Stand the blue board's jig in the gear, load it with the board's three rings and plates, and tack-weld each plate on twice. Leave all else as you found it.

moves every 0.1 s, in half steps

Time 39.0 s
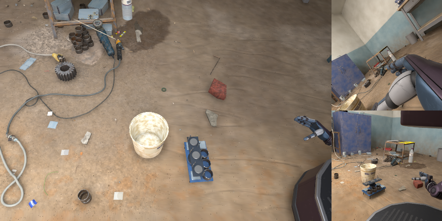C555 R675706374401511491489485598081t513490603i518589604m503590605r489590602l476588586e753651356

hold
R498500496
R489506484496496500500
R475516461492492497500
R456526435486486496500
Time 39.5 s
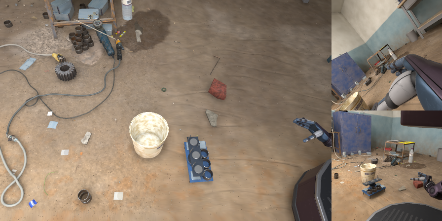C555 R673707371401511488487487598081t513490603i518589604m503590605r489590602l476588586e752652356

R438534402479478496500
R421536370473470495500
R408534338471462494500
R397524306469454493500
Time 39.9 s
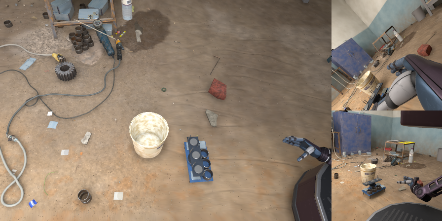C555 R658714348405511469470504595081t513490603i518589604m503590605r489590602l476588586e744658351

R391510274468444494500
R393488244468434494500
R402464224472426496500
R421440212478418501500
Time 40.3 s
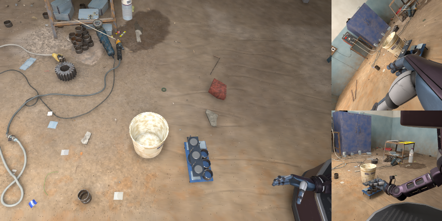C555 R641714306422504438440522577081t513490603i518589604m503590605r489590602l476588586e728666340

R442416204485412505500
R472396206494406510500
R505384217504402517500
R535382244514402523500
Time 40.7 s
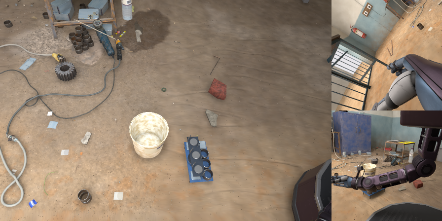C555 R633694242476495403405521522081t513490603i518589604m503590605r489590602l476588586e705669326

R561390279527406529500
R576406314537410535500
R582426351544414542500
R577450388552422549500e373426442
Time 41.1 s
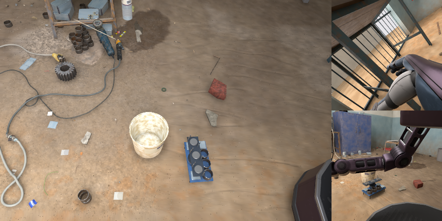C555 R648676204534517407406502466081t513490603i518589604m503590605r489590602l476588586e681661313

R565472427557432552500e387418446
R544490457562442555500e403414448
R519500481563452558500e412408452
R493508503562464560500e425408458
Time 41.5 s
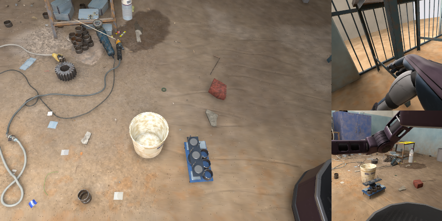C555 R658674194550563441428493431081t513490603i518589604m503590605r489590602l476588586e662646303

R472506518559474560500e435408464
R457502527555480556500e446412469
R447496533548486551500e458418473
R442492532542492545500e469428478
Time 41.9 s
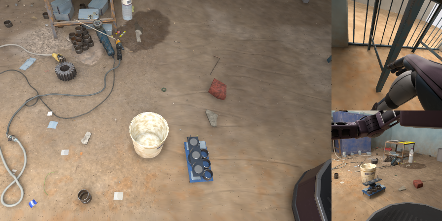C555 R650676200527593476441496419081t513490603i518589604m503590605r489590602l476588586e652629297

R443488530536496541500e476436482
R450486528529500532500e482448484
R460484522522500525500
R474488515514500518500
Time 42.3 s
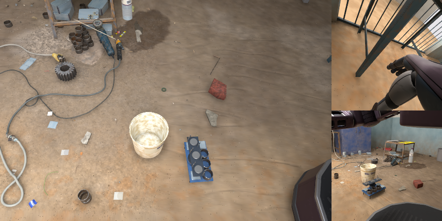C555 R639674206504600497443500418081t513490603i518589604m503590605r489590602l476588586e648619294

R489492507508500510500
R498498503
hold
hold
hold
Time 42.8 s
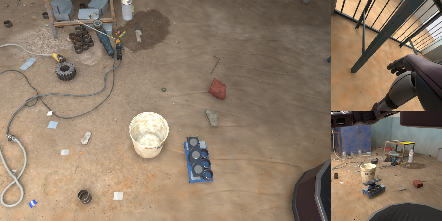C555 R637673208500600500443500418081t513490603i518589604m503590605r489590602l476588586e647618294

hold
hold
hold
R503498499
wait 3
B501499498
B504497490
B508494479
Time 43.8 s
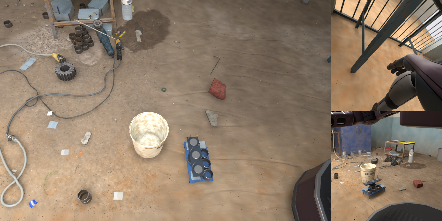C555 R637673208500600500443500418081t513490603i518589604m503590605r489590602l476588586e647618295

B513490468
B517486458
B521483448
B524481439
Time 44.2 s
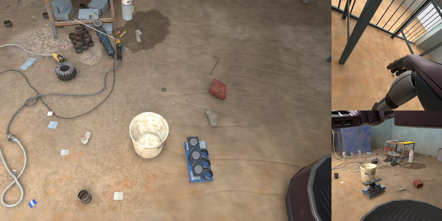C555 R622673222500600500435500424081t513490603i518589604m503590605r489590602l476588586e640618309

R500500500 B526478432
B528476427
B530474422
B532473418
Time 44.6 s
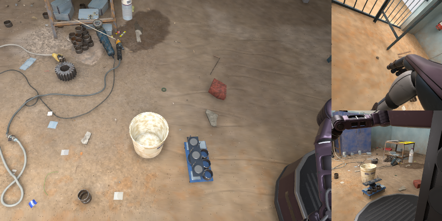C555 R594673258500600500419500441081t513490603i518589604m503590605r489590602l476588586e632618336

B532473417
B532473417
B530474420
B529475423
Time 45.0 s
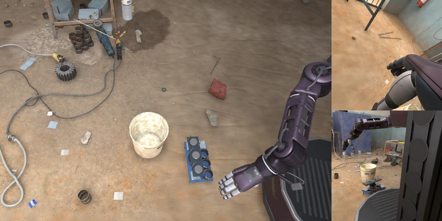C555 R576673296500600500409500460081t513490603i518589604m503590605r489590602l476588586e629618368

B528477429
B526479436
B522481443
B519484451
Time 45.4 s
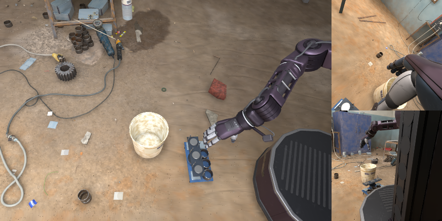C555 R566673339500600500402500481081t513490603i518589604m503590605r489590602l476588586e633618394

B515488461
B511492472
B507495483
hold
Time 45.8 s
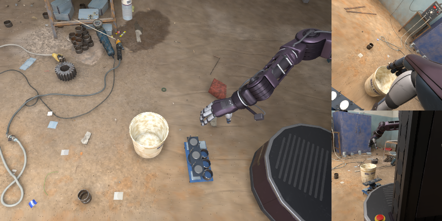C555 R565673357500600500401500490081t513490603i518589604m503590605r489590602l476588586e637618406

hold
hold
hold
hold
hold
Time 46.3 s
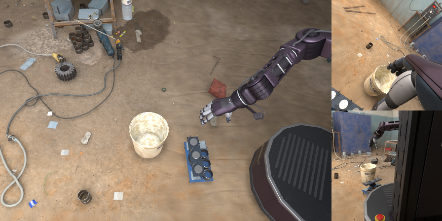C555 R565673357500600500401500490081t513490603i518589604m503590605r489590602l476588586e637618406

R501504498
R501514498e500514500
R501526498e500526500
R500534500e499538502
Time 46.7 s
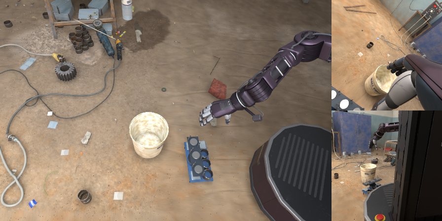C555 R565676357500600500401500490081t513490603i518589604m503590605r489590602l476588586e637620406

R500542500e500544500
R500550500e501550498
R501556498e502552497
R501552498e501550498
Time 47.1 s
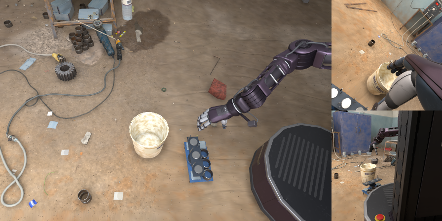C555 R565687357500600500401500490081t513490603i518589604m503590605r489590602l476588586e637629406

R501548498e500546500
R500544500e499544502
R500548500e500550500
R500550500e500552500
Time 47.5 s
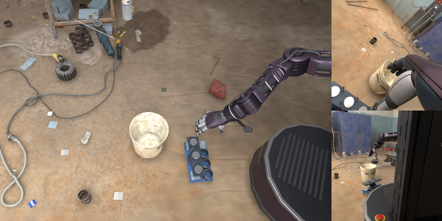C555 R565696357500600500401500490081t513490603i518589604m503590605r489590602l476588586e637638406

R501550498e500550500
R501548498e500550500
R501546498e500548500
R500546500e500548500
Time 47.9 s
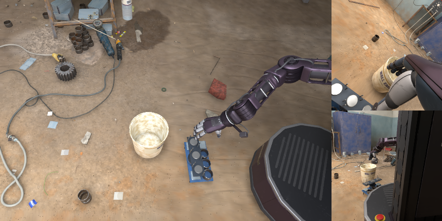C555 R565705357500600500401500490081t513490603i518589604m503590605r489590602l476588586e637648405

R500546500e500546500
R500546500e500548500
R501548498e500548500
R501548498e500550500
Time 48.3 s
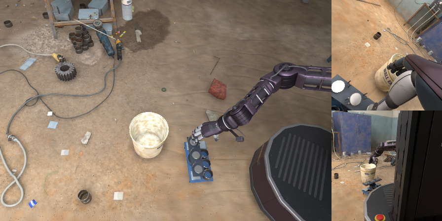C555 R565715357500600500401500490081t513490603i518589604m503590605r489590602l476588586e637657405

R501548498e500548500
R500546500e500548500
R500544500e500546500
R500546500e500546500
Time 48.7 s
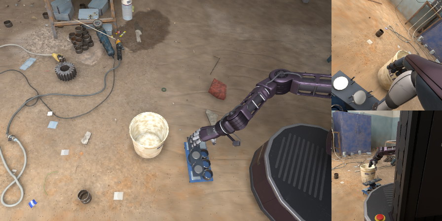C555 R565724357500600500401500490081t513490603i518589604m503590605r489590602l476588586e637667405

R500542500e500544500
R500542500e500544500
R501542498e500544500
R501544498e500544500
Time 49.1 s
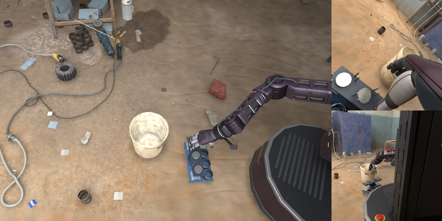C555 R565731357500600500401500490081t513490603i518589604m503590605r489590602l476588586e637675405

R500542500e499544502
R500536500e498540503
R500526500e498532503
R500514500
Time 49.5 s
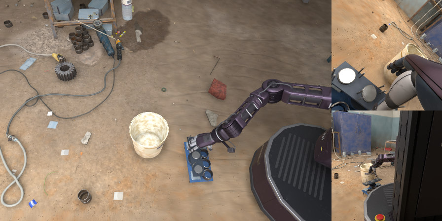C555 R565739357500600500401500490081t513490603i518589604m503590605r489590602l476588586e636683406

R500504500
hold
hold
hold
R498522503t500503501i500497501m500496500r500496500l500498501
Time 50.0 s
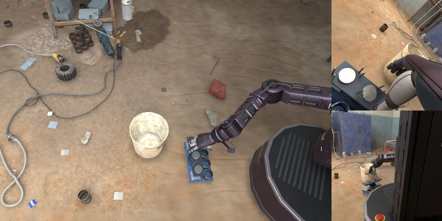C555 R565739357500600500401500490081t513490603i518589604m503590605r489590602l476588586e637684406

R494544506t500505501i500495501m500495500r500495500l500497502
R493564507m500495500r500495500
R494570506t500505501i500496501m500498500l500498501
R497570505t500501500i500499500m500499500r500499500
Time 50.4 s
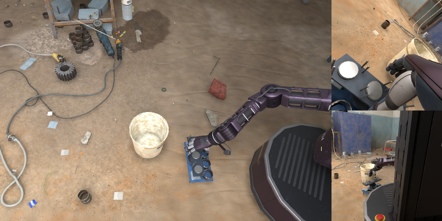C555 R564748358501600500401500490077t513495604i518584605m503584605r490585602l476585587e638689403

R499564502
R498552499501502503500
R500542500i500501500e508532479
R500526500e508524486
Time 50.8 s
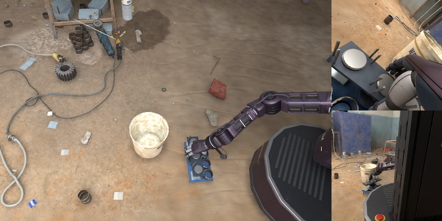C555 R563761359500600500400500490076t513495604i518583605m503584605r490584602l476584588e639695398

R500512500500500500500e504514493
hold
hold
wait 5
Rt500505500i500496500m500495500r500495500
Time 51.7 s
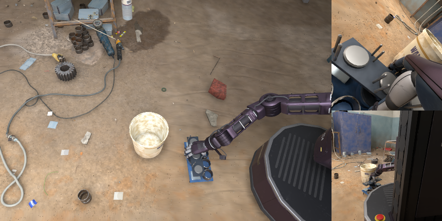C555 R563762359500600500400500490076t513495604i518584606m503584605r490584602l476584588e640697398

hold
Rt500505500i500496500m500495500r500495500
Rt500505500i500497500m500495500r500495500
Rt500505500i500496500m500495500r500495500
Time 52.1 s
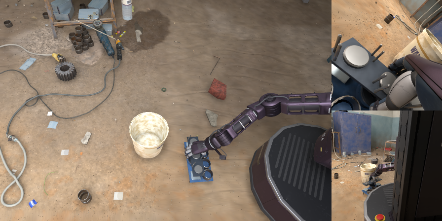C555 R563762359500600500400500490064t513502605i518578606m503578605r490578602l476584588e640697398

R500498500t500505500m500495500r500495500l500503498
Rt500505500i500497500m500495500r500495500
Rt500504500i500496500m500495500r500495500l500503498
Rt499500500m500495500r500495500
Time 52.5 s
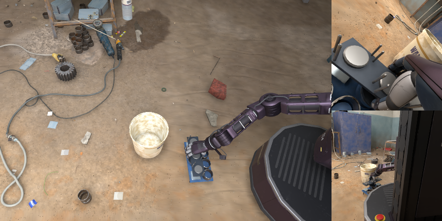C555 R563762359500600500400500490054t513506605i518575606m504572605r490572602l476587586e640697398

Rt500499500i500496500m500495500r500495500l500501500
Ri500496500m500495500r500495500
Ri500496500m500495500r500501500
Ri500496500m500495500r500501500
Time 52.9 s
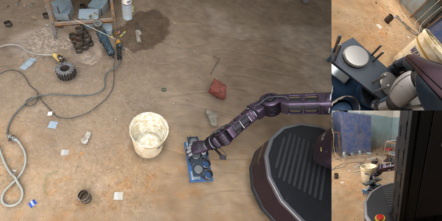C555 R563762359500600500400500490049t513505605i517569606m504565605r490568602l476588586e640697398

Ri500501500m500495500
Rt500501500i500499500m500499500
Rt500515499i500492499m500497499r500498500
Rt501529496i500485498m500493498r500496500l500499501
Rt502536491i500482496m500490496r500495499
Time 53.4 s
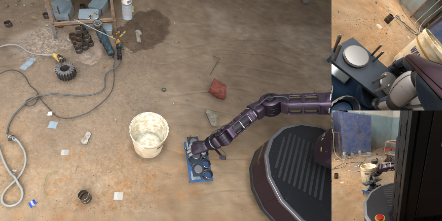C555 R563762359500600500400500490043t513509604i518567605m503563605r490568602l476588586e640697398

R500488500m500489497r500494499
R500468500t502534490i499481496m500487496
R499444502t502533491
R498420503i499480496m501486496
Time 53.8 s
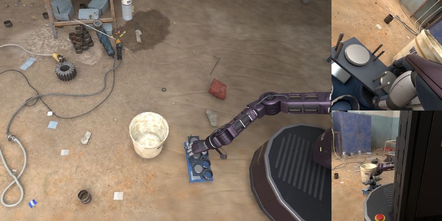C555 R564761359500600500400500490041t514512604i517567604m503563605r489567602l476587586e640696400

R501410524500494500500
R510424556500488500500
R515440585500482500500e525460581
R518456592500482500500t499533490r501495499e531464578
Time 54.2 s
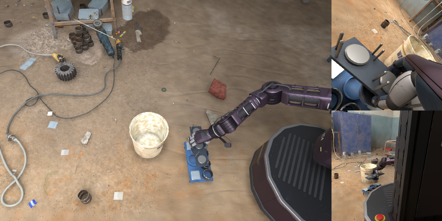C555 R565747368500600500401500484041t515511604i517566604m503562605r489566602l476587586e642689411

R516460576500484500500e526466564
R513470558500488500500e521476546
R509478534500492500500e514484527
R504484517e504490512
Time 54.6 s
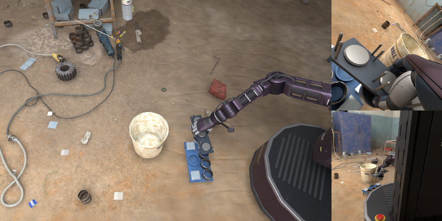C555 R568743380500600500403500476040t514511604i517566604m503562605r490566602l476587586e647685421

Re500494504
hold
R500490500500500500500
hold
B501500500
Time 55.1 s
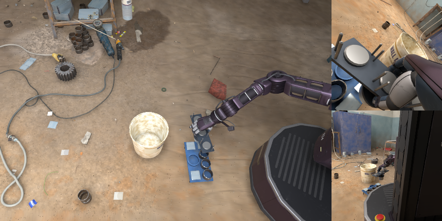C555 R568742381500600500403500475040t514511604i517566604m503562605r490566602l476587586e647685422

Rt499533491i500481497 B506496497
B517490493
B529483488
B540477484
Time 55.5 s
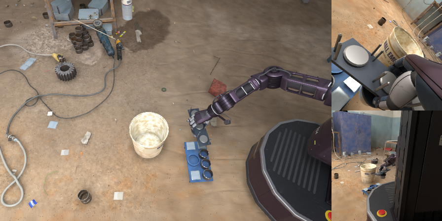C555 R564742392500600500403500477041t513511604i518566605m503562605r490566602l476587586e645685429

B548472481
B553469479
B554468478
B553468478
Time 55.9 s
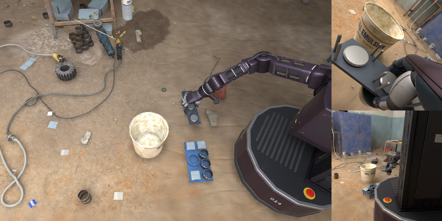C555 R556742423500600500401500483041t513511604i518566605m503562605r490566602l476587586e638685453

B550471480
B542476483
B533481487
B521487491
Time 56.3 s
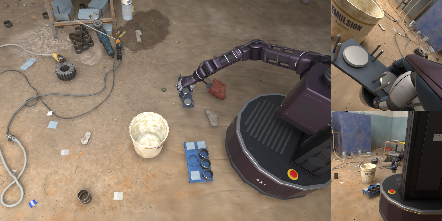C555 R551742444500600500401500488041t512511604i518566605m503563605r490567602l476587586e634685474

B509494496
B502496500
B502491502
B505483502
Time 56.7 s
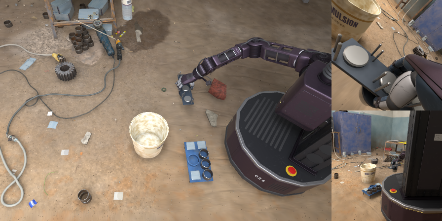C555 R551742449500600500401500488041t512511604i518566605m503562605r490567602l476587586e634685478

R499492502 B507475502
B509468503
B511460504
B513454504
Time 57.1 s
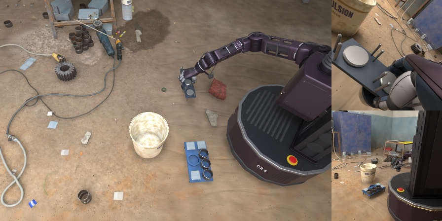C555 R554742460500600500401500487041t512511604i518566605m503562605r490567602l476587586e638685490

B514449504
Rt502533491r499495500 B515444505
B516440506
B518436506
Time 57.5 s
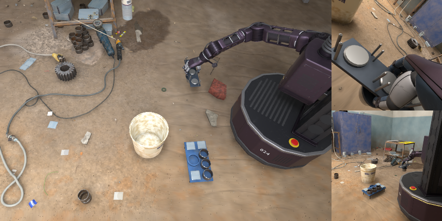C555 R562742480500600500401500486041t513511604i518566605m503562605r489567602l476587586e645685512

B519433506
B519430506
B520428507
B520427507
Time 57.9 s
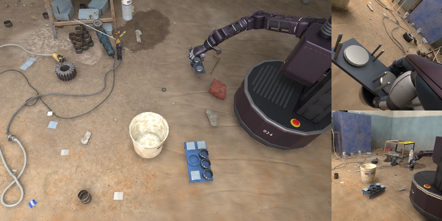C555 R571742506500600500401500484041t513511604i518566605m503562605r489567602l476587586e653685539

B520427507
B520428506
B520429506
B519433506
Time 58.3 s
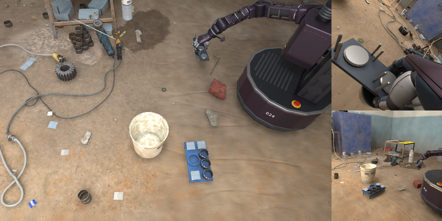C555 R580742537500600500402500482041t513511604i518566605m503562605r489567602l476587586e661685568

B517436506
B516441506
B515445506
B514449505
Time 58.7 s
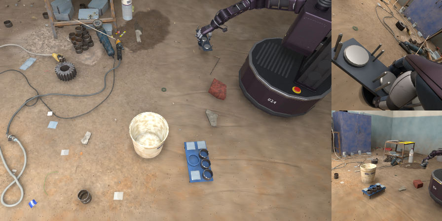C555 R587742559500600500402500480041t513511604i518566605m503562605r489567602l476587586e667685592

B512455504
B511462503
B509468503
Rr501494499 B507476502
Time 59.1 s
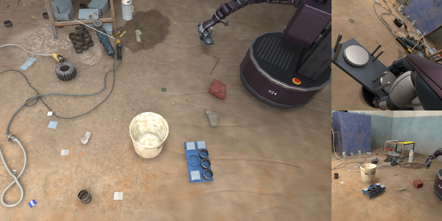C555 R590742571500600500402500479041t513511604i518566605m503562605r489567602l476587586e671685608

B505483502
B503490501
B501495501
B502496504
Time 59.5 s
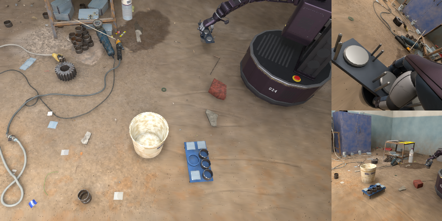C555 R591742576500600500402500479041t513511604i518566605m503562605r490566602l476587586e672685613

B505493510
B509487516
B512482521
B516478527
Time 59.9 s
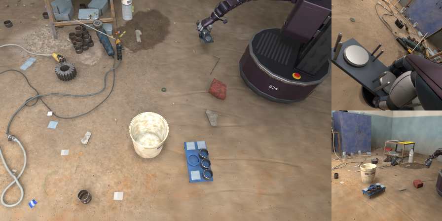C555 R588742577500600500403500474041t513511604i518566605m503562605r490566602l476587586e668685617

B519474532
B522469537
B524465542
B528461548
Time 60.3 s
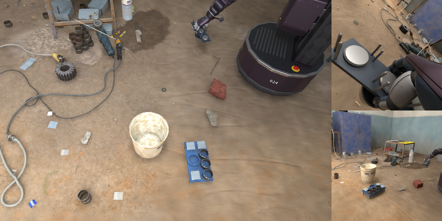C555 R581742578500600500407500463041t513511604i518566605m503562605r490566602l476587586e657685626

B531458552
B534455556
B536452560
B538449563
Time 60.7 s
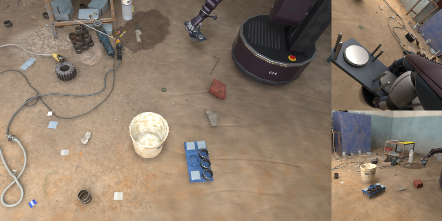C555 R572742578500600500413500450041t513511604i518566605m503562605r490566602l476587586e637685637

B539447565
B542444569
B543443571
B545441575
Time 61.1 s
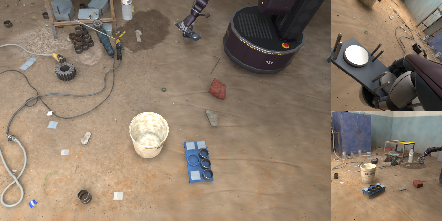C555 R558742575500600500426500432041t513511604i518566605m503562605r490566602l476587586e612685647

B546440575
B546440575
B547438577
B547439577
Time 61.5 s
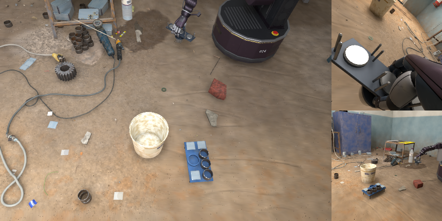C555 R545742570500600500443500418041t513511604i518566605m503562605r490566602l476587586e582685652

B547439577
Rt500533491r500494499 B547439577
B547439577
B545441574
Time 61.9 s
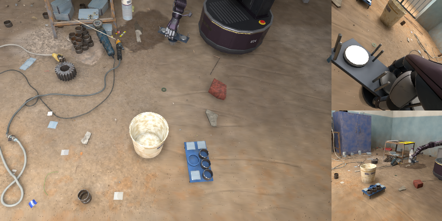C555 R534742562500600500463500407041t513511604i518566605m503562605r489566602l476587586e552685650

B544443571
B543443570
B541446567
B538449564
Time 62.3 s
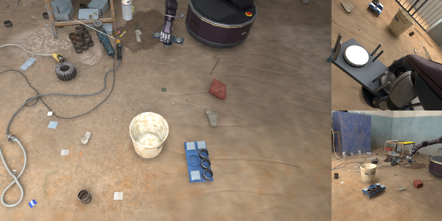C555 R525742552500600500482500402041t513511604i518566605m503562605r489566602l476587586e524685642

B536451561
B535453559
B533456554
B529460549
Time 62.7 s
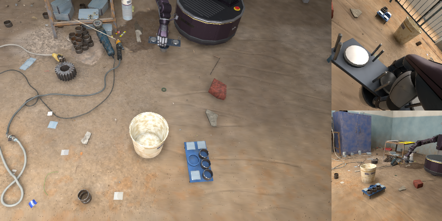C555 R519742543500600500498500400041t513511604i518566605m503562605r489566602l476587586e504685631

B526463545
B523468540
B521471535
B517476530
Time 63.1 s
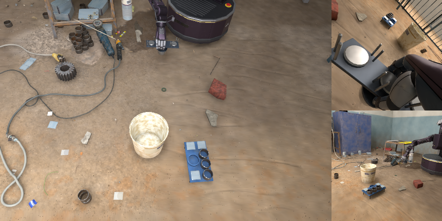C555 R517742537500600500509500400041t513511604i518566605m503562605r489566602l476587586e490685622

B513480524
B510485519
B507489513
B504494507
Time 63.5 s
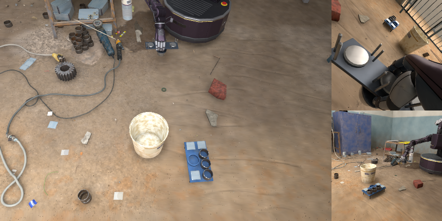C555 R516742534500600500515500401041t513511604i518566605m503562605r489566602l476587586e484685617

B504497504
B509497509
B519495519
B530491531
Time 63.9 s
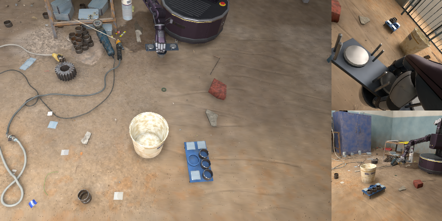C555 R516742528500600500518500402041t513511604i518566605m503562605r489566602l476587586e482685611

B540488541
B548486550
Rm502486495 B555485557
B561484563
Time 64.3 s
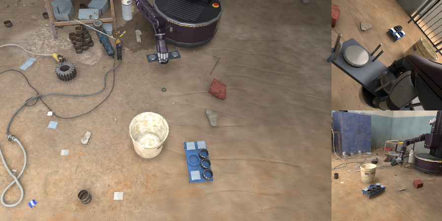C555 R519742509500600500531500405041t513511604i518566605m503562605r489566602l476587586e474685586

B566483568
B568483570
B568483571
B565483568
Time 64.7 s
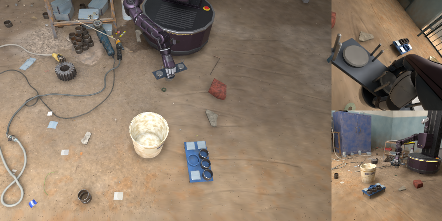C555 R531742477500600500551500414041t513511604i518566605m504562605r490566602l476587586e470685547

B562484564
B557485559
B550487552
B541488543
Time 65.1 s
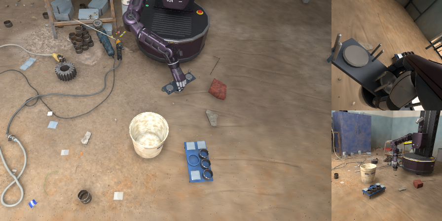C555 R544742456500600500564500424041t513511604i518566605m505562605r490566602l476587586e473685513

B532491533
B521494521
B510497510
hold
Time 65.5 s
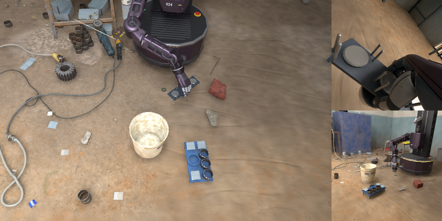C555 R549742449500600500569500427041t513511604i518566605m505562605r490566602l476587586e475685499

hold
hold
hold
R478490505500504500500
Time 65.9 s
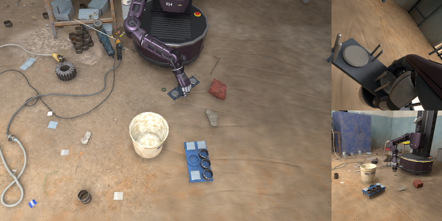C555 R548742450500600500568500427041t513511604i518566605m505562605r490566602l476587586e475685499

R451488510500508500500
R416488514500514500500
R399488517500518500500
R385490522500522500500
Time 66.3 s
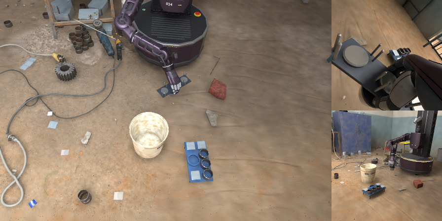C555 R535742452500600500562500422041t513511604i518566605m505562605r490566602l476587586e463685503

R384488527500522500500t502533491e407494543
R382488530500524500500e407490550
R384488534502524501500e411486555
R386490539502524501500e417486561
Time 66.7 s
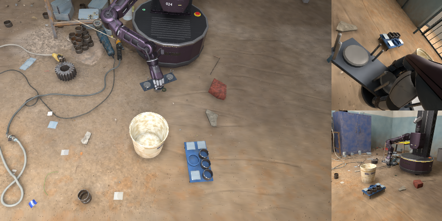C555 R510742459500600500548500412041t514511604i518566605m505562605r490566602l476587586e444684513

R386490542500526500500e420484568
R389492546500526500500e425480571
R389492546500528500500e430478574
R389490546502528501500e435474577
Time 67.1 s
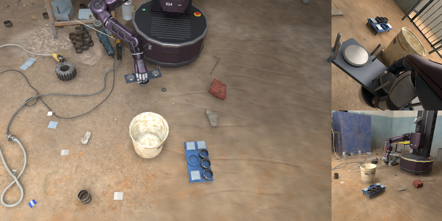C555 R488742467500600499531499405041t514511604i518566605m505562605r490566602l476587586e429681527

R389490546502530501500e444474578
R390490544502530501500e451466575
R386490542500532500500e457466577
R386490539500532500500e463464574
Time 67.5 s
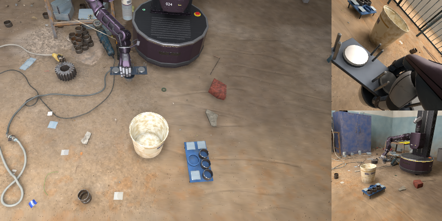C555 R466742476500600500511500401041t514511604i518566605m505562605r490566602l476587586e419676542

R383490536500534500500e470464571
R384490531499532502500e477464563
R381490527499532502500e481462557
R381492524502530501500e485464550
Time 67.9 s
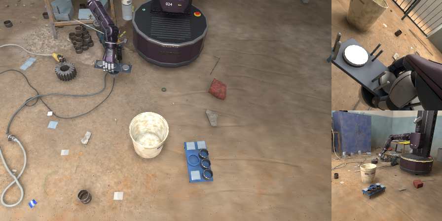C555 R444742482500600500489500401041t514511604i518566605m505562605r490566602l476587586e414669556

R383490521500530500500t499534491m500487495e490468543
R381488520500530500500
R382490523500528500500
R382490523499526502500
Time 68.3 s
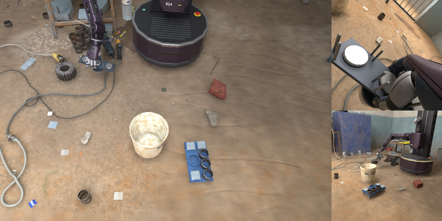C555 R421742486501600500471500404041t513511604i518566605m504562605r490566602l476587586e412663563

R384492524499526502500
R384496527501524503500
R385500529502524501500
R384506534499522502500
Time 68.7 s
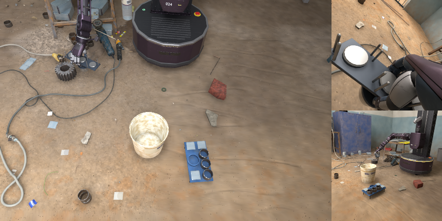C555 R398744491501600501455501410041t513511604i518566605m504562605r490566602l476587586e412661567

R385510537499522502500
R389514541499522502500
R392516544500522500500
R399518545500520500500
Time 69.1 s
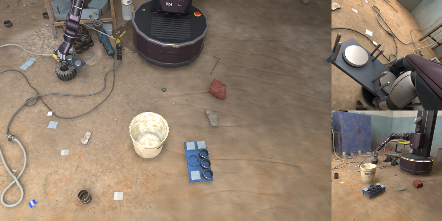C555 R377749499501600500443501418041t513511604i518566605m504562605r490566602l476587586e412663566

R407516543501518503500
R426510536501514503500
R446504525499510502500
R473496514499504502500
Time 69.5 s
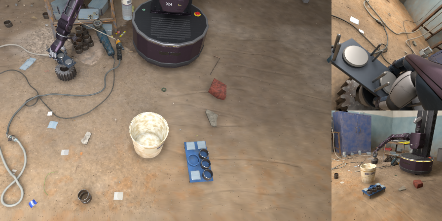C555 R364753505501600500436500423041t513511604i518566605m504562605r490566602l476587586e413667563

hold
R499488502t502534491m500486496
hold
R500488500
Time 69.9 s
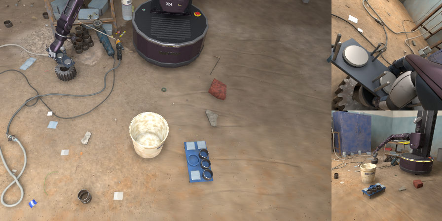C555 R363753506500600500437500423041t513511604i518566605m504562605r490566602l476587586e413668563

hold
hold
R501498494496500500500
R499508490492500497500
R499514490492498497500
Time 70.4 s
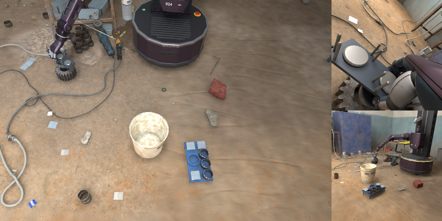C555 R363755505501600498437499423041t513511604i518566605m504562605r490566602l476587586e413670562

R498510496
R500502500497500501500
hold
R500488500
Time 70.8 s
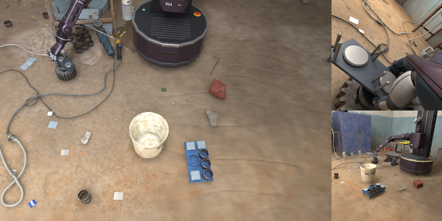C555 R363758504501600496437498422041t514511604i518566605m504562605r489566602l476587586e414673561

Rt500534491i499481497r501494498
hold
hold
hold
R500484500
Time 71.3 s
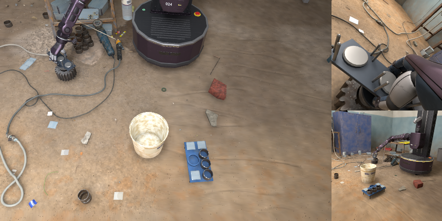C555 R363758504501600496437498423041t513511604i517566605m504562605r490565601l476587586e414673561

hold
hold
hold
hold
R502492501
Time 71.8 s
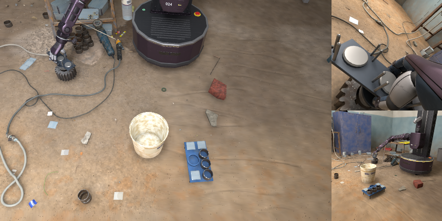C555 R363758504501600496437498423041t513511604i517566605m504562605r490565601l476587586e414673561

R502496501498500499500
R502500501
R499500502
R500500500
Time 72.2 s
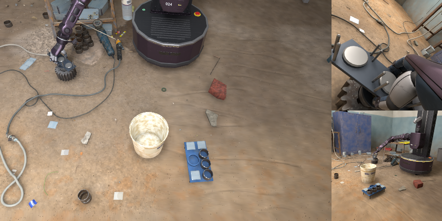C555 R363760504502600495437498423041t513511604i517566605m504562605r490565601l476587586e414675561

R500500500
R500500500
R499500502
R500500500
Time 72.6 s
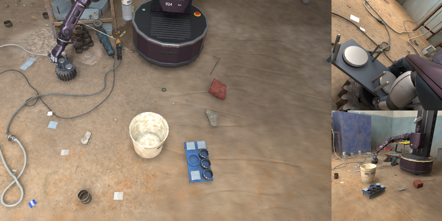C555 R363762504502600495437498422041t513511604i517566605m504562605r490565601l476587586e415677560

R500502500
R500500500
R500500500
R500500500
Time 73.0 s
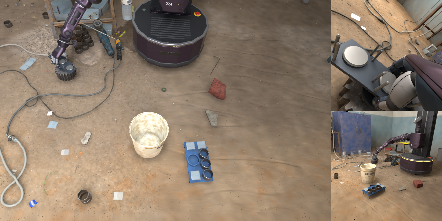C555 R363765504502600495437498423041t513511604i517566605m504562605r490565601l476587586e416680559

R499500502
R500500500
R500500500
R500500500
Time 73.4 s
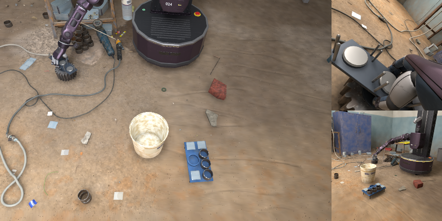C555 R363767504502600495437498423041t513511604i517566605m504562605r490565601l476587586e417683558

R499500502
R500500500499500502500
R500500500
R500498500
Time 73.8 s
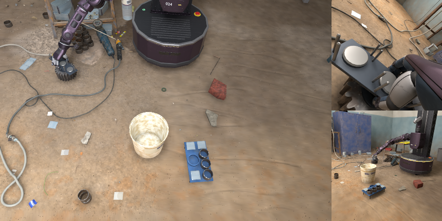C555 R363768504501600494437496423040t513511604i517565605m504562605r490565601l476587586e418685558

hold
hold
R502490501
Rt500534491r500496500
hold
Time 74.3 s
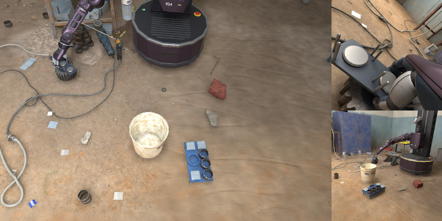C555 R363768504501600495437496423040t513511604i517565605m504562605r490565601l476587586e418685558

R500490500
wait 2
R500498500t500521497i500489499m500492498r500497500
Rt500504500i500498500m500498500r500499500
Rt500499500i500502500m500502500r500502500
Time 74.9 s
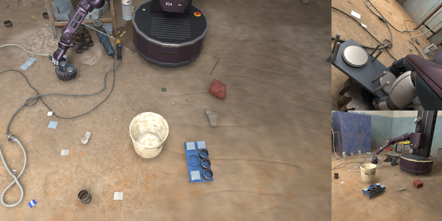C555 R363768504501600494437496423041t513510604i517566605m503562605r490565602l476587586e418686558

Rt500498500i500503500m500504500r500504500
Rt500495500i500507500m500511500r500508500
Rt500484500i500516500m500521500r500518500l500501500
Rt499483499i500515499m500517500r500515500
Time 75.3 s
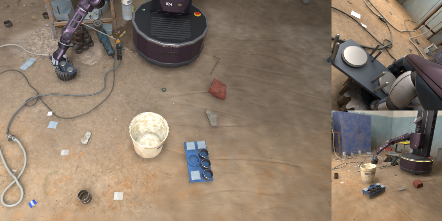C555 R363768504501600495437497423062t513501605i517576606m503574606r490576602l476587586e418686558

Rt500493500i500508500r500508500
Rt500501500
Rt500504501i500499500l500502499
R503492499
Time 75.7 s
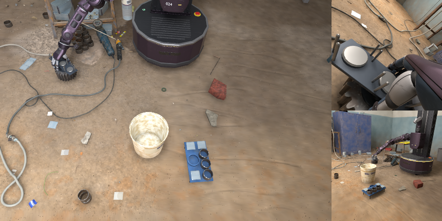C555 R363768504501600495437497423077t513494604i517584606m503584605r490584602l476587587e418686558

R503472499
R500448500l500499501
R498428499l500496502
R500426500
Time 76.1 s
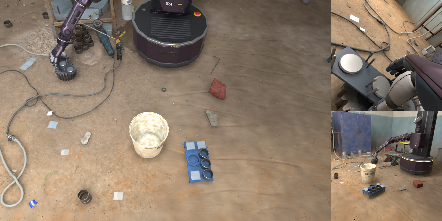C555 R363761504501600495437497423076t513495605i517583605m503584605r490584602l476586587e415677560

R502436501
R503456502l500499501
R503478499
hold
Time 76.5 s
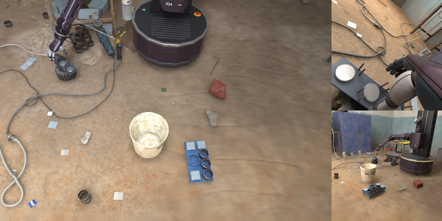C555 R363752504501600495437497423076t513495605i517583605m503584605r490584602l476584588e413668563

hold
hold
Rl500501500
hold
R503500499
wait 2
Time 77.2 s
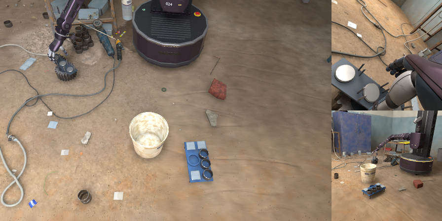C555 R363752504501600495437497423076t513495605i517583605m503584605r490584602l477583589e413668563

R503498499
hold
hold
Ri500501500m500497500
Rt500498500i498503500m500481496r500488500l500498501
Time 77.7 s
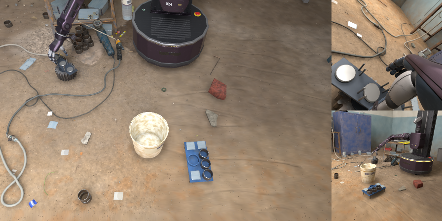C555 R363752504501600495437497423076t513495605i517584605m503583605r490584602l477583589e413668563

Rt500496499i497504499m501461481r500467491l502477503
Rt500495499i496504499m502461466r501453467l506454489
Rm501476465r502467459l505455466
Rr501486467l501477461
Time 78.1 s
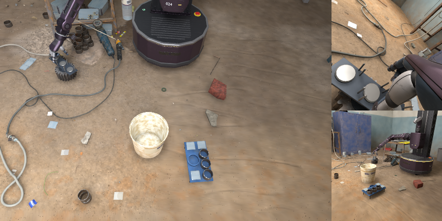C555 R363752504501600495437497423060t513490603i514587605m505539572r491536572l481536576e413668563

hold
Rm500499496r500500494l500502491
Rr500500498l501501497
hold
hold
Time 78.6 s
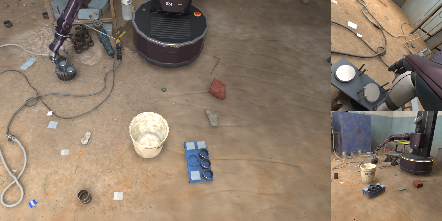C555 R363752504501600495437497423060t513490603i513588604m505536562r491534556l482533550e413668563

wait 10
R501498498
R502498497
R506498490498500499500
R511496483498500496500
R517496473494498494500
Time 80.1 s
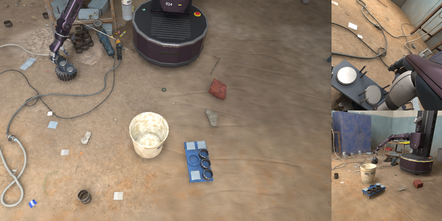C555 R364752502503600494437497423060t513490603i513588604m505536562r491534556l482533550e413669563

R521494466493498493500
R526496462491498492500e504518498
R530492455489500491500e504520498
R530492455489500488500e505522496
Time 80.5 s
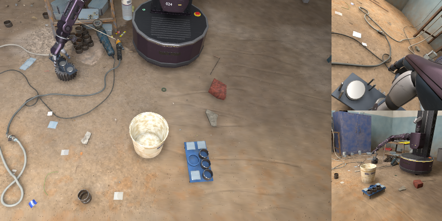C555 R368751495508599488437496422060t513490603i513588604m505536562r491534556l482533550e413671562

R531488451487502487500e506522494
R530488453485502486500e507526497
R528484456483504485500e506528501
R523482463485506483500e507530504
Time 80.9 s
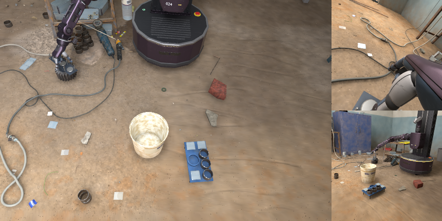C555 R374749487516597480436495423060t513490603i513588604m505536562r491534556l482533550e414676561

R517480468485510483500e507530507
R507478478485512483500e508530510
R499474487483514482500e508532514
R488474500485516483500e509532520
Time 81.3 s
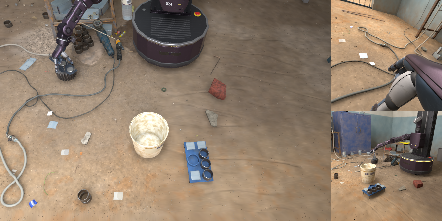C555 R376744481526591468430495429060t513490603i513588604m505536562r491534556l482533550e416681563

R478472512483520485500e507530526
R466472524485522486500e508528529
R456470536487524487500e509526531
R450470546489526488500e508522533
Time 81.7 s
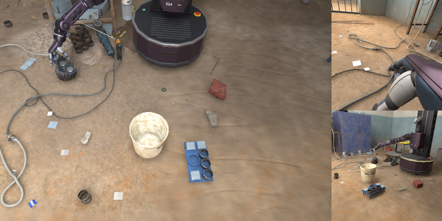C555 R370739484529585455420496440060t513490603i513588604m505536562r491534556l482533550e417686568

R447470559488528490500e507518538
R444470567489528491500e508516540
R443470573490528494500e508514540
R442470577492528495500e507512538
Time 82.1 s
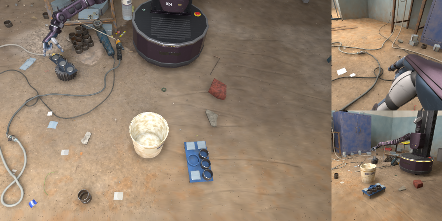C555 R359733496525579444410498456060t513490603i513588604m505536562r491534556l482533550e418689576

R447472578493526496500e507508535
R449472577493524496500e506504532
R455474571495522497500e505502529
R462476568497520498500e506502528
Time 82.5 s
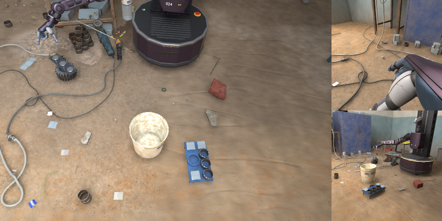C555 R350729509519576438405499470060t513490603i513588604m505536562r491534556l482533550e419690583

R469480556497518498500
R477484545498514499500
R484488533497510501500
R492492521
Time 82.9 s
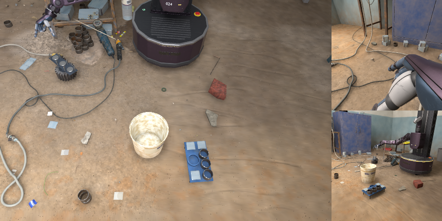C555 R344725520513575435402500480060t513490603i513588604m505536562r491534556l482533550e420690587

hold
hold
R500498500
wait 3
B501501505
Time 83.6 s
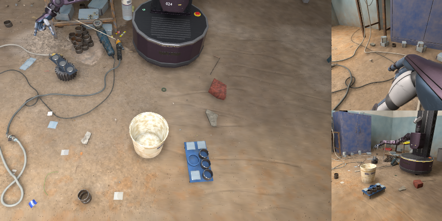C555 R343724522512574434402499482060t513489603i513588604m505536562r491534556l482533550e420690587

B501503514
B502506524
B504508534
B505510543
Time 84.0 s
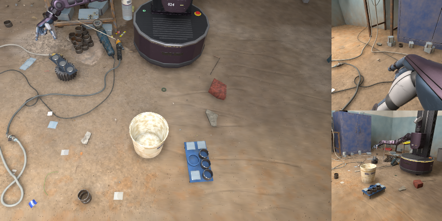C555 R350724510516574435403499476060t513489603i513588604m505536562r491534556l482533550e423690580

B505512553
B506514559
B507515567
B507517573
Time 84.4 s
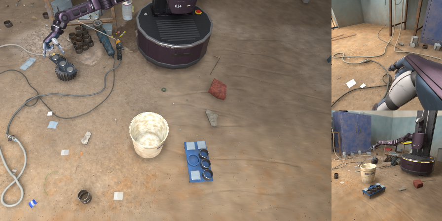C555 R371724478527574438409499459060t513490603i513588604m505536562r491534556l482533550e431690559

B507518577
B508519581
B508519584
B508519584
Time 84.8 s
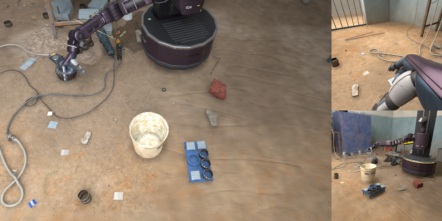C555 R404724446538574445419499442060t513490603i513588604m505536562r491534556l482533550e449690535

B508520584
B508520584
B507519581
B507517575
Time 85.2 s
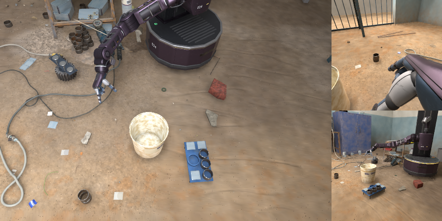C555 R456724414552574457437499422060t513490603i513588604m505536562r491534556l482533550e472690514

B507516570
B506515564
B505513557
B505511549
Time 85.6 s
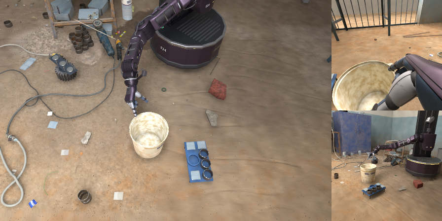C555 R492724402558574467451499413060t513490603i513588604m505536562r491534556l482533550e493690502

B505509540
B504507531
B502505520
B501502510
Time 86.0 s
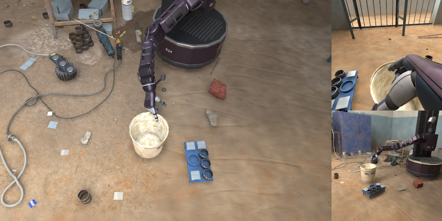C555 R517724397562574473461499408060t513489603i513588604m505536562r491534556l482533550e505690497

B501495509
B502481520
B504465536
B507453550
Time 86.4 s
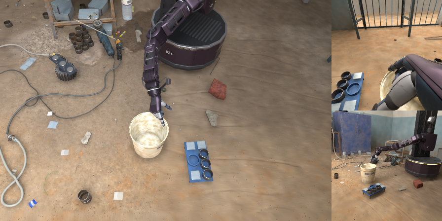C555 R526724389563574477467499406060t513489603i513588604m505536562r491534556l482533550e507690488

B508447556
B508448555
B506457546
B504472531
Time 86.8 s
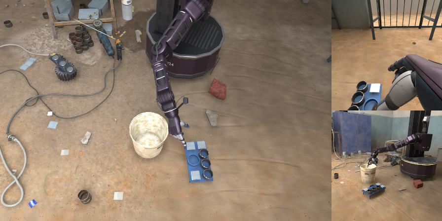C555 R546725367566574486480499402060t513489603i513588604m505536562r491534556l482533550e515690461

hold
hold
hold
hold
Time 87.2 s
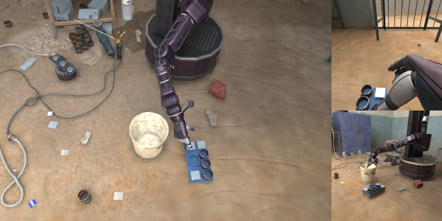C555 R552724363566574488484499401060t513489603i513588604m505536562r491534556l482533550e517690458

hold
hold
hold
R510518506500508500500t500507501i500496501
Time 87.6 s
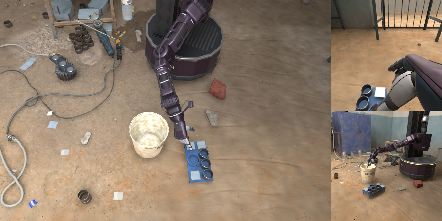C555 R552724363566574488484499401060t513490603i513587604m505536562r491534556l482533550e517690458

R522538514500518500500t500514501i500488501
R535564524502530501500t500508501i500489501
R543578529500536500500t500506500e510556530
R551590532500540500500t500504500e538588538
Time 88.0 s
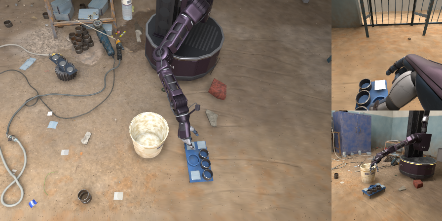C555 R559737367562574476465499406042t513501604i513575606m505536562r491534556l482533550e516696462

R552590530498542499500t500507500i500497500r500500499
R547588530500544500500t501520499i501483499m500500498r500500498l500500498
R544580528500540500500t500506500i500496500m501500500r500500499l500500499
R536566522499532502500t499494500i499506499m500500501
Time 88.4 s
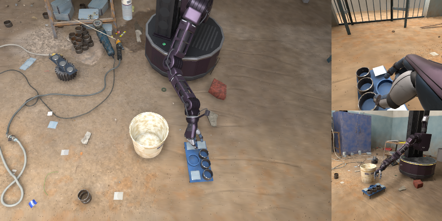C555 R567752371555574462443500418023t513515604i514564606m505536561r491534555l482533549e531715470

R525548516499522502500t499489500r500500501l500500501
R514524508499512502500
hold
hold
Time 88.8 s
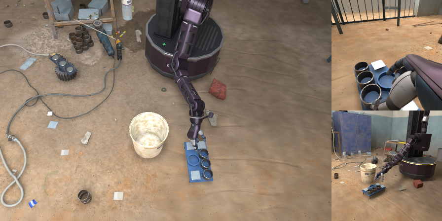C555 R570759373550574456435499424039t512504604i512575605m505536562r491534555l482533550e539721474

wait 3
R497500501
hold
hold
R500498500
hold
hold
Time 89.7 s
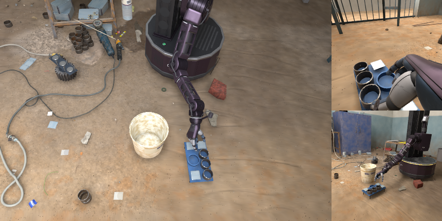C555 R570759373550574456435499424039t512504604i512575605m505536562r491534555l482533550e539721474

R511512490
R523528482
R529542476
R529546476
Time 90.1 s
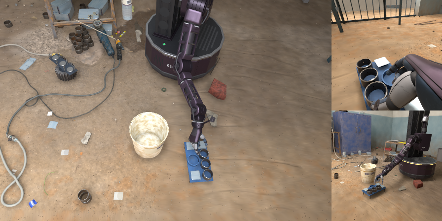C555 R574765370550574456435499424039t512504604i512575605m505536562r491534555l482533550e545720471

R523544482
R517534487
R509520494
hold
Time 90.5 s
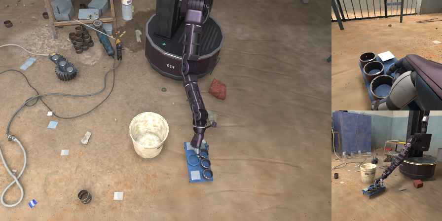C555 R577771367550574456435499424039t512504604i512575605m505536562r491534555l482533550e553717466

hold
hold
Rt500512500i500488500
Rt500506500i500494500
Rt500504500i500496500
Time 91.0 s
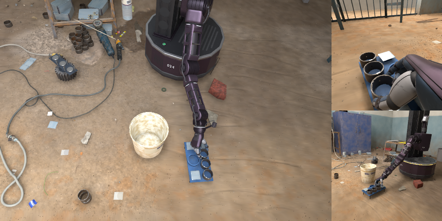C555 R577771367550574456435499424031t512509605i512569605m505536562r491534555l482533550e553717466

Ri500497500
Rt501507500i501491500m500500499r500500499l501500499
Rt501512499i501487499m500500497r500500497l501500498
R500488500t501514498i501486498
R500466500t501515498i501486498m500500497l501500498
R496442500500502500500m500500497r500500498l501500498
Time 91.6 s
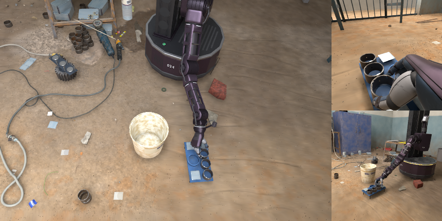C555 R577769367550574456435499424029t513511604i512567605m505537559r491534553l482533548e552717467

R487424499500504500500r500500498e458500507
R472416496500506500500m500500497r500500498l500500498e451494503
R450412493500510500500e448490500
R434414492500514500500m501500498r500500498l500500498e452488498
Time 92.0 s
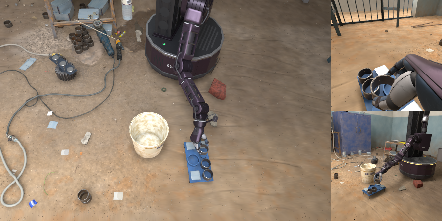C555 R571754366548575454432499427029t513511605i512567605m505537556r492533551l482533546e543717468

R425412491500518500500m501500498r500500498e453484496
R427414492500518500500
R425412491500518500500
R427416492500516500500t500515498m500501499r500501499l500501499
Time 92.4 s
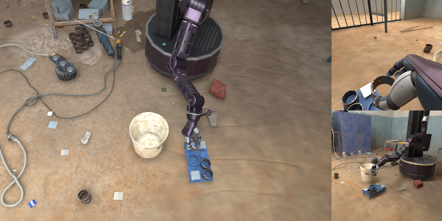C555 R559739365544575449425499434029t513511605i512567605m506537554r492533549l482533544e535714467

R430420494499516502500
R443434497499514502500
R457448497500510500500
R473468497500506500500
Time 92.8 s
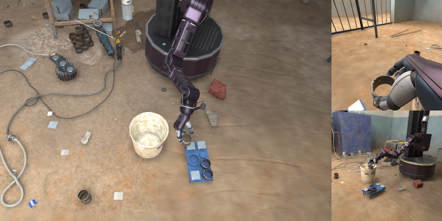C555 R546725364538575445419499442029t512511604i512567605m506538553r492534548l482534543e530710465

Ri502485498r500501499l500501499
R497496501
hold
hold
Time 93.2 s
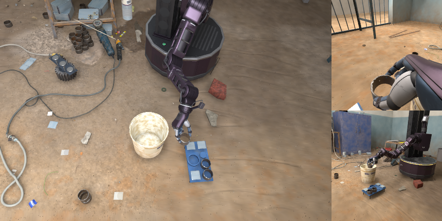C555 R544722364537575445418499443029t512511604i513567605m506538553r492535547l482535543e530710465

Rt502514498r499501500
hold
hold
R502498501
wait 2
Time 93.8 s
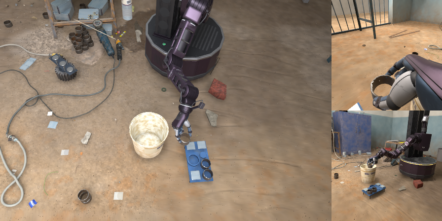C555 R544722364537575445418499443029t512511604i513567605m506538553r491536547l482535543e530710465

hold
B499501496
B495503484
B489506467
B484509450
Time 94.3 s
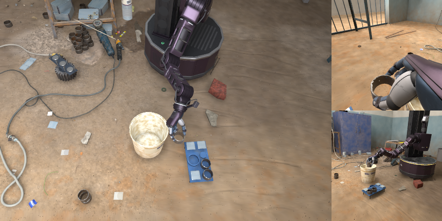C555 R533722366535575443415499447029t512510604i513567605m506538553r491536547l482535543e524710468

B481512439
B479514432
B479514431
B480513436
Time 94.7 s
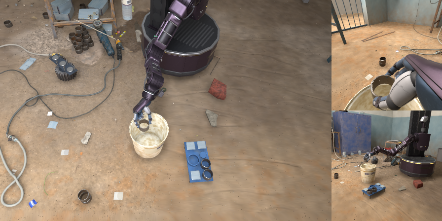C555 R491722381523574438407499464029t512510604i513567605m506538553r491536547l482535543e501710483

B484510447
B488507461
B493504479
B498501491
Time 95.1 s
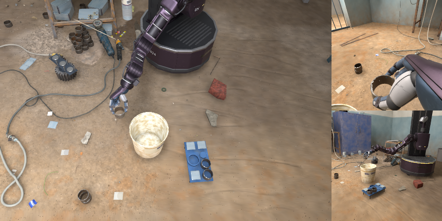C555 R467722394516574435403499475029t512511604i513567605m506538553r491536547l482535543e489710495

B500500488
B499500476
B498500462
B497500450
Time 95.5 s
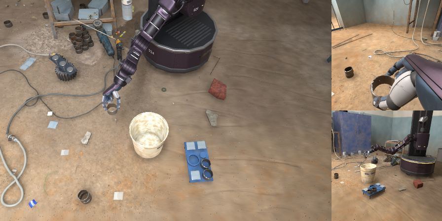C555 R458722399513575435402499480029t512510604i513567605m506538553r491536547l482535543e483710499

B497500440
B497500431
B496500425
B496500421
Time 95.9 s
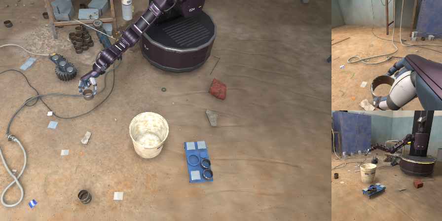C555 R422722421499575433400499501029t512510604i513567605m506538553r491536547l482535543e468710512

B496500420
B496500420
B496500423
B496500428
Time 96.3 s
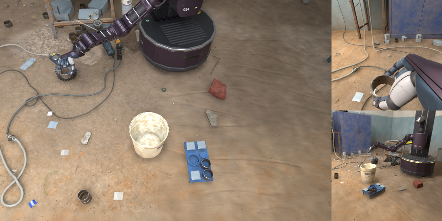C555 R392722450486575435402499521029t512510604i513567605m506538553r491536547l482535543e454710533

B497500436
B497500445
B498500455
B499500468
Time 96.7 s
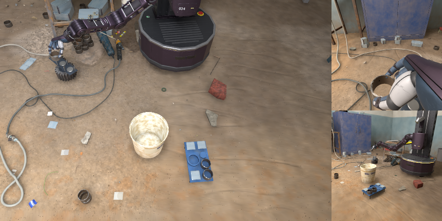C555 R371722480474574438407499538029t512510604i513567605m506538553r491536547l482535543e447710549

Rt502515498i501486498 B499500480
hold
hold
hold
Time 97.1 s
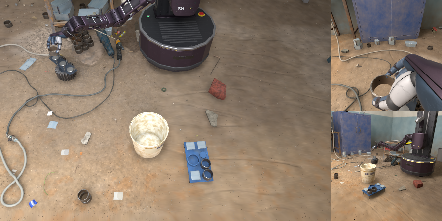C555 R366722489471574440409499542029t513511604i512567605m506538553r491536547l482535543e446710552

hold
hold
R493510515500504500500
R484522533500508500500
R474540557500514500500
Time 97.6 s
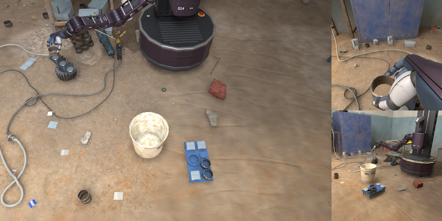C555 R365724492470574440410499545029t513511604i512567605m506538553r491536547l482535543e447710553

R470548571500518500500
R466556580500520500500
R465558582502520501500
R467556579502520501500e504506519
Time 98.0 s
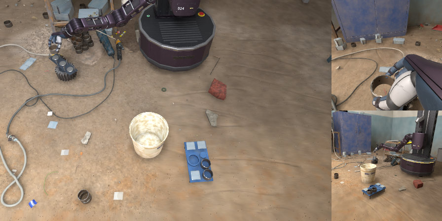C555 R358735506463575445417499555029t513511604i512567605m506538553r491536547l482535543e449713557

R472550572500520500500e502502515
R477538559500516500500
R483526542499510502500
R492510521
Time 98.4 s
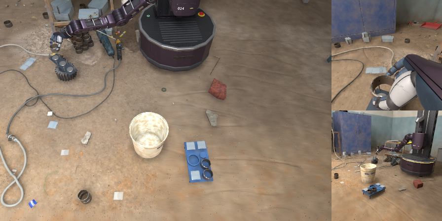C555 R353743518458574448422500563029t513511604i512567605m506538553r491536547l482535543e450713559

R499504509502502501500
R502498501
hold
hold
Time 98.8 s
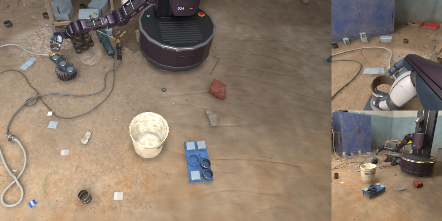C555 R353744519457575449423499564029t513511604i512567605m506538553r491536547l482535543e450713559

R488508485501500498500
R478520475502500497500
R482536477
R492544490
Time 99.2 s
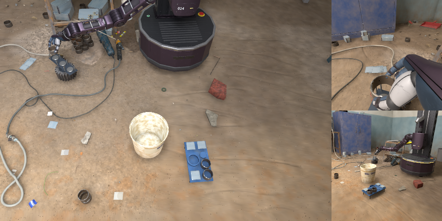C555 R350748516458576450423500564029t513511604i512567605m506538553r491536547l482535543e447711554

R499548497t500515498
R500544500
R502534501
R502522501
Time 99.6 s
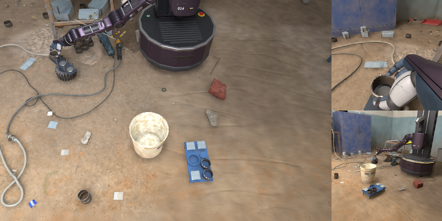C555 R350756516458576450423500564029t512511604i512567605m506538553r491536547l482535543e447710550

R502512501
hold
hold
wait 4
R500496500
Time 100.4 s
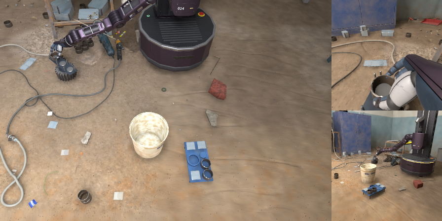C555 R350758516458576450423500564029t512511604i512567605m506538553r491536547l482535543e447710549

hold
hold
R500498500t501507499i501493499
Rt501500500i500499500
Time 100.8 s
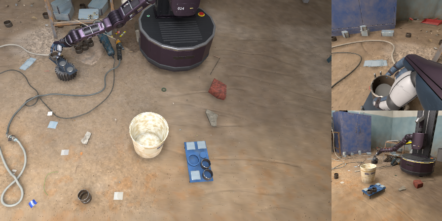C555 R350758516458576450423500564029t512510604i512567605m506538553r491536547l482535543e447710549

Rt500498500i500502500
Rt500496500i500504500
Rt500494500i500507500m500499502r500500501l500500501
Rm500500505r500499504l501498504
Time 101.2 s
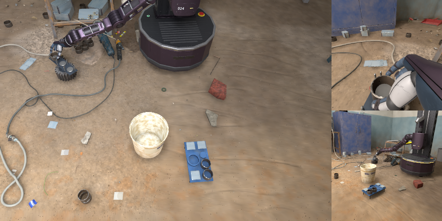C555 R349758516458576450423500564038t512505604i512573605m506537554r491536548l481535543e447710549

Rt500498500r500499503l500499503
Rm499500505r500499505l501499505
R503488502m499499504r500499504
R504466505m500499504r500499504l501499503
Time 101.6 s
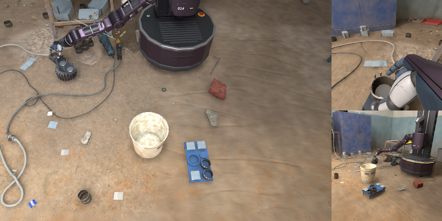C555 R350757516458576450423500564040t512504604i512575605m505537560r491534553l482533548e447710550

R509444496500496500500m500500502r500500502
R517428477500486500500l500500501
R525424452500476500500e496498528
R530424434500468500500
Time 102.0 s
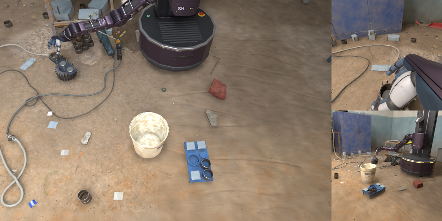C555 R352745512462576447418500558039t512504604i512575605m505537562r491534555l482533550e448711555

R532426423500464500500
R532426419498462499500
R533428421498462499500
R532432426500464500500
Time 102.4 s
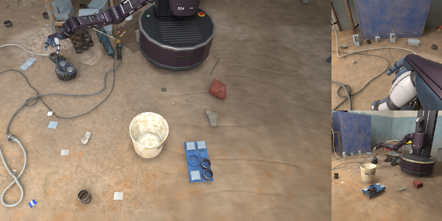C555 R360730495478576439406500534039t512504604i512575605m505537562r491534555l482533550e445708556

R528440437500470500500
R523454453500476500500
R514472471500484500500
hold
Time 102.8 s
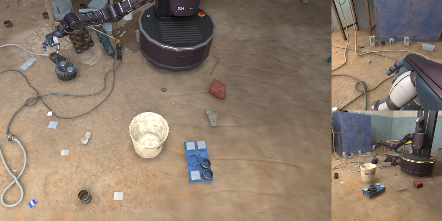C555 R364722486486576436402500520039t512504604i512575605m505537562r491534555l482533550e442704555

R502496497
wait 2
R500498500
B501500507
B502499521
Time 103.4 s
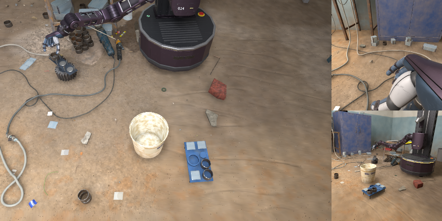C555 R365722484488576436402500519039t512504604i512575605m505537562r491534555l482533550e442704554

B503499537
B505499550
B506499561
B507498570
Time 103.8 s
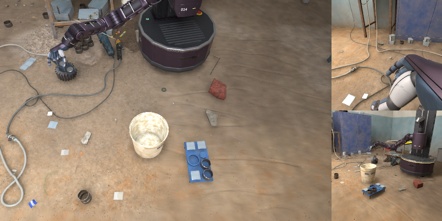C555 R382722456497576435400500504039t512504604i512575605m505537562r491534555l482533550e446704540

B507498574
B507498575
B507498573
B507498569
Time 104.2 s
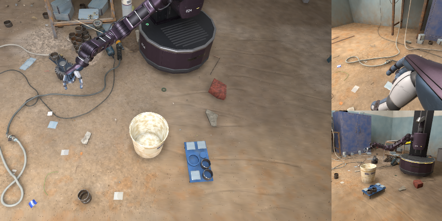C555 R412722422511576436402500482039t512504604i512575605m505537562r491534555l482533550e457704517

B506499559
B505499548
B503499534
B502499519
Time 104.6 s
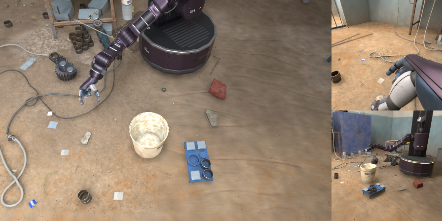C555 R433722405519576438405500470039t512504604i512575605m505537562r491534555l482533550e467704504

B501499510
B502496513
B505490526
B508484542
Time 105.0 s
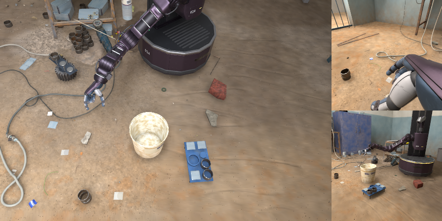C555 R441722397523576439406500465039t512504604i512575605m505537562r491534555l482533550e470704498

B510480555
B512477565
B514475571
B515474575
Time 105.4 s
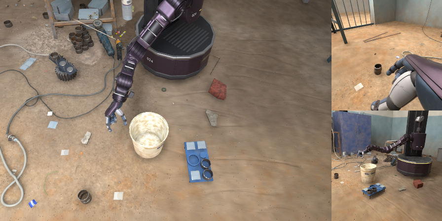C555 R468722374533576444413500450039t512504604i512575605m505537562r491534555l482533550e481704477

B515474577
B514474574
B513476569
B511479560
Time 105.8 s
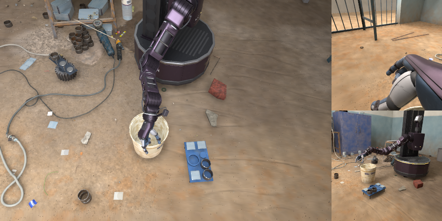C555 R513722349545576453428500431039t512504604i512575605m505537562r491534555l482533550e499704454

B509483550
B506487536
B504492521
hold
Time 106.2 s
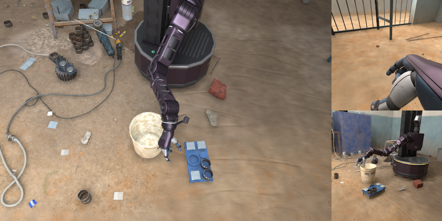C555 R532722343549576457434500425039t512504604i512575605m505537562r491534555l482533550e510704444

hold
hold
hold
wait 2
R519514507
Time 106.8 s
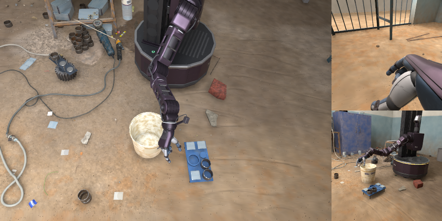C555 R532722342549576457434500425039t512504604i512575605m505537562r491534555l482533550e510704444

R538530514
R562552522
R575564528
R585574534498498499500
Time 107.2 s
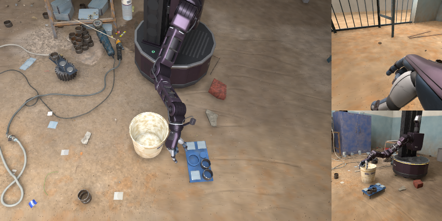C555 R542731346549576457434500425039t512504604i512575605m505537562r491534555l482533550e515710447

R587578538
R587578538
R586580540498500499500
R582576539
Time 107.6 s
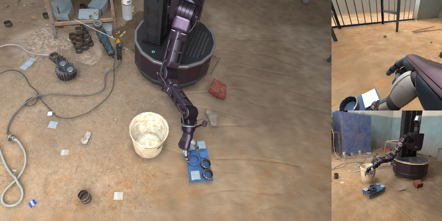C555 R558746353549575456435499424039t512504604i512575605m505537562r491534555l482533550e526719453

R575572538e550530529
R557556529
R539540520498498499500
R521520511
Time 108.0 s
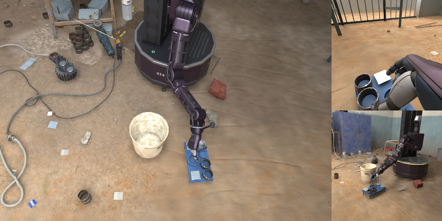C555 R570758359550575456435499424039t512504604i512575605m505537562r491534555l482533550e534724457

hold
hold
hold
R508514491
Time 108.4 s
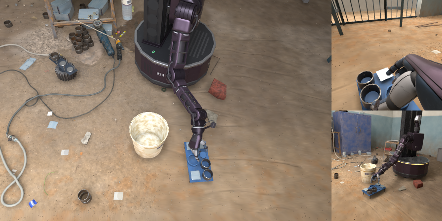C555 R571759359550574456435499424039t512504604i512575605m505537562r491534555l482533550e535724458

R520528484
R529544476
R529548476500502500500
R522544481
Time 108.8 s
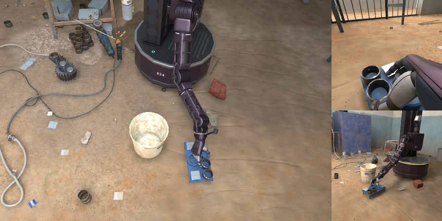C555 R577767355550574456435499424039t512504604i512575605m505537562r491534555l482533550e543721454

R515534488
R507520493
hold
hold
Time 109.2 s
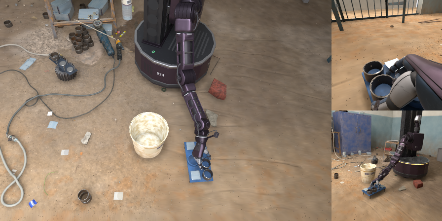C555 R578771353550574456435499424039t512504604i512575605m505537562r491534555l482533550e548719451

hold
Rt500512500i500489500
hold
Rt500501500i500497500
Rt501501500i501499500
Rt501507499i501493499m500500497r500500498l500500498
Rt501512499i501489499l501500498
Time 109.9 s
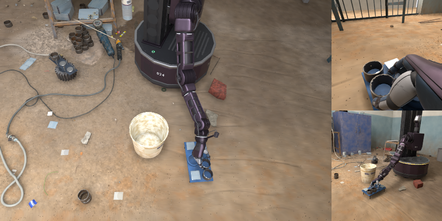C555 R578771354550575456435499424030t513510605i513568605m505537561r491534555l482533550e548719451

R500484500m500500497r500500498l501500498
R500462500t501515498i501486498m500500497r500500498l501500498
R497434501i501485498r500500498
R493414503m500500497r500500498l500500498
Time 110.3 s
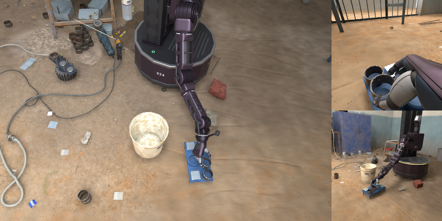C555 R578765354550575456434499425028t513511604i512568605m505537557r491534552l483533547e545720452

R486396503r500500498l500500498e457504504
R479384503e453496496
R472378504m500500498r500501498l500500498e454490490
R468376506e459488486
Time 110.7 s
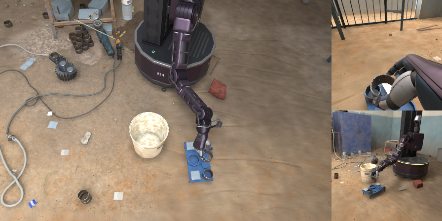C555 R575747354550575456434499425028t513511604i512567605m505537555r492534550l482533545e537720452

R457384508500502500500e459486486
R442394513t500514498m500501499r500501498l500501499e453486489
R420422518500502500500e442492502
R400458525500502500500e432502521
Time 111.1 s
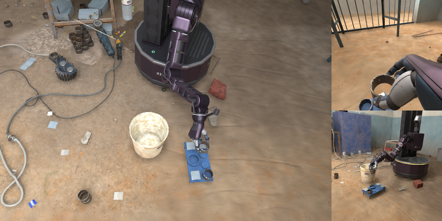C555 R563725357550574455434499425029t512511604i512567605m505538553r492535548l482534543e528718451

R384486531500504500500e429508538
R381496536500506500500e427510549
R384498538
R388500539499504502500
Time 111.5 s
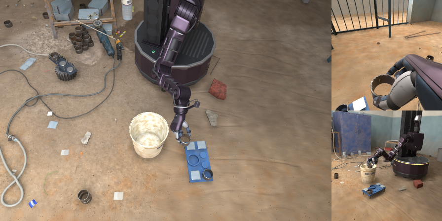C555 R541723364549574454432500427029t512511604i512567605m505538553r492535547l482534543e514720459

R405500535499504502500
R428500528
R456500517
hold
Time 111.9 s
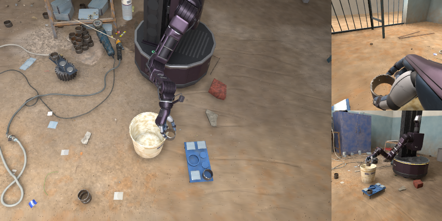C555 R526723369547574453431499428029t512511604i512567605m505538553r492535547l482534543e507720467

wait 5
R502500501
hold
hold
hold
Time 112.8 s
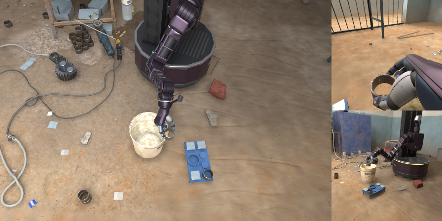C555 R526723370547575453431499428029t512511604i512567605m505538553r492535547l482534543e507720467

B500502496
B498509484
B496519467
B494528451
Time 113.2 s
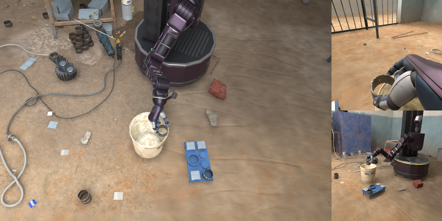C555 R516723376544575450426499433029t512511604i512567605m505538553r492535547l482534543e504720472

B493535439
B492539432
B492539432
B493537436
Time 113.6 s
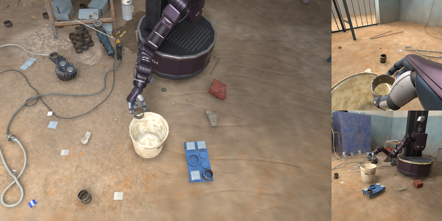C555 R487723399534574443415499448029t512511604i512567605m505538553r492535547l482534543e494720495

B494531446
B496523460
B497513477
B499505489
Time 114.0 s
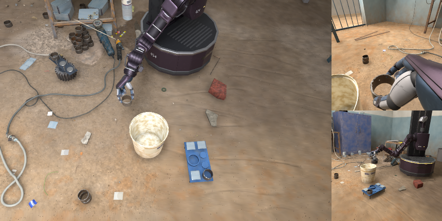C555 R474723413528574439410499457029t512511604i512567605m505538553r492535547l482534543e490721511

B499500487
B499501473
Rt502514498r500501499l500501500 B497503457
B497504445
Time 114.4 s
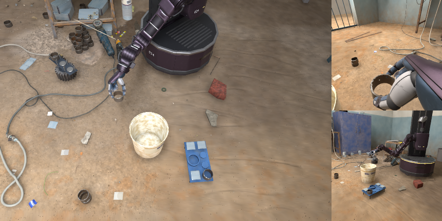C555 R460723421522575437406499465029t512511604i512567605m505538553r492536547l482535543e486721516

B496505434
B496505428
B496506425
B496506424
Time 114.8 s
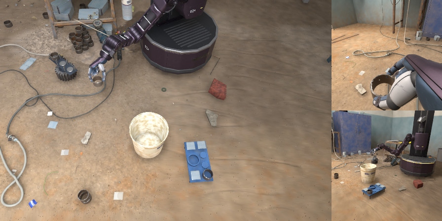C555 R431723445509575434401499485029t512511604i512567605m505538553r492536547l481535543e476720531

B496506427
B496505433
B497504442
B498503455
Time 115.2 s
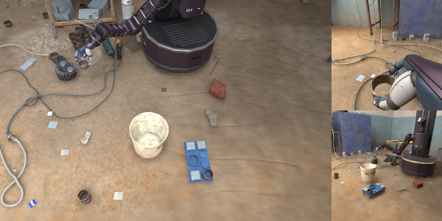C555 R409723470497574433400499504029t512511604i512567605m505538553r492536547l481535543e469720548

B498502470
B499501484
hold
hold
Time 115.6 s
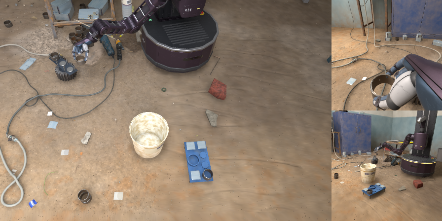C555 R405723476494575434400499508029t512511604i512567605m505538553r492536547l481535543e468720553

hold
hold
R484508511500508500500
R466518524500516500500
R444530540500528500500
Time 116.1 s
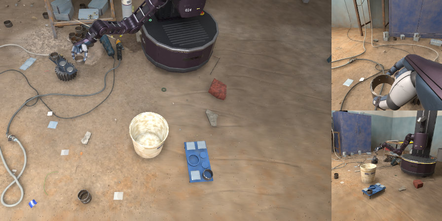C555 R403724477492575434401499511029t513511604i512567605m505538553r492536547l481535543e469721553

R429536553500534500500
R420542561500538500500
R416544566502540501500
R418544567502540501500e491494485
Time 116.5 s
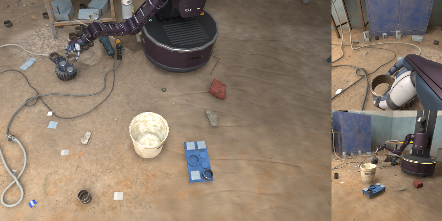C555 R389732488478575437405500532029t513511604i512567605m505538553r492536547l481535543e469721551

R419542569501540503500
R422538569501536503500
R429534564502534501500
R447526551500526500500
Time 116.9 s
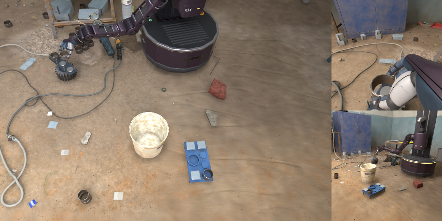C555 R373740501463575445416499554029t513511604i512567605m505538553r492536547l481535543e466719547

R463516536499520502500
R480506521
R493500507502504501500t500514498
hold
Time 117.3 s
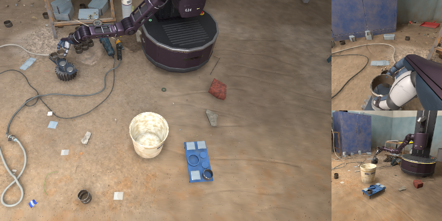C555 R367744507457574449422499563029t512511604i512567605m505538553r492536547l481535543e464718546

hold
hold
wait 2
R499498502
hold
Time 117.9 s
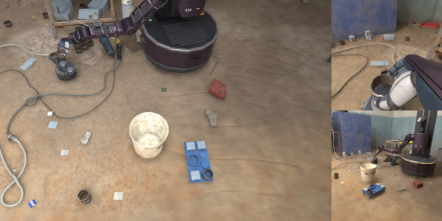C555 R367743508457575449423499563029t512511604i512567605m505538553r492536547l481535543e464718546

hold
hold
R491510487500500496500
R482524477504500490500
R483538478503500492500
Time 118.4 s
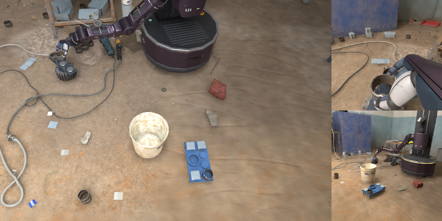C555 R364747505460577450422501563029t512511604i512567605m505538553r492536547l481535543e462715543

R493544489
R499546497
R501542498
R502536501
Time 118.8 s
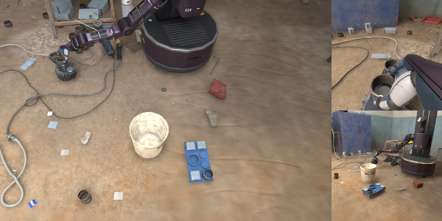C555 R364756504461577450423501563029t512511604i512567605m505538553r492536547l481535543e461714539

R502524501
R502512501
hold
hold
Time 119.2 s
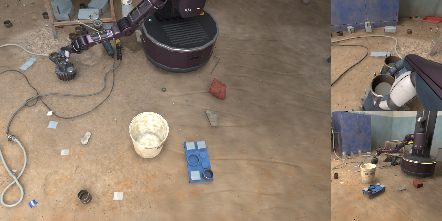C555 R364758504461577450423501563029t512511604i512568605m505538553r492536547l481535543e461714539

Rt501511499i501489499
Rt500504500i500496500
Rt500499500i500501500
Rt500497500i500503500
Rt500495500i500505500
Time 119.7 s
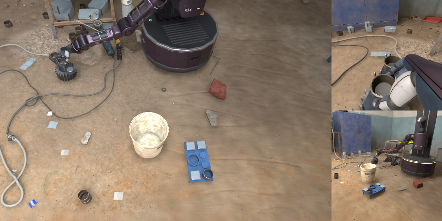C555 R364758504461577450423501563032t511509605i512569605m505538553r492536547l481535543e461714539

Rt501493500i500506500m500499504r500499504l501498502
Rt501496500m500499506r500499503l501498505
Ri501501500m500499506r500498505l500500504
R500494500m500500505r500500503l500500502
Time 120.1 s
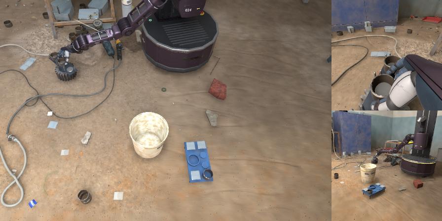C555 R364758504461577450423501563039t512504605i513575605m505536559r492534551l482534547e461714539

R502478501r500501503l500500501
R506456501m500500502r500500502l500500501
R513436487500492500500l500500501e503506525
R520424468500482500500l500500501
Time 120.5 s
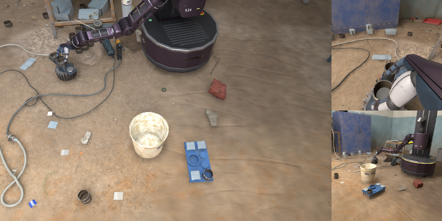C555 R365751504461577450422501562039t513504605i513574605m505536562r492535554l482533548e462715541

R528422444500470500500r500500501l500500501
R532424430501464498500
R534426422500462500500r500499501l501500501
R534424422500462500500
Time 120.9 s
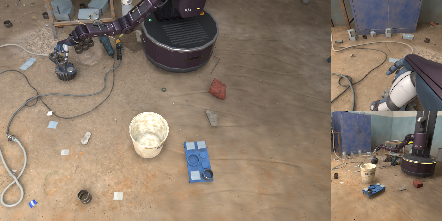C555 R372735490474577442409501542039t513504605i513574605m505536562r492534555l482533549e460714543

R535426425500462500500
R532434430500466500500
R525448445498472499500
R518464464498482499500
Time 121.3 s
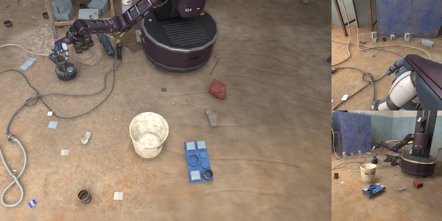C555 R377725478486578438403501524039t513504605i513574605m505536562r492534555l482533550e457710542

R511480483500490500500
R504492493
hold
hold
hold
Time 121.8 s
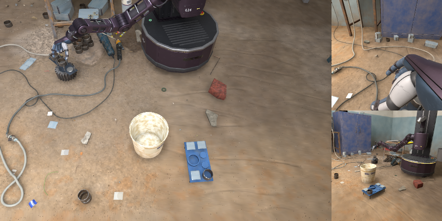C555 R378722476489578438402502520039t513504605i513574605m505536562r492534555l482533550e456709541

B500500503
B501499512
B503497526
B504496541
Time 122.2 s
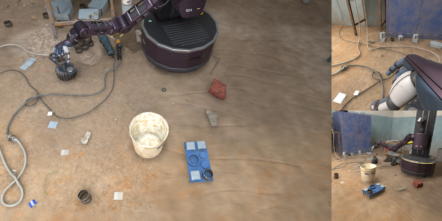C555 R383722467492577437401502515039t513504605i513574605m505536562r492534555l482533550e457709537

B505495553
B506494563
B507493570
B508492576
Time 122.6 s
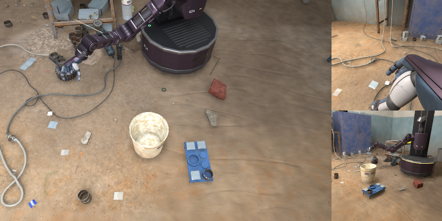C555 R402722439502578437400502499039t513504605i513574605m505536562r492534555l482533550e464709519

B508492578
B508492576
B507493573
B507494568
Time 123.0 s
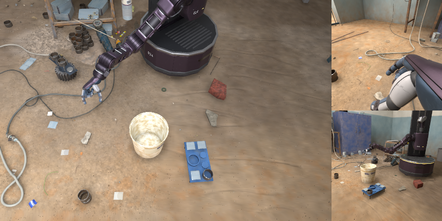C555 R438722404517578439403502475039t513504605i513574605m505536562r492534555l482533550e477709498

B506494560
B505495549
B503496536
B502498522
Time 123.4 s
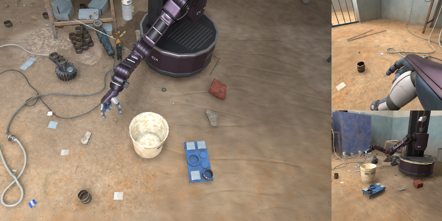C555 R461722389525578442407501462039t513504605i513574605m505536562r492534555l482533550e489709487

B501498510
B502494512
B503485525
B505476542
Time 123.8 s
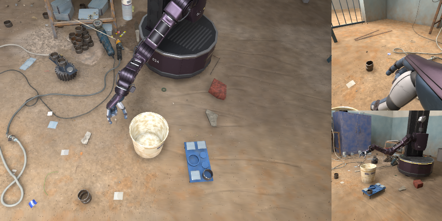C555 R467722383527577443409501458039t513504605i513574605m505536562r492534555l482533550e492709481

B507468555
B510463565
B511460571
B511459573
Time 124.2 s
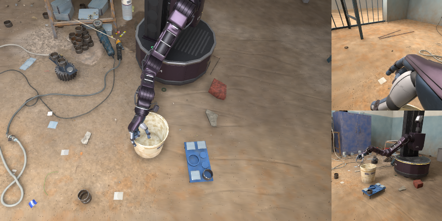C555 R496723358537578449418502443039t513504605i513574605m505536562r492534555l482533550e503709459

B510460572
B509464563
B507470553
B505477541
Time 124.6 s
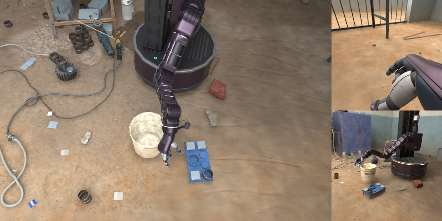C555 R531722338546578457430502429039t513504605i513574605m505536562r492534555l482533550e518709438

B503487524
hold
hold
hold
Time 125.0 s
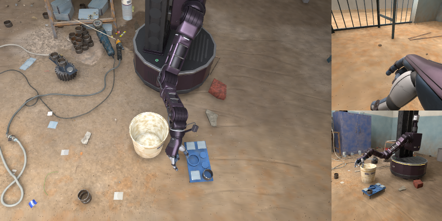C555 R539722334548578459433501426039t513504605i513574605m505536562r492534555l482533550e522709434

hold
hold
hold
R516514505
R531530510
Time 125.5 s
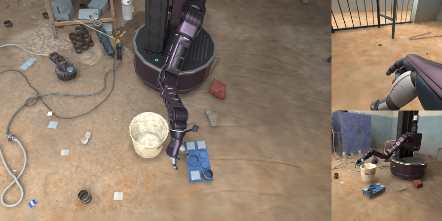C555 R541724335548578459433501426039t513504605i513574605m505536562r492534555l482533550e523709435

R552552516497498501500
R563564520
R571574523496498500500
R574578525
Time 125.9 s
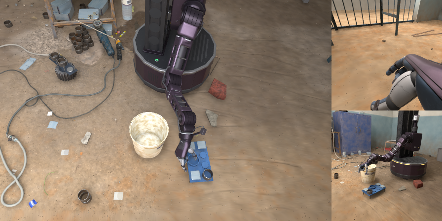C555 R553737339548577458434500425039t513504605i513574605m505536562r492534555l482533550e529716439

R576582526497498498500
R576578526497498498500
R568576526497498498500
R564570526
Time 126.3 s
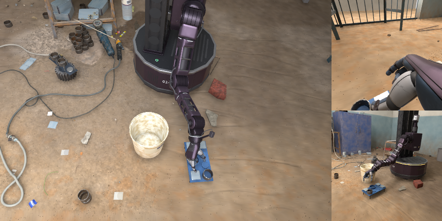C555 R567752343549575457435499424039t513504605i513574605m505536562r492534555l482533550e539722445

R548554521497498501500
R534536514
R516518508
hold
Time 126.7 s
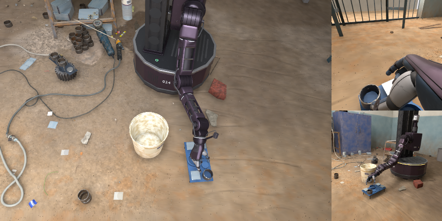C555 R573759346549575456435498424039t513504605i513574605m505536562r492534555l482533550e545725448

R502500501
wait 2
R508512491499500497500
R519528481
R528542475499502497500
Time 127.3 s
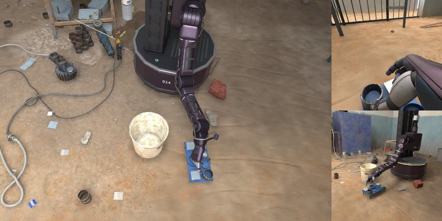C555 R574761344550575456435499424039t513504605i513574605m505536562r492534555l482533550e547724446

R530548474
R524544480
R517534487
R509520494
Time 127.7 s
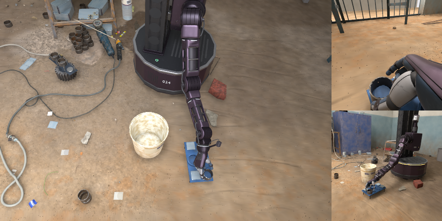C555 R579770340550574456435499424039t513504605i513574605m505536562r492534555l482533550e555718440

hold
hold
hold
Rt500511500i500488500
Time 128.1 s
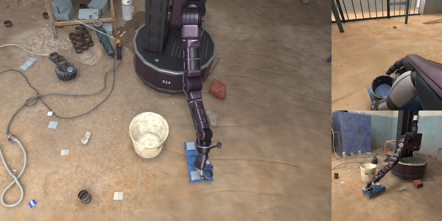C555 R580771340550574456435499424038t513504605i513574605m505536562r492534555l482533550e556717439

hold
Rt500506500i500494500
Rt500502500
Rt501508499i501493499m500500498r500500498l500500498
Rt501512499i501489499m500500497
R499486502r500500497l500500498
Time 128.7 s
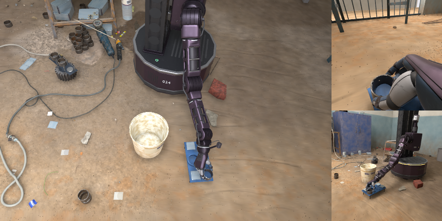C555 R579771340550574456435499424029t513510605i513567606m505537560r492534553l482533548e556717439

R500466500t501515498i501485498m500500497l500500498
R492442497500502500500r500500498e474512512
R480428494500506500500m500500497r500500498l501501498
R456426487500512500500r500500498
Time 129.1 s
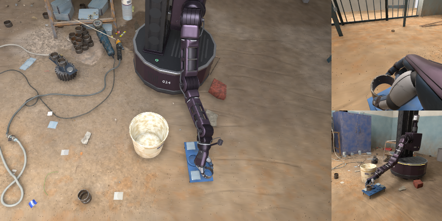C555 R578762339549574455433499425028t513511605i513567606m505537557r492534551l482534546e552720441

R430432480500520500500
R410440474500524500500m500500498r500500498l500500498
R404444473499526502500
R401444473499526502500
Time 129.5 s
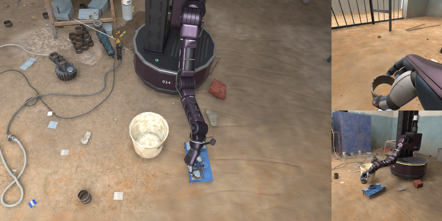C555 R562750335543574449423500436028t513511605i513567606m505537554r492534549l482534544e547719439

R400444475499528502500m500501498r499501499l500501499
R399444477500528500500
R401444478500528500500e469474474
R402446479500526500500
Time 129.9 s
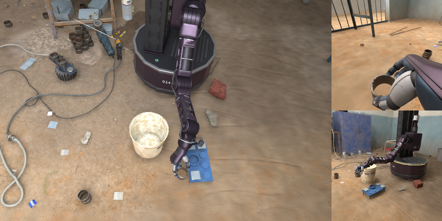C555 R540739329531574441412499452029t513511605i513567606m505538553r491534548l482535543e541715435

R407452482501524503500t500514498r500501499
R421458486499520502500
R440468491499516502500
R463478496500510500500
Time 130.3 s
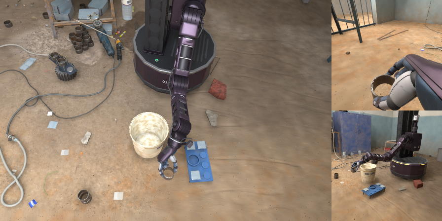C555 R526731327524574437407499464029t512511604i513567606m505538553r491535547l482535543e537710431

hold
hold
hold
hold
R500498500 B499503495
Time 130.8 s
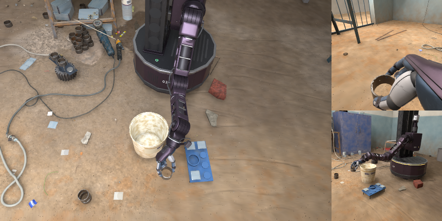C555 R524731327523575438406499465029t512511604i513567606m505538553r491535547l482535543e536709430

B497508485
B495514473
B494520462
B492525452
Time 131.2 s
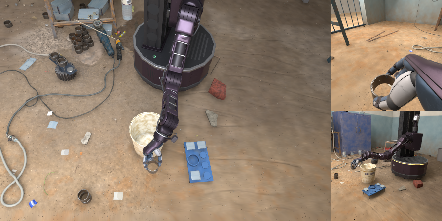C555 R506731335517575436404499473029t512511604i513567606m505538553r491535547l482535543e529709436

B491530442
Rt502514498r500501500 B490534435
B489538428
B488540423
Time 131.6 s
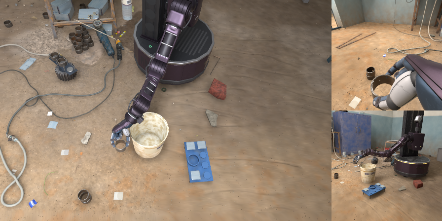C555 R473731356507575434401499489029t512511604i513567606m505538553r492536547l482535543e510709453

B488542420
B488543417
B488543418
B489543418
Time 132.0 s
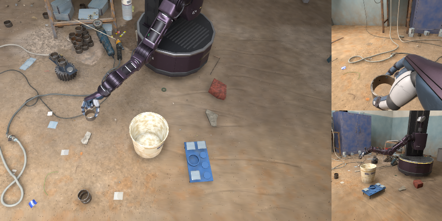C555 R428731399489575434401499515029t512511604i513567606m505538553r492536547l482535543e492709479

B489542420
B489540425
B489535433
B490532439
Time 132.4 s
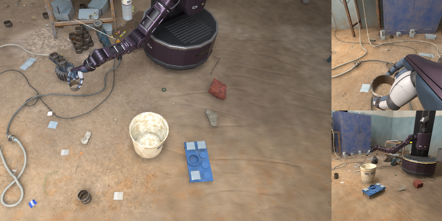C555 R404731437477575438406499534029t512511604i513567606m505538553r492536547l482535543e481709508

B492527447
B493522457
B495517467
B496512478
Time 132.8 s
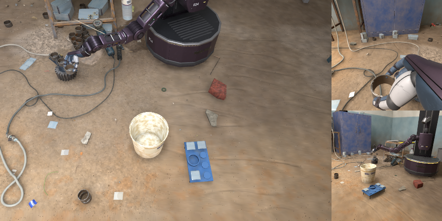C555 R392731465469575441411499546029t512511604i513567606m505538553r492536547l482535543e477709525

B498505490
hold
hold
hold
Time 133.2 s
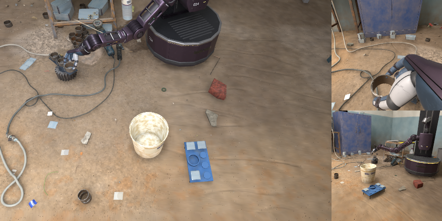C555 R390731469468575442412499548029t512511604i513567606m505538553r492536547l482535543e477709528

hold
hold
R493506519500504500500
R485518543500508500500
R474530571500514500500
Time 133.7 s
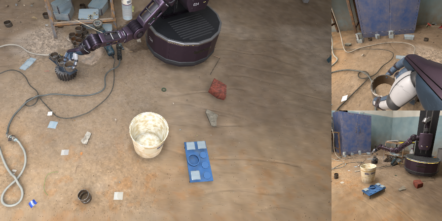C555 R389732472467575443413499550029t512511604i513567606m505538553r492536547l482535543e476710529

R469538587500518500500
R467542595502520501500
R469542591502520501500
R476532572502516501500
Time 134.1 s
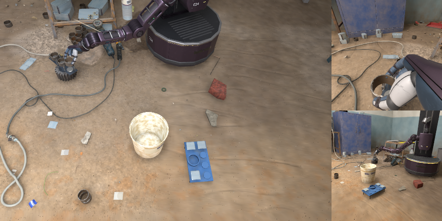C555 R383740489460575447420499560029t512511604i513567606m505538553r492536547l482535543e476713536

R484522552502512501500
R492510528
hold
R501498503
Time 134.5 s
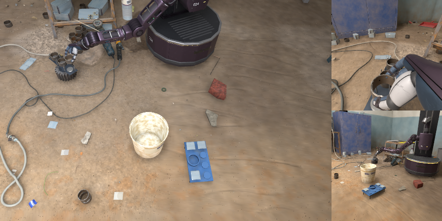C555 R380744497457575450423499564029t512511604i513567606m505538553r492536547l482535543e476714538

hold
hold
R491510485500500496500
R481522474501500491500
R483534475503500492500
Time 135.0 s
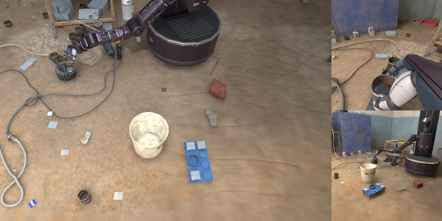C555 R379745495458576450423500564029t512511604i513567606m505538553r492536547l482535543e474710535

R493544489
R499548497501500498500
R502544501
R502532501
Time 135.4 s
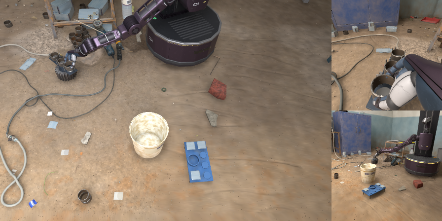C555 R378755493461578451423501564029t513511604i513567606m505538553r492536547l482535543e471705532

R502524501
hold
hold
hold
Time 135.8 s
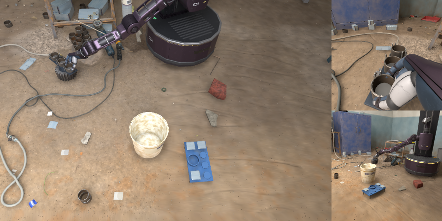C555 R378758493461578451423501564029t512511604i513567606m505538553r492536547l482535543e469703530

hold
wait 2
R503498499
hold
hold
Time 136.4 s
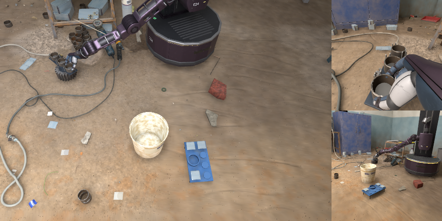C555 R378758493461578451423501564029t512511604i513567606m505538553r492536547l482535543e470703530

Rt501507499i501492499
Rt501500500i500499500
Rt500498500i500502500
Rt500496500i500504500
Rt500493500i500506500m500499502r500500501l500499501
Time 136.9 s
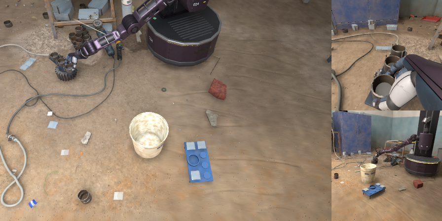C555 R378758493461578451423501564034t512508604i513571606m505538553r492536547l482535543e470703530

Rt500495500i500505500m500499506r500499504l500499503
Rm500499507r500499503
Rr500499505l500499505
R502486501m500500504r500499504
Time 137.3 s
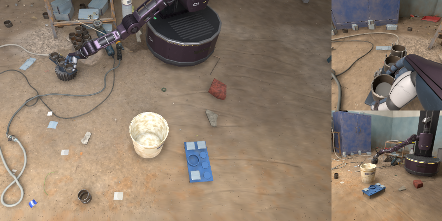C555 R378758493461578451423502564039t512504604i513575606m505536560r492534552l482533548e470703530

R504468505r500499504
R506456506r500500502
R507456507r500500501l501500501
R504466505
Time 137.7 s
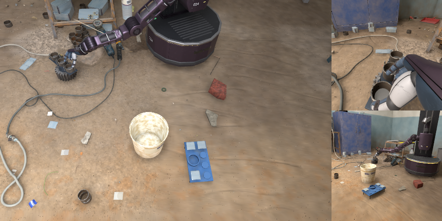C555 R379751494461578451423502564039t512504604i513575606m505536562r492534555l482533550e473708534

R503482502
R502492501
hold
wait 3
R500500500
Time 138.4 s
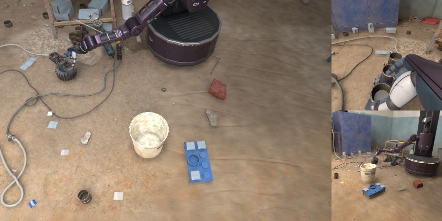C555 R379749494461578451423502564039t512504604i513575606m505536562r492534555l482533550e473709534

hold
hold
R500498500
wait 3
Rt500499500i499502500
Rt500494501i499507500
Rt500489500i500511499
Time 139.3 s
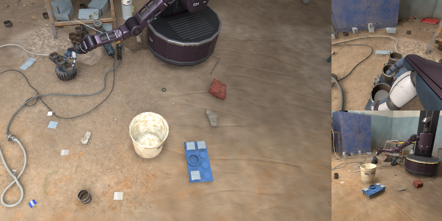C555 R379749494461578451423502564041t512503604i512577606m505536562r492534555l482533550e473709534

Rt501488499i501510498
Ri501506498
Rt500496499i500503499
hold
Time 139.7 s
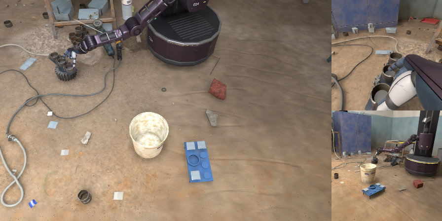C555 R379749494461578451423502564061t513489603i513589604m505536562r492534555l482533550e473709534

hold
hold
R500474500t500505501i500494501
R500448500t500510499i500486495
R500416500t500512494i500485489
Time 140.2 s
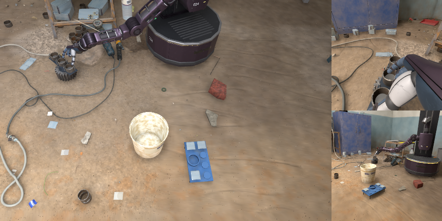C555 R379743494461578451423502564047t513497604i513577602m505536562r492534555l482533550e473709535

R502406501t500513488i500489487e492494509
R502416501t500509489i500497494
R500438500i500499497
R500466500t500502500i500498499
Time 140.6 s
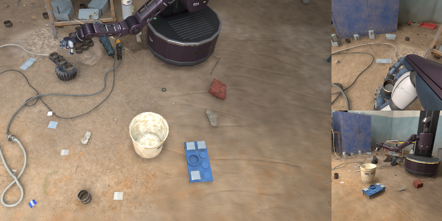C555 R379730494461578451423502564032t513508592i513570592m505536562r492534555l482533550e472708536

Rt500505501i501493498m500500499r500500499l500500499
Rt500501499i500499500m500500501r500500501l500499500
Rt500499498i500502500
Rl500500501
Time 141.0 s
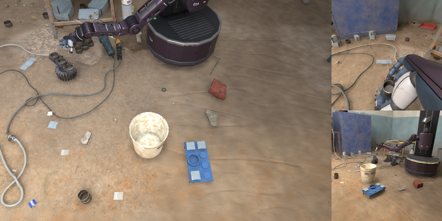C555 R379728494461578451423502564029t513510592i513568591m505536562r492534556l482533550e472708536

B501499503
B503495512
Rr500500499 B506489526
B509482540
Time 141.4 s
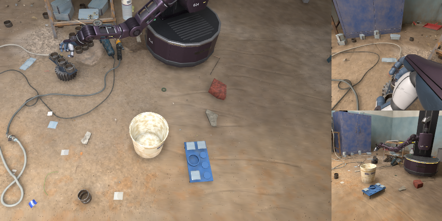C555 R382728483463578449420502560031t513509591i513569591m505536563r492534556l482533550e472708531

B511477552
B514473562
B516471569
B518468576
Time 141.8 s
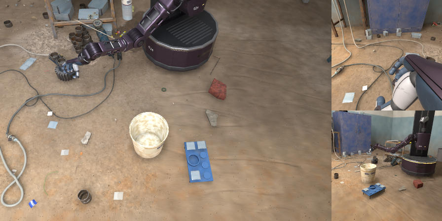C555 R399728442473578443410502544031t513509591i513569591m505536563r492534555l482533550e478708508

B519467579
B519467578
B518468575
B516470570
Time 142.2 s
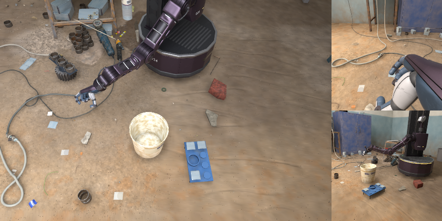C555 R425728402485578439403501525031t513509591i513569591m505536563r492534555l482533550e492708479

B514474561
B511479550
B509483539
B506489526
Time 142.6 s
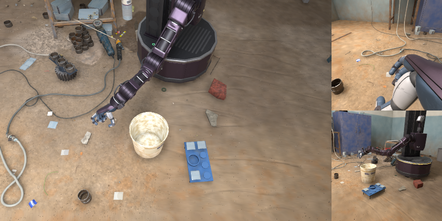C555 R453728374495578437400501510031t513509591i513569591m505536563r492534555l482533550e505708462

B503495513
B500496509
B498492517
B497485531
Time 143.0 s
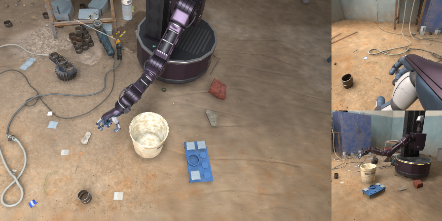C555 R458728370497578437400501506031t513509591i513569591m505536563r492534555l482533550e509708458

B497478544
B497472557
B496467566
B496464573
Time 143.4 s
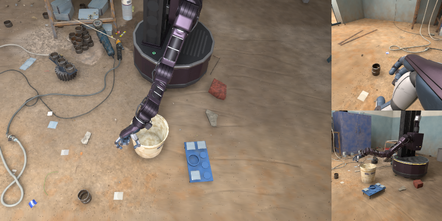C555 R486728346509578438401502488031t513509591i513569591m505536563r492534555l482533550e518708444

B496463576
B497462578
B496462577
B496464572
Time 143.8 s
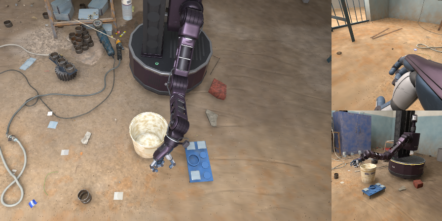C555 R521728327521578441405501469031t513509591i513569591m505536563r492534555l482533550e536708428

B496468565
B497473556
B498478545
B498485532
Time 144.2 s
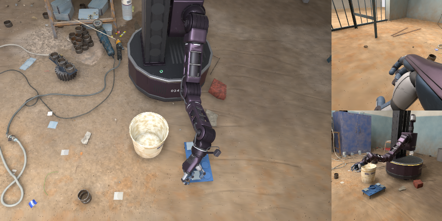C555 R556728316531578445412501453031t513509591i513569591m505536563r492534555l482533550e551708419

B499492517
hold
hold
hold
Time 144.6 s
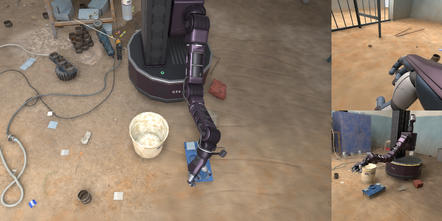C555 R559728316532578446413501451031t513509591i513569591m505536563r492534555l482533550e554708417

R503516511502504501500 B500500500
R507534523503510502500
R509556539505518503500
R511570547508522503500
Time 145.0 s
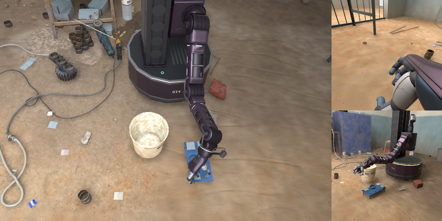C555 R560736321527579445409501458031t513509591i513569591m505536563r492534555l482533550e556711420

R513582555510524504500
R513586558510526504500
R513588558508528505500
R513586555508528505500
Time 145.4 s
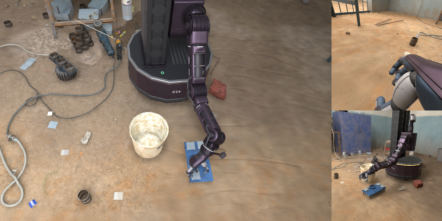C555 R562752331515583447403501475031t513509591i513569591m505536563r492534555l482533550e561717427

R511582554508526505500
R509574550508522503500
R507556538506516501500
R505538527503512502500
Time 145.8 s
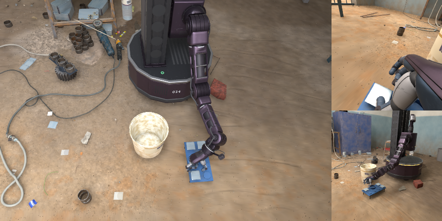C555 R564765340507586449401500487031t513509591i513569591m505536563r492534555l482533550e566719430

R501518513
R500506504502502501500
hold
hold
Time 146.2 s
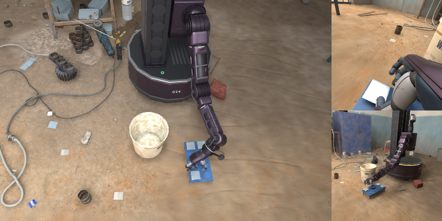C555 R564768341505586450401499490031t513509591i513569591m505536563r492534555l482533550e567719430

hold
R504514490498502499500
R507528481
R507534485
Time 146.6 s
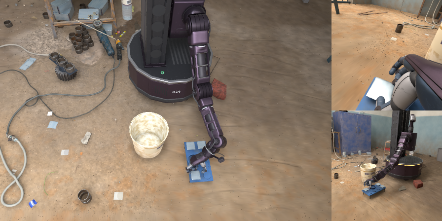C555 R565771339504586449400500491031t513509591i513569591m505536563r492534555l482533550e568716427

R503528495
R500518500
R500506500
hold
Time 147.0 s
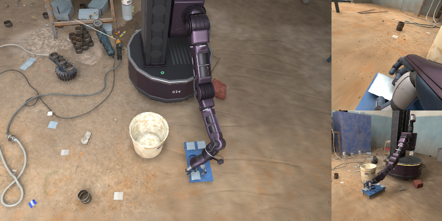C555 R565775338505586449400500491031t513509591i513569591m505536563r492534555l482533550e569712423

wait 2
Rt500505499i500495500
hold
Ri500495500
Rt501504500i501496500
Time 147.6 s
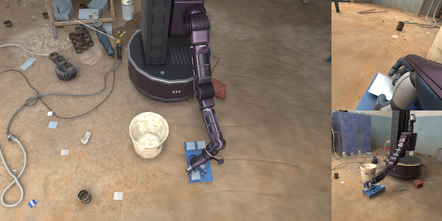C555 R565774338505586449400500491026t513513591i513565592m505536563r492534555l482533550e569712423

Rt500502500i500498500m500500499
Rt500505499i501495498m500500498r500500498l500500498
Rt500507499i501493498m500500497
Rm500500497r500500497l501500498
Ri501492498m500500497l501500498
Rm500500497r500500498
Rr500500498l500500498
Rm500500497r500500498l500500498
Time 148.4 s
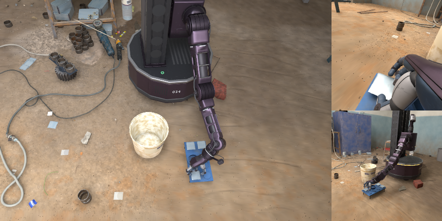C555 R565774338505586449400500491026t513513591i513565592m505536557r492534552l483533547e569712423

hold
R499496502m500500498r500500498l500501498
R499486502
R500470500498498499500t500508498m500501498r500501498
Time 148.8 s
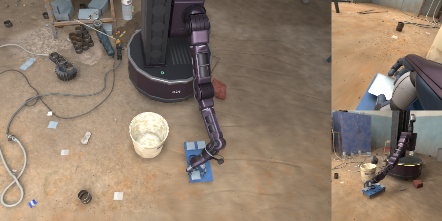C555 R565773339505586449400500491026t513512591i513565592m505536554r492534549l482534544e568713424

R506446494498492499500
R513430491500486500500
R521418482500476500500t500507498r499501499l500501499
R528418478500466500500
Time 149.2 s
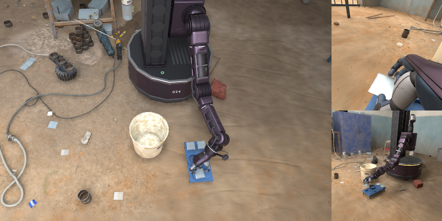C555 R568760336511586450402500479026t513513591i513566592m505537553r492535547l482535543e567717428

R531418472499460502500
R534418472499458502500e481494488
R535418470500458500500
R537418471500460500500
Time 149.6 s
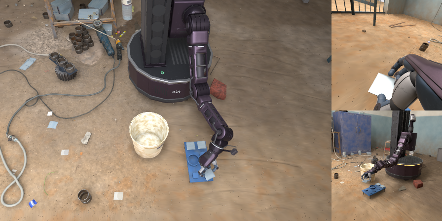C555 R575744331524586455412500453026t514513591i513566592m505537553r491535547l482535543e564716427

R536418473500460500500
R538418474500460500500
R536420473500460500500
R534428476500464500500
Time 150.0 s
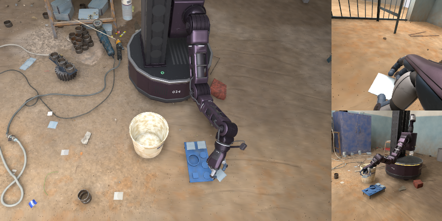C555 R582729326534586463427500432026t514513591i513566592m505537553r491535547l482535543e563711421

R526442481500470500500
R520460487500480500500
R511478493500490500500
R504490498498496499500
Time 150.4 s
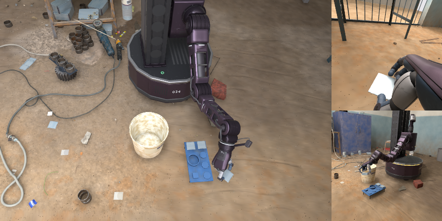C555 R586722323538587467435500424026t514513591i513566592m505537553r491535547l482535543e563707417

hold
hold
hold
B500501498
B500504491
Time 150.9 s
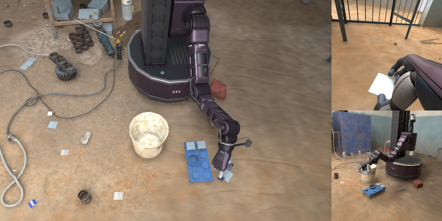C555 R585722323539586467436499423026t514513591i513566592m505537553r491535547l482535543e562707418

B499508481
B499513470
B499517460
B500521451
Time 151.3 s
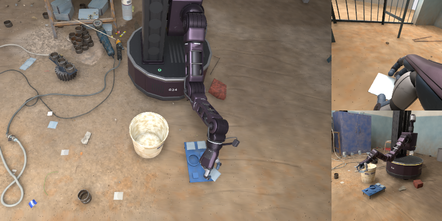C555 R569722324536586464430499429026t514513591i513566592m505537553r491535547l482535543e553707420

B500525442
B500529434
B500531429
B500533423
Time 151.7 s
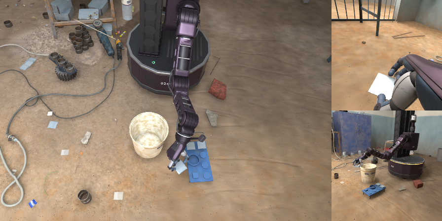C555 R537722330530586459420500440026t514513591i513566592m505537553r491535547l482535543e534707428

R502498501 B500534420
B500535418
B500536417
B500536417
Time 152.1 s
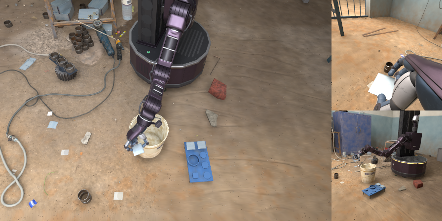C555 R493722347520586453408500461026t514513591i513566592m505537553r491535547l482535543e512707444

B500535419
B500534422
B500532425
B500529432
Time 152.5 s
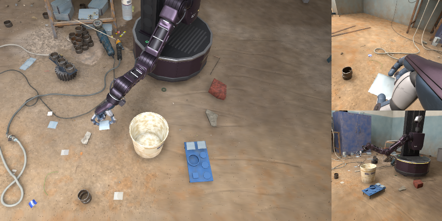C555 R450722378507586450401500485026t514513591i513566592m505537553r491535547l482535543e495707464

B500526438
B499523448
B499519456
B500515466
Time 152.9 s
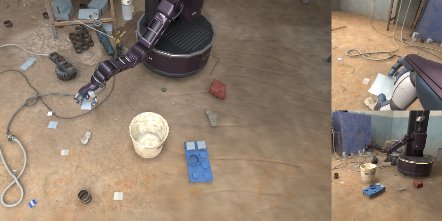C555 R427722402499586449400500501026t514513591i513566592m505537553r491535547l482535543e486707479

B500510475
B500506487
B499502493
B499500489
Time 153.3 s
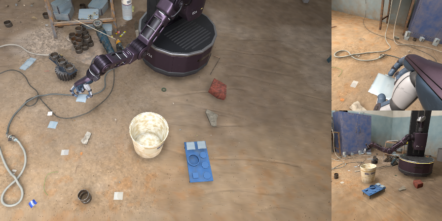C555 R421722410496586449400499507026t514513591i513566592m505537553r491535547l482535543e483707484

B498500477
B497500463
B496501450
B495501439
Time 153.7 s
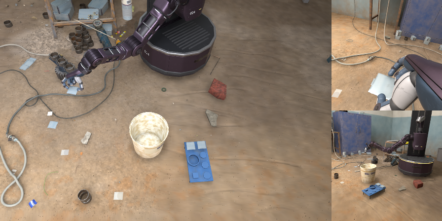C555 R408722421492586450401499514026t514513591i513566592m505537553r491535547l482535543e475707491

B495501431
B495501425
B494501422
B494501421
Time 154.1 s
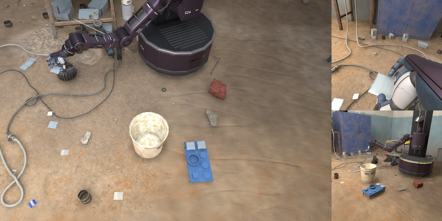C555 R377722457481586453407499537026t514513591i513566592m505537553r491535547l482535543e459707509

B494501423
B494501427
B495501435
B496501444
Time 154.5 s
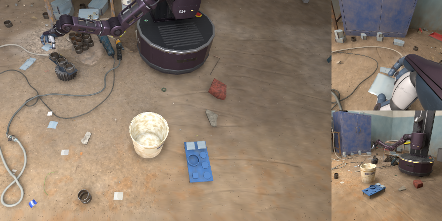C555 R357722492473586457416500553026t514513591i513566592m505537553r491535547l482535543e447707530

B497500455
B497500469
B498500482
hold
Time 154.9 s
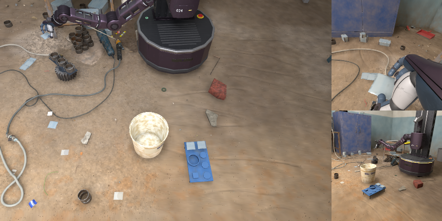C555 R349722516467586461423500563026t514513591i513566592m505537553r491535547l482535543e443707540

hold
hold
hold
hold
R501520498
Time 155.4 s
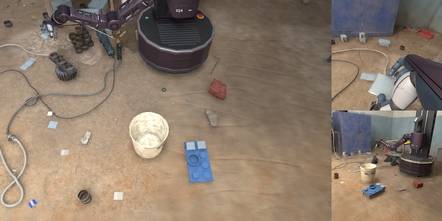C555 R349722516467586461423499564026t514513591i513566592m505537553r491535547l482535543e443707540

R501546498
R504578498
R504594498
R504602498
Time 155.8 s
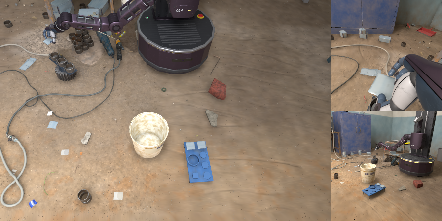C555 R349733516468586461423500563026t514513591i513566592m505537553r491535547l482535543e445710540

R504596498
R504578498
R503552499
R502526501
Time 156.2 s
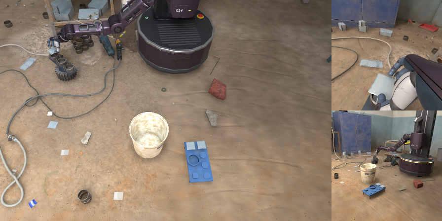C555 R349751516467586461423500563026t514513591i513566592m505537553r491535547l482535543e447711539

hold
R500500500500498500500
hold
hold
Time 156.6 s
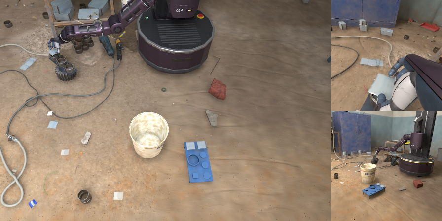C555 R349752516468586461422500563026t514513591i513566592m505537553r491535547l482535543e447711539

hold
R501510498501502503500
R499522497500504504500
R501526498
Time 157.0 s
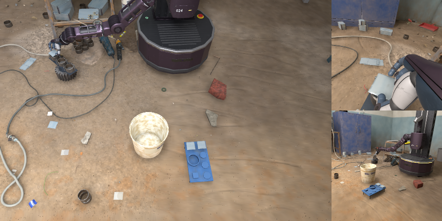C555 R349755515466586461423498564026t514513591i513566592m505537553r491535547l482535543e447711539

R501518498
hold
R500502500
hold
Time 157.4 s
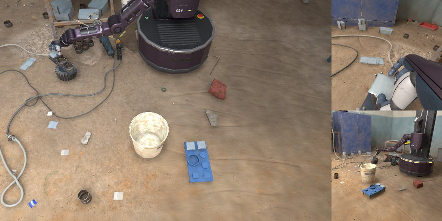C555 R349757515466585461423498564026t514513591i513566592m505537553r491535547l482535543e447711538

hold
hold
Rt500504499i501496499
Rt500500499i500499500
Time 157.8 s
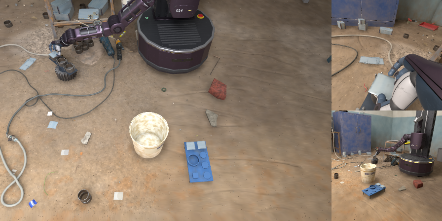C555 R349757515466585461423498564026t513513591i514566592m505537553r491535547l482535543e447711538

Rt499498500i500502500
Rt499496501i499504500
Rt500497501m500500501r500500501l500499501
Rt500498500m500499505l500500502
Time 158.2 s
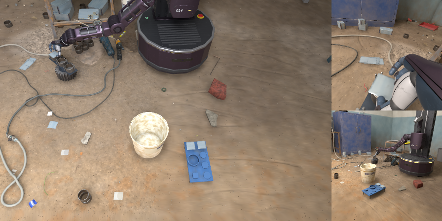C555 R349757515466585461423498564031t513510591i513569592m505537554r491535548l482535544e447711538

Rm500499506r500499505l500499503
Rm500499506r500499504
Rm500500504l501498503
Rm500500503r500500502l501499503
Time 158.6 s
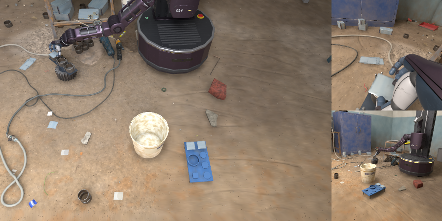C555 R349757515466585461423498564031t513509591i513569592m505536561r491534552l482533547e447711538

R501486498l501499503
R502464497r500500502
R512446477500492500500r500500502
R530446445500478500500
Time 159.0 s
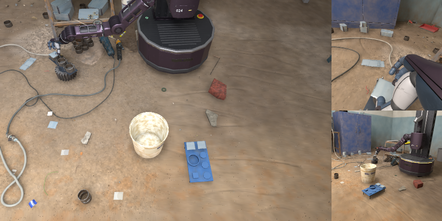C555 R350750513467585460421498562031t513509591i513570592m505536562r491534555l482532550e448712539

R545450417500466500500r500500501
R553454404500460500500e519516496
R556456398500458500500e514512497
R562458397500456500500
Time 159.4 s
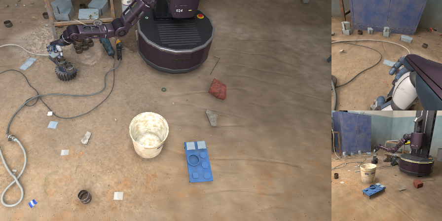C555 R361742494478586454408498540031t513509591i513570592m505536562r491534555l482532550e451715537

R561458399498456499500
R563456400499456497500
R562456402501456498500
R563456407500458500500
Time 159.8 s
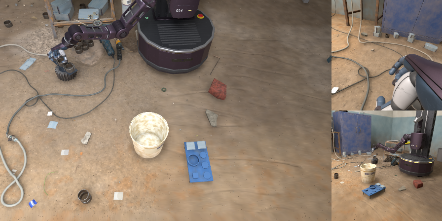C555 R373734475492586450401498512031t513509591i513570592m505536562r491534555l482532550e452716534

R553462422500464500500
R542472441498472499500
R526482462498482499500
hold
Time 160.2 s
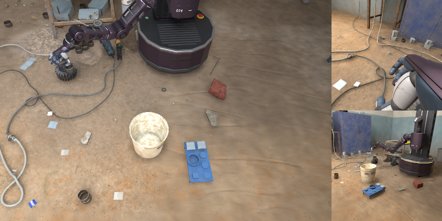C555 R381729465501586449400498496031t513509591i513570592m505536562r491534555l482532550e452714531

hold
R500498500
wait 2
B500500508
B501500521
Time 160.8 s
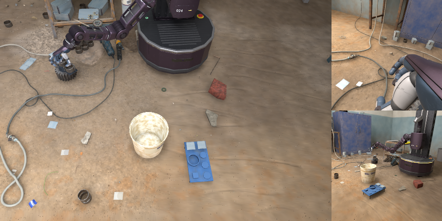C555 R382729462502586449400499494031t513509591i513570592m505536562r491534555l482532550e452714530

B502501537
B503501551
B504501562
B504501570
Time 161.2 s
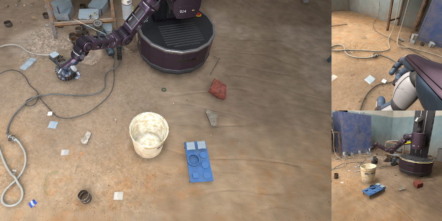C555 R399729442508586449402499482031t513509591i513570592m505536562r491534555l482532550e460714518

B504502575
B504502575
B504501571
B504501565
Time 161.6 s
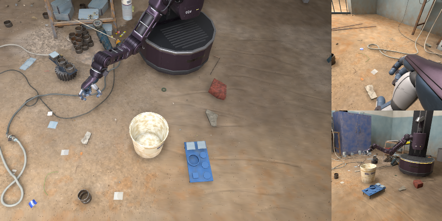C555 R435729411520586453409499459031t513509591i513570592m505536562r491534555l482532550e475714501

B503501555
B503501543
B502500528
B501500513
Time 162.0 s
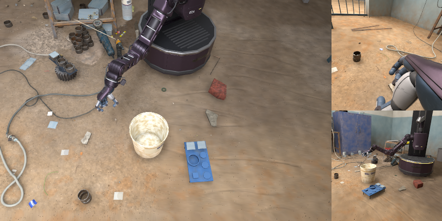C555 R454729399525586455414499449031t513509591i513570592m505536562r491534555l482532550e485714492

B500497511
B501493523
B503488540
B505485554
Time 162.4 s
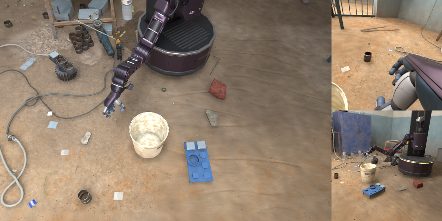C555 R466729390529586457418499442031t513509591i513570592m505536562r491534555l482532550e489714487

B505481565
B506480570
B506480570
B506481567
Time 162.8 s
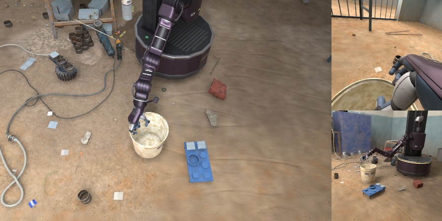C555 R495729374536586463430499429031t513509591i513570592m505536562r491534555l482532550e502714471

B504484557
B503488544
B502493526
hold
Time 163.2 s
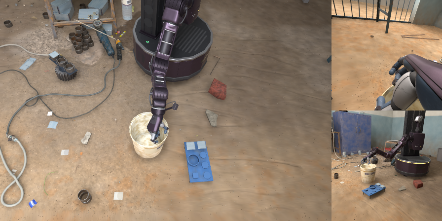C555 R519729365540586468440499420031t513509591i513570592m505536562r491534555l482532550e513714462

hold
hold
hold
hold
R521492504500492500500
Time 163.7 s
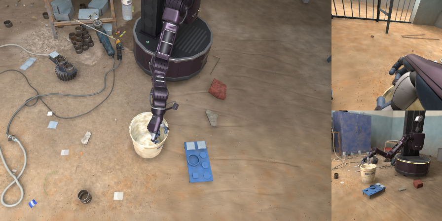C555 R519729365540586468440499420031t513509591i513570592m505536562r491534555l482532550e513714462

R542484508500484500500
R570476513500474500500
R585472518500468500500
R598474524500462500500
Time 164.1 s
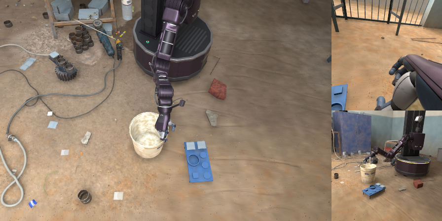C555 R530725367544586474452499412031t513509591i513570592m505536562r491534555l482532550e514714462

R600480525500460500500
R602498526500460500500
R597520526501462498500
R587552524501466498500
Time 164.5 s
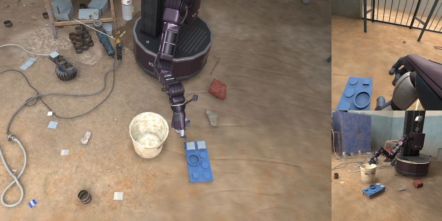C555 R549725372549586486476499403031t513509591i513570592m505536562r491534555l482532550e518715461

R573576522501468498500
R561592519500474500500
R553598517500478500500
R547602515500482500500
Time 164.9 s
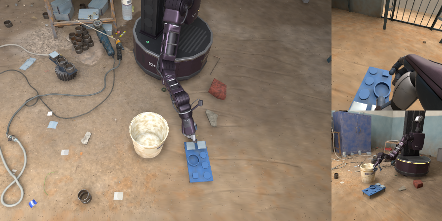C555 R562741376551586496494499400031t513509591i513570592m505536562r491534555l482532550e522718464

R543602515500482500500
R540600516500484500500
R535590512498486499500
R527570510498490499500
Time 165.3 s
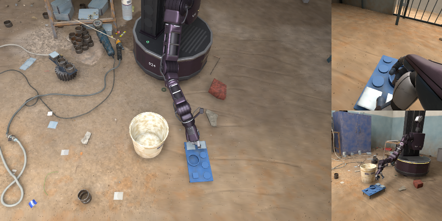C555 R570761379551586502505500400031t513509591i513570592m505536562r491534555l482532550e526719465

R519548507500492500500
R508524505
R503508502
hold
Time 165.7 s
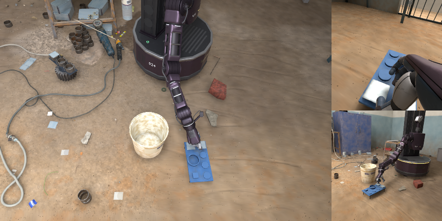C555 R573767380551586504509500400031t513509591i513570592m505536562r491534555l482532550e529718464

hold
hold
R511516502
R520532503501498498500
R518538504
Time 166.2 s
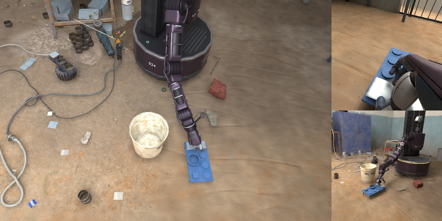C555 R575771380551586505510500400031t513509591i513570592m505536562r491534555l482532550e531718464

R508530503
R502518501
R500508500
hold
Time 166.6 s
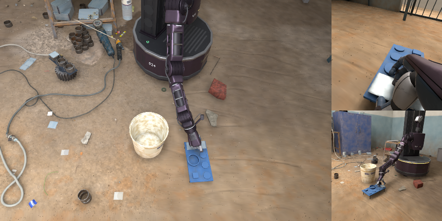C555 R576775381551586505510500400031t513509591i513570592m505536562r491534555l482532550e533717462

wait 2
Rt501505499i501496499
hold
Rt500505500i500495500
Rt500504500i500495500
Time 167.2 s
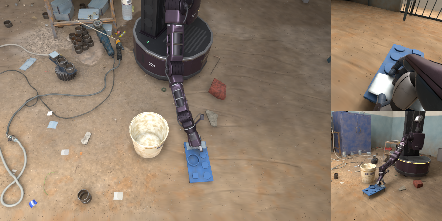C555 R576775380551586505510500400025t513513591i513566592m505536562r491534555l482532550e533717462

Rt499500500i500499500
Rt500503499i501496499m500500499r500500499l500501499
Rt500506499i501493498m500500497r500500497l500500498
Rt501507499l501500498
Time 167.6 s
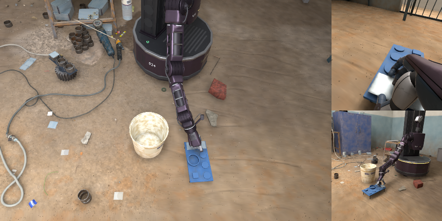C555 R576775380551586505510500400026t513513591i513566592m505536561r491534554l482533549e533717462

Rt501508499i501492498m500500497r500500498l501500498
Rm500500497r500500498l501501498
Rr500500498l500500498
Rt500508498m500500497r500500498l500500498
hold
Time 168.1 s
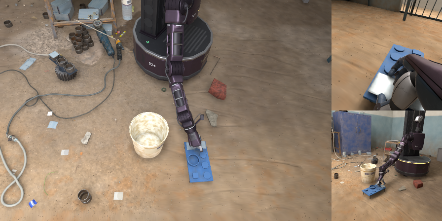C555 R576775380551586505510500400025t514513591i513566592m505536556r492534550l482533545e533717462

R500496500m500500498r500501498l500501498
R500486500
R499470502m500501498r500501498
R493444500500502500500
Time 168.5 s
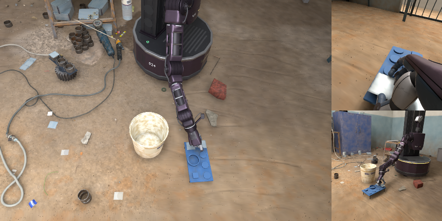C555 R575771381551586505510500400026t514513591i513566592m505537553r492535548l482534544e532717463

R485422498498506499500
R471402494500510500500
R461394494500514500500
R453390492500516500500
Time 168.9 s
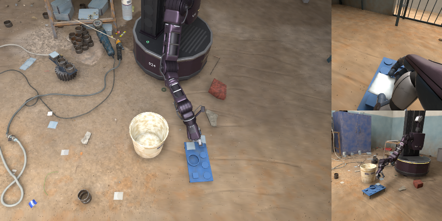C555 R570753380552586501502500400026t514513591i513566592m505537553r492535548l482534544e525719466

R449390491500516500500
R443392490500518500500
R433400491500522500500
R421410491500526500500
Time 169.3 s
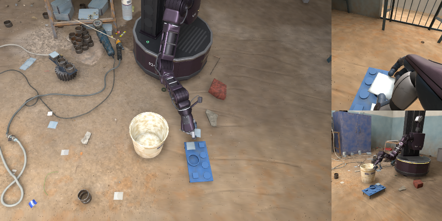C555 R558733378551586494489499401026t514513591i513566592m505537553r492535548l482534544e519718465

R407426491500530500500e455486493
R397454492500534500500e445488501
R387478493502538501500e449494510
R383492495502540501500
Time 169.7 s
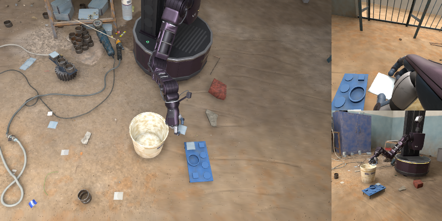C555 R538725376549586482466500406026t514513591i513566592m505537553r492535548l482534544e510716465

R380498496500540500500
R381500498500540500500
R382500499499540502500
R381500501501540503500
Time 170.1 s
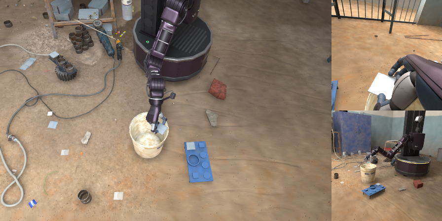C555 R517725375543585472445500416026t514513591i513566592m505537553r492535548l482534544e505717469

R381502501501540503500
R382502504502540501500
R381502506499540502500
R383502507499538502500
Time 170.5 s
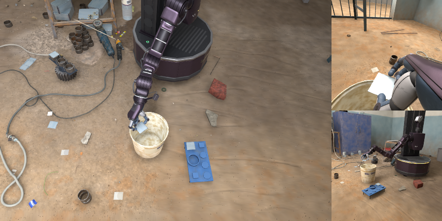C555 R494725376534586461425500433026t514513591i513566592m505537553r492535548l482534544e501716470

R381508508501538503500e475488503
R385516511502536501500
R390528514502536501500
R395538517499534502500
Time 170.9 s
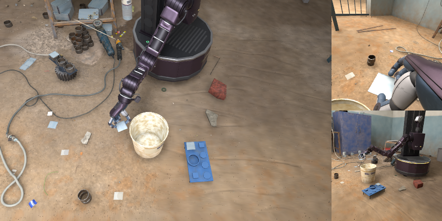C555 R471728377524586455412500453026t514513591i513566592m505537553r492535548l482534544e497714471

R404542518501530503500
R425536514501522503500
R450526509502516501500
R475516506500510500500
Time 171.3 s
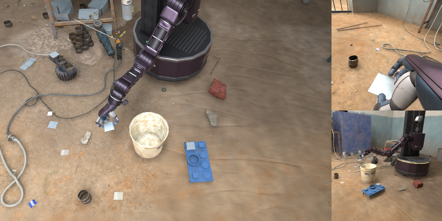C555 R455735380516586452405500469026t514513591i513566592m505537553r492535548l482534544e495713471

hold
hold
Rt499507498m500501500r500501499l500501499
hold
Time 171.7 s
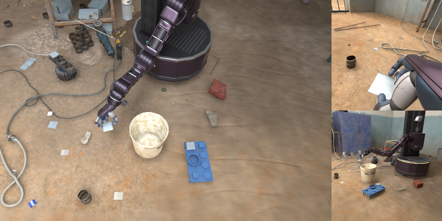C555 R455735380515586451405500470026t514513591i513566592m505537553r492535548l482534543e495713471

hold
B500501499
R500498500 B500506490
B500515473
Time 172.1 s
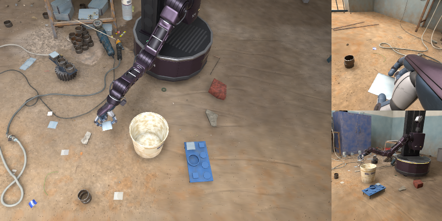C555 R452736383514586451404500472026t513513591i513566592m505538553r492536547l482535543e495713472

B501524454
B501531442
B501533438
B501531442
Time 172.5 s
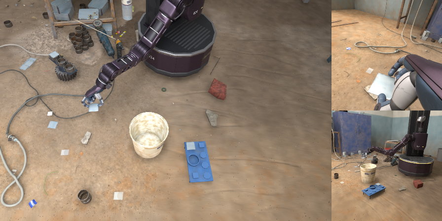C555 R434735406507586449401500486026t513513591i513566592m505538553r492536547l482535543e488713489

B501524455
B501515472
B500506487
B500501486
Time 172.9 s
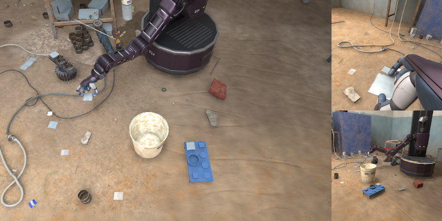C555 R423735422502586449400500495026t513513591i513566592m505538553r492536547l482535543e486713499

B499500472
B499502455
B499503443
B499503434
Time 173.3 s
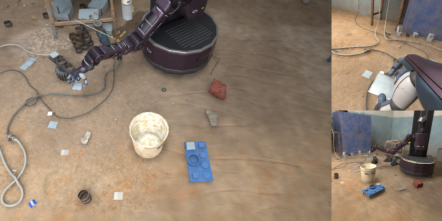C555 R404735441495586449400500509026t513513591i513566592m505538553r492536547l482535543e478713507

B499503429
B499504427
B499504432
B499503440
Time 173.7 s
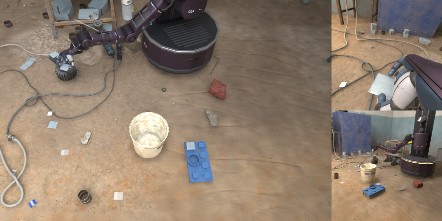C555 R381735474485586451404500529026t513513591i513566592m505538553r492536547l482535543e467713524

B500502451
B500501466
B500501483
hold
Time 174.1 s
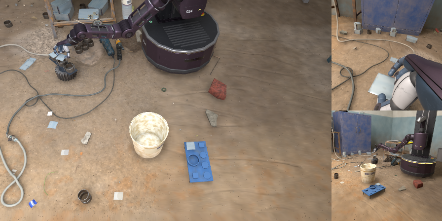C555 R374735488481586453407500537026t513513591i513566592m505538553r492536547l482535543e462713533

hold
hold
hold
R494510510500506500500
R485526524500514500500
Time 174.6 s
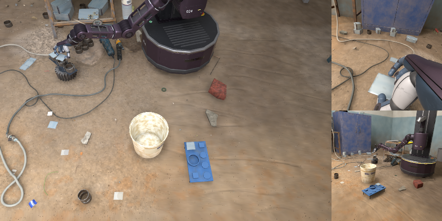C555 R374736489481586453407500538026t513513591i513566592m505538553r492536547l482535543e462713533

R475544541500524500500
R468554551500530500500
R466556554500530500500
R467554553502530501500
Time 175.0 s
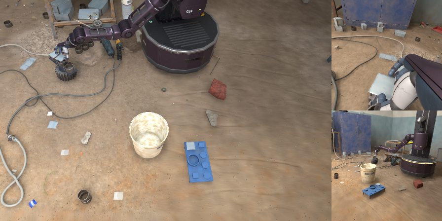C555 R368744496474586456414500551026t513513591i513566592m505538553r492536547l482535543e462713532

R475542541502524501500
R482528529501518503500
R492514516
hold
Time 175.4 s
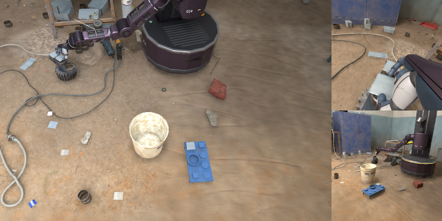C555 R364752504468586460422500563026t513513591i513566592m505538553r492536547l482535543e460710531

hold
R500498500
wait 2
R500510500499502502500
R499522497498504503500
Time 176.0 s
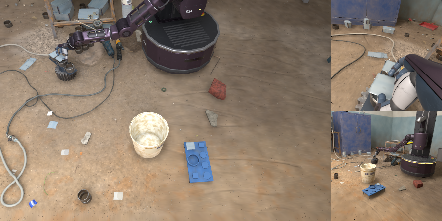C555 R363753504467586461423499564026t513513591i513566592m505538553r492536547l482535543e460710531

R499526497
R501518498
hold
hold
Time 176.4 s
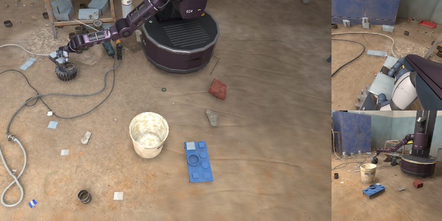C555 R363757504465585460424499565026t513513591i513566592m505538553r492536547l482535543e459710530

hold
hold
Rt500503500i500496499
Rt501500500i500499500
Rt499498500i500502500
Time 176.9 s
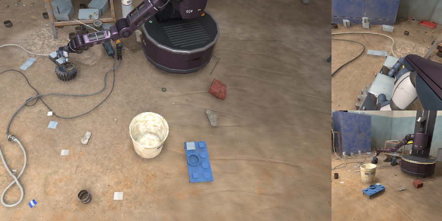C555 R363757504465585460424499565026t513513591i513566592m505538553r492536547l482535543e459710530

Rt499497501i500504500
Rt499497500m500500501r500499501l500500501
Rm500499504r500498503
Rm500500505r500499505l500499503
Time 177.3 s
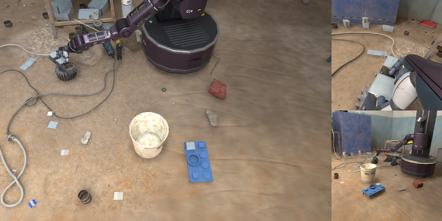C555 R363757504465585460424499565031t512510591i513569592m505538554r492535548l482535543e459710530

Rm500500505r500499504l501497504
Rt500499500m500500505l501499505
Rm500499504r500500502l500500503
R500488500m500499503r500500502l500500502
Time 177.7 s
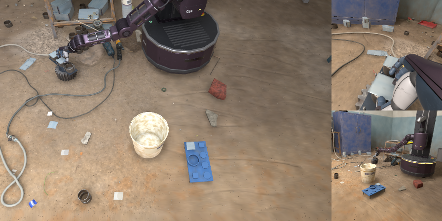C555 R363757504465585461424499565032t512509591i513570592m505537561r492534553l482533548e459710530

R500468500
R499446487500494500500r500500502l500500501
R497432467500486500500
R496424443500476500500
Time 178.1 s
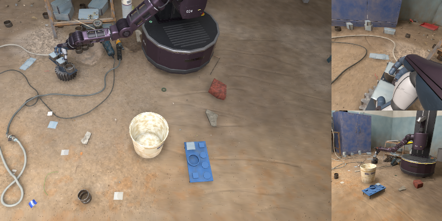C555 R363751502466585460422499563032t512509591i513570592m505536562r492534555l482533550e459710530

R495422429500470500500
R497424422500468500500
R497422418498466499500
R498424421498468499500
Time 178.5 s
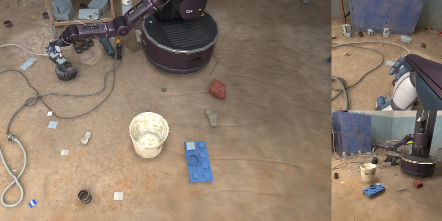C555 R362734486476585453410499544032t512509591i513570592m505536562r492534555l482533550e455703526

R499430426500470500500
R500442439499474502500
R501456453499480502500
R501472472498488499500
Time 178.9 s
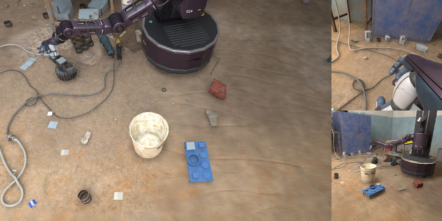C555 R362724475484585450404499529032t512509591i513570592m505536562r492534555l482533550e452695521

R501488487
R500494496500498500500
hold
hold
hold
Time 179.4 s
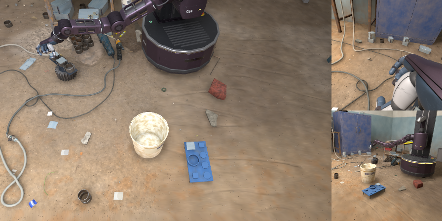C555 R362721472486585449403499526032t512509591i513570592m505536562r492534555l482533550e451693520

R502500501 B500500505
B501500514
B502501525
B502501536
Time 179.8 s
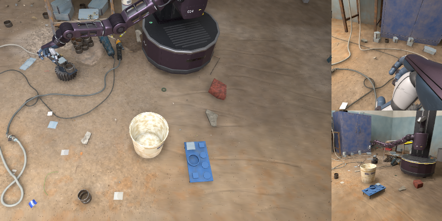C555 R368722463488585449402499521032t512509591i513570592m505536562r492534555l482533550e453694517

B503502546
B503502554
B504502563
B504502569
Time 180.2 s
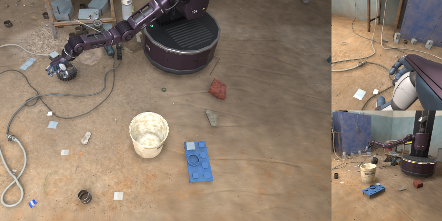C555 R390722434497585447400499505032t512509591i513570592m505536562r492534555l482533550e464694502

B505503575
B505503578
B505503583
B505503583
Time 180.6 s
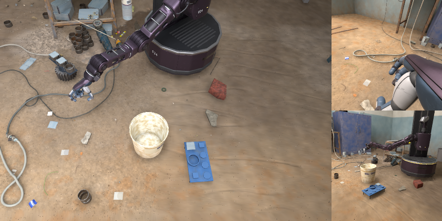C555 R429722400509585448402499481032t512509591i513570592m505536562r492534555l482533550e485694484

B505503584
B505502581
B504502580
B504503575
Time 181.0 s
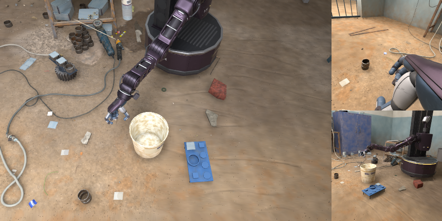C555 R474722376521585452409499459032t512509591i513570592m505536562r492534555l482533550e510694471

B504503570
B504502563
B504501554
B503501546
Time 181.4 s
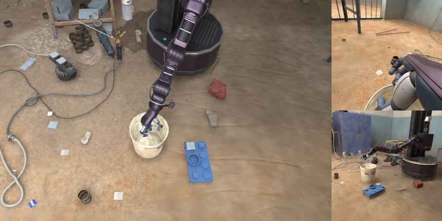C555 R512722365529585456417499444032t512509591i513570592m505536562r492534555l482533550e531694464

B502501537
B501501526
B501501515
B501498509
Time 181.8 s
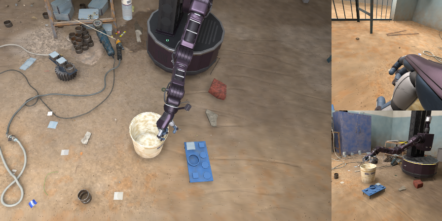C555 R526722363532585458421499439032t512509591i513570592m505536562r492534555l482533550e541694463

B500488515
B499475529
B499469537
B499474530
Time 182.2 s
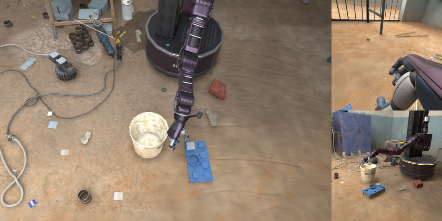C555 R539722354535585461426499433032t512509591i513570592m505536562r492534555l482533550e547694454

B499488514
hold
hold
hold
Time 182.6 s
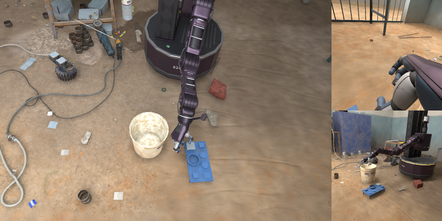C555 R543721351536585461427499431032t512509591i513570592m505536562r492534555l482533550e549694451

hold
hold
R509518515500508500500
R519540531500518500500
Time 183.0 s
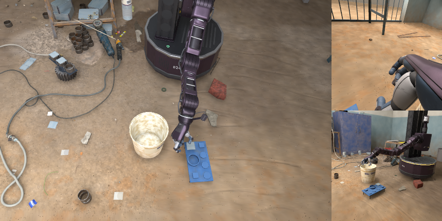C555 R544724352535585460425499433032t512509591i513570592m505536562r492534555l482533550e549695452

R530568547502528501500
R537582558502534501500
R541592566502538501500
R542596569500540500500
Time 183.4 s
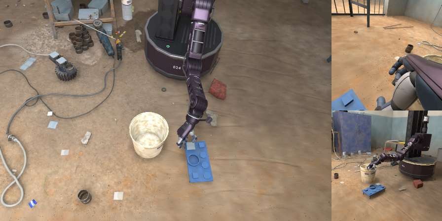C555 R551740363524586454412499452032t512509591i513570592m505536562r492534555l482533550e556709461

R541598570500542500500
R539598569502540501500
R536594567502540501500
R532588562502538501500
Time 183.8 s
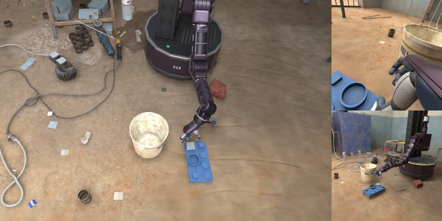C555 R557756375513586450403499475032t512509591i513570592m505536562r492534555l482533550e566719471

R524568548500530500500
R518548535500520500500
R509524520500510500500
hold
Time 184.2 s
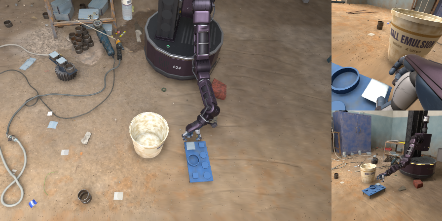C555 R560767382505586449401499490032t512509591i513570592m505536562r492534555l482533550e571721474

hold
hold
R499508490
R500520481501502498500
R502528478
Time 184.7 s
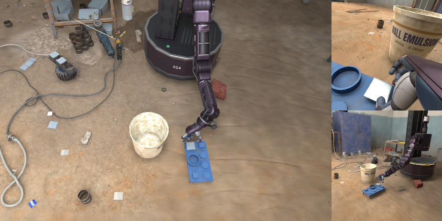C555 R560770380505586450400500491032t512509591i513570592m505536562r492534555l482533550e571719471

R502528482
R501524491
R499520497
hold
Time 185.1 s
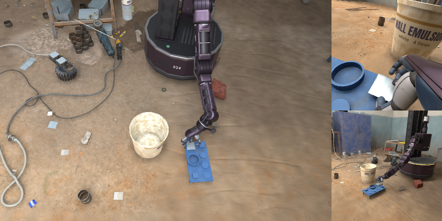C555 R560775378505586450400500491032t512509591i513570592m505536562r492534555l482533550e572714466

hold
hold
Rt501503500i500495500
Rt501505499
Ri500495499
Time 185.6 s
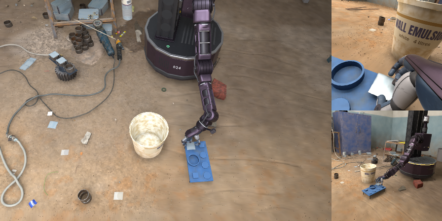C555 R560775378505586450400500491026t513512591i513565592m505536562r492534555l482533550e572713465

Rt501505500i501495500
Rt500501500i500498499
Rt500503499i501496498m500500499r500500499
Rt500506499i501493498m500500497r500500497l501500498
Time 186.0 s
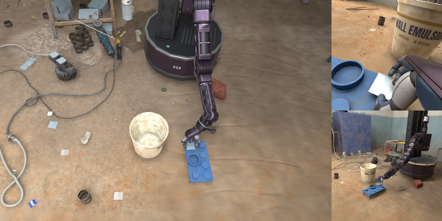C555 R560775378505586450400500491026t514512591i513565592m505537562r492534555l482533550e572713465

Rt500507499i501492498
Rm500500497r500500498l501500498
Rt500507498m500500497r500500498l500500498
Rr500500498
Rm500500497r500500498l500500498
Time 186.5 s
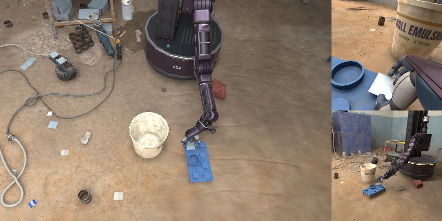C555 R560775378505586450400500491026t514513591i513565592m505537558r492534551l482533547e572714465

hold
Rm500500498r500500498l500501498
R502492501m500500498
R502478501
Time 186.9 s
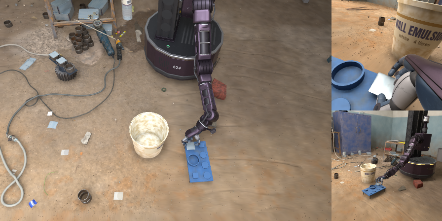C555 R561774378505586450400500491026t514513591i513566592m505537554r492534549l482534544e572714466

R498454496498496499500m500501498r499501499l500501499
R494430491500488500500
R487414483500476500500
R483408475500466500500
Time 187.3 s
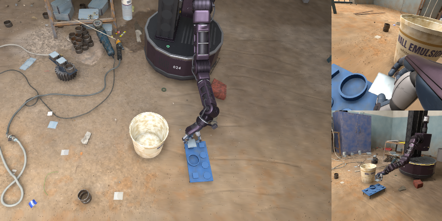C555 R560763376509586450401501483026t514513591i513566592m505538553r491534548l482535544e570718470

R480406468499460502500t499507498r500501499l500500499e453502499
R479404466499458502500
R477402465499456502500
R477404465500456500500
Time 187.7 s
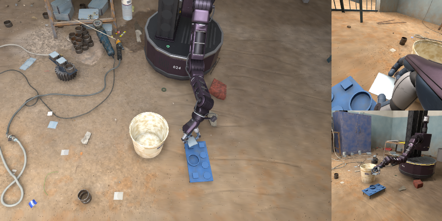C555 R555743369523586455411500454026t513513591i513566592m505538553r491535547l482535543e561717468

R476406466500456500500
R476410466500458500500
R480420471500464500500
R487440480500474500500
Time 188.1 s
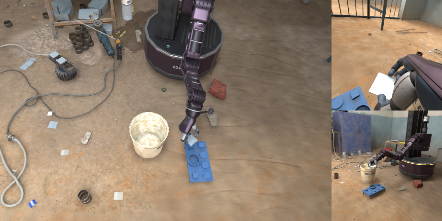C555 R552726364534586463426500433026t513513591i513566592m505538553r491535547l482535543e553710462

R493462489498484499500
R496482495
hold
hold
hold
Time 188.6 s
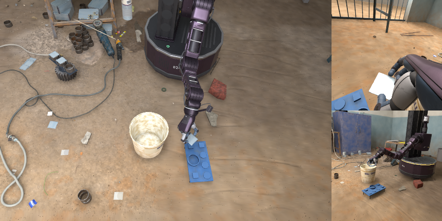C555 R551723363536586464430500429026t513513591i513566592m505538553r491535547l482535543e551707460

B500500498
B499501491
B498503482
B497504471
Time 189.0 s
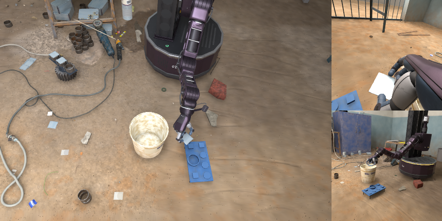C555 R544723364535586463427500432026t513513591i513566592m505538553r491535547l482535543e548707461

B496505462
B495507453
R500498500 B495508445
B494509438
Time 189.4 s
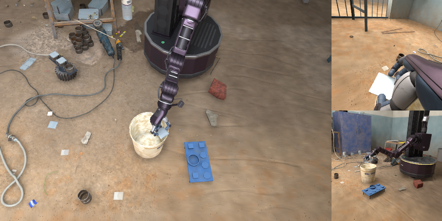C555 R514723370529586458418500443026t513513591i513566592m505538553r491535547l482535543e533707465

B493510431
B493511426
B493512420
B492512417
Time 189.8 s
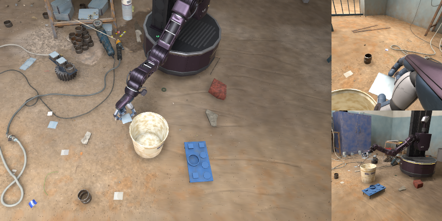C555 R477723385521586453409500459026t513513591i513566592m505538553r491535547l482535543e511707476

B492512417
B492512417
B492512416
B492512418
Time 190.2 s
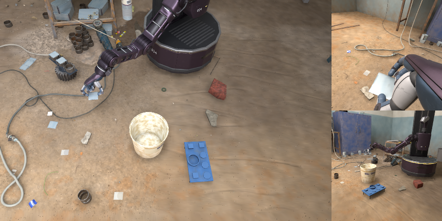C555 R429723419507586449401500486026t513513591i513566592m505538553r491535547l482535543e490707495

R502498501502500501500 B493512421
B493511426
B494510432
R500500500 B494509437
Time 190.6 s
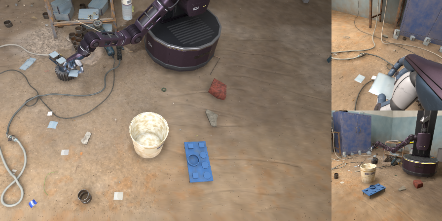C555 R400723453497586449400500507026t513513591i513566592m505538553r491535547l482535543e475707515

B495508444
B495507453
B496505461
B497504470
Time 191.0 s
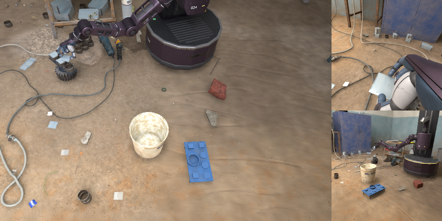C555 R386723477490586450402500520026t513513591i513566592m505538553r491535547l482535543e467707530

B498503481
B499502491
hold
hold
hold
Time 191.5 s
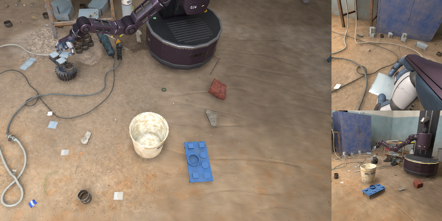C555 R384723481489586451402500522026t513513591i513566592m505538553r491535547l482535543e466707534

hold
R499514506500508500500
R494532513500516500500
R492554521500524500500
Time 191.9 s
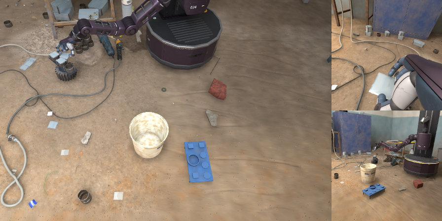C555 R383727483486586452404500528026t513513591i513566592m505538553r491535547l482535543e467708533

R489566526500530500500
R486576529500536500500
R486578529502538501500
R487574528502536501500
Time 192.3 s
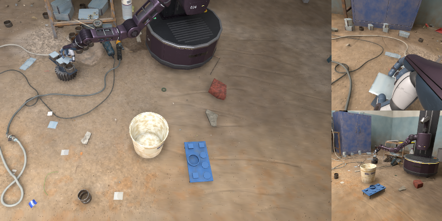C555 R380742488475586456413500550026t513513591i513566592m505538553r491535547l482535543e470710531

R489568526502532501500
R491552522499526502500
R495536516499518502500
R497516508500510500500
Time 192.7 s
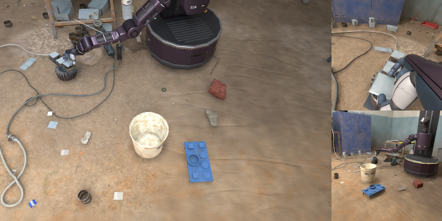C555 R378752492468586460422500563026t513513591i513566592m505538553r491535547l482535543e470709529

hold
R500498500
hold
hold
R499506502500502500500
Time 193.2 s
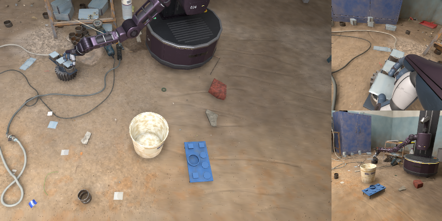C555 R378752492468586461423500563026t513513591i513566592m505538553r491535547l482535543e469708528

R497516501
R498520499
R500518500497502501500
R500512500
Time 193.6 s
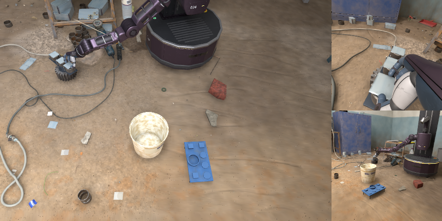C555 R377756492468586461424501564026t513513591i513566592m505538553r491535547l482535543e468707528

R500510500
hold
hold
hold
Rt500505499i501494499r500501500
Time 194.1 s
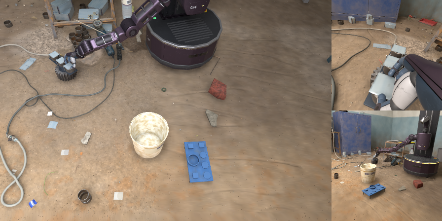C555 R377757492467586460424501565026t513513591i513566592m505538553r491535547l482535543e468706527

Rt500502500i500498500
Rt499499500i500501500r500499500
Rt498497501i499504500r500499500
Rt499496501
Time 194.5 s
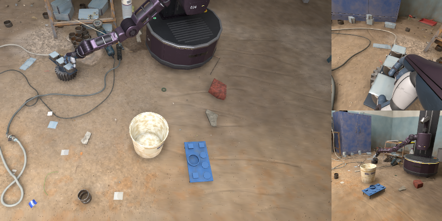C555 R377757492467586460424501565029t512511592i513568592m505538553r492535547l482535543e468706527

Rt501497500m500499504r500500503l500499503
Rt501499499i500501499m500500505r500499503
Rm500500505r500499506l501499505
R502496501m500500505
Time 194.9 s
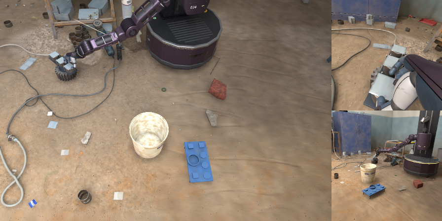C555 R377757492467586460424501565031t513510591i513569591m505537557r492534551l482534546e468706527

R502484501m500499504l500500502
R500468500m500500503r500500502l500500501
R500462500m500500502r500500502l500500501
R500466500
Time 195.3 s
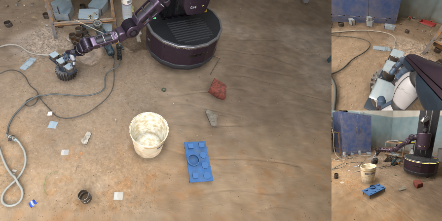C555 R377752492467586460424501565031t513510591i513570591m505537562r492534555l482533549e469708528

R502480501l500500501
hold
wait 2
Rt500499501i500501502m500500501
Rt501496506i500505508m500501510r500499504l501499501
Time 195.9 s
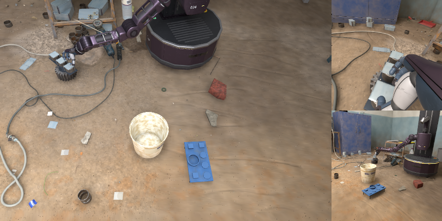C555 R377750492467586460424501565031t513510591i513570592m505537563r492534556l482533550e469708528

Rt501490511i502512512m499509526r499501521l501497512
Rt500484511i503514510m498533538r498523542l499508532
Rt501485506i504510505m499549530r498552540l494535539
Rt500492501i503504501m500537514r499550522l493552523
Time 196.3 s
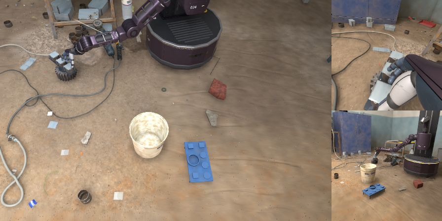C555 R377750492467586460424501565071t513493604i515587605m503567603r490556599l481542584e469708528

Rt499496499i502502499m500520501r500529504l496542504
Rm500509500r500513498l499521495
Rl500509495
hold
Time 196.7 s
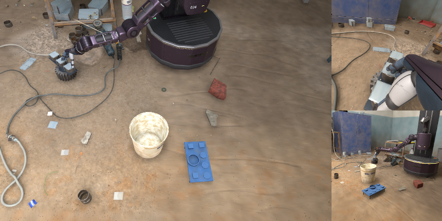C555 R377750492467586460424501565081t513490603i517585605m504588605r490587603l476584588e469708528

hold
R500494500502498501500r500501500
R493478496503496507500
R483450489504490517500e490498515
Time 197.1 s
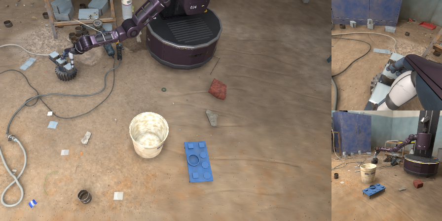C555 R377749492467586461423499564081t512489603i517585605m504589605r490590602l477585587e469708528

R480416476506480528500e485498528
R488390455508468536500e480496539
R510374428511456542500e479494546
R544380400516442543500e474490552
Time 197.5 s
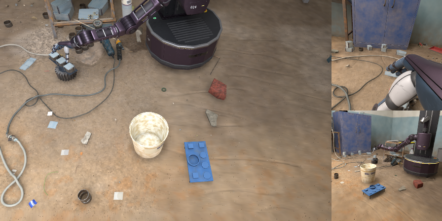C555 R375727482455579457414475544081t512489603i517585605m504589605r490590602l477585587e466707535

R591404378522430540500e471486557
R641446369528420534500e471482562
R683502385531414522500e472480563
R714550415537412509500e475476562
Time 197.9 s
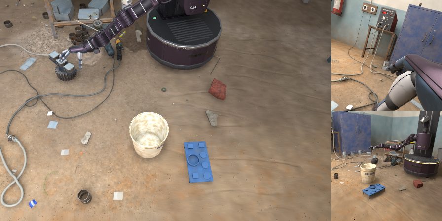C555 R403719458464579451412453490081t512489603i517585605m504589605r490590602l477585587e460704546

R725586454542416498500e476472558
R714604497543426492500e478470550
R690604529541436488500e481470542
R653588546533450485500e483472534
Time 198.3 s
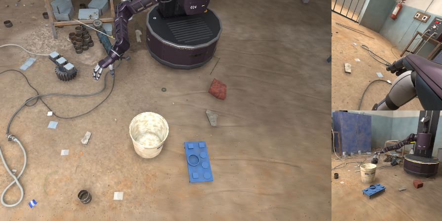C555 R443738458488592463427466441081t512489603i517585605m504589605r490590602l477585587e457700556

R609564545525466487500
R561536531515482491500
R523512512508492495500
hold
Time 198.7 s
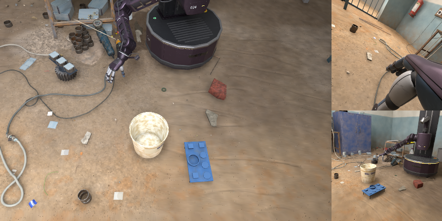C555 R454745464497596471433476430081t512489603i517585605m504589605r490590602l477585587e455698559

hold
hold
B500501498
R500500500 B499503491
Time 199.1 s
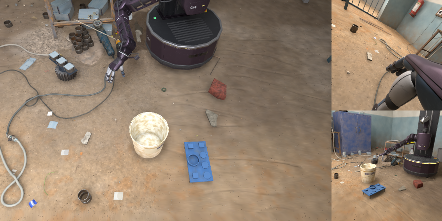C555 R454745464497596471433476430081t512489603i517585605m504589605r490590602l477585587e455697559

B497507479
B495512467
B494517455
B493521445
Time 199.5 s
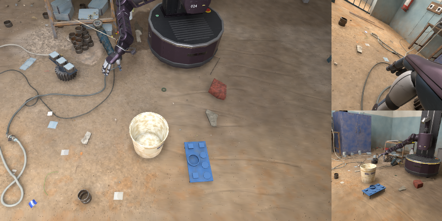C555 R446745479494596471426476437081t512489603i517585605m504589605r490590602l477585587e457697571

B492524436
B491526429
B490528424
B490529421
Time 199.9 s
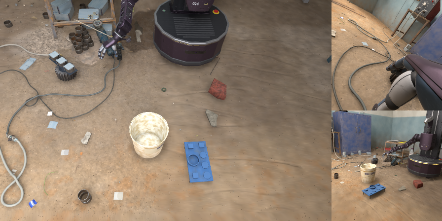C555 R435745511488596473415476454081t512489603i517585605m504589605r490590602l477585587e465697597

B490530419
B490530419
B491529422
B491527428
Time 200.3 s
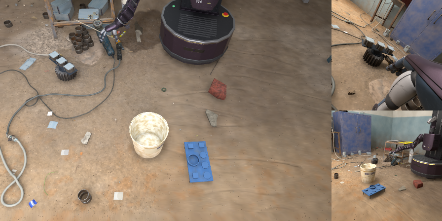C555 R431745544483595476407476472081t512489603i517585605m504589605r490590602l477585587e480697626

B492524435
B493520443
B494516454
B495513465
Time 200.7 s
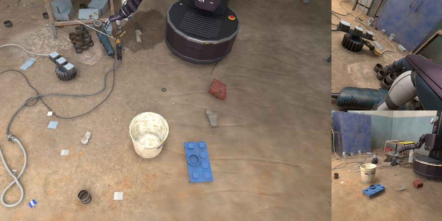C555 R433745573479596479403476489081t512489603i517585605m504589605r490590602l477585587e494697643

B496509477
B499504490
hold
hold
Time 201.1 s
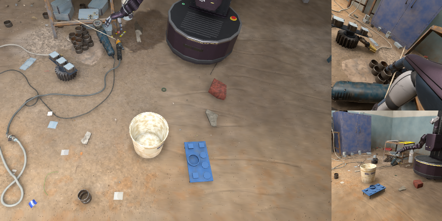C555 R434745577478596480403476492081t512489603i517585605m504589605r490590602l477585587e499697647

hold
hold
R510514488504498500500t500515502i500492500m500490500r500489500l500490504
R520532475508496503500t500517502i500490500m500488500r500488500l500489505
R535552458514492504500m500489500r500488500l500489503
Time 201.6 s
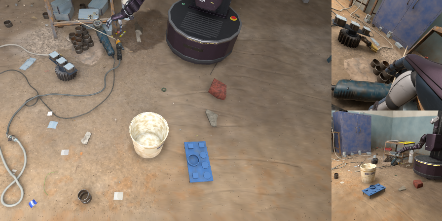C555 R436748575478596482403476490066t512501605i517578606m504581606r490581602l477576591e498699645

R544566449517490503500t500509499i501491499m500489499r500488500
R547572447518490504500t500503500i500498500m500498500r500494500l500500499
R545568450516492505500t501520497i500488499m500493499r500495500l500500499e507548450
R537554460514492504500t500505500i500497500m500498500l500499500
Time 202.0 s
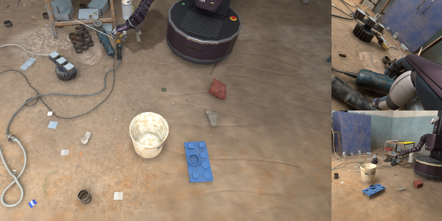C555 R443760567476597491405475483051t513509605i518572605m504574605r490572602l477572592e500709636

R526536474510494504500t501521496i500488499m500492499r500498500
R514520485t500492500i500503500m500498500
hold
R501500498
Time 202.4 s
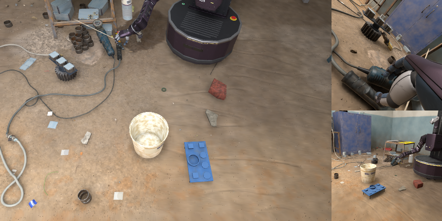C555 R447766562474597495406474478039t513516604i517567605m504568605r490569602l477570592e501712632

hold
hold
R492520502t500500501i500499500m500499500r500498500l500499500
R485540502501498498500
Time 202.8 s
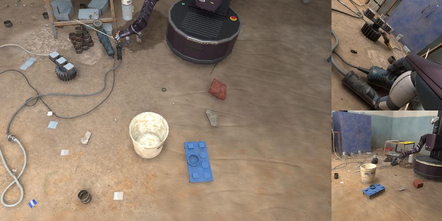C555 R447767562474597495406474478045t513510604i517569605m504568605r490569602l477570592e501712632

R483556501
R481558500t500501500i500499500
R484554499
R487546499
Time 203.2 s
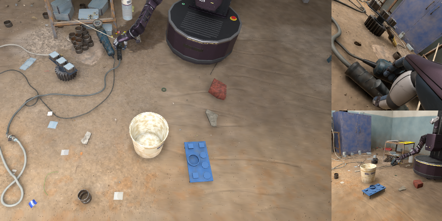C555 R444778562475597495406475478043t513511605i517567605m504567605r490568602l477569592e503716627

R491538499
R494532499
R494518499m500501501
hold
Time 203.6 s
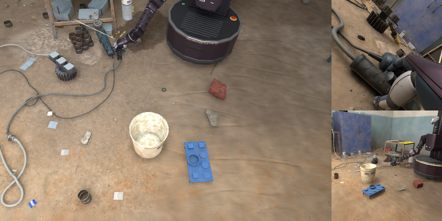C555 R442784562475597495406475477042t513512605i517567605m504566605r490568602l477569592e504719624

hold
R500500500
Rm499503500
Rt500505500i500495500m500496500r500495500l500495500
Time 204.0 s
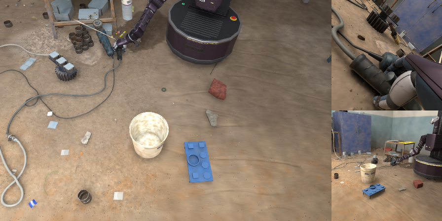C555 R442785562475597495406475477042t513512605i517567605m504566605r490568602l477569592e504719624

Rm500495500
Rt500505500i500495500m500495500r500495500l500495500
R500500500t500504500i500495500m500495500r500495500l500495500
Rt500504500i500501500m500500499r500495500l500495500
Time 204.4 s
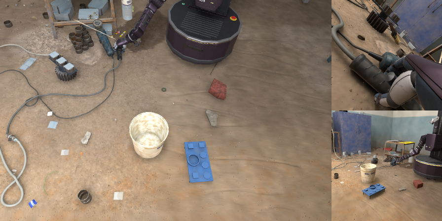C555 R442785562475597495406475478033t513517605i517562605m503561606r490562602l477563592e504719624

Rt500504499i500499500m500499499r500495500l500495500
Rt501513497i500494499m500496499r500498499
Rt501522493i500488497m500493498r500496499
R500500500t502524492i500488497m500492498
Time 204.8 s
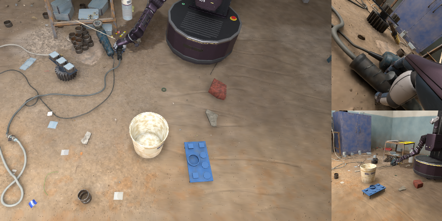C555 R442785562475597495406475477029t513519604i518561605m503561605r489561602l477558592e504719624

Rt502524492i500487497m500492498l500499500
hold
hold
Rt501523492r501495499
hold
R500500500
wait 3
R500496500
R500476500e486486510
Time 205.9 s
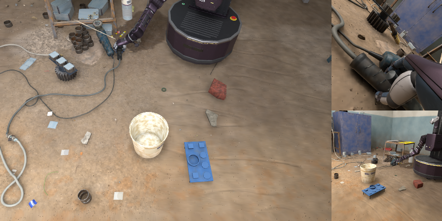C555 R442785562475597495406475477028t514520604i518560605m503560605r490560602l477557592e504719624

R500452500
R498430499
R501418498
R501408491493502496500
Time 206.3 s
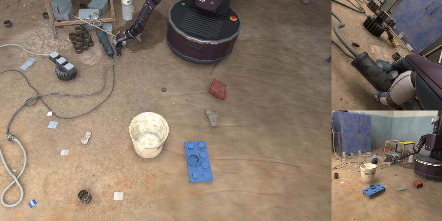C555 R442776562475597495406475478028t514520604i518560605m503560605r490560602l477557592e500714628

R502404482484506492500e473462524
R504404472474510486500e476468516
R504408467468512483500t499523493i499487497e480476509
R504410463466514479500e483484501
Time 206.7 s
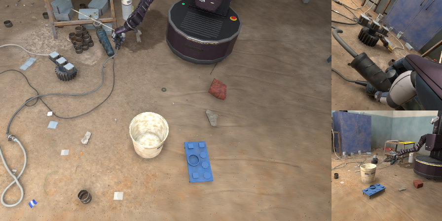C555 R443759558482597484403479485028t514520604i518561605m503560605r490560602l477557592e496708632

R501412461466514479500e484488492
R497410456466514479500e482490484
R494414456469514478500e481492478
R490412451467514477500e478492472
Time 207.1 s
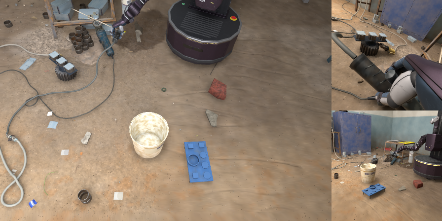C555 R443740548495592462400494499028t513519604i517560605m503560605r490560602l477557592e493706630

R487412449467514477500e476492464
R481412443467514477500e463476461
R478414441468514475500e447450464
R472414435470514476500e441434463
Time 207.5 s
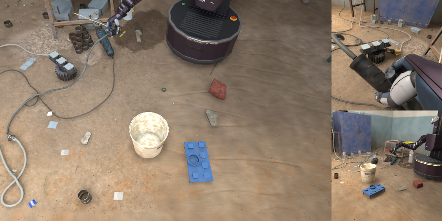C555 R440724537505582443401511508028t513519604i517560605m503560605r490560602l477557592e486701623

R468414430471514475500e442428457
R464414426471514475500e454446441
R460414421469514474500e466462427
R459418415471514475500e474468418
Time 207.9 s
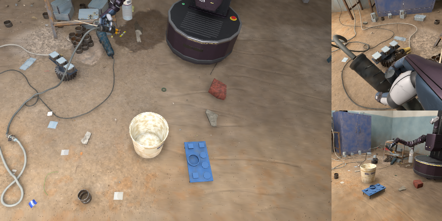C555 R434708522512568428406530513028t513519604i517560605m503560605r490560602l477557592e476691612

R457422414473514476500e481474406
R456422411474514477500e489478394
R460426409475514475500e495472388
R461426407476514478500l500498500e499462384
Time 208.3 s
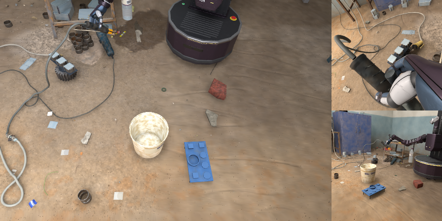C555 R425693505516552416414549514028t513520604i517561605m503560605r490560602l477557592e473685592

R462428406478514479500e510452379
R464432407479512480500e518438377
R469436410481510478500
R478450430485510483500
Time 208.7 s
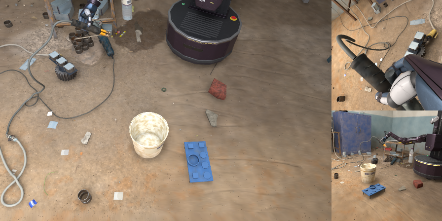C555 R418680488516537408424564512028t513520604i517561605m503560605r490560602l476556592e476673569

R487462449489508491500
R494480472
hold
hold
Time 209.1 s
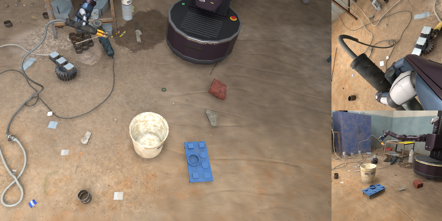C555 R416676481515532406427568511028t513520604i517561605m503560605r490560602l476556592e479663560

hold
hold
R502496501500500500500
B503497500
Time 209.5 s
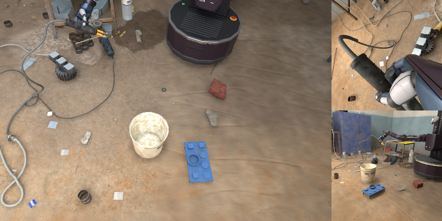C555 R416676481515532406427568511028t513520604i517561605m503560605r490560602l476556592e479663560

B510488500
B519475500
R500500500 B528464501
B533458501
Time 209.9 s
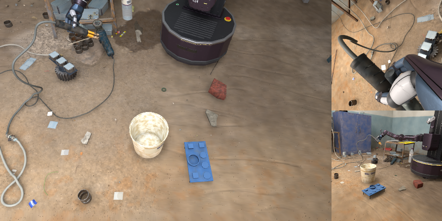C555 R405676477515532406427568511028t513520604i517561605m503560605r490560602l476556592e468663556

B535456501
B530461501
B523470501
B513483501
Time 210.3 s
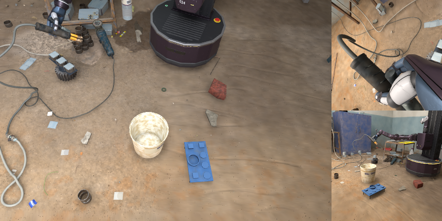C555 R385676469516532406427568511028t513520604i517561605m503560605r490560602l476556592e449663550

hold
hold
hold
hold
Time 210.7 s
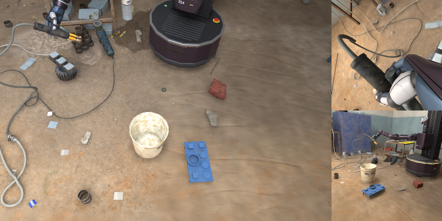C555 R385676469516532406427568511028t513520604i517561605m503560605r490560602l476556592e447663549

hold
hold
R503496502
R507496504 B502499500
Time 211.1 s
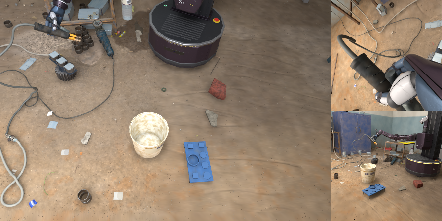C555 R385676469516532406427568511028t513520604i517561605m503560605r490560602l476556592e447664549

R512496507 B504496500
R517498511 B507494500
R521498515 B509492500
R525496513 B509491500
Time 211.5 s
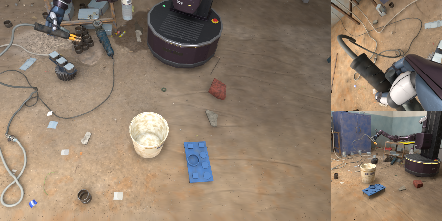C555 R385676469515532406427568511028t513520604i517561605m503560605r490560602l476556592e443669551

R525494513 B509491500
R520494513 B508493500
R515496510 B506495500
R510496506
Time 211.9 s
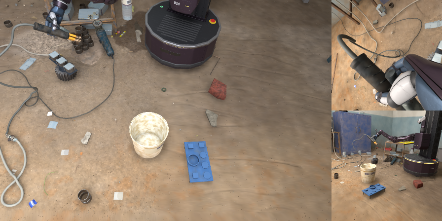C555 R385676469515532406427568511028t513520604i517561605m503560605r490560602l476556592e438674553

hold
hold
hold
R504510498m502493498r499495499l500500499
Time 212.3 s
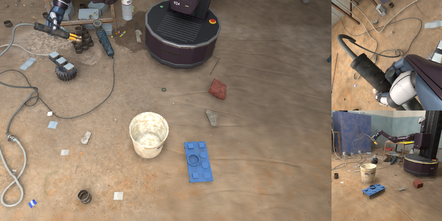C555 R385676470516532406427568511028t513520604i517561605m503560605r490560602l476556592e438675554

R505524492t500521494r499496499
R505534492
R504534493t499520494i501488497m500494498l500499500
R503530499
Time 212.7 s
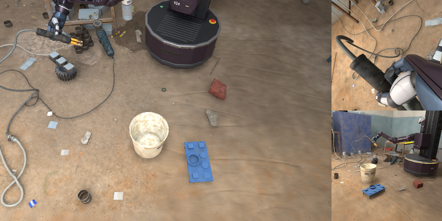C555 R386683468516532406427568511028t512520604i518560605m504560605r489560602l476557591e439678554

R503524499t500519495
R502510501i500489497
hold
hold
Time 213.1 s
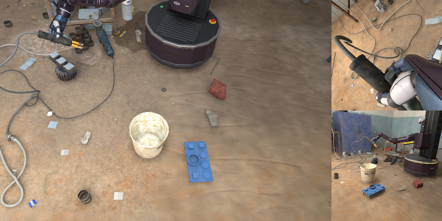C555 R386685468516532406427568511028t512519604i518560605m504560605r489560602l476557591e439680554

hold
hold
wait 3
Rt502519495m500494499
R506500501
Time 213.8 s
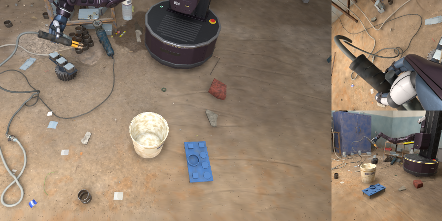C555 R386685468516532406427568511028t512519604i518560605m504560605r489560602l476557591e439680554

R512508503
R515512502
hold
hold
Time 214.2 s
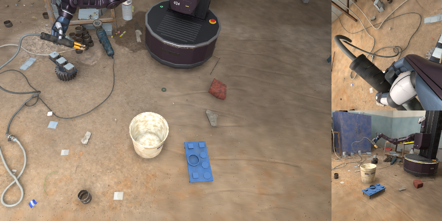C555 R388688468515532406427568511028t512519604i518560605m504560606r489560602l476557591e439682556

hold
hold
R504500512
R508502521
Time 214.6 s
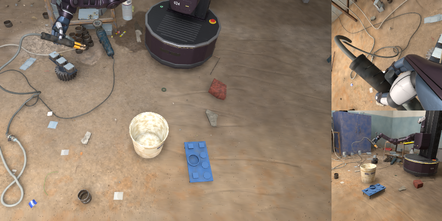C555 R388688469516532406427568511028t512519604i518560605m504560606r489560602l476557591e439683556

R510506530
R510506530
R505508522
R500506514
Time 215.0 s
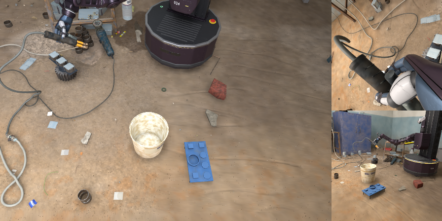C555 R390690474515532406427568511028t512519604i518560605m504560606r489560602l476557591e438686562

R501504506
R501500503
hold
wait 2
R502496504
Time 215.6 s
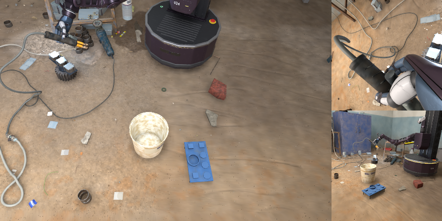C555 R389691474516532406427568511028t512519604i518560605m504560606r489560602l476557591e438687563

R503496507
R502498508
R503498507
hold
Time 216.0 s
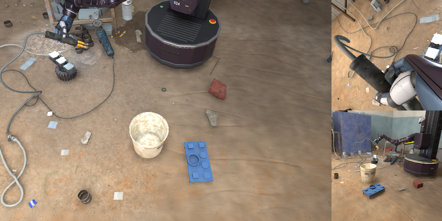C555 R390691475516532406427568511028t512519604i518560605m504560606r489560602l476557591e438687564

hold
hold
R499496502t503519495i499490498m500494498r501495499
hold
R498498503
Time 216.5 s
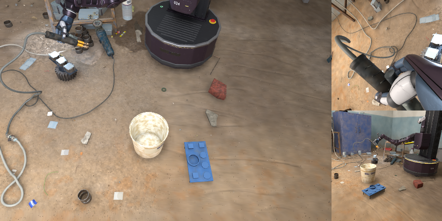C555 R390691476516532406427568511028t513519604i517561605m503560606r489560602l476557591e438688565

R499496502
R499484497
R497474489
R485478474
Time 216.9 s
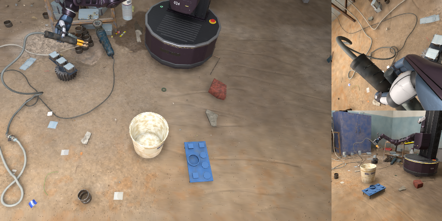C555 R389690475516532406427568511028t514520604i517561605m503560606r489559602l476557591e438686563

R477492462
R477500457t500518495i500488497
R480500464
R488498478
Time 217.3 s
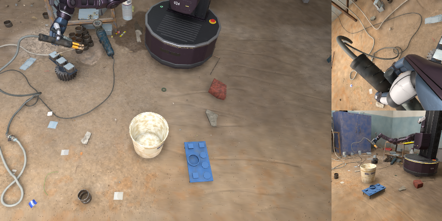C555 R385689468516532407427568511028t513520604i517561605m503560606r489559602l476556591e440681554

hold
hold
hold
hold
R491496499
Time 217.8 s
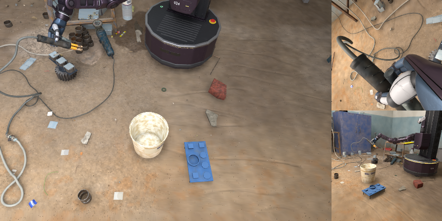C555 R384689466516532406427568511028t513520604i517561605m503559605r489559602l476556591e440680552

R482496498
R478496498
R480498497
R487502499
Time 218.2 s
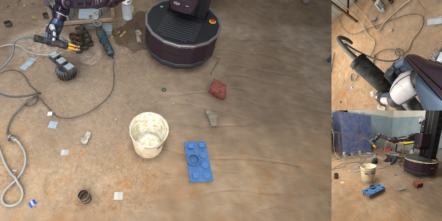C555 R381689466516532406427568511028t513520604i517561605m503559605r489559602l476556591e440675549

R492504502
hold
hold
hold
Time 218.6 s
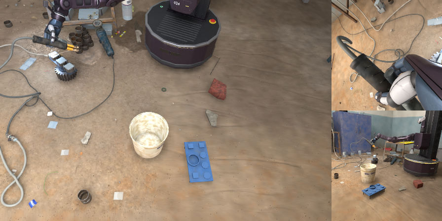C555 R379690466516532406427568511028t513520604i517561605m503559605r489559602l476556591e441674548

hold
R501498503
Rt499518495
R499496502
R507484497
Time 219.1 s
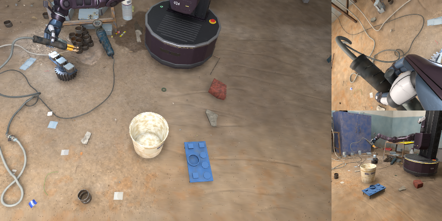C555 R379691466516532406427568511028t512520604i517561605m503560605r489559602l476557591e441675548

R517474492
R533476481
R546488472
R556498467
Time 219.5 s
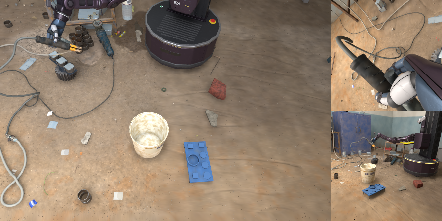C555 R385688462515532406427568511028t512520604i517561605m503560605r489560602l476557591e441677548

R556498467
R551498471
R543496477
R527496486
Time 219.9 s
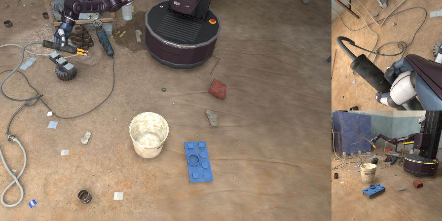C555 R395688456515532406427568511028t512520604i517561605m503560605r489559602l476557591e444681546

hold
hold
R500496500
hold
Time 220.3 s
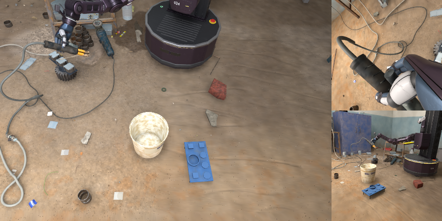C555 R395688456516532406427568511028t512520604i517561605m503560605r489559602l476557591e444681546

hold
hold
R498502496
R494510491
R493512493
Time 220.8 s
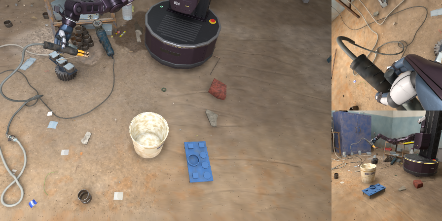C555 R394689455516532406427568511028t512520604i517561605m503560605r489559602l476557591e444681545

R495508497
R497504501
hold
hold
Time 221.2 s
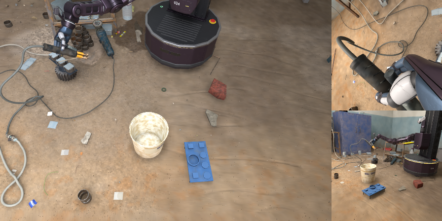C555 R394691455516532406427568511028t512520604i517561605m503560605r489559602l476557591e445681544

hold
R499496502
hold
R499496502
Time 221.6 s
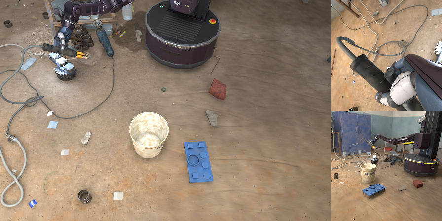C555 R393691455516532406427568511028t512520604i517561605m503560605r489559602l476557591e445681544

hold
R502486504
R507474507e491494511
R518476516
R529490525
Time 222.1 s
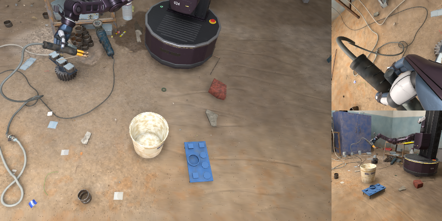C555 R395688456515532406427568511028t512520604i517561605m503560605r489559602l476557591e443681546

R531500529
R527500524
R517498515
hold
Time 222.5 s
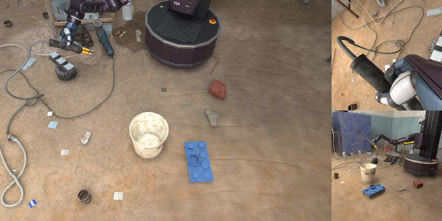C555 R400689460515532406427568511028t512520604i517561605m503560605r489559602l476557591e442686553

hold
R502496501
hold
hold
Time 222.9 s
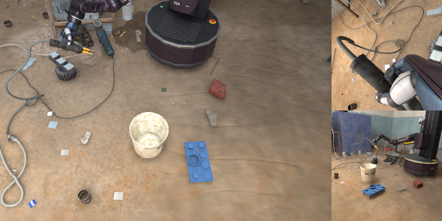C555 R400689460516532406427568511028t512520604i517561605m503560605r489559602l476557591e442686553

R503498507
R507504516
R507508519
R505510515
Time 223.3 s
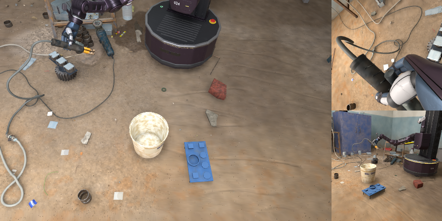C555 R401690463516532406427568511028t512520604i517561605m503560605r489559602l476557591e442688555

R502506508
hold
Rt501518495i501489497m500493497r501495498
hold
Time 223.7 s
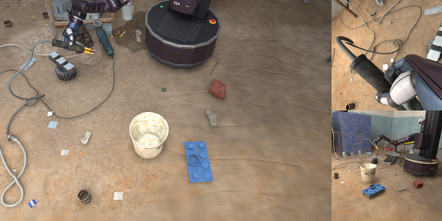C555 R401691463516532406427568511028t512519604i517561605m503559605r489559602l476557591e442689556

hold
R502498504
R503500507m500494498r500497499l499500501
hold
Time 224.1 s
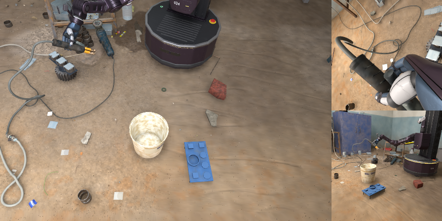C555 R401692464516532406427568511028t513519604i517560605m503559605r490560601l476557592e442689557

hold
R502496501
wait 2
R499498502m501494498l501500500
R499500502
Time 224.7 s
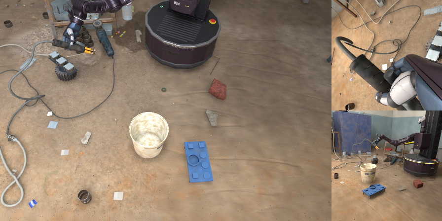C555 R401692464516532406427568511028t513519604i517560605m503559605r489560601l476558592e442690557

hold
Rl500498499
hold
hold
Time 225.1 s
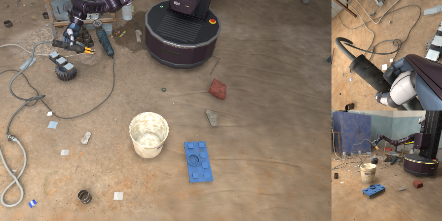C555 R401693464516532406427568511028t513519604i518560605m503559605r489560601l476557592e442690558

hold
R501498503
R499500502
R499500502
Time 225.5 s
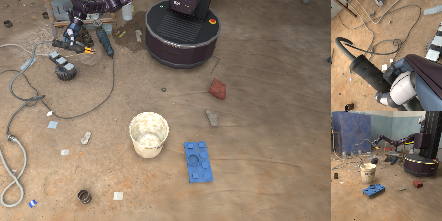C555 R401693464516532406427568511028t513519604i518560605m503559605r489560601l476557591e442690558

hold
hold
R503488499
R504480493
R506476487
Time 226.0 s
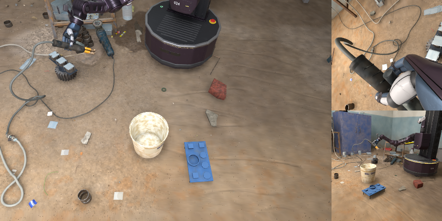C555 R401692464516532406427568511028t513519604i518560605m503559605r489560601l476557591e442689557

R504480482
R504488479r501497500l501499500
R505492477
R505496484
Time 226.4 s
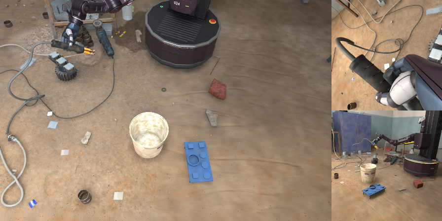C555 R401690460516532406427568511028t513519604i518560605m503559605r490560602l477557592e443687553

hold
hold
hold
R503504511
R503510518
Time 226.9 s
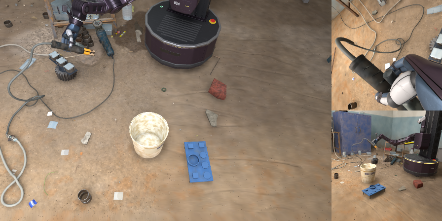C555 R402690459516532406427568511028t513519604i518560605m503559605r490560602l477557592e443687552

R502514520
R499510516
R498510511
R499508506
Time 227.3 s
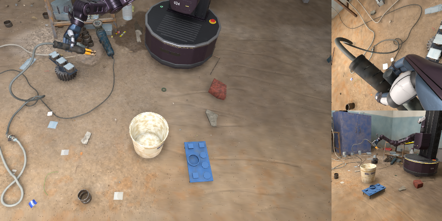C555 R402693462516532406427568511028t513519604i518560605m503559605r490560602l477557592e442690556

R499504502
hold
Rt502518495
hold
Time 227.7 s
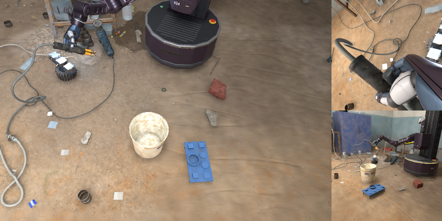C555 R401694463516532406427568511028t513519604i518560605m503559605r490560602l477557592e442690556

hold
R503496507
R504498509
hold
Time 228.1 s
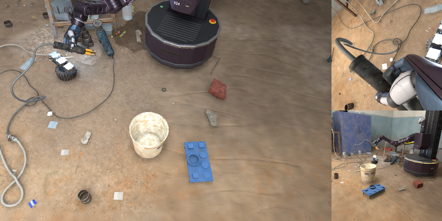C555 R402694464516532406427568511028t513519604i518560605m503559605r490560602l477557592e442691557

R502498504
hold
hold
hold
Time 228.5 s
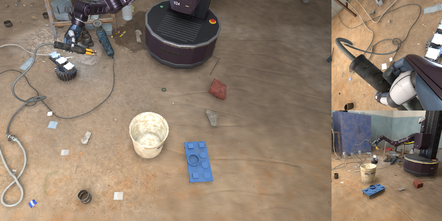C555 R402695464516532406427568511028t513519604i518560605m503559605r490559602l477557592e442691558

R499496502
hold
R498498503
R499496502
R501486498
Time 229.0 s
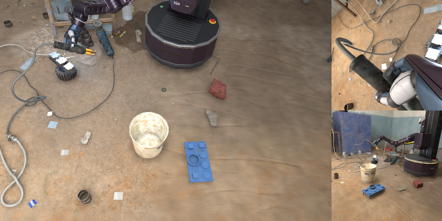C555 R402695464516532406427568511028t513519604i518560605m503559605r490559602l477557592e442691558

R507472493
R517474480
R527484468
R534494460
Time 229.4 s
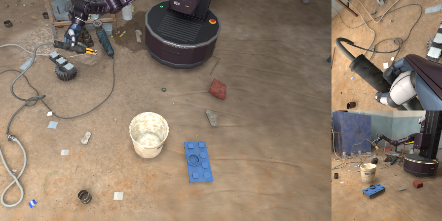C555 R404691461516532406427568511028t513520604i518561605m503559605r490559602l477557592e443690554

R535494458
R535494458
R535494458
R528494466
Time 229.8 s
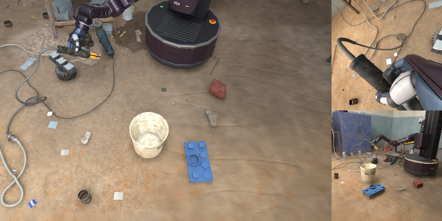C555 R411691452516532407427568511028t513520604i518561605m503559605r490559602l477557592e447689547

R524494473e508492479
R515494483
hold
hold
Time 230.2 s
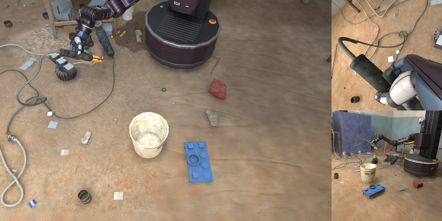C555 R414691448516532406427568511028t514520604i518561605m503559605r490559602l477557592e448688545

hold
R493496496
R488494490
R485492486
R487492487
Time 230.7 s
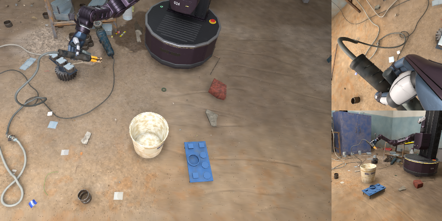C555 R412691447516532407427568511028t514520604i518561605m503559605r490559602l477557592e448686543

R491494492
hold
hold
hold
R505498510
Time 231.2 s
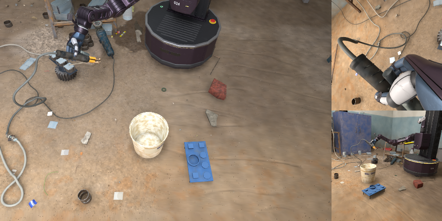C555 R411690446516532406427568511028t514520604i518561605m503559605r490559602l477557592e449685541

R511502521
R515506526
R513506525
R507506519
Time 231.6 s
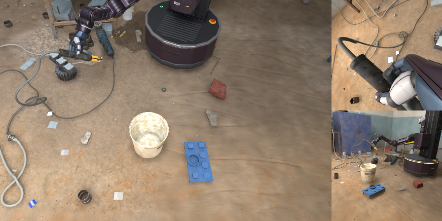C555 R412692449515532406427568511028t514520604i518561605m503559605r490559602l477557592e447689545

R501508513
R499508506
R498508503t500518496i500488497m500495499r499497499l501499500
hold
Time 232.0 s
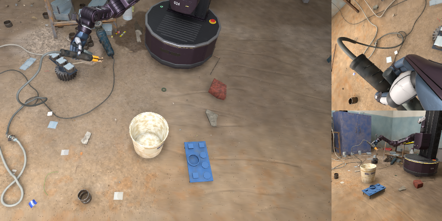C555 R413694451516532406427568511028t514520604i518561605m503559605r490559602l477557592e447691547

hold
hold
R499496502
hold
R498498503
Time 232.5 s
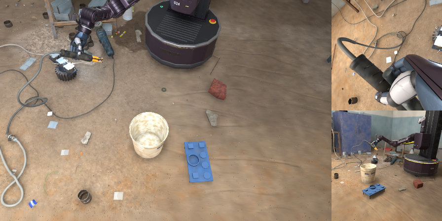C555 R412694451516532406427568511028t513520605i518561605m503560605r489559602l477557592e447691548

R499496502
R500486500
R499474494
R493474481
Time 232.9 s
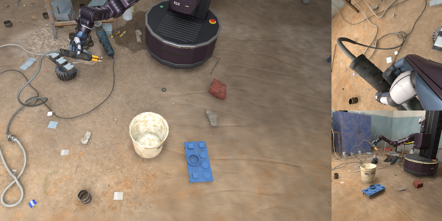C555 R412693451516532406427568511028t513520605i518561605m503560605r489559602l477557592e447690547

R484486469
R482494465
R485496472
R492494483
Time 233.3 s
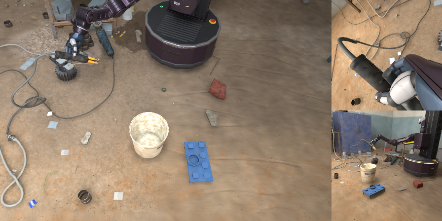C555 R409691445516532407427568511028t513520605i518561605m503560605r489559602l477557592e449684540

hold
hold
hold
R494502494
R486508489t500518495l499499500
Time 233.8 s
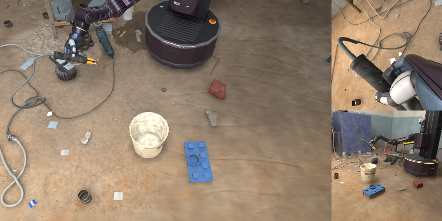C555 R408692444516532406427568511028t513520605i518561605m503560605r489559602l477557592e450683539

R486512489
R489512495
R494510501
R495506504
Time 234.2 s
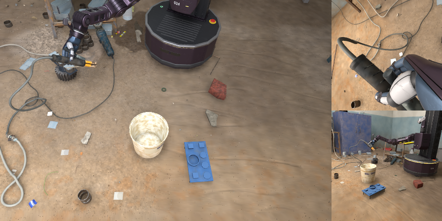C555 R405695442516532406427568511028t513520605i518561605m503560605r489559602l476557592e451682537

R498502503
R499498502
hold
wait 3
R499498502
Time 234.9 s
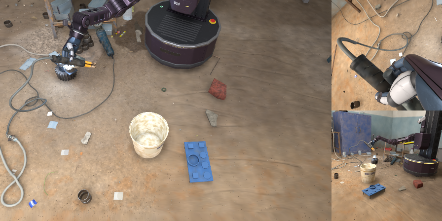C555 R405696443516532406427568511028t513520605i518561605m503560605r489559602l476557592e451682537

hold
R498496503
R502482504
R508470503
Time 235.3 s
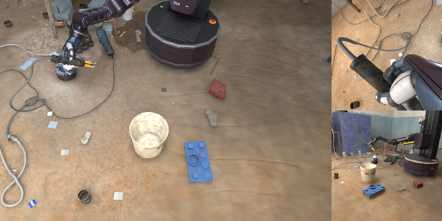C555 R405696443516532406427568511028t513520605i518561605m503560605r489559602l476557592e450682537

R521462508l501499500
R531464515
R535470520
R530476516e490510520
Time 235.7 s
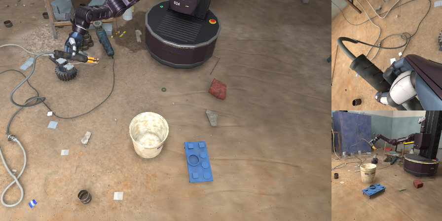C555 R410689445515532406427568511028t513520605i518561605m503560605r489559602l477557592e449684540

R520484510
hold
hold
hold
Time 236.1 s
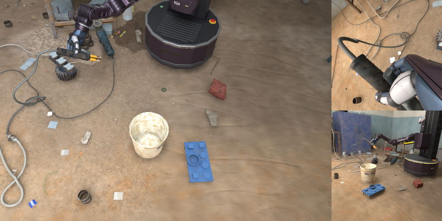C555 R412688446515532406427568511028t513520605i518561605m503560605r489559602l477557592e448685542

hold
R485492512
R466490524
R445488539
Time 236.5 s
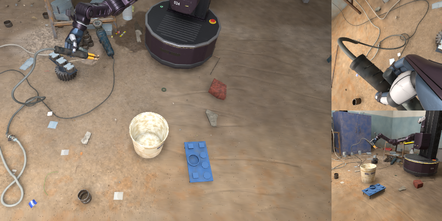C555 R408687449516532406427568511028t513520605i518561605m503560605r489559602l477557592e447684543

R438490546
R438496546
R448508538
R467518522
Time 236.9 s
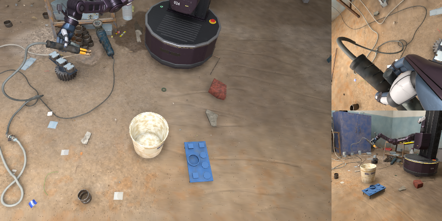C555 R397688457516532406427568511028t513520604i518561605m503560605r489559602l477557592e444682547

R486524510
R501516503
hold
hold
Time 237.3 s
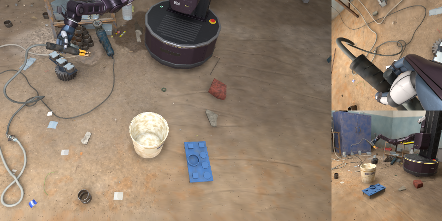C555 R396691457516532406427568511028t513520604i518561605m503560605r489559602l477557592e443684549

hold
R500496500
hold
hold
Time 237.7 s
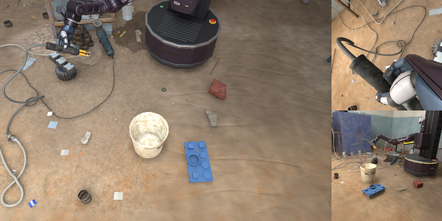C555 R396691457516532406427568511028t513520604i518561605m503560605r489559602l477557592e443684549

hold
R493500496
R486506492
R480512490
R482514491
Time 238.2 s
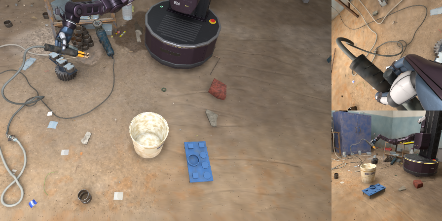C555 R394693456516532406427568511028t513520604i518561605m503560605r489559602l477557592e444682546

R484510495
R489510498
R492508502
R496506502
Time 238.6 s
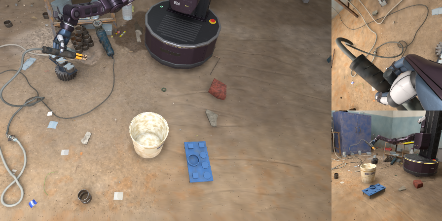C555 R391696455516532406427568511028t513520604i518561605m503560605r489559602l477557592e445681544

R499502502
hold
hold
Ri499488497m501495499r501497500l500498500
hold
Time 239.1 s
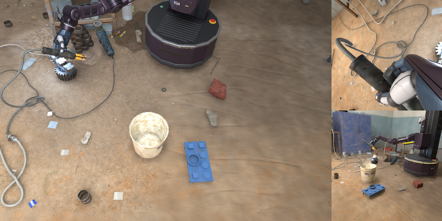C555 R391696455516532406427568511028t512520604i517561605m503560605r489560602l476557592e445681544

R501496503
hold
R498498503
hold
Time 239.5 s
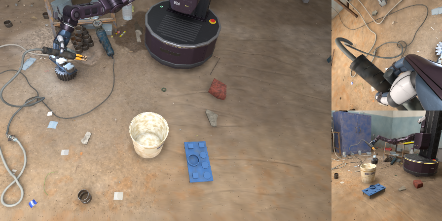C555 R391696455516532406427568511028t512520604i517561605m504560605r490560602l476557592e445681545

R499490502
R504476500
R513464506
R528462513
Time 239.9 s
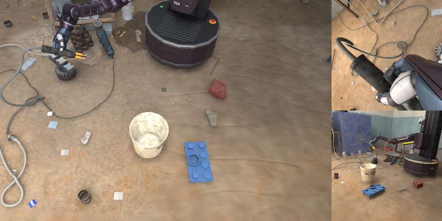C555 R391693456516532406427568511028t512520604i517561605m504560605r490560602l476557592e444681545

R535470520
R535474520
R525482513
R513488506
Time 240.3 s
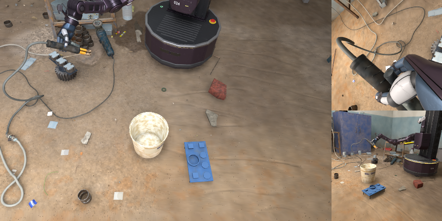C555 R397689459515532406427568511028t512520604i517561605m504560605r490560602l476557592e443685550

hold
hold
hold
R502480501t502519495i500487497m500494499r500496499
R502468501t502520494m500494498e493482500
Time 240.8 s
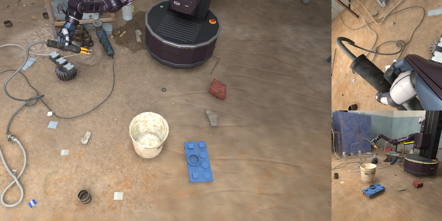C555 R398688459516532406427568511028t512520604i517561605m504560606r490560602l476557592e443684550

R502470501i500486496
hold
hold
hold
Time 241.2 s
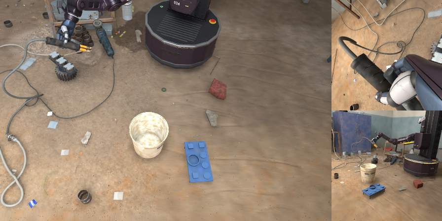C555 R398685459516532406427568511027t513520604i516561605m503559605r489559602l476557592e442682550

hold
B498503500
B490511500
B480523500
B471534500
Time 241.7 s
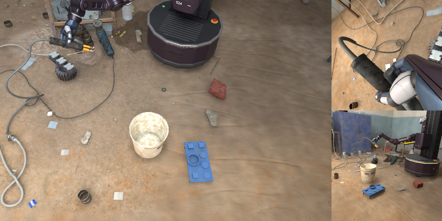C555 R403685461516532406427568511027t513520604i516561605m503559605r489559602l476557592e447682552

B465541500
B462544500
B463542500
B468537500
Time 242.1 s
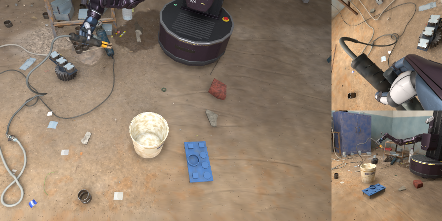C555 R422685468516532406427568511027t513520604i516561605m503559605r489559602l476556592e469682561

B476527500
B486516500
Rt499520494l501500499
hold
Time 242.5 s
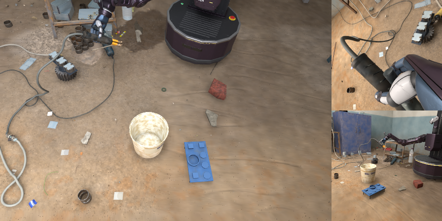C555 R434685473516532406427568511027t514520604i516561605m503559605r489559602l476556592e479682564

hold
hold
hold
hold
hold
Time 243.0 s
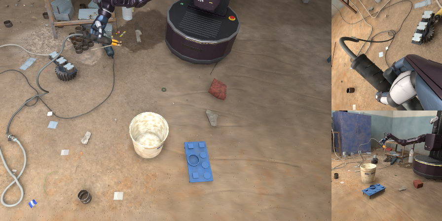C555 R434685473516532406427568511027t513520604i516561605m503559605r489559602l477557591e478682564

R505508522503498507500
R506522546507496511500
R509540576512494519500
R513550593516492524500
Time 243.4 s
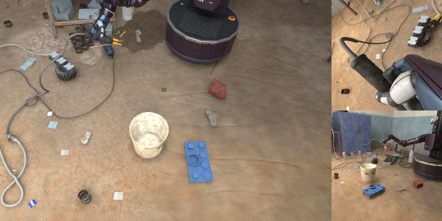C555 R435689481515537408423562512027t513520604i516561605m503559605r489559602l477557591e476687573

R518558603518490528500
R521560605520488529500
R522562604522488528500e487500626
R523564602522488528500e489482623
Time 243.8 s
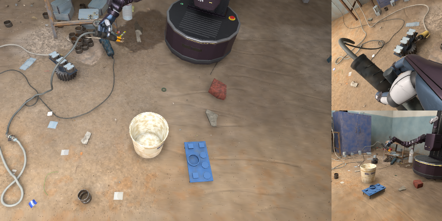C555 R439702500513550415412546513027t513520604i516561605m503559605r489559602l477557591e473692596

R525566603524488529500
R526568601526486530500
R525570596528486531500
R524572590529486530500
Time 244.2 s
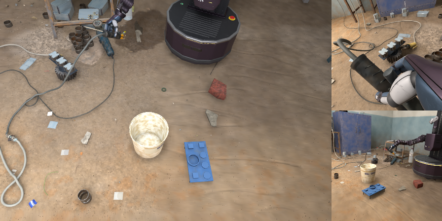C555 R443716520509566425404525511027t513520604i516561605m503559605r489559602l477557591e473685617

R522574585529486530500
R520576581531486529500
R514576575531486529500
R509574569530488528500e518510532
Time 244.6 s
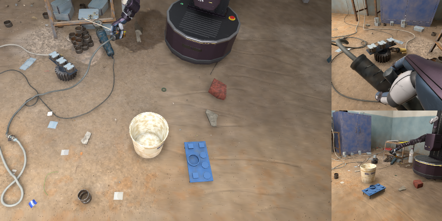C555 R447731536501580440400505505027t512520604i516561605m503559605r489559602l477557591e476684627

R503576563530488528500e516512524
R501576559532488527500e512512515
R497576554533486526500i501486497l499499500
R493576552533486526500
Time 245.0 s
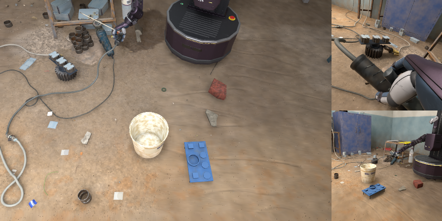C555 R447745546492589455401489497027t512520604i516561605m503559605r489559602l477557591e479687631

R489576547533488526500
R486576545535488524500
R485572543534488521500
R486566538532488520500e514532490
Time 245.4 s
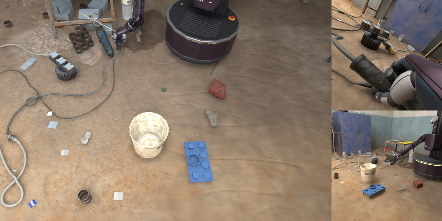C555 R444762557479595478405475482027t512520604i517560605m503559605r489559602l476557591e482694631

R488552530525492516500e511526490
R492536521517494511500
R495518511508496505500
hold
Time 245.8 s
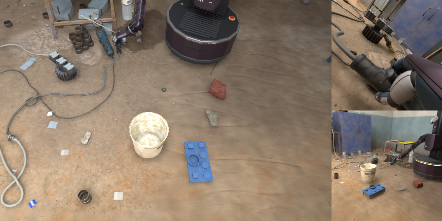C555 R442771562473596489408471474027t512520604i517560605m503559605r489559602l476557591e484698629

R500496500501500503500i500488497l501498500
hold
R500496500
hold
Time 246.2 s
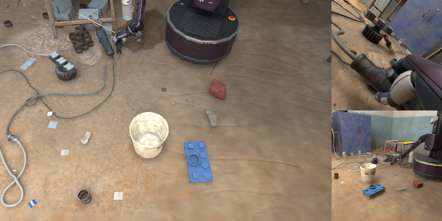C555 R442771562472595489408470474027t513520604i518560605m503559605r489559602l476556591e484698629

R500506500
R498524499
R498540499500498500500
R498546499
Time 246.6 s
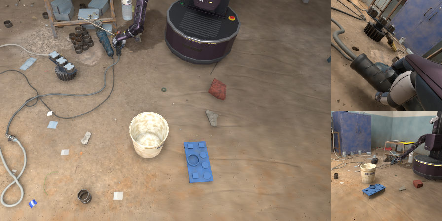C555 R441777562472595489408470473027t513520604i518560605m503559605r489559602l476556591e486702628

R498540499
R501532498
R500524500
R500520500
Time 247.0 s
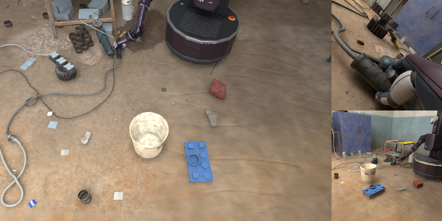C555 R441784562472595489408470473027t513520604i518560605m503559605r489559602l476556591e490708626

R500514500
hold
R500498500502500501500
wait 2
R500500500500500500500t500516496i500490497m500496499l501500500
Rt500505499i500497499m500499500r500499500l501500500
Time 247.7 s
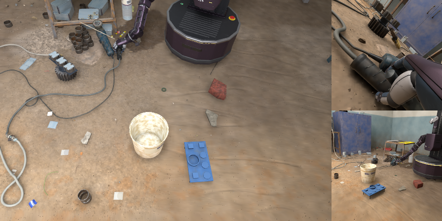C555 R441785562472595489408470473028t513520604i518560605m503559605r489559602l477557591e491709625

Rt500499500i500501500m500501500r500501500l500501500
Rt500497500i500503500m500503500r500503500l499503500
Rt500495500i500504500m500505500r500505500l500505500
Rt500488500i500510500m500511500r500510500l501512500
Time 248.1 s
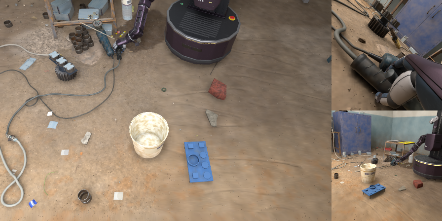C555 R441785562472595489408470473033t513518604i518565605m503562605r489564602l476561592e491709625

Rt500486500m500512499r500508500l501510500
Rt500486500i500503500m500511499l501506500
Rt500487500m500508499l500504500
Rt500488500m500506500
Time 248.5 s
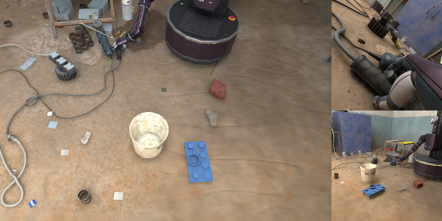C555 R441785562472595489408470473047t513512604i518570605m503572604r489570602l477571592e491709625

R502500501t500488500
R507486504t499488500m500503501
R511470505e483474515
R513452506t500497500m500498501
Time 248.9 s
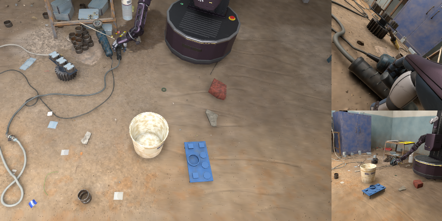C555 R442781563472595489408470473059t512501604i518570605m503575605r489570602l477572592e489707626

R513442506t500506500m500495500
R510430506t500508500
R505420503
R502410501m500499500
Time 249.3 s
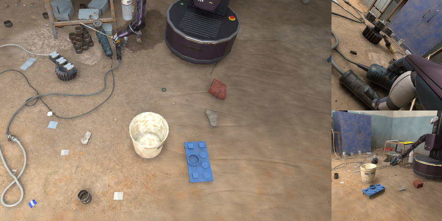C555 R444767564472595489408470473050t512508604i518570605m503570605r489570602l477572592e484697631

R500410500e459416505
R501426498e463422498
R501446498
R501470498
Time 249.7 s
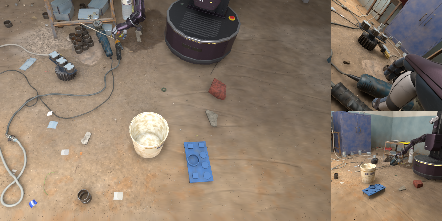C555 R444754563472595489408470473049t512508604i518570605m503570605r489570602l477572592e477682631

hold
hold
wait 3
R500500500
R500502500
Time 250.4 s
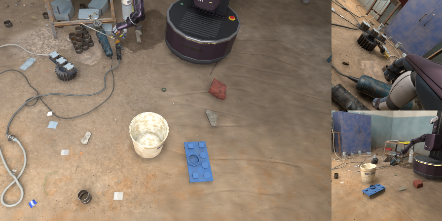C555 R444753563472595489408470473049t512508604i518570605m503570605r489570602l477572592e477681631

hold
R500500500
hold
hold
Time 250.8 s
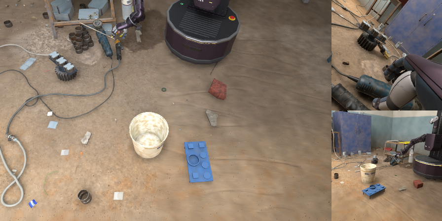C555 R444754563472595489408470473049t512508604i518570605m503570605r489570602l477572592e477681631

hold
hold
hold
hold
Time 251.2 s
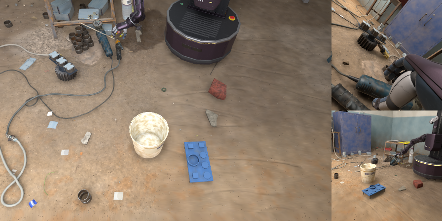C555 R444753563472595489408470473049t512508604i518570605m503570605r489570602l477572592e477681631

done
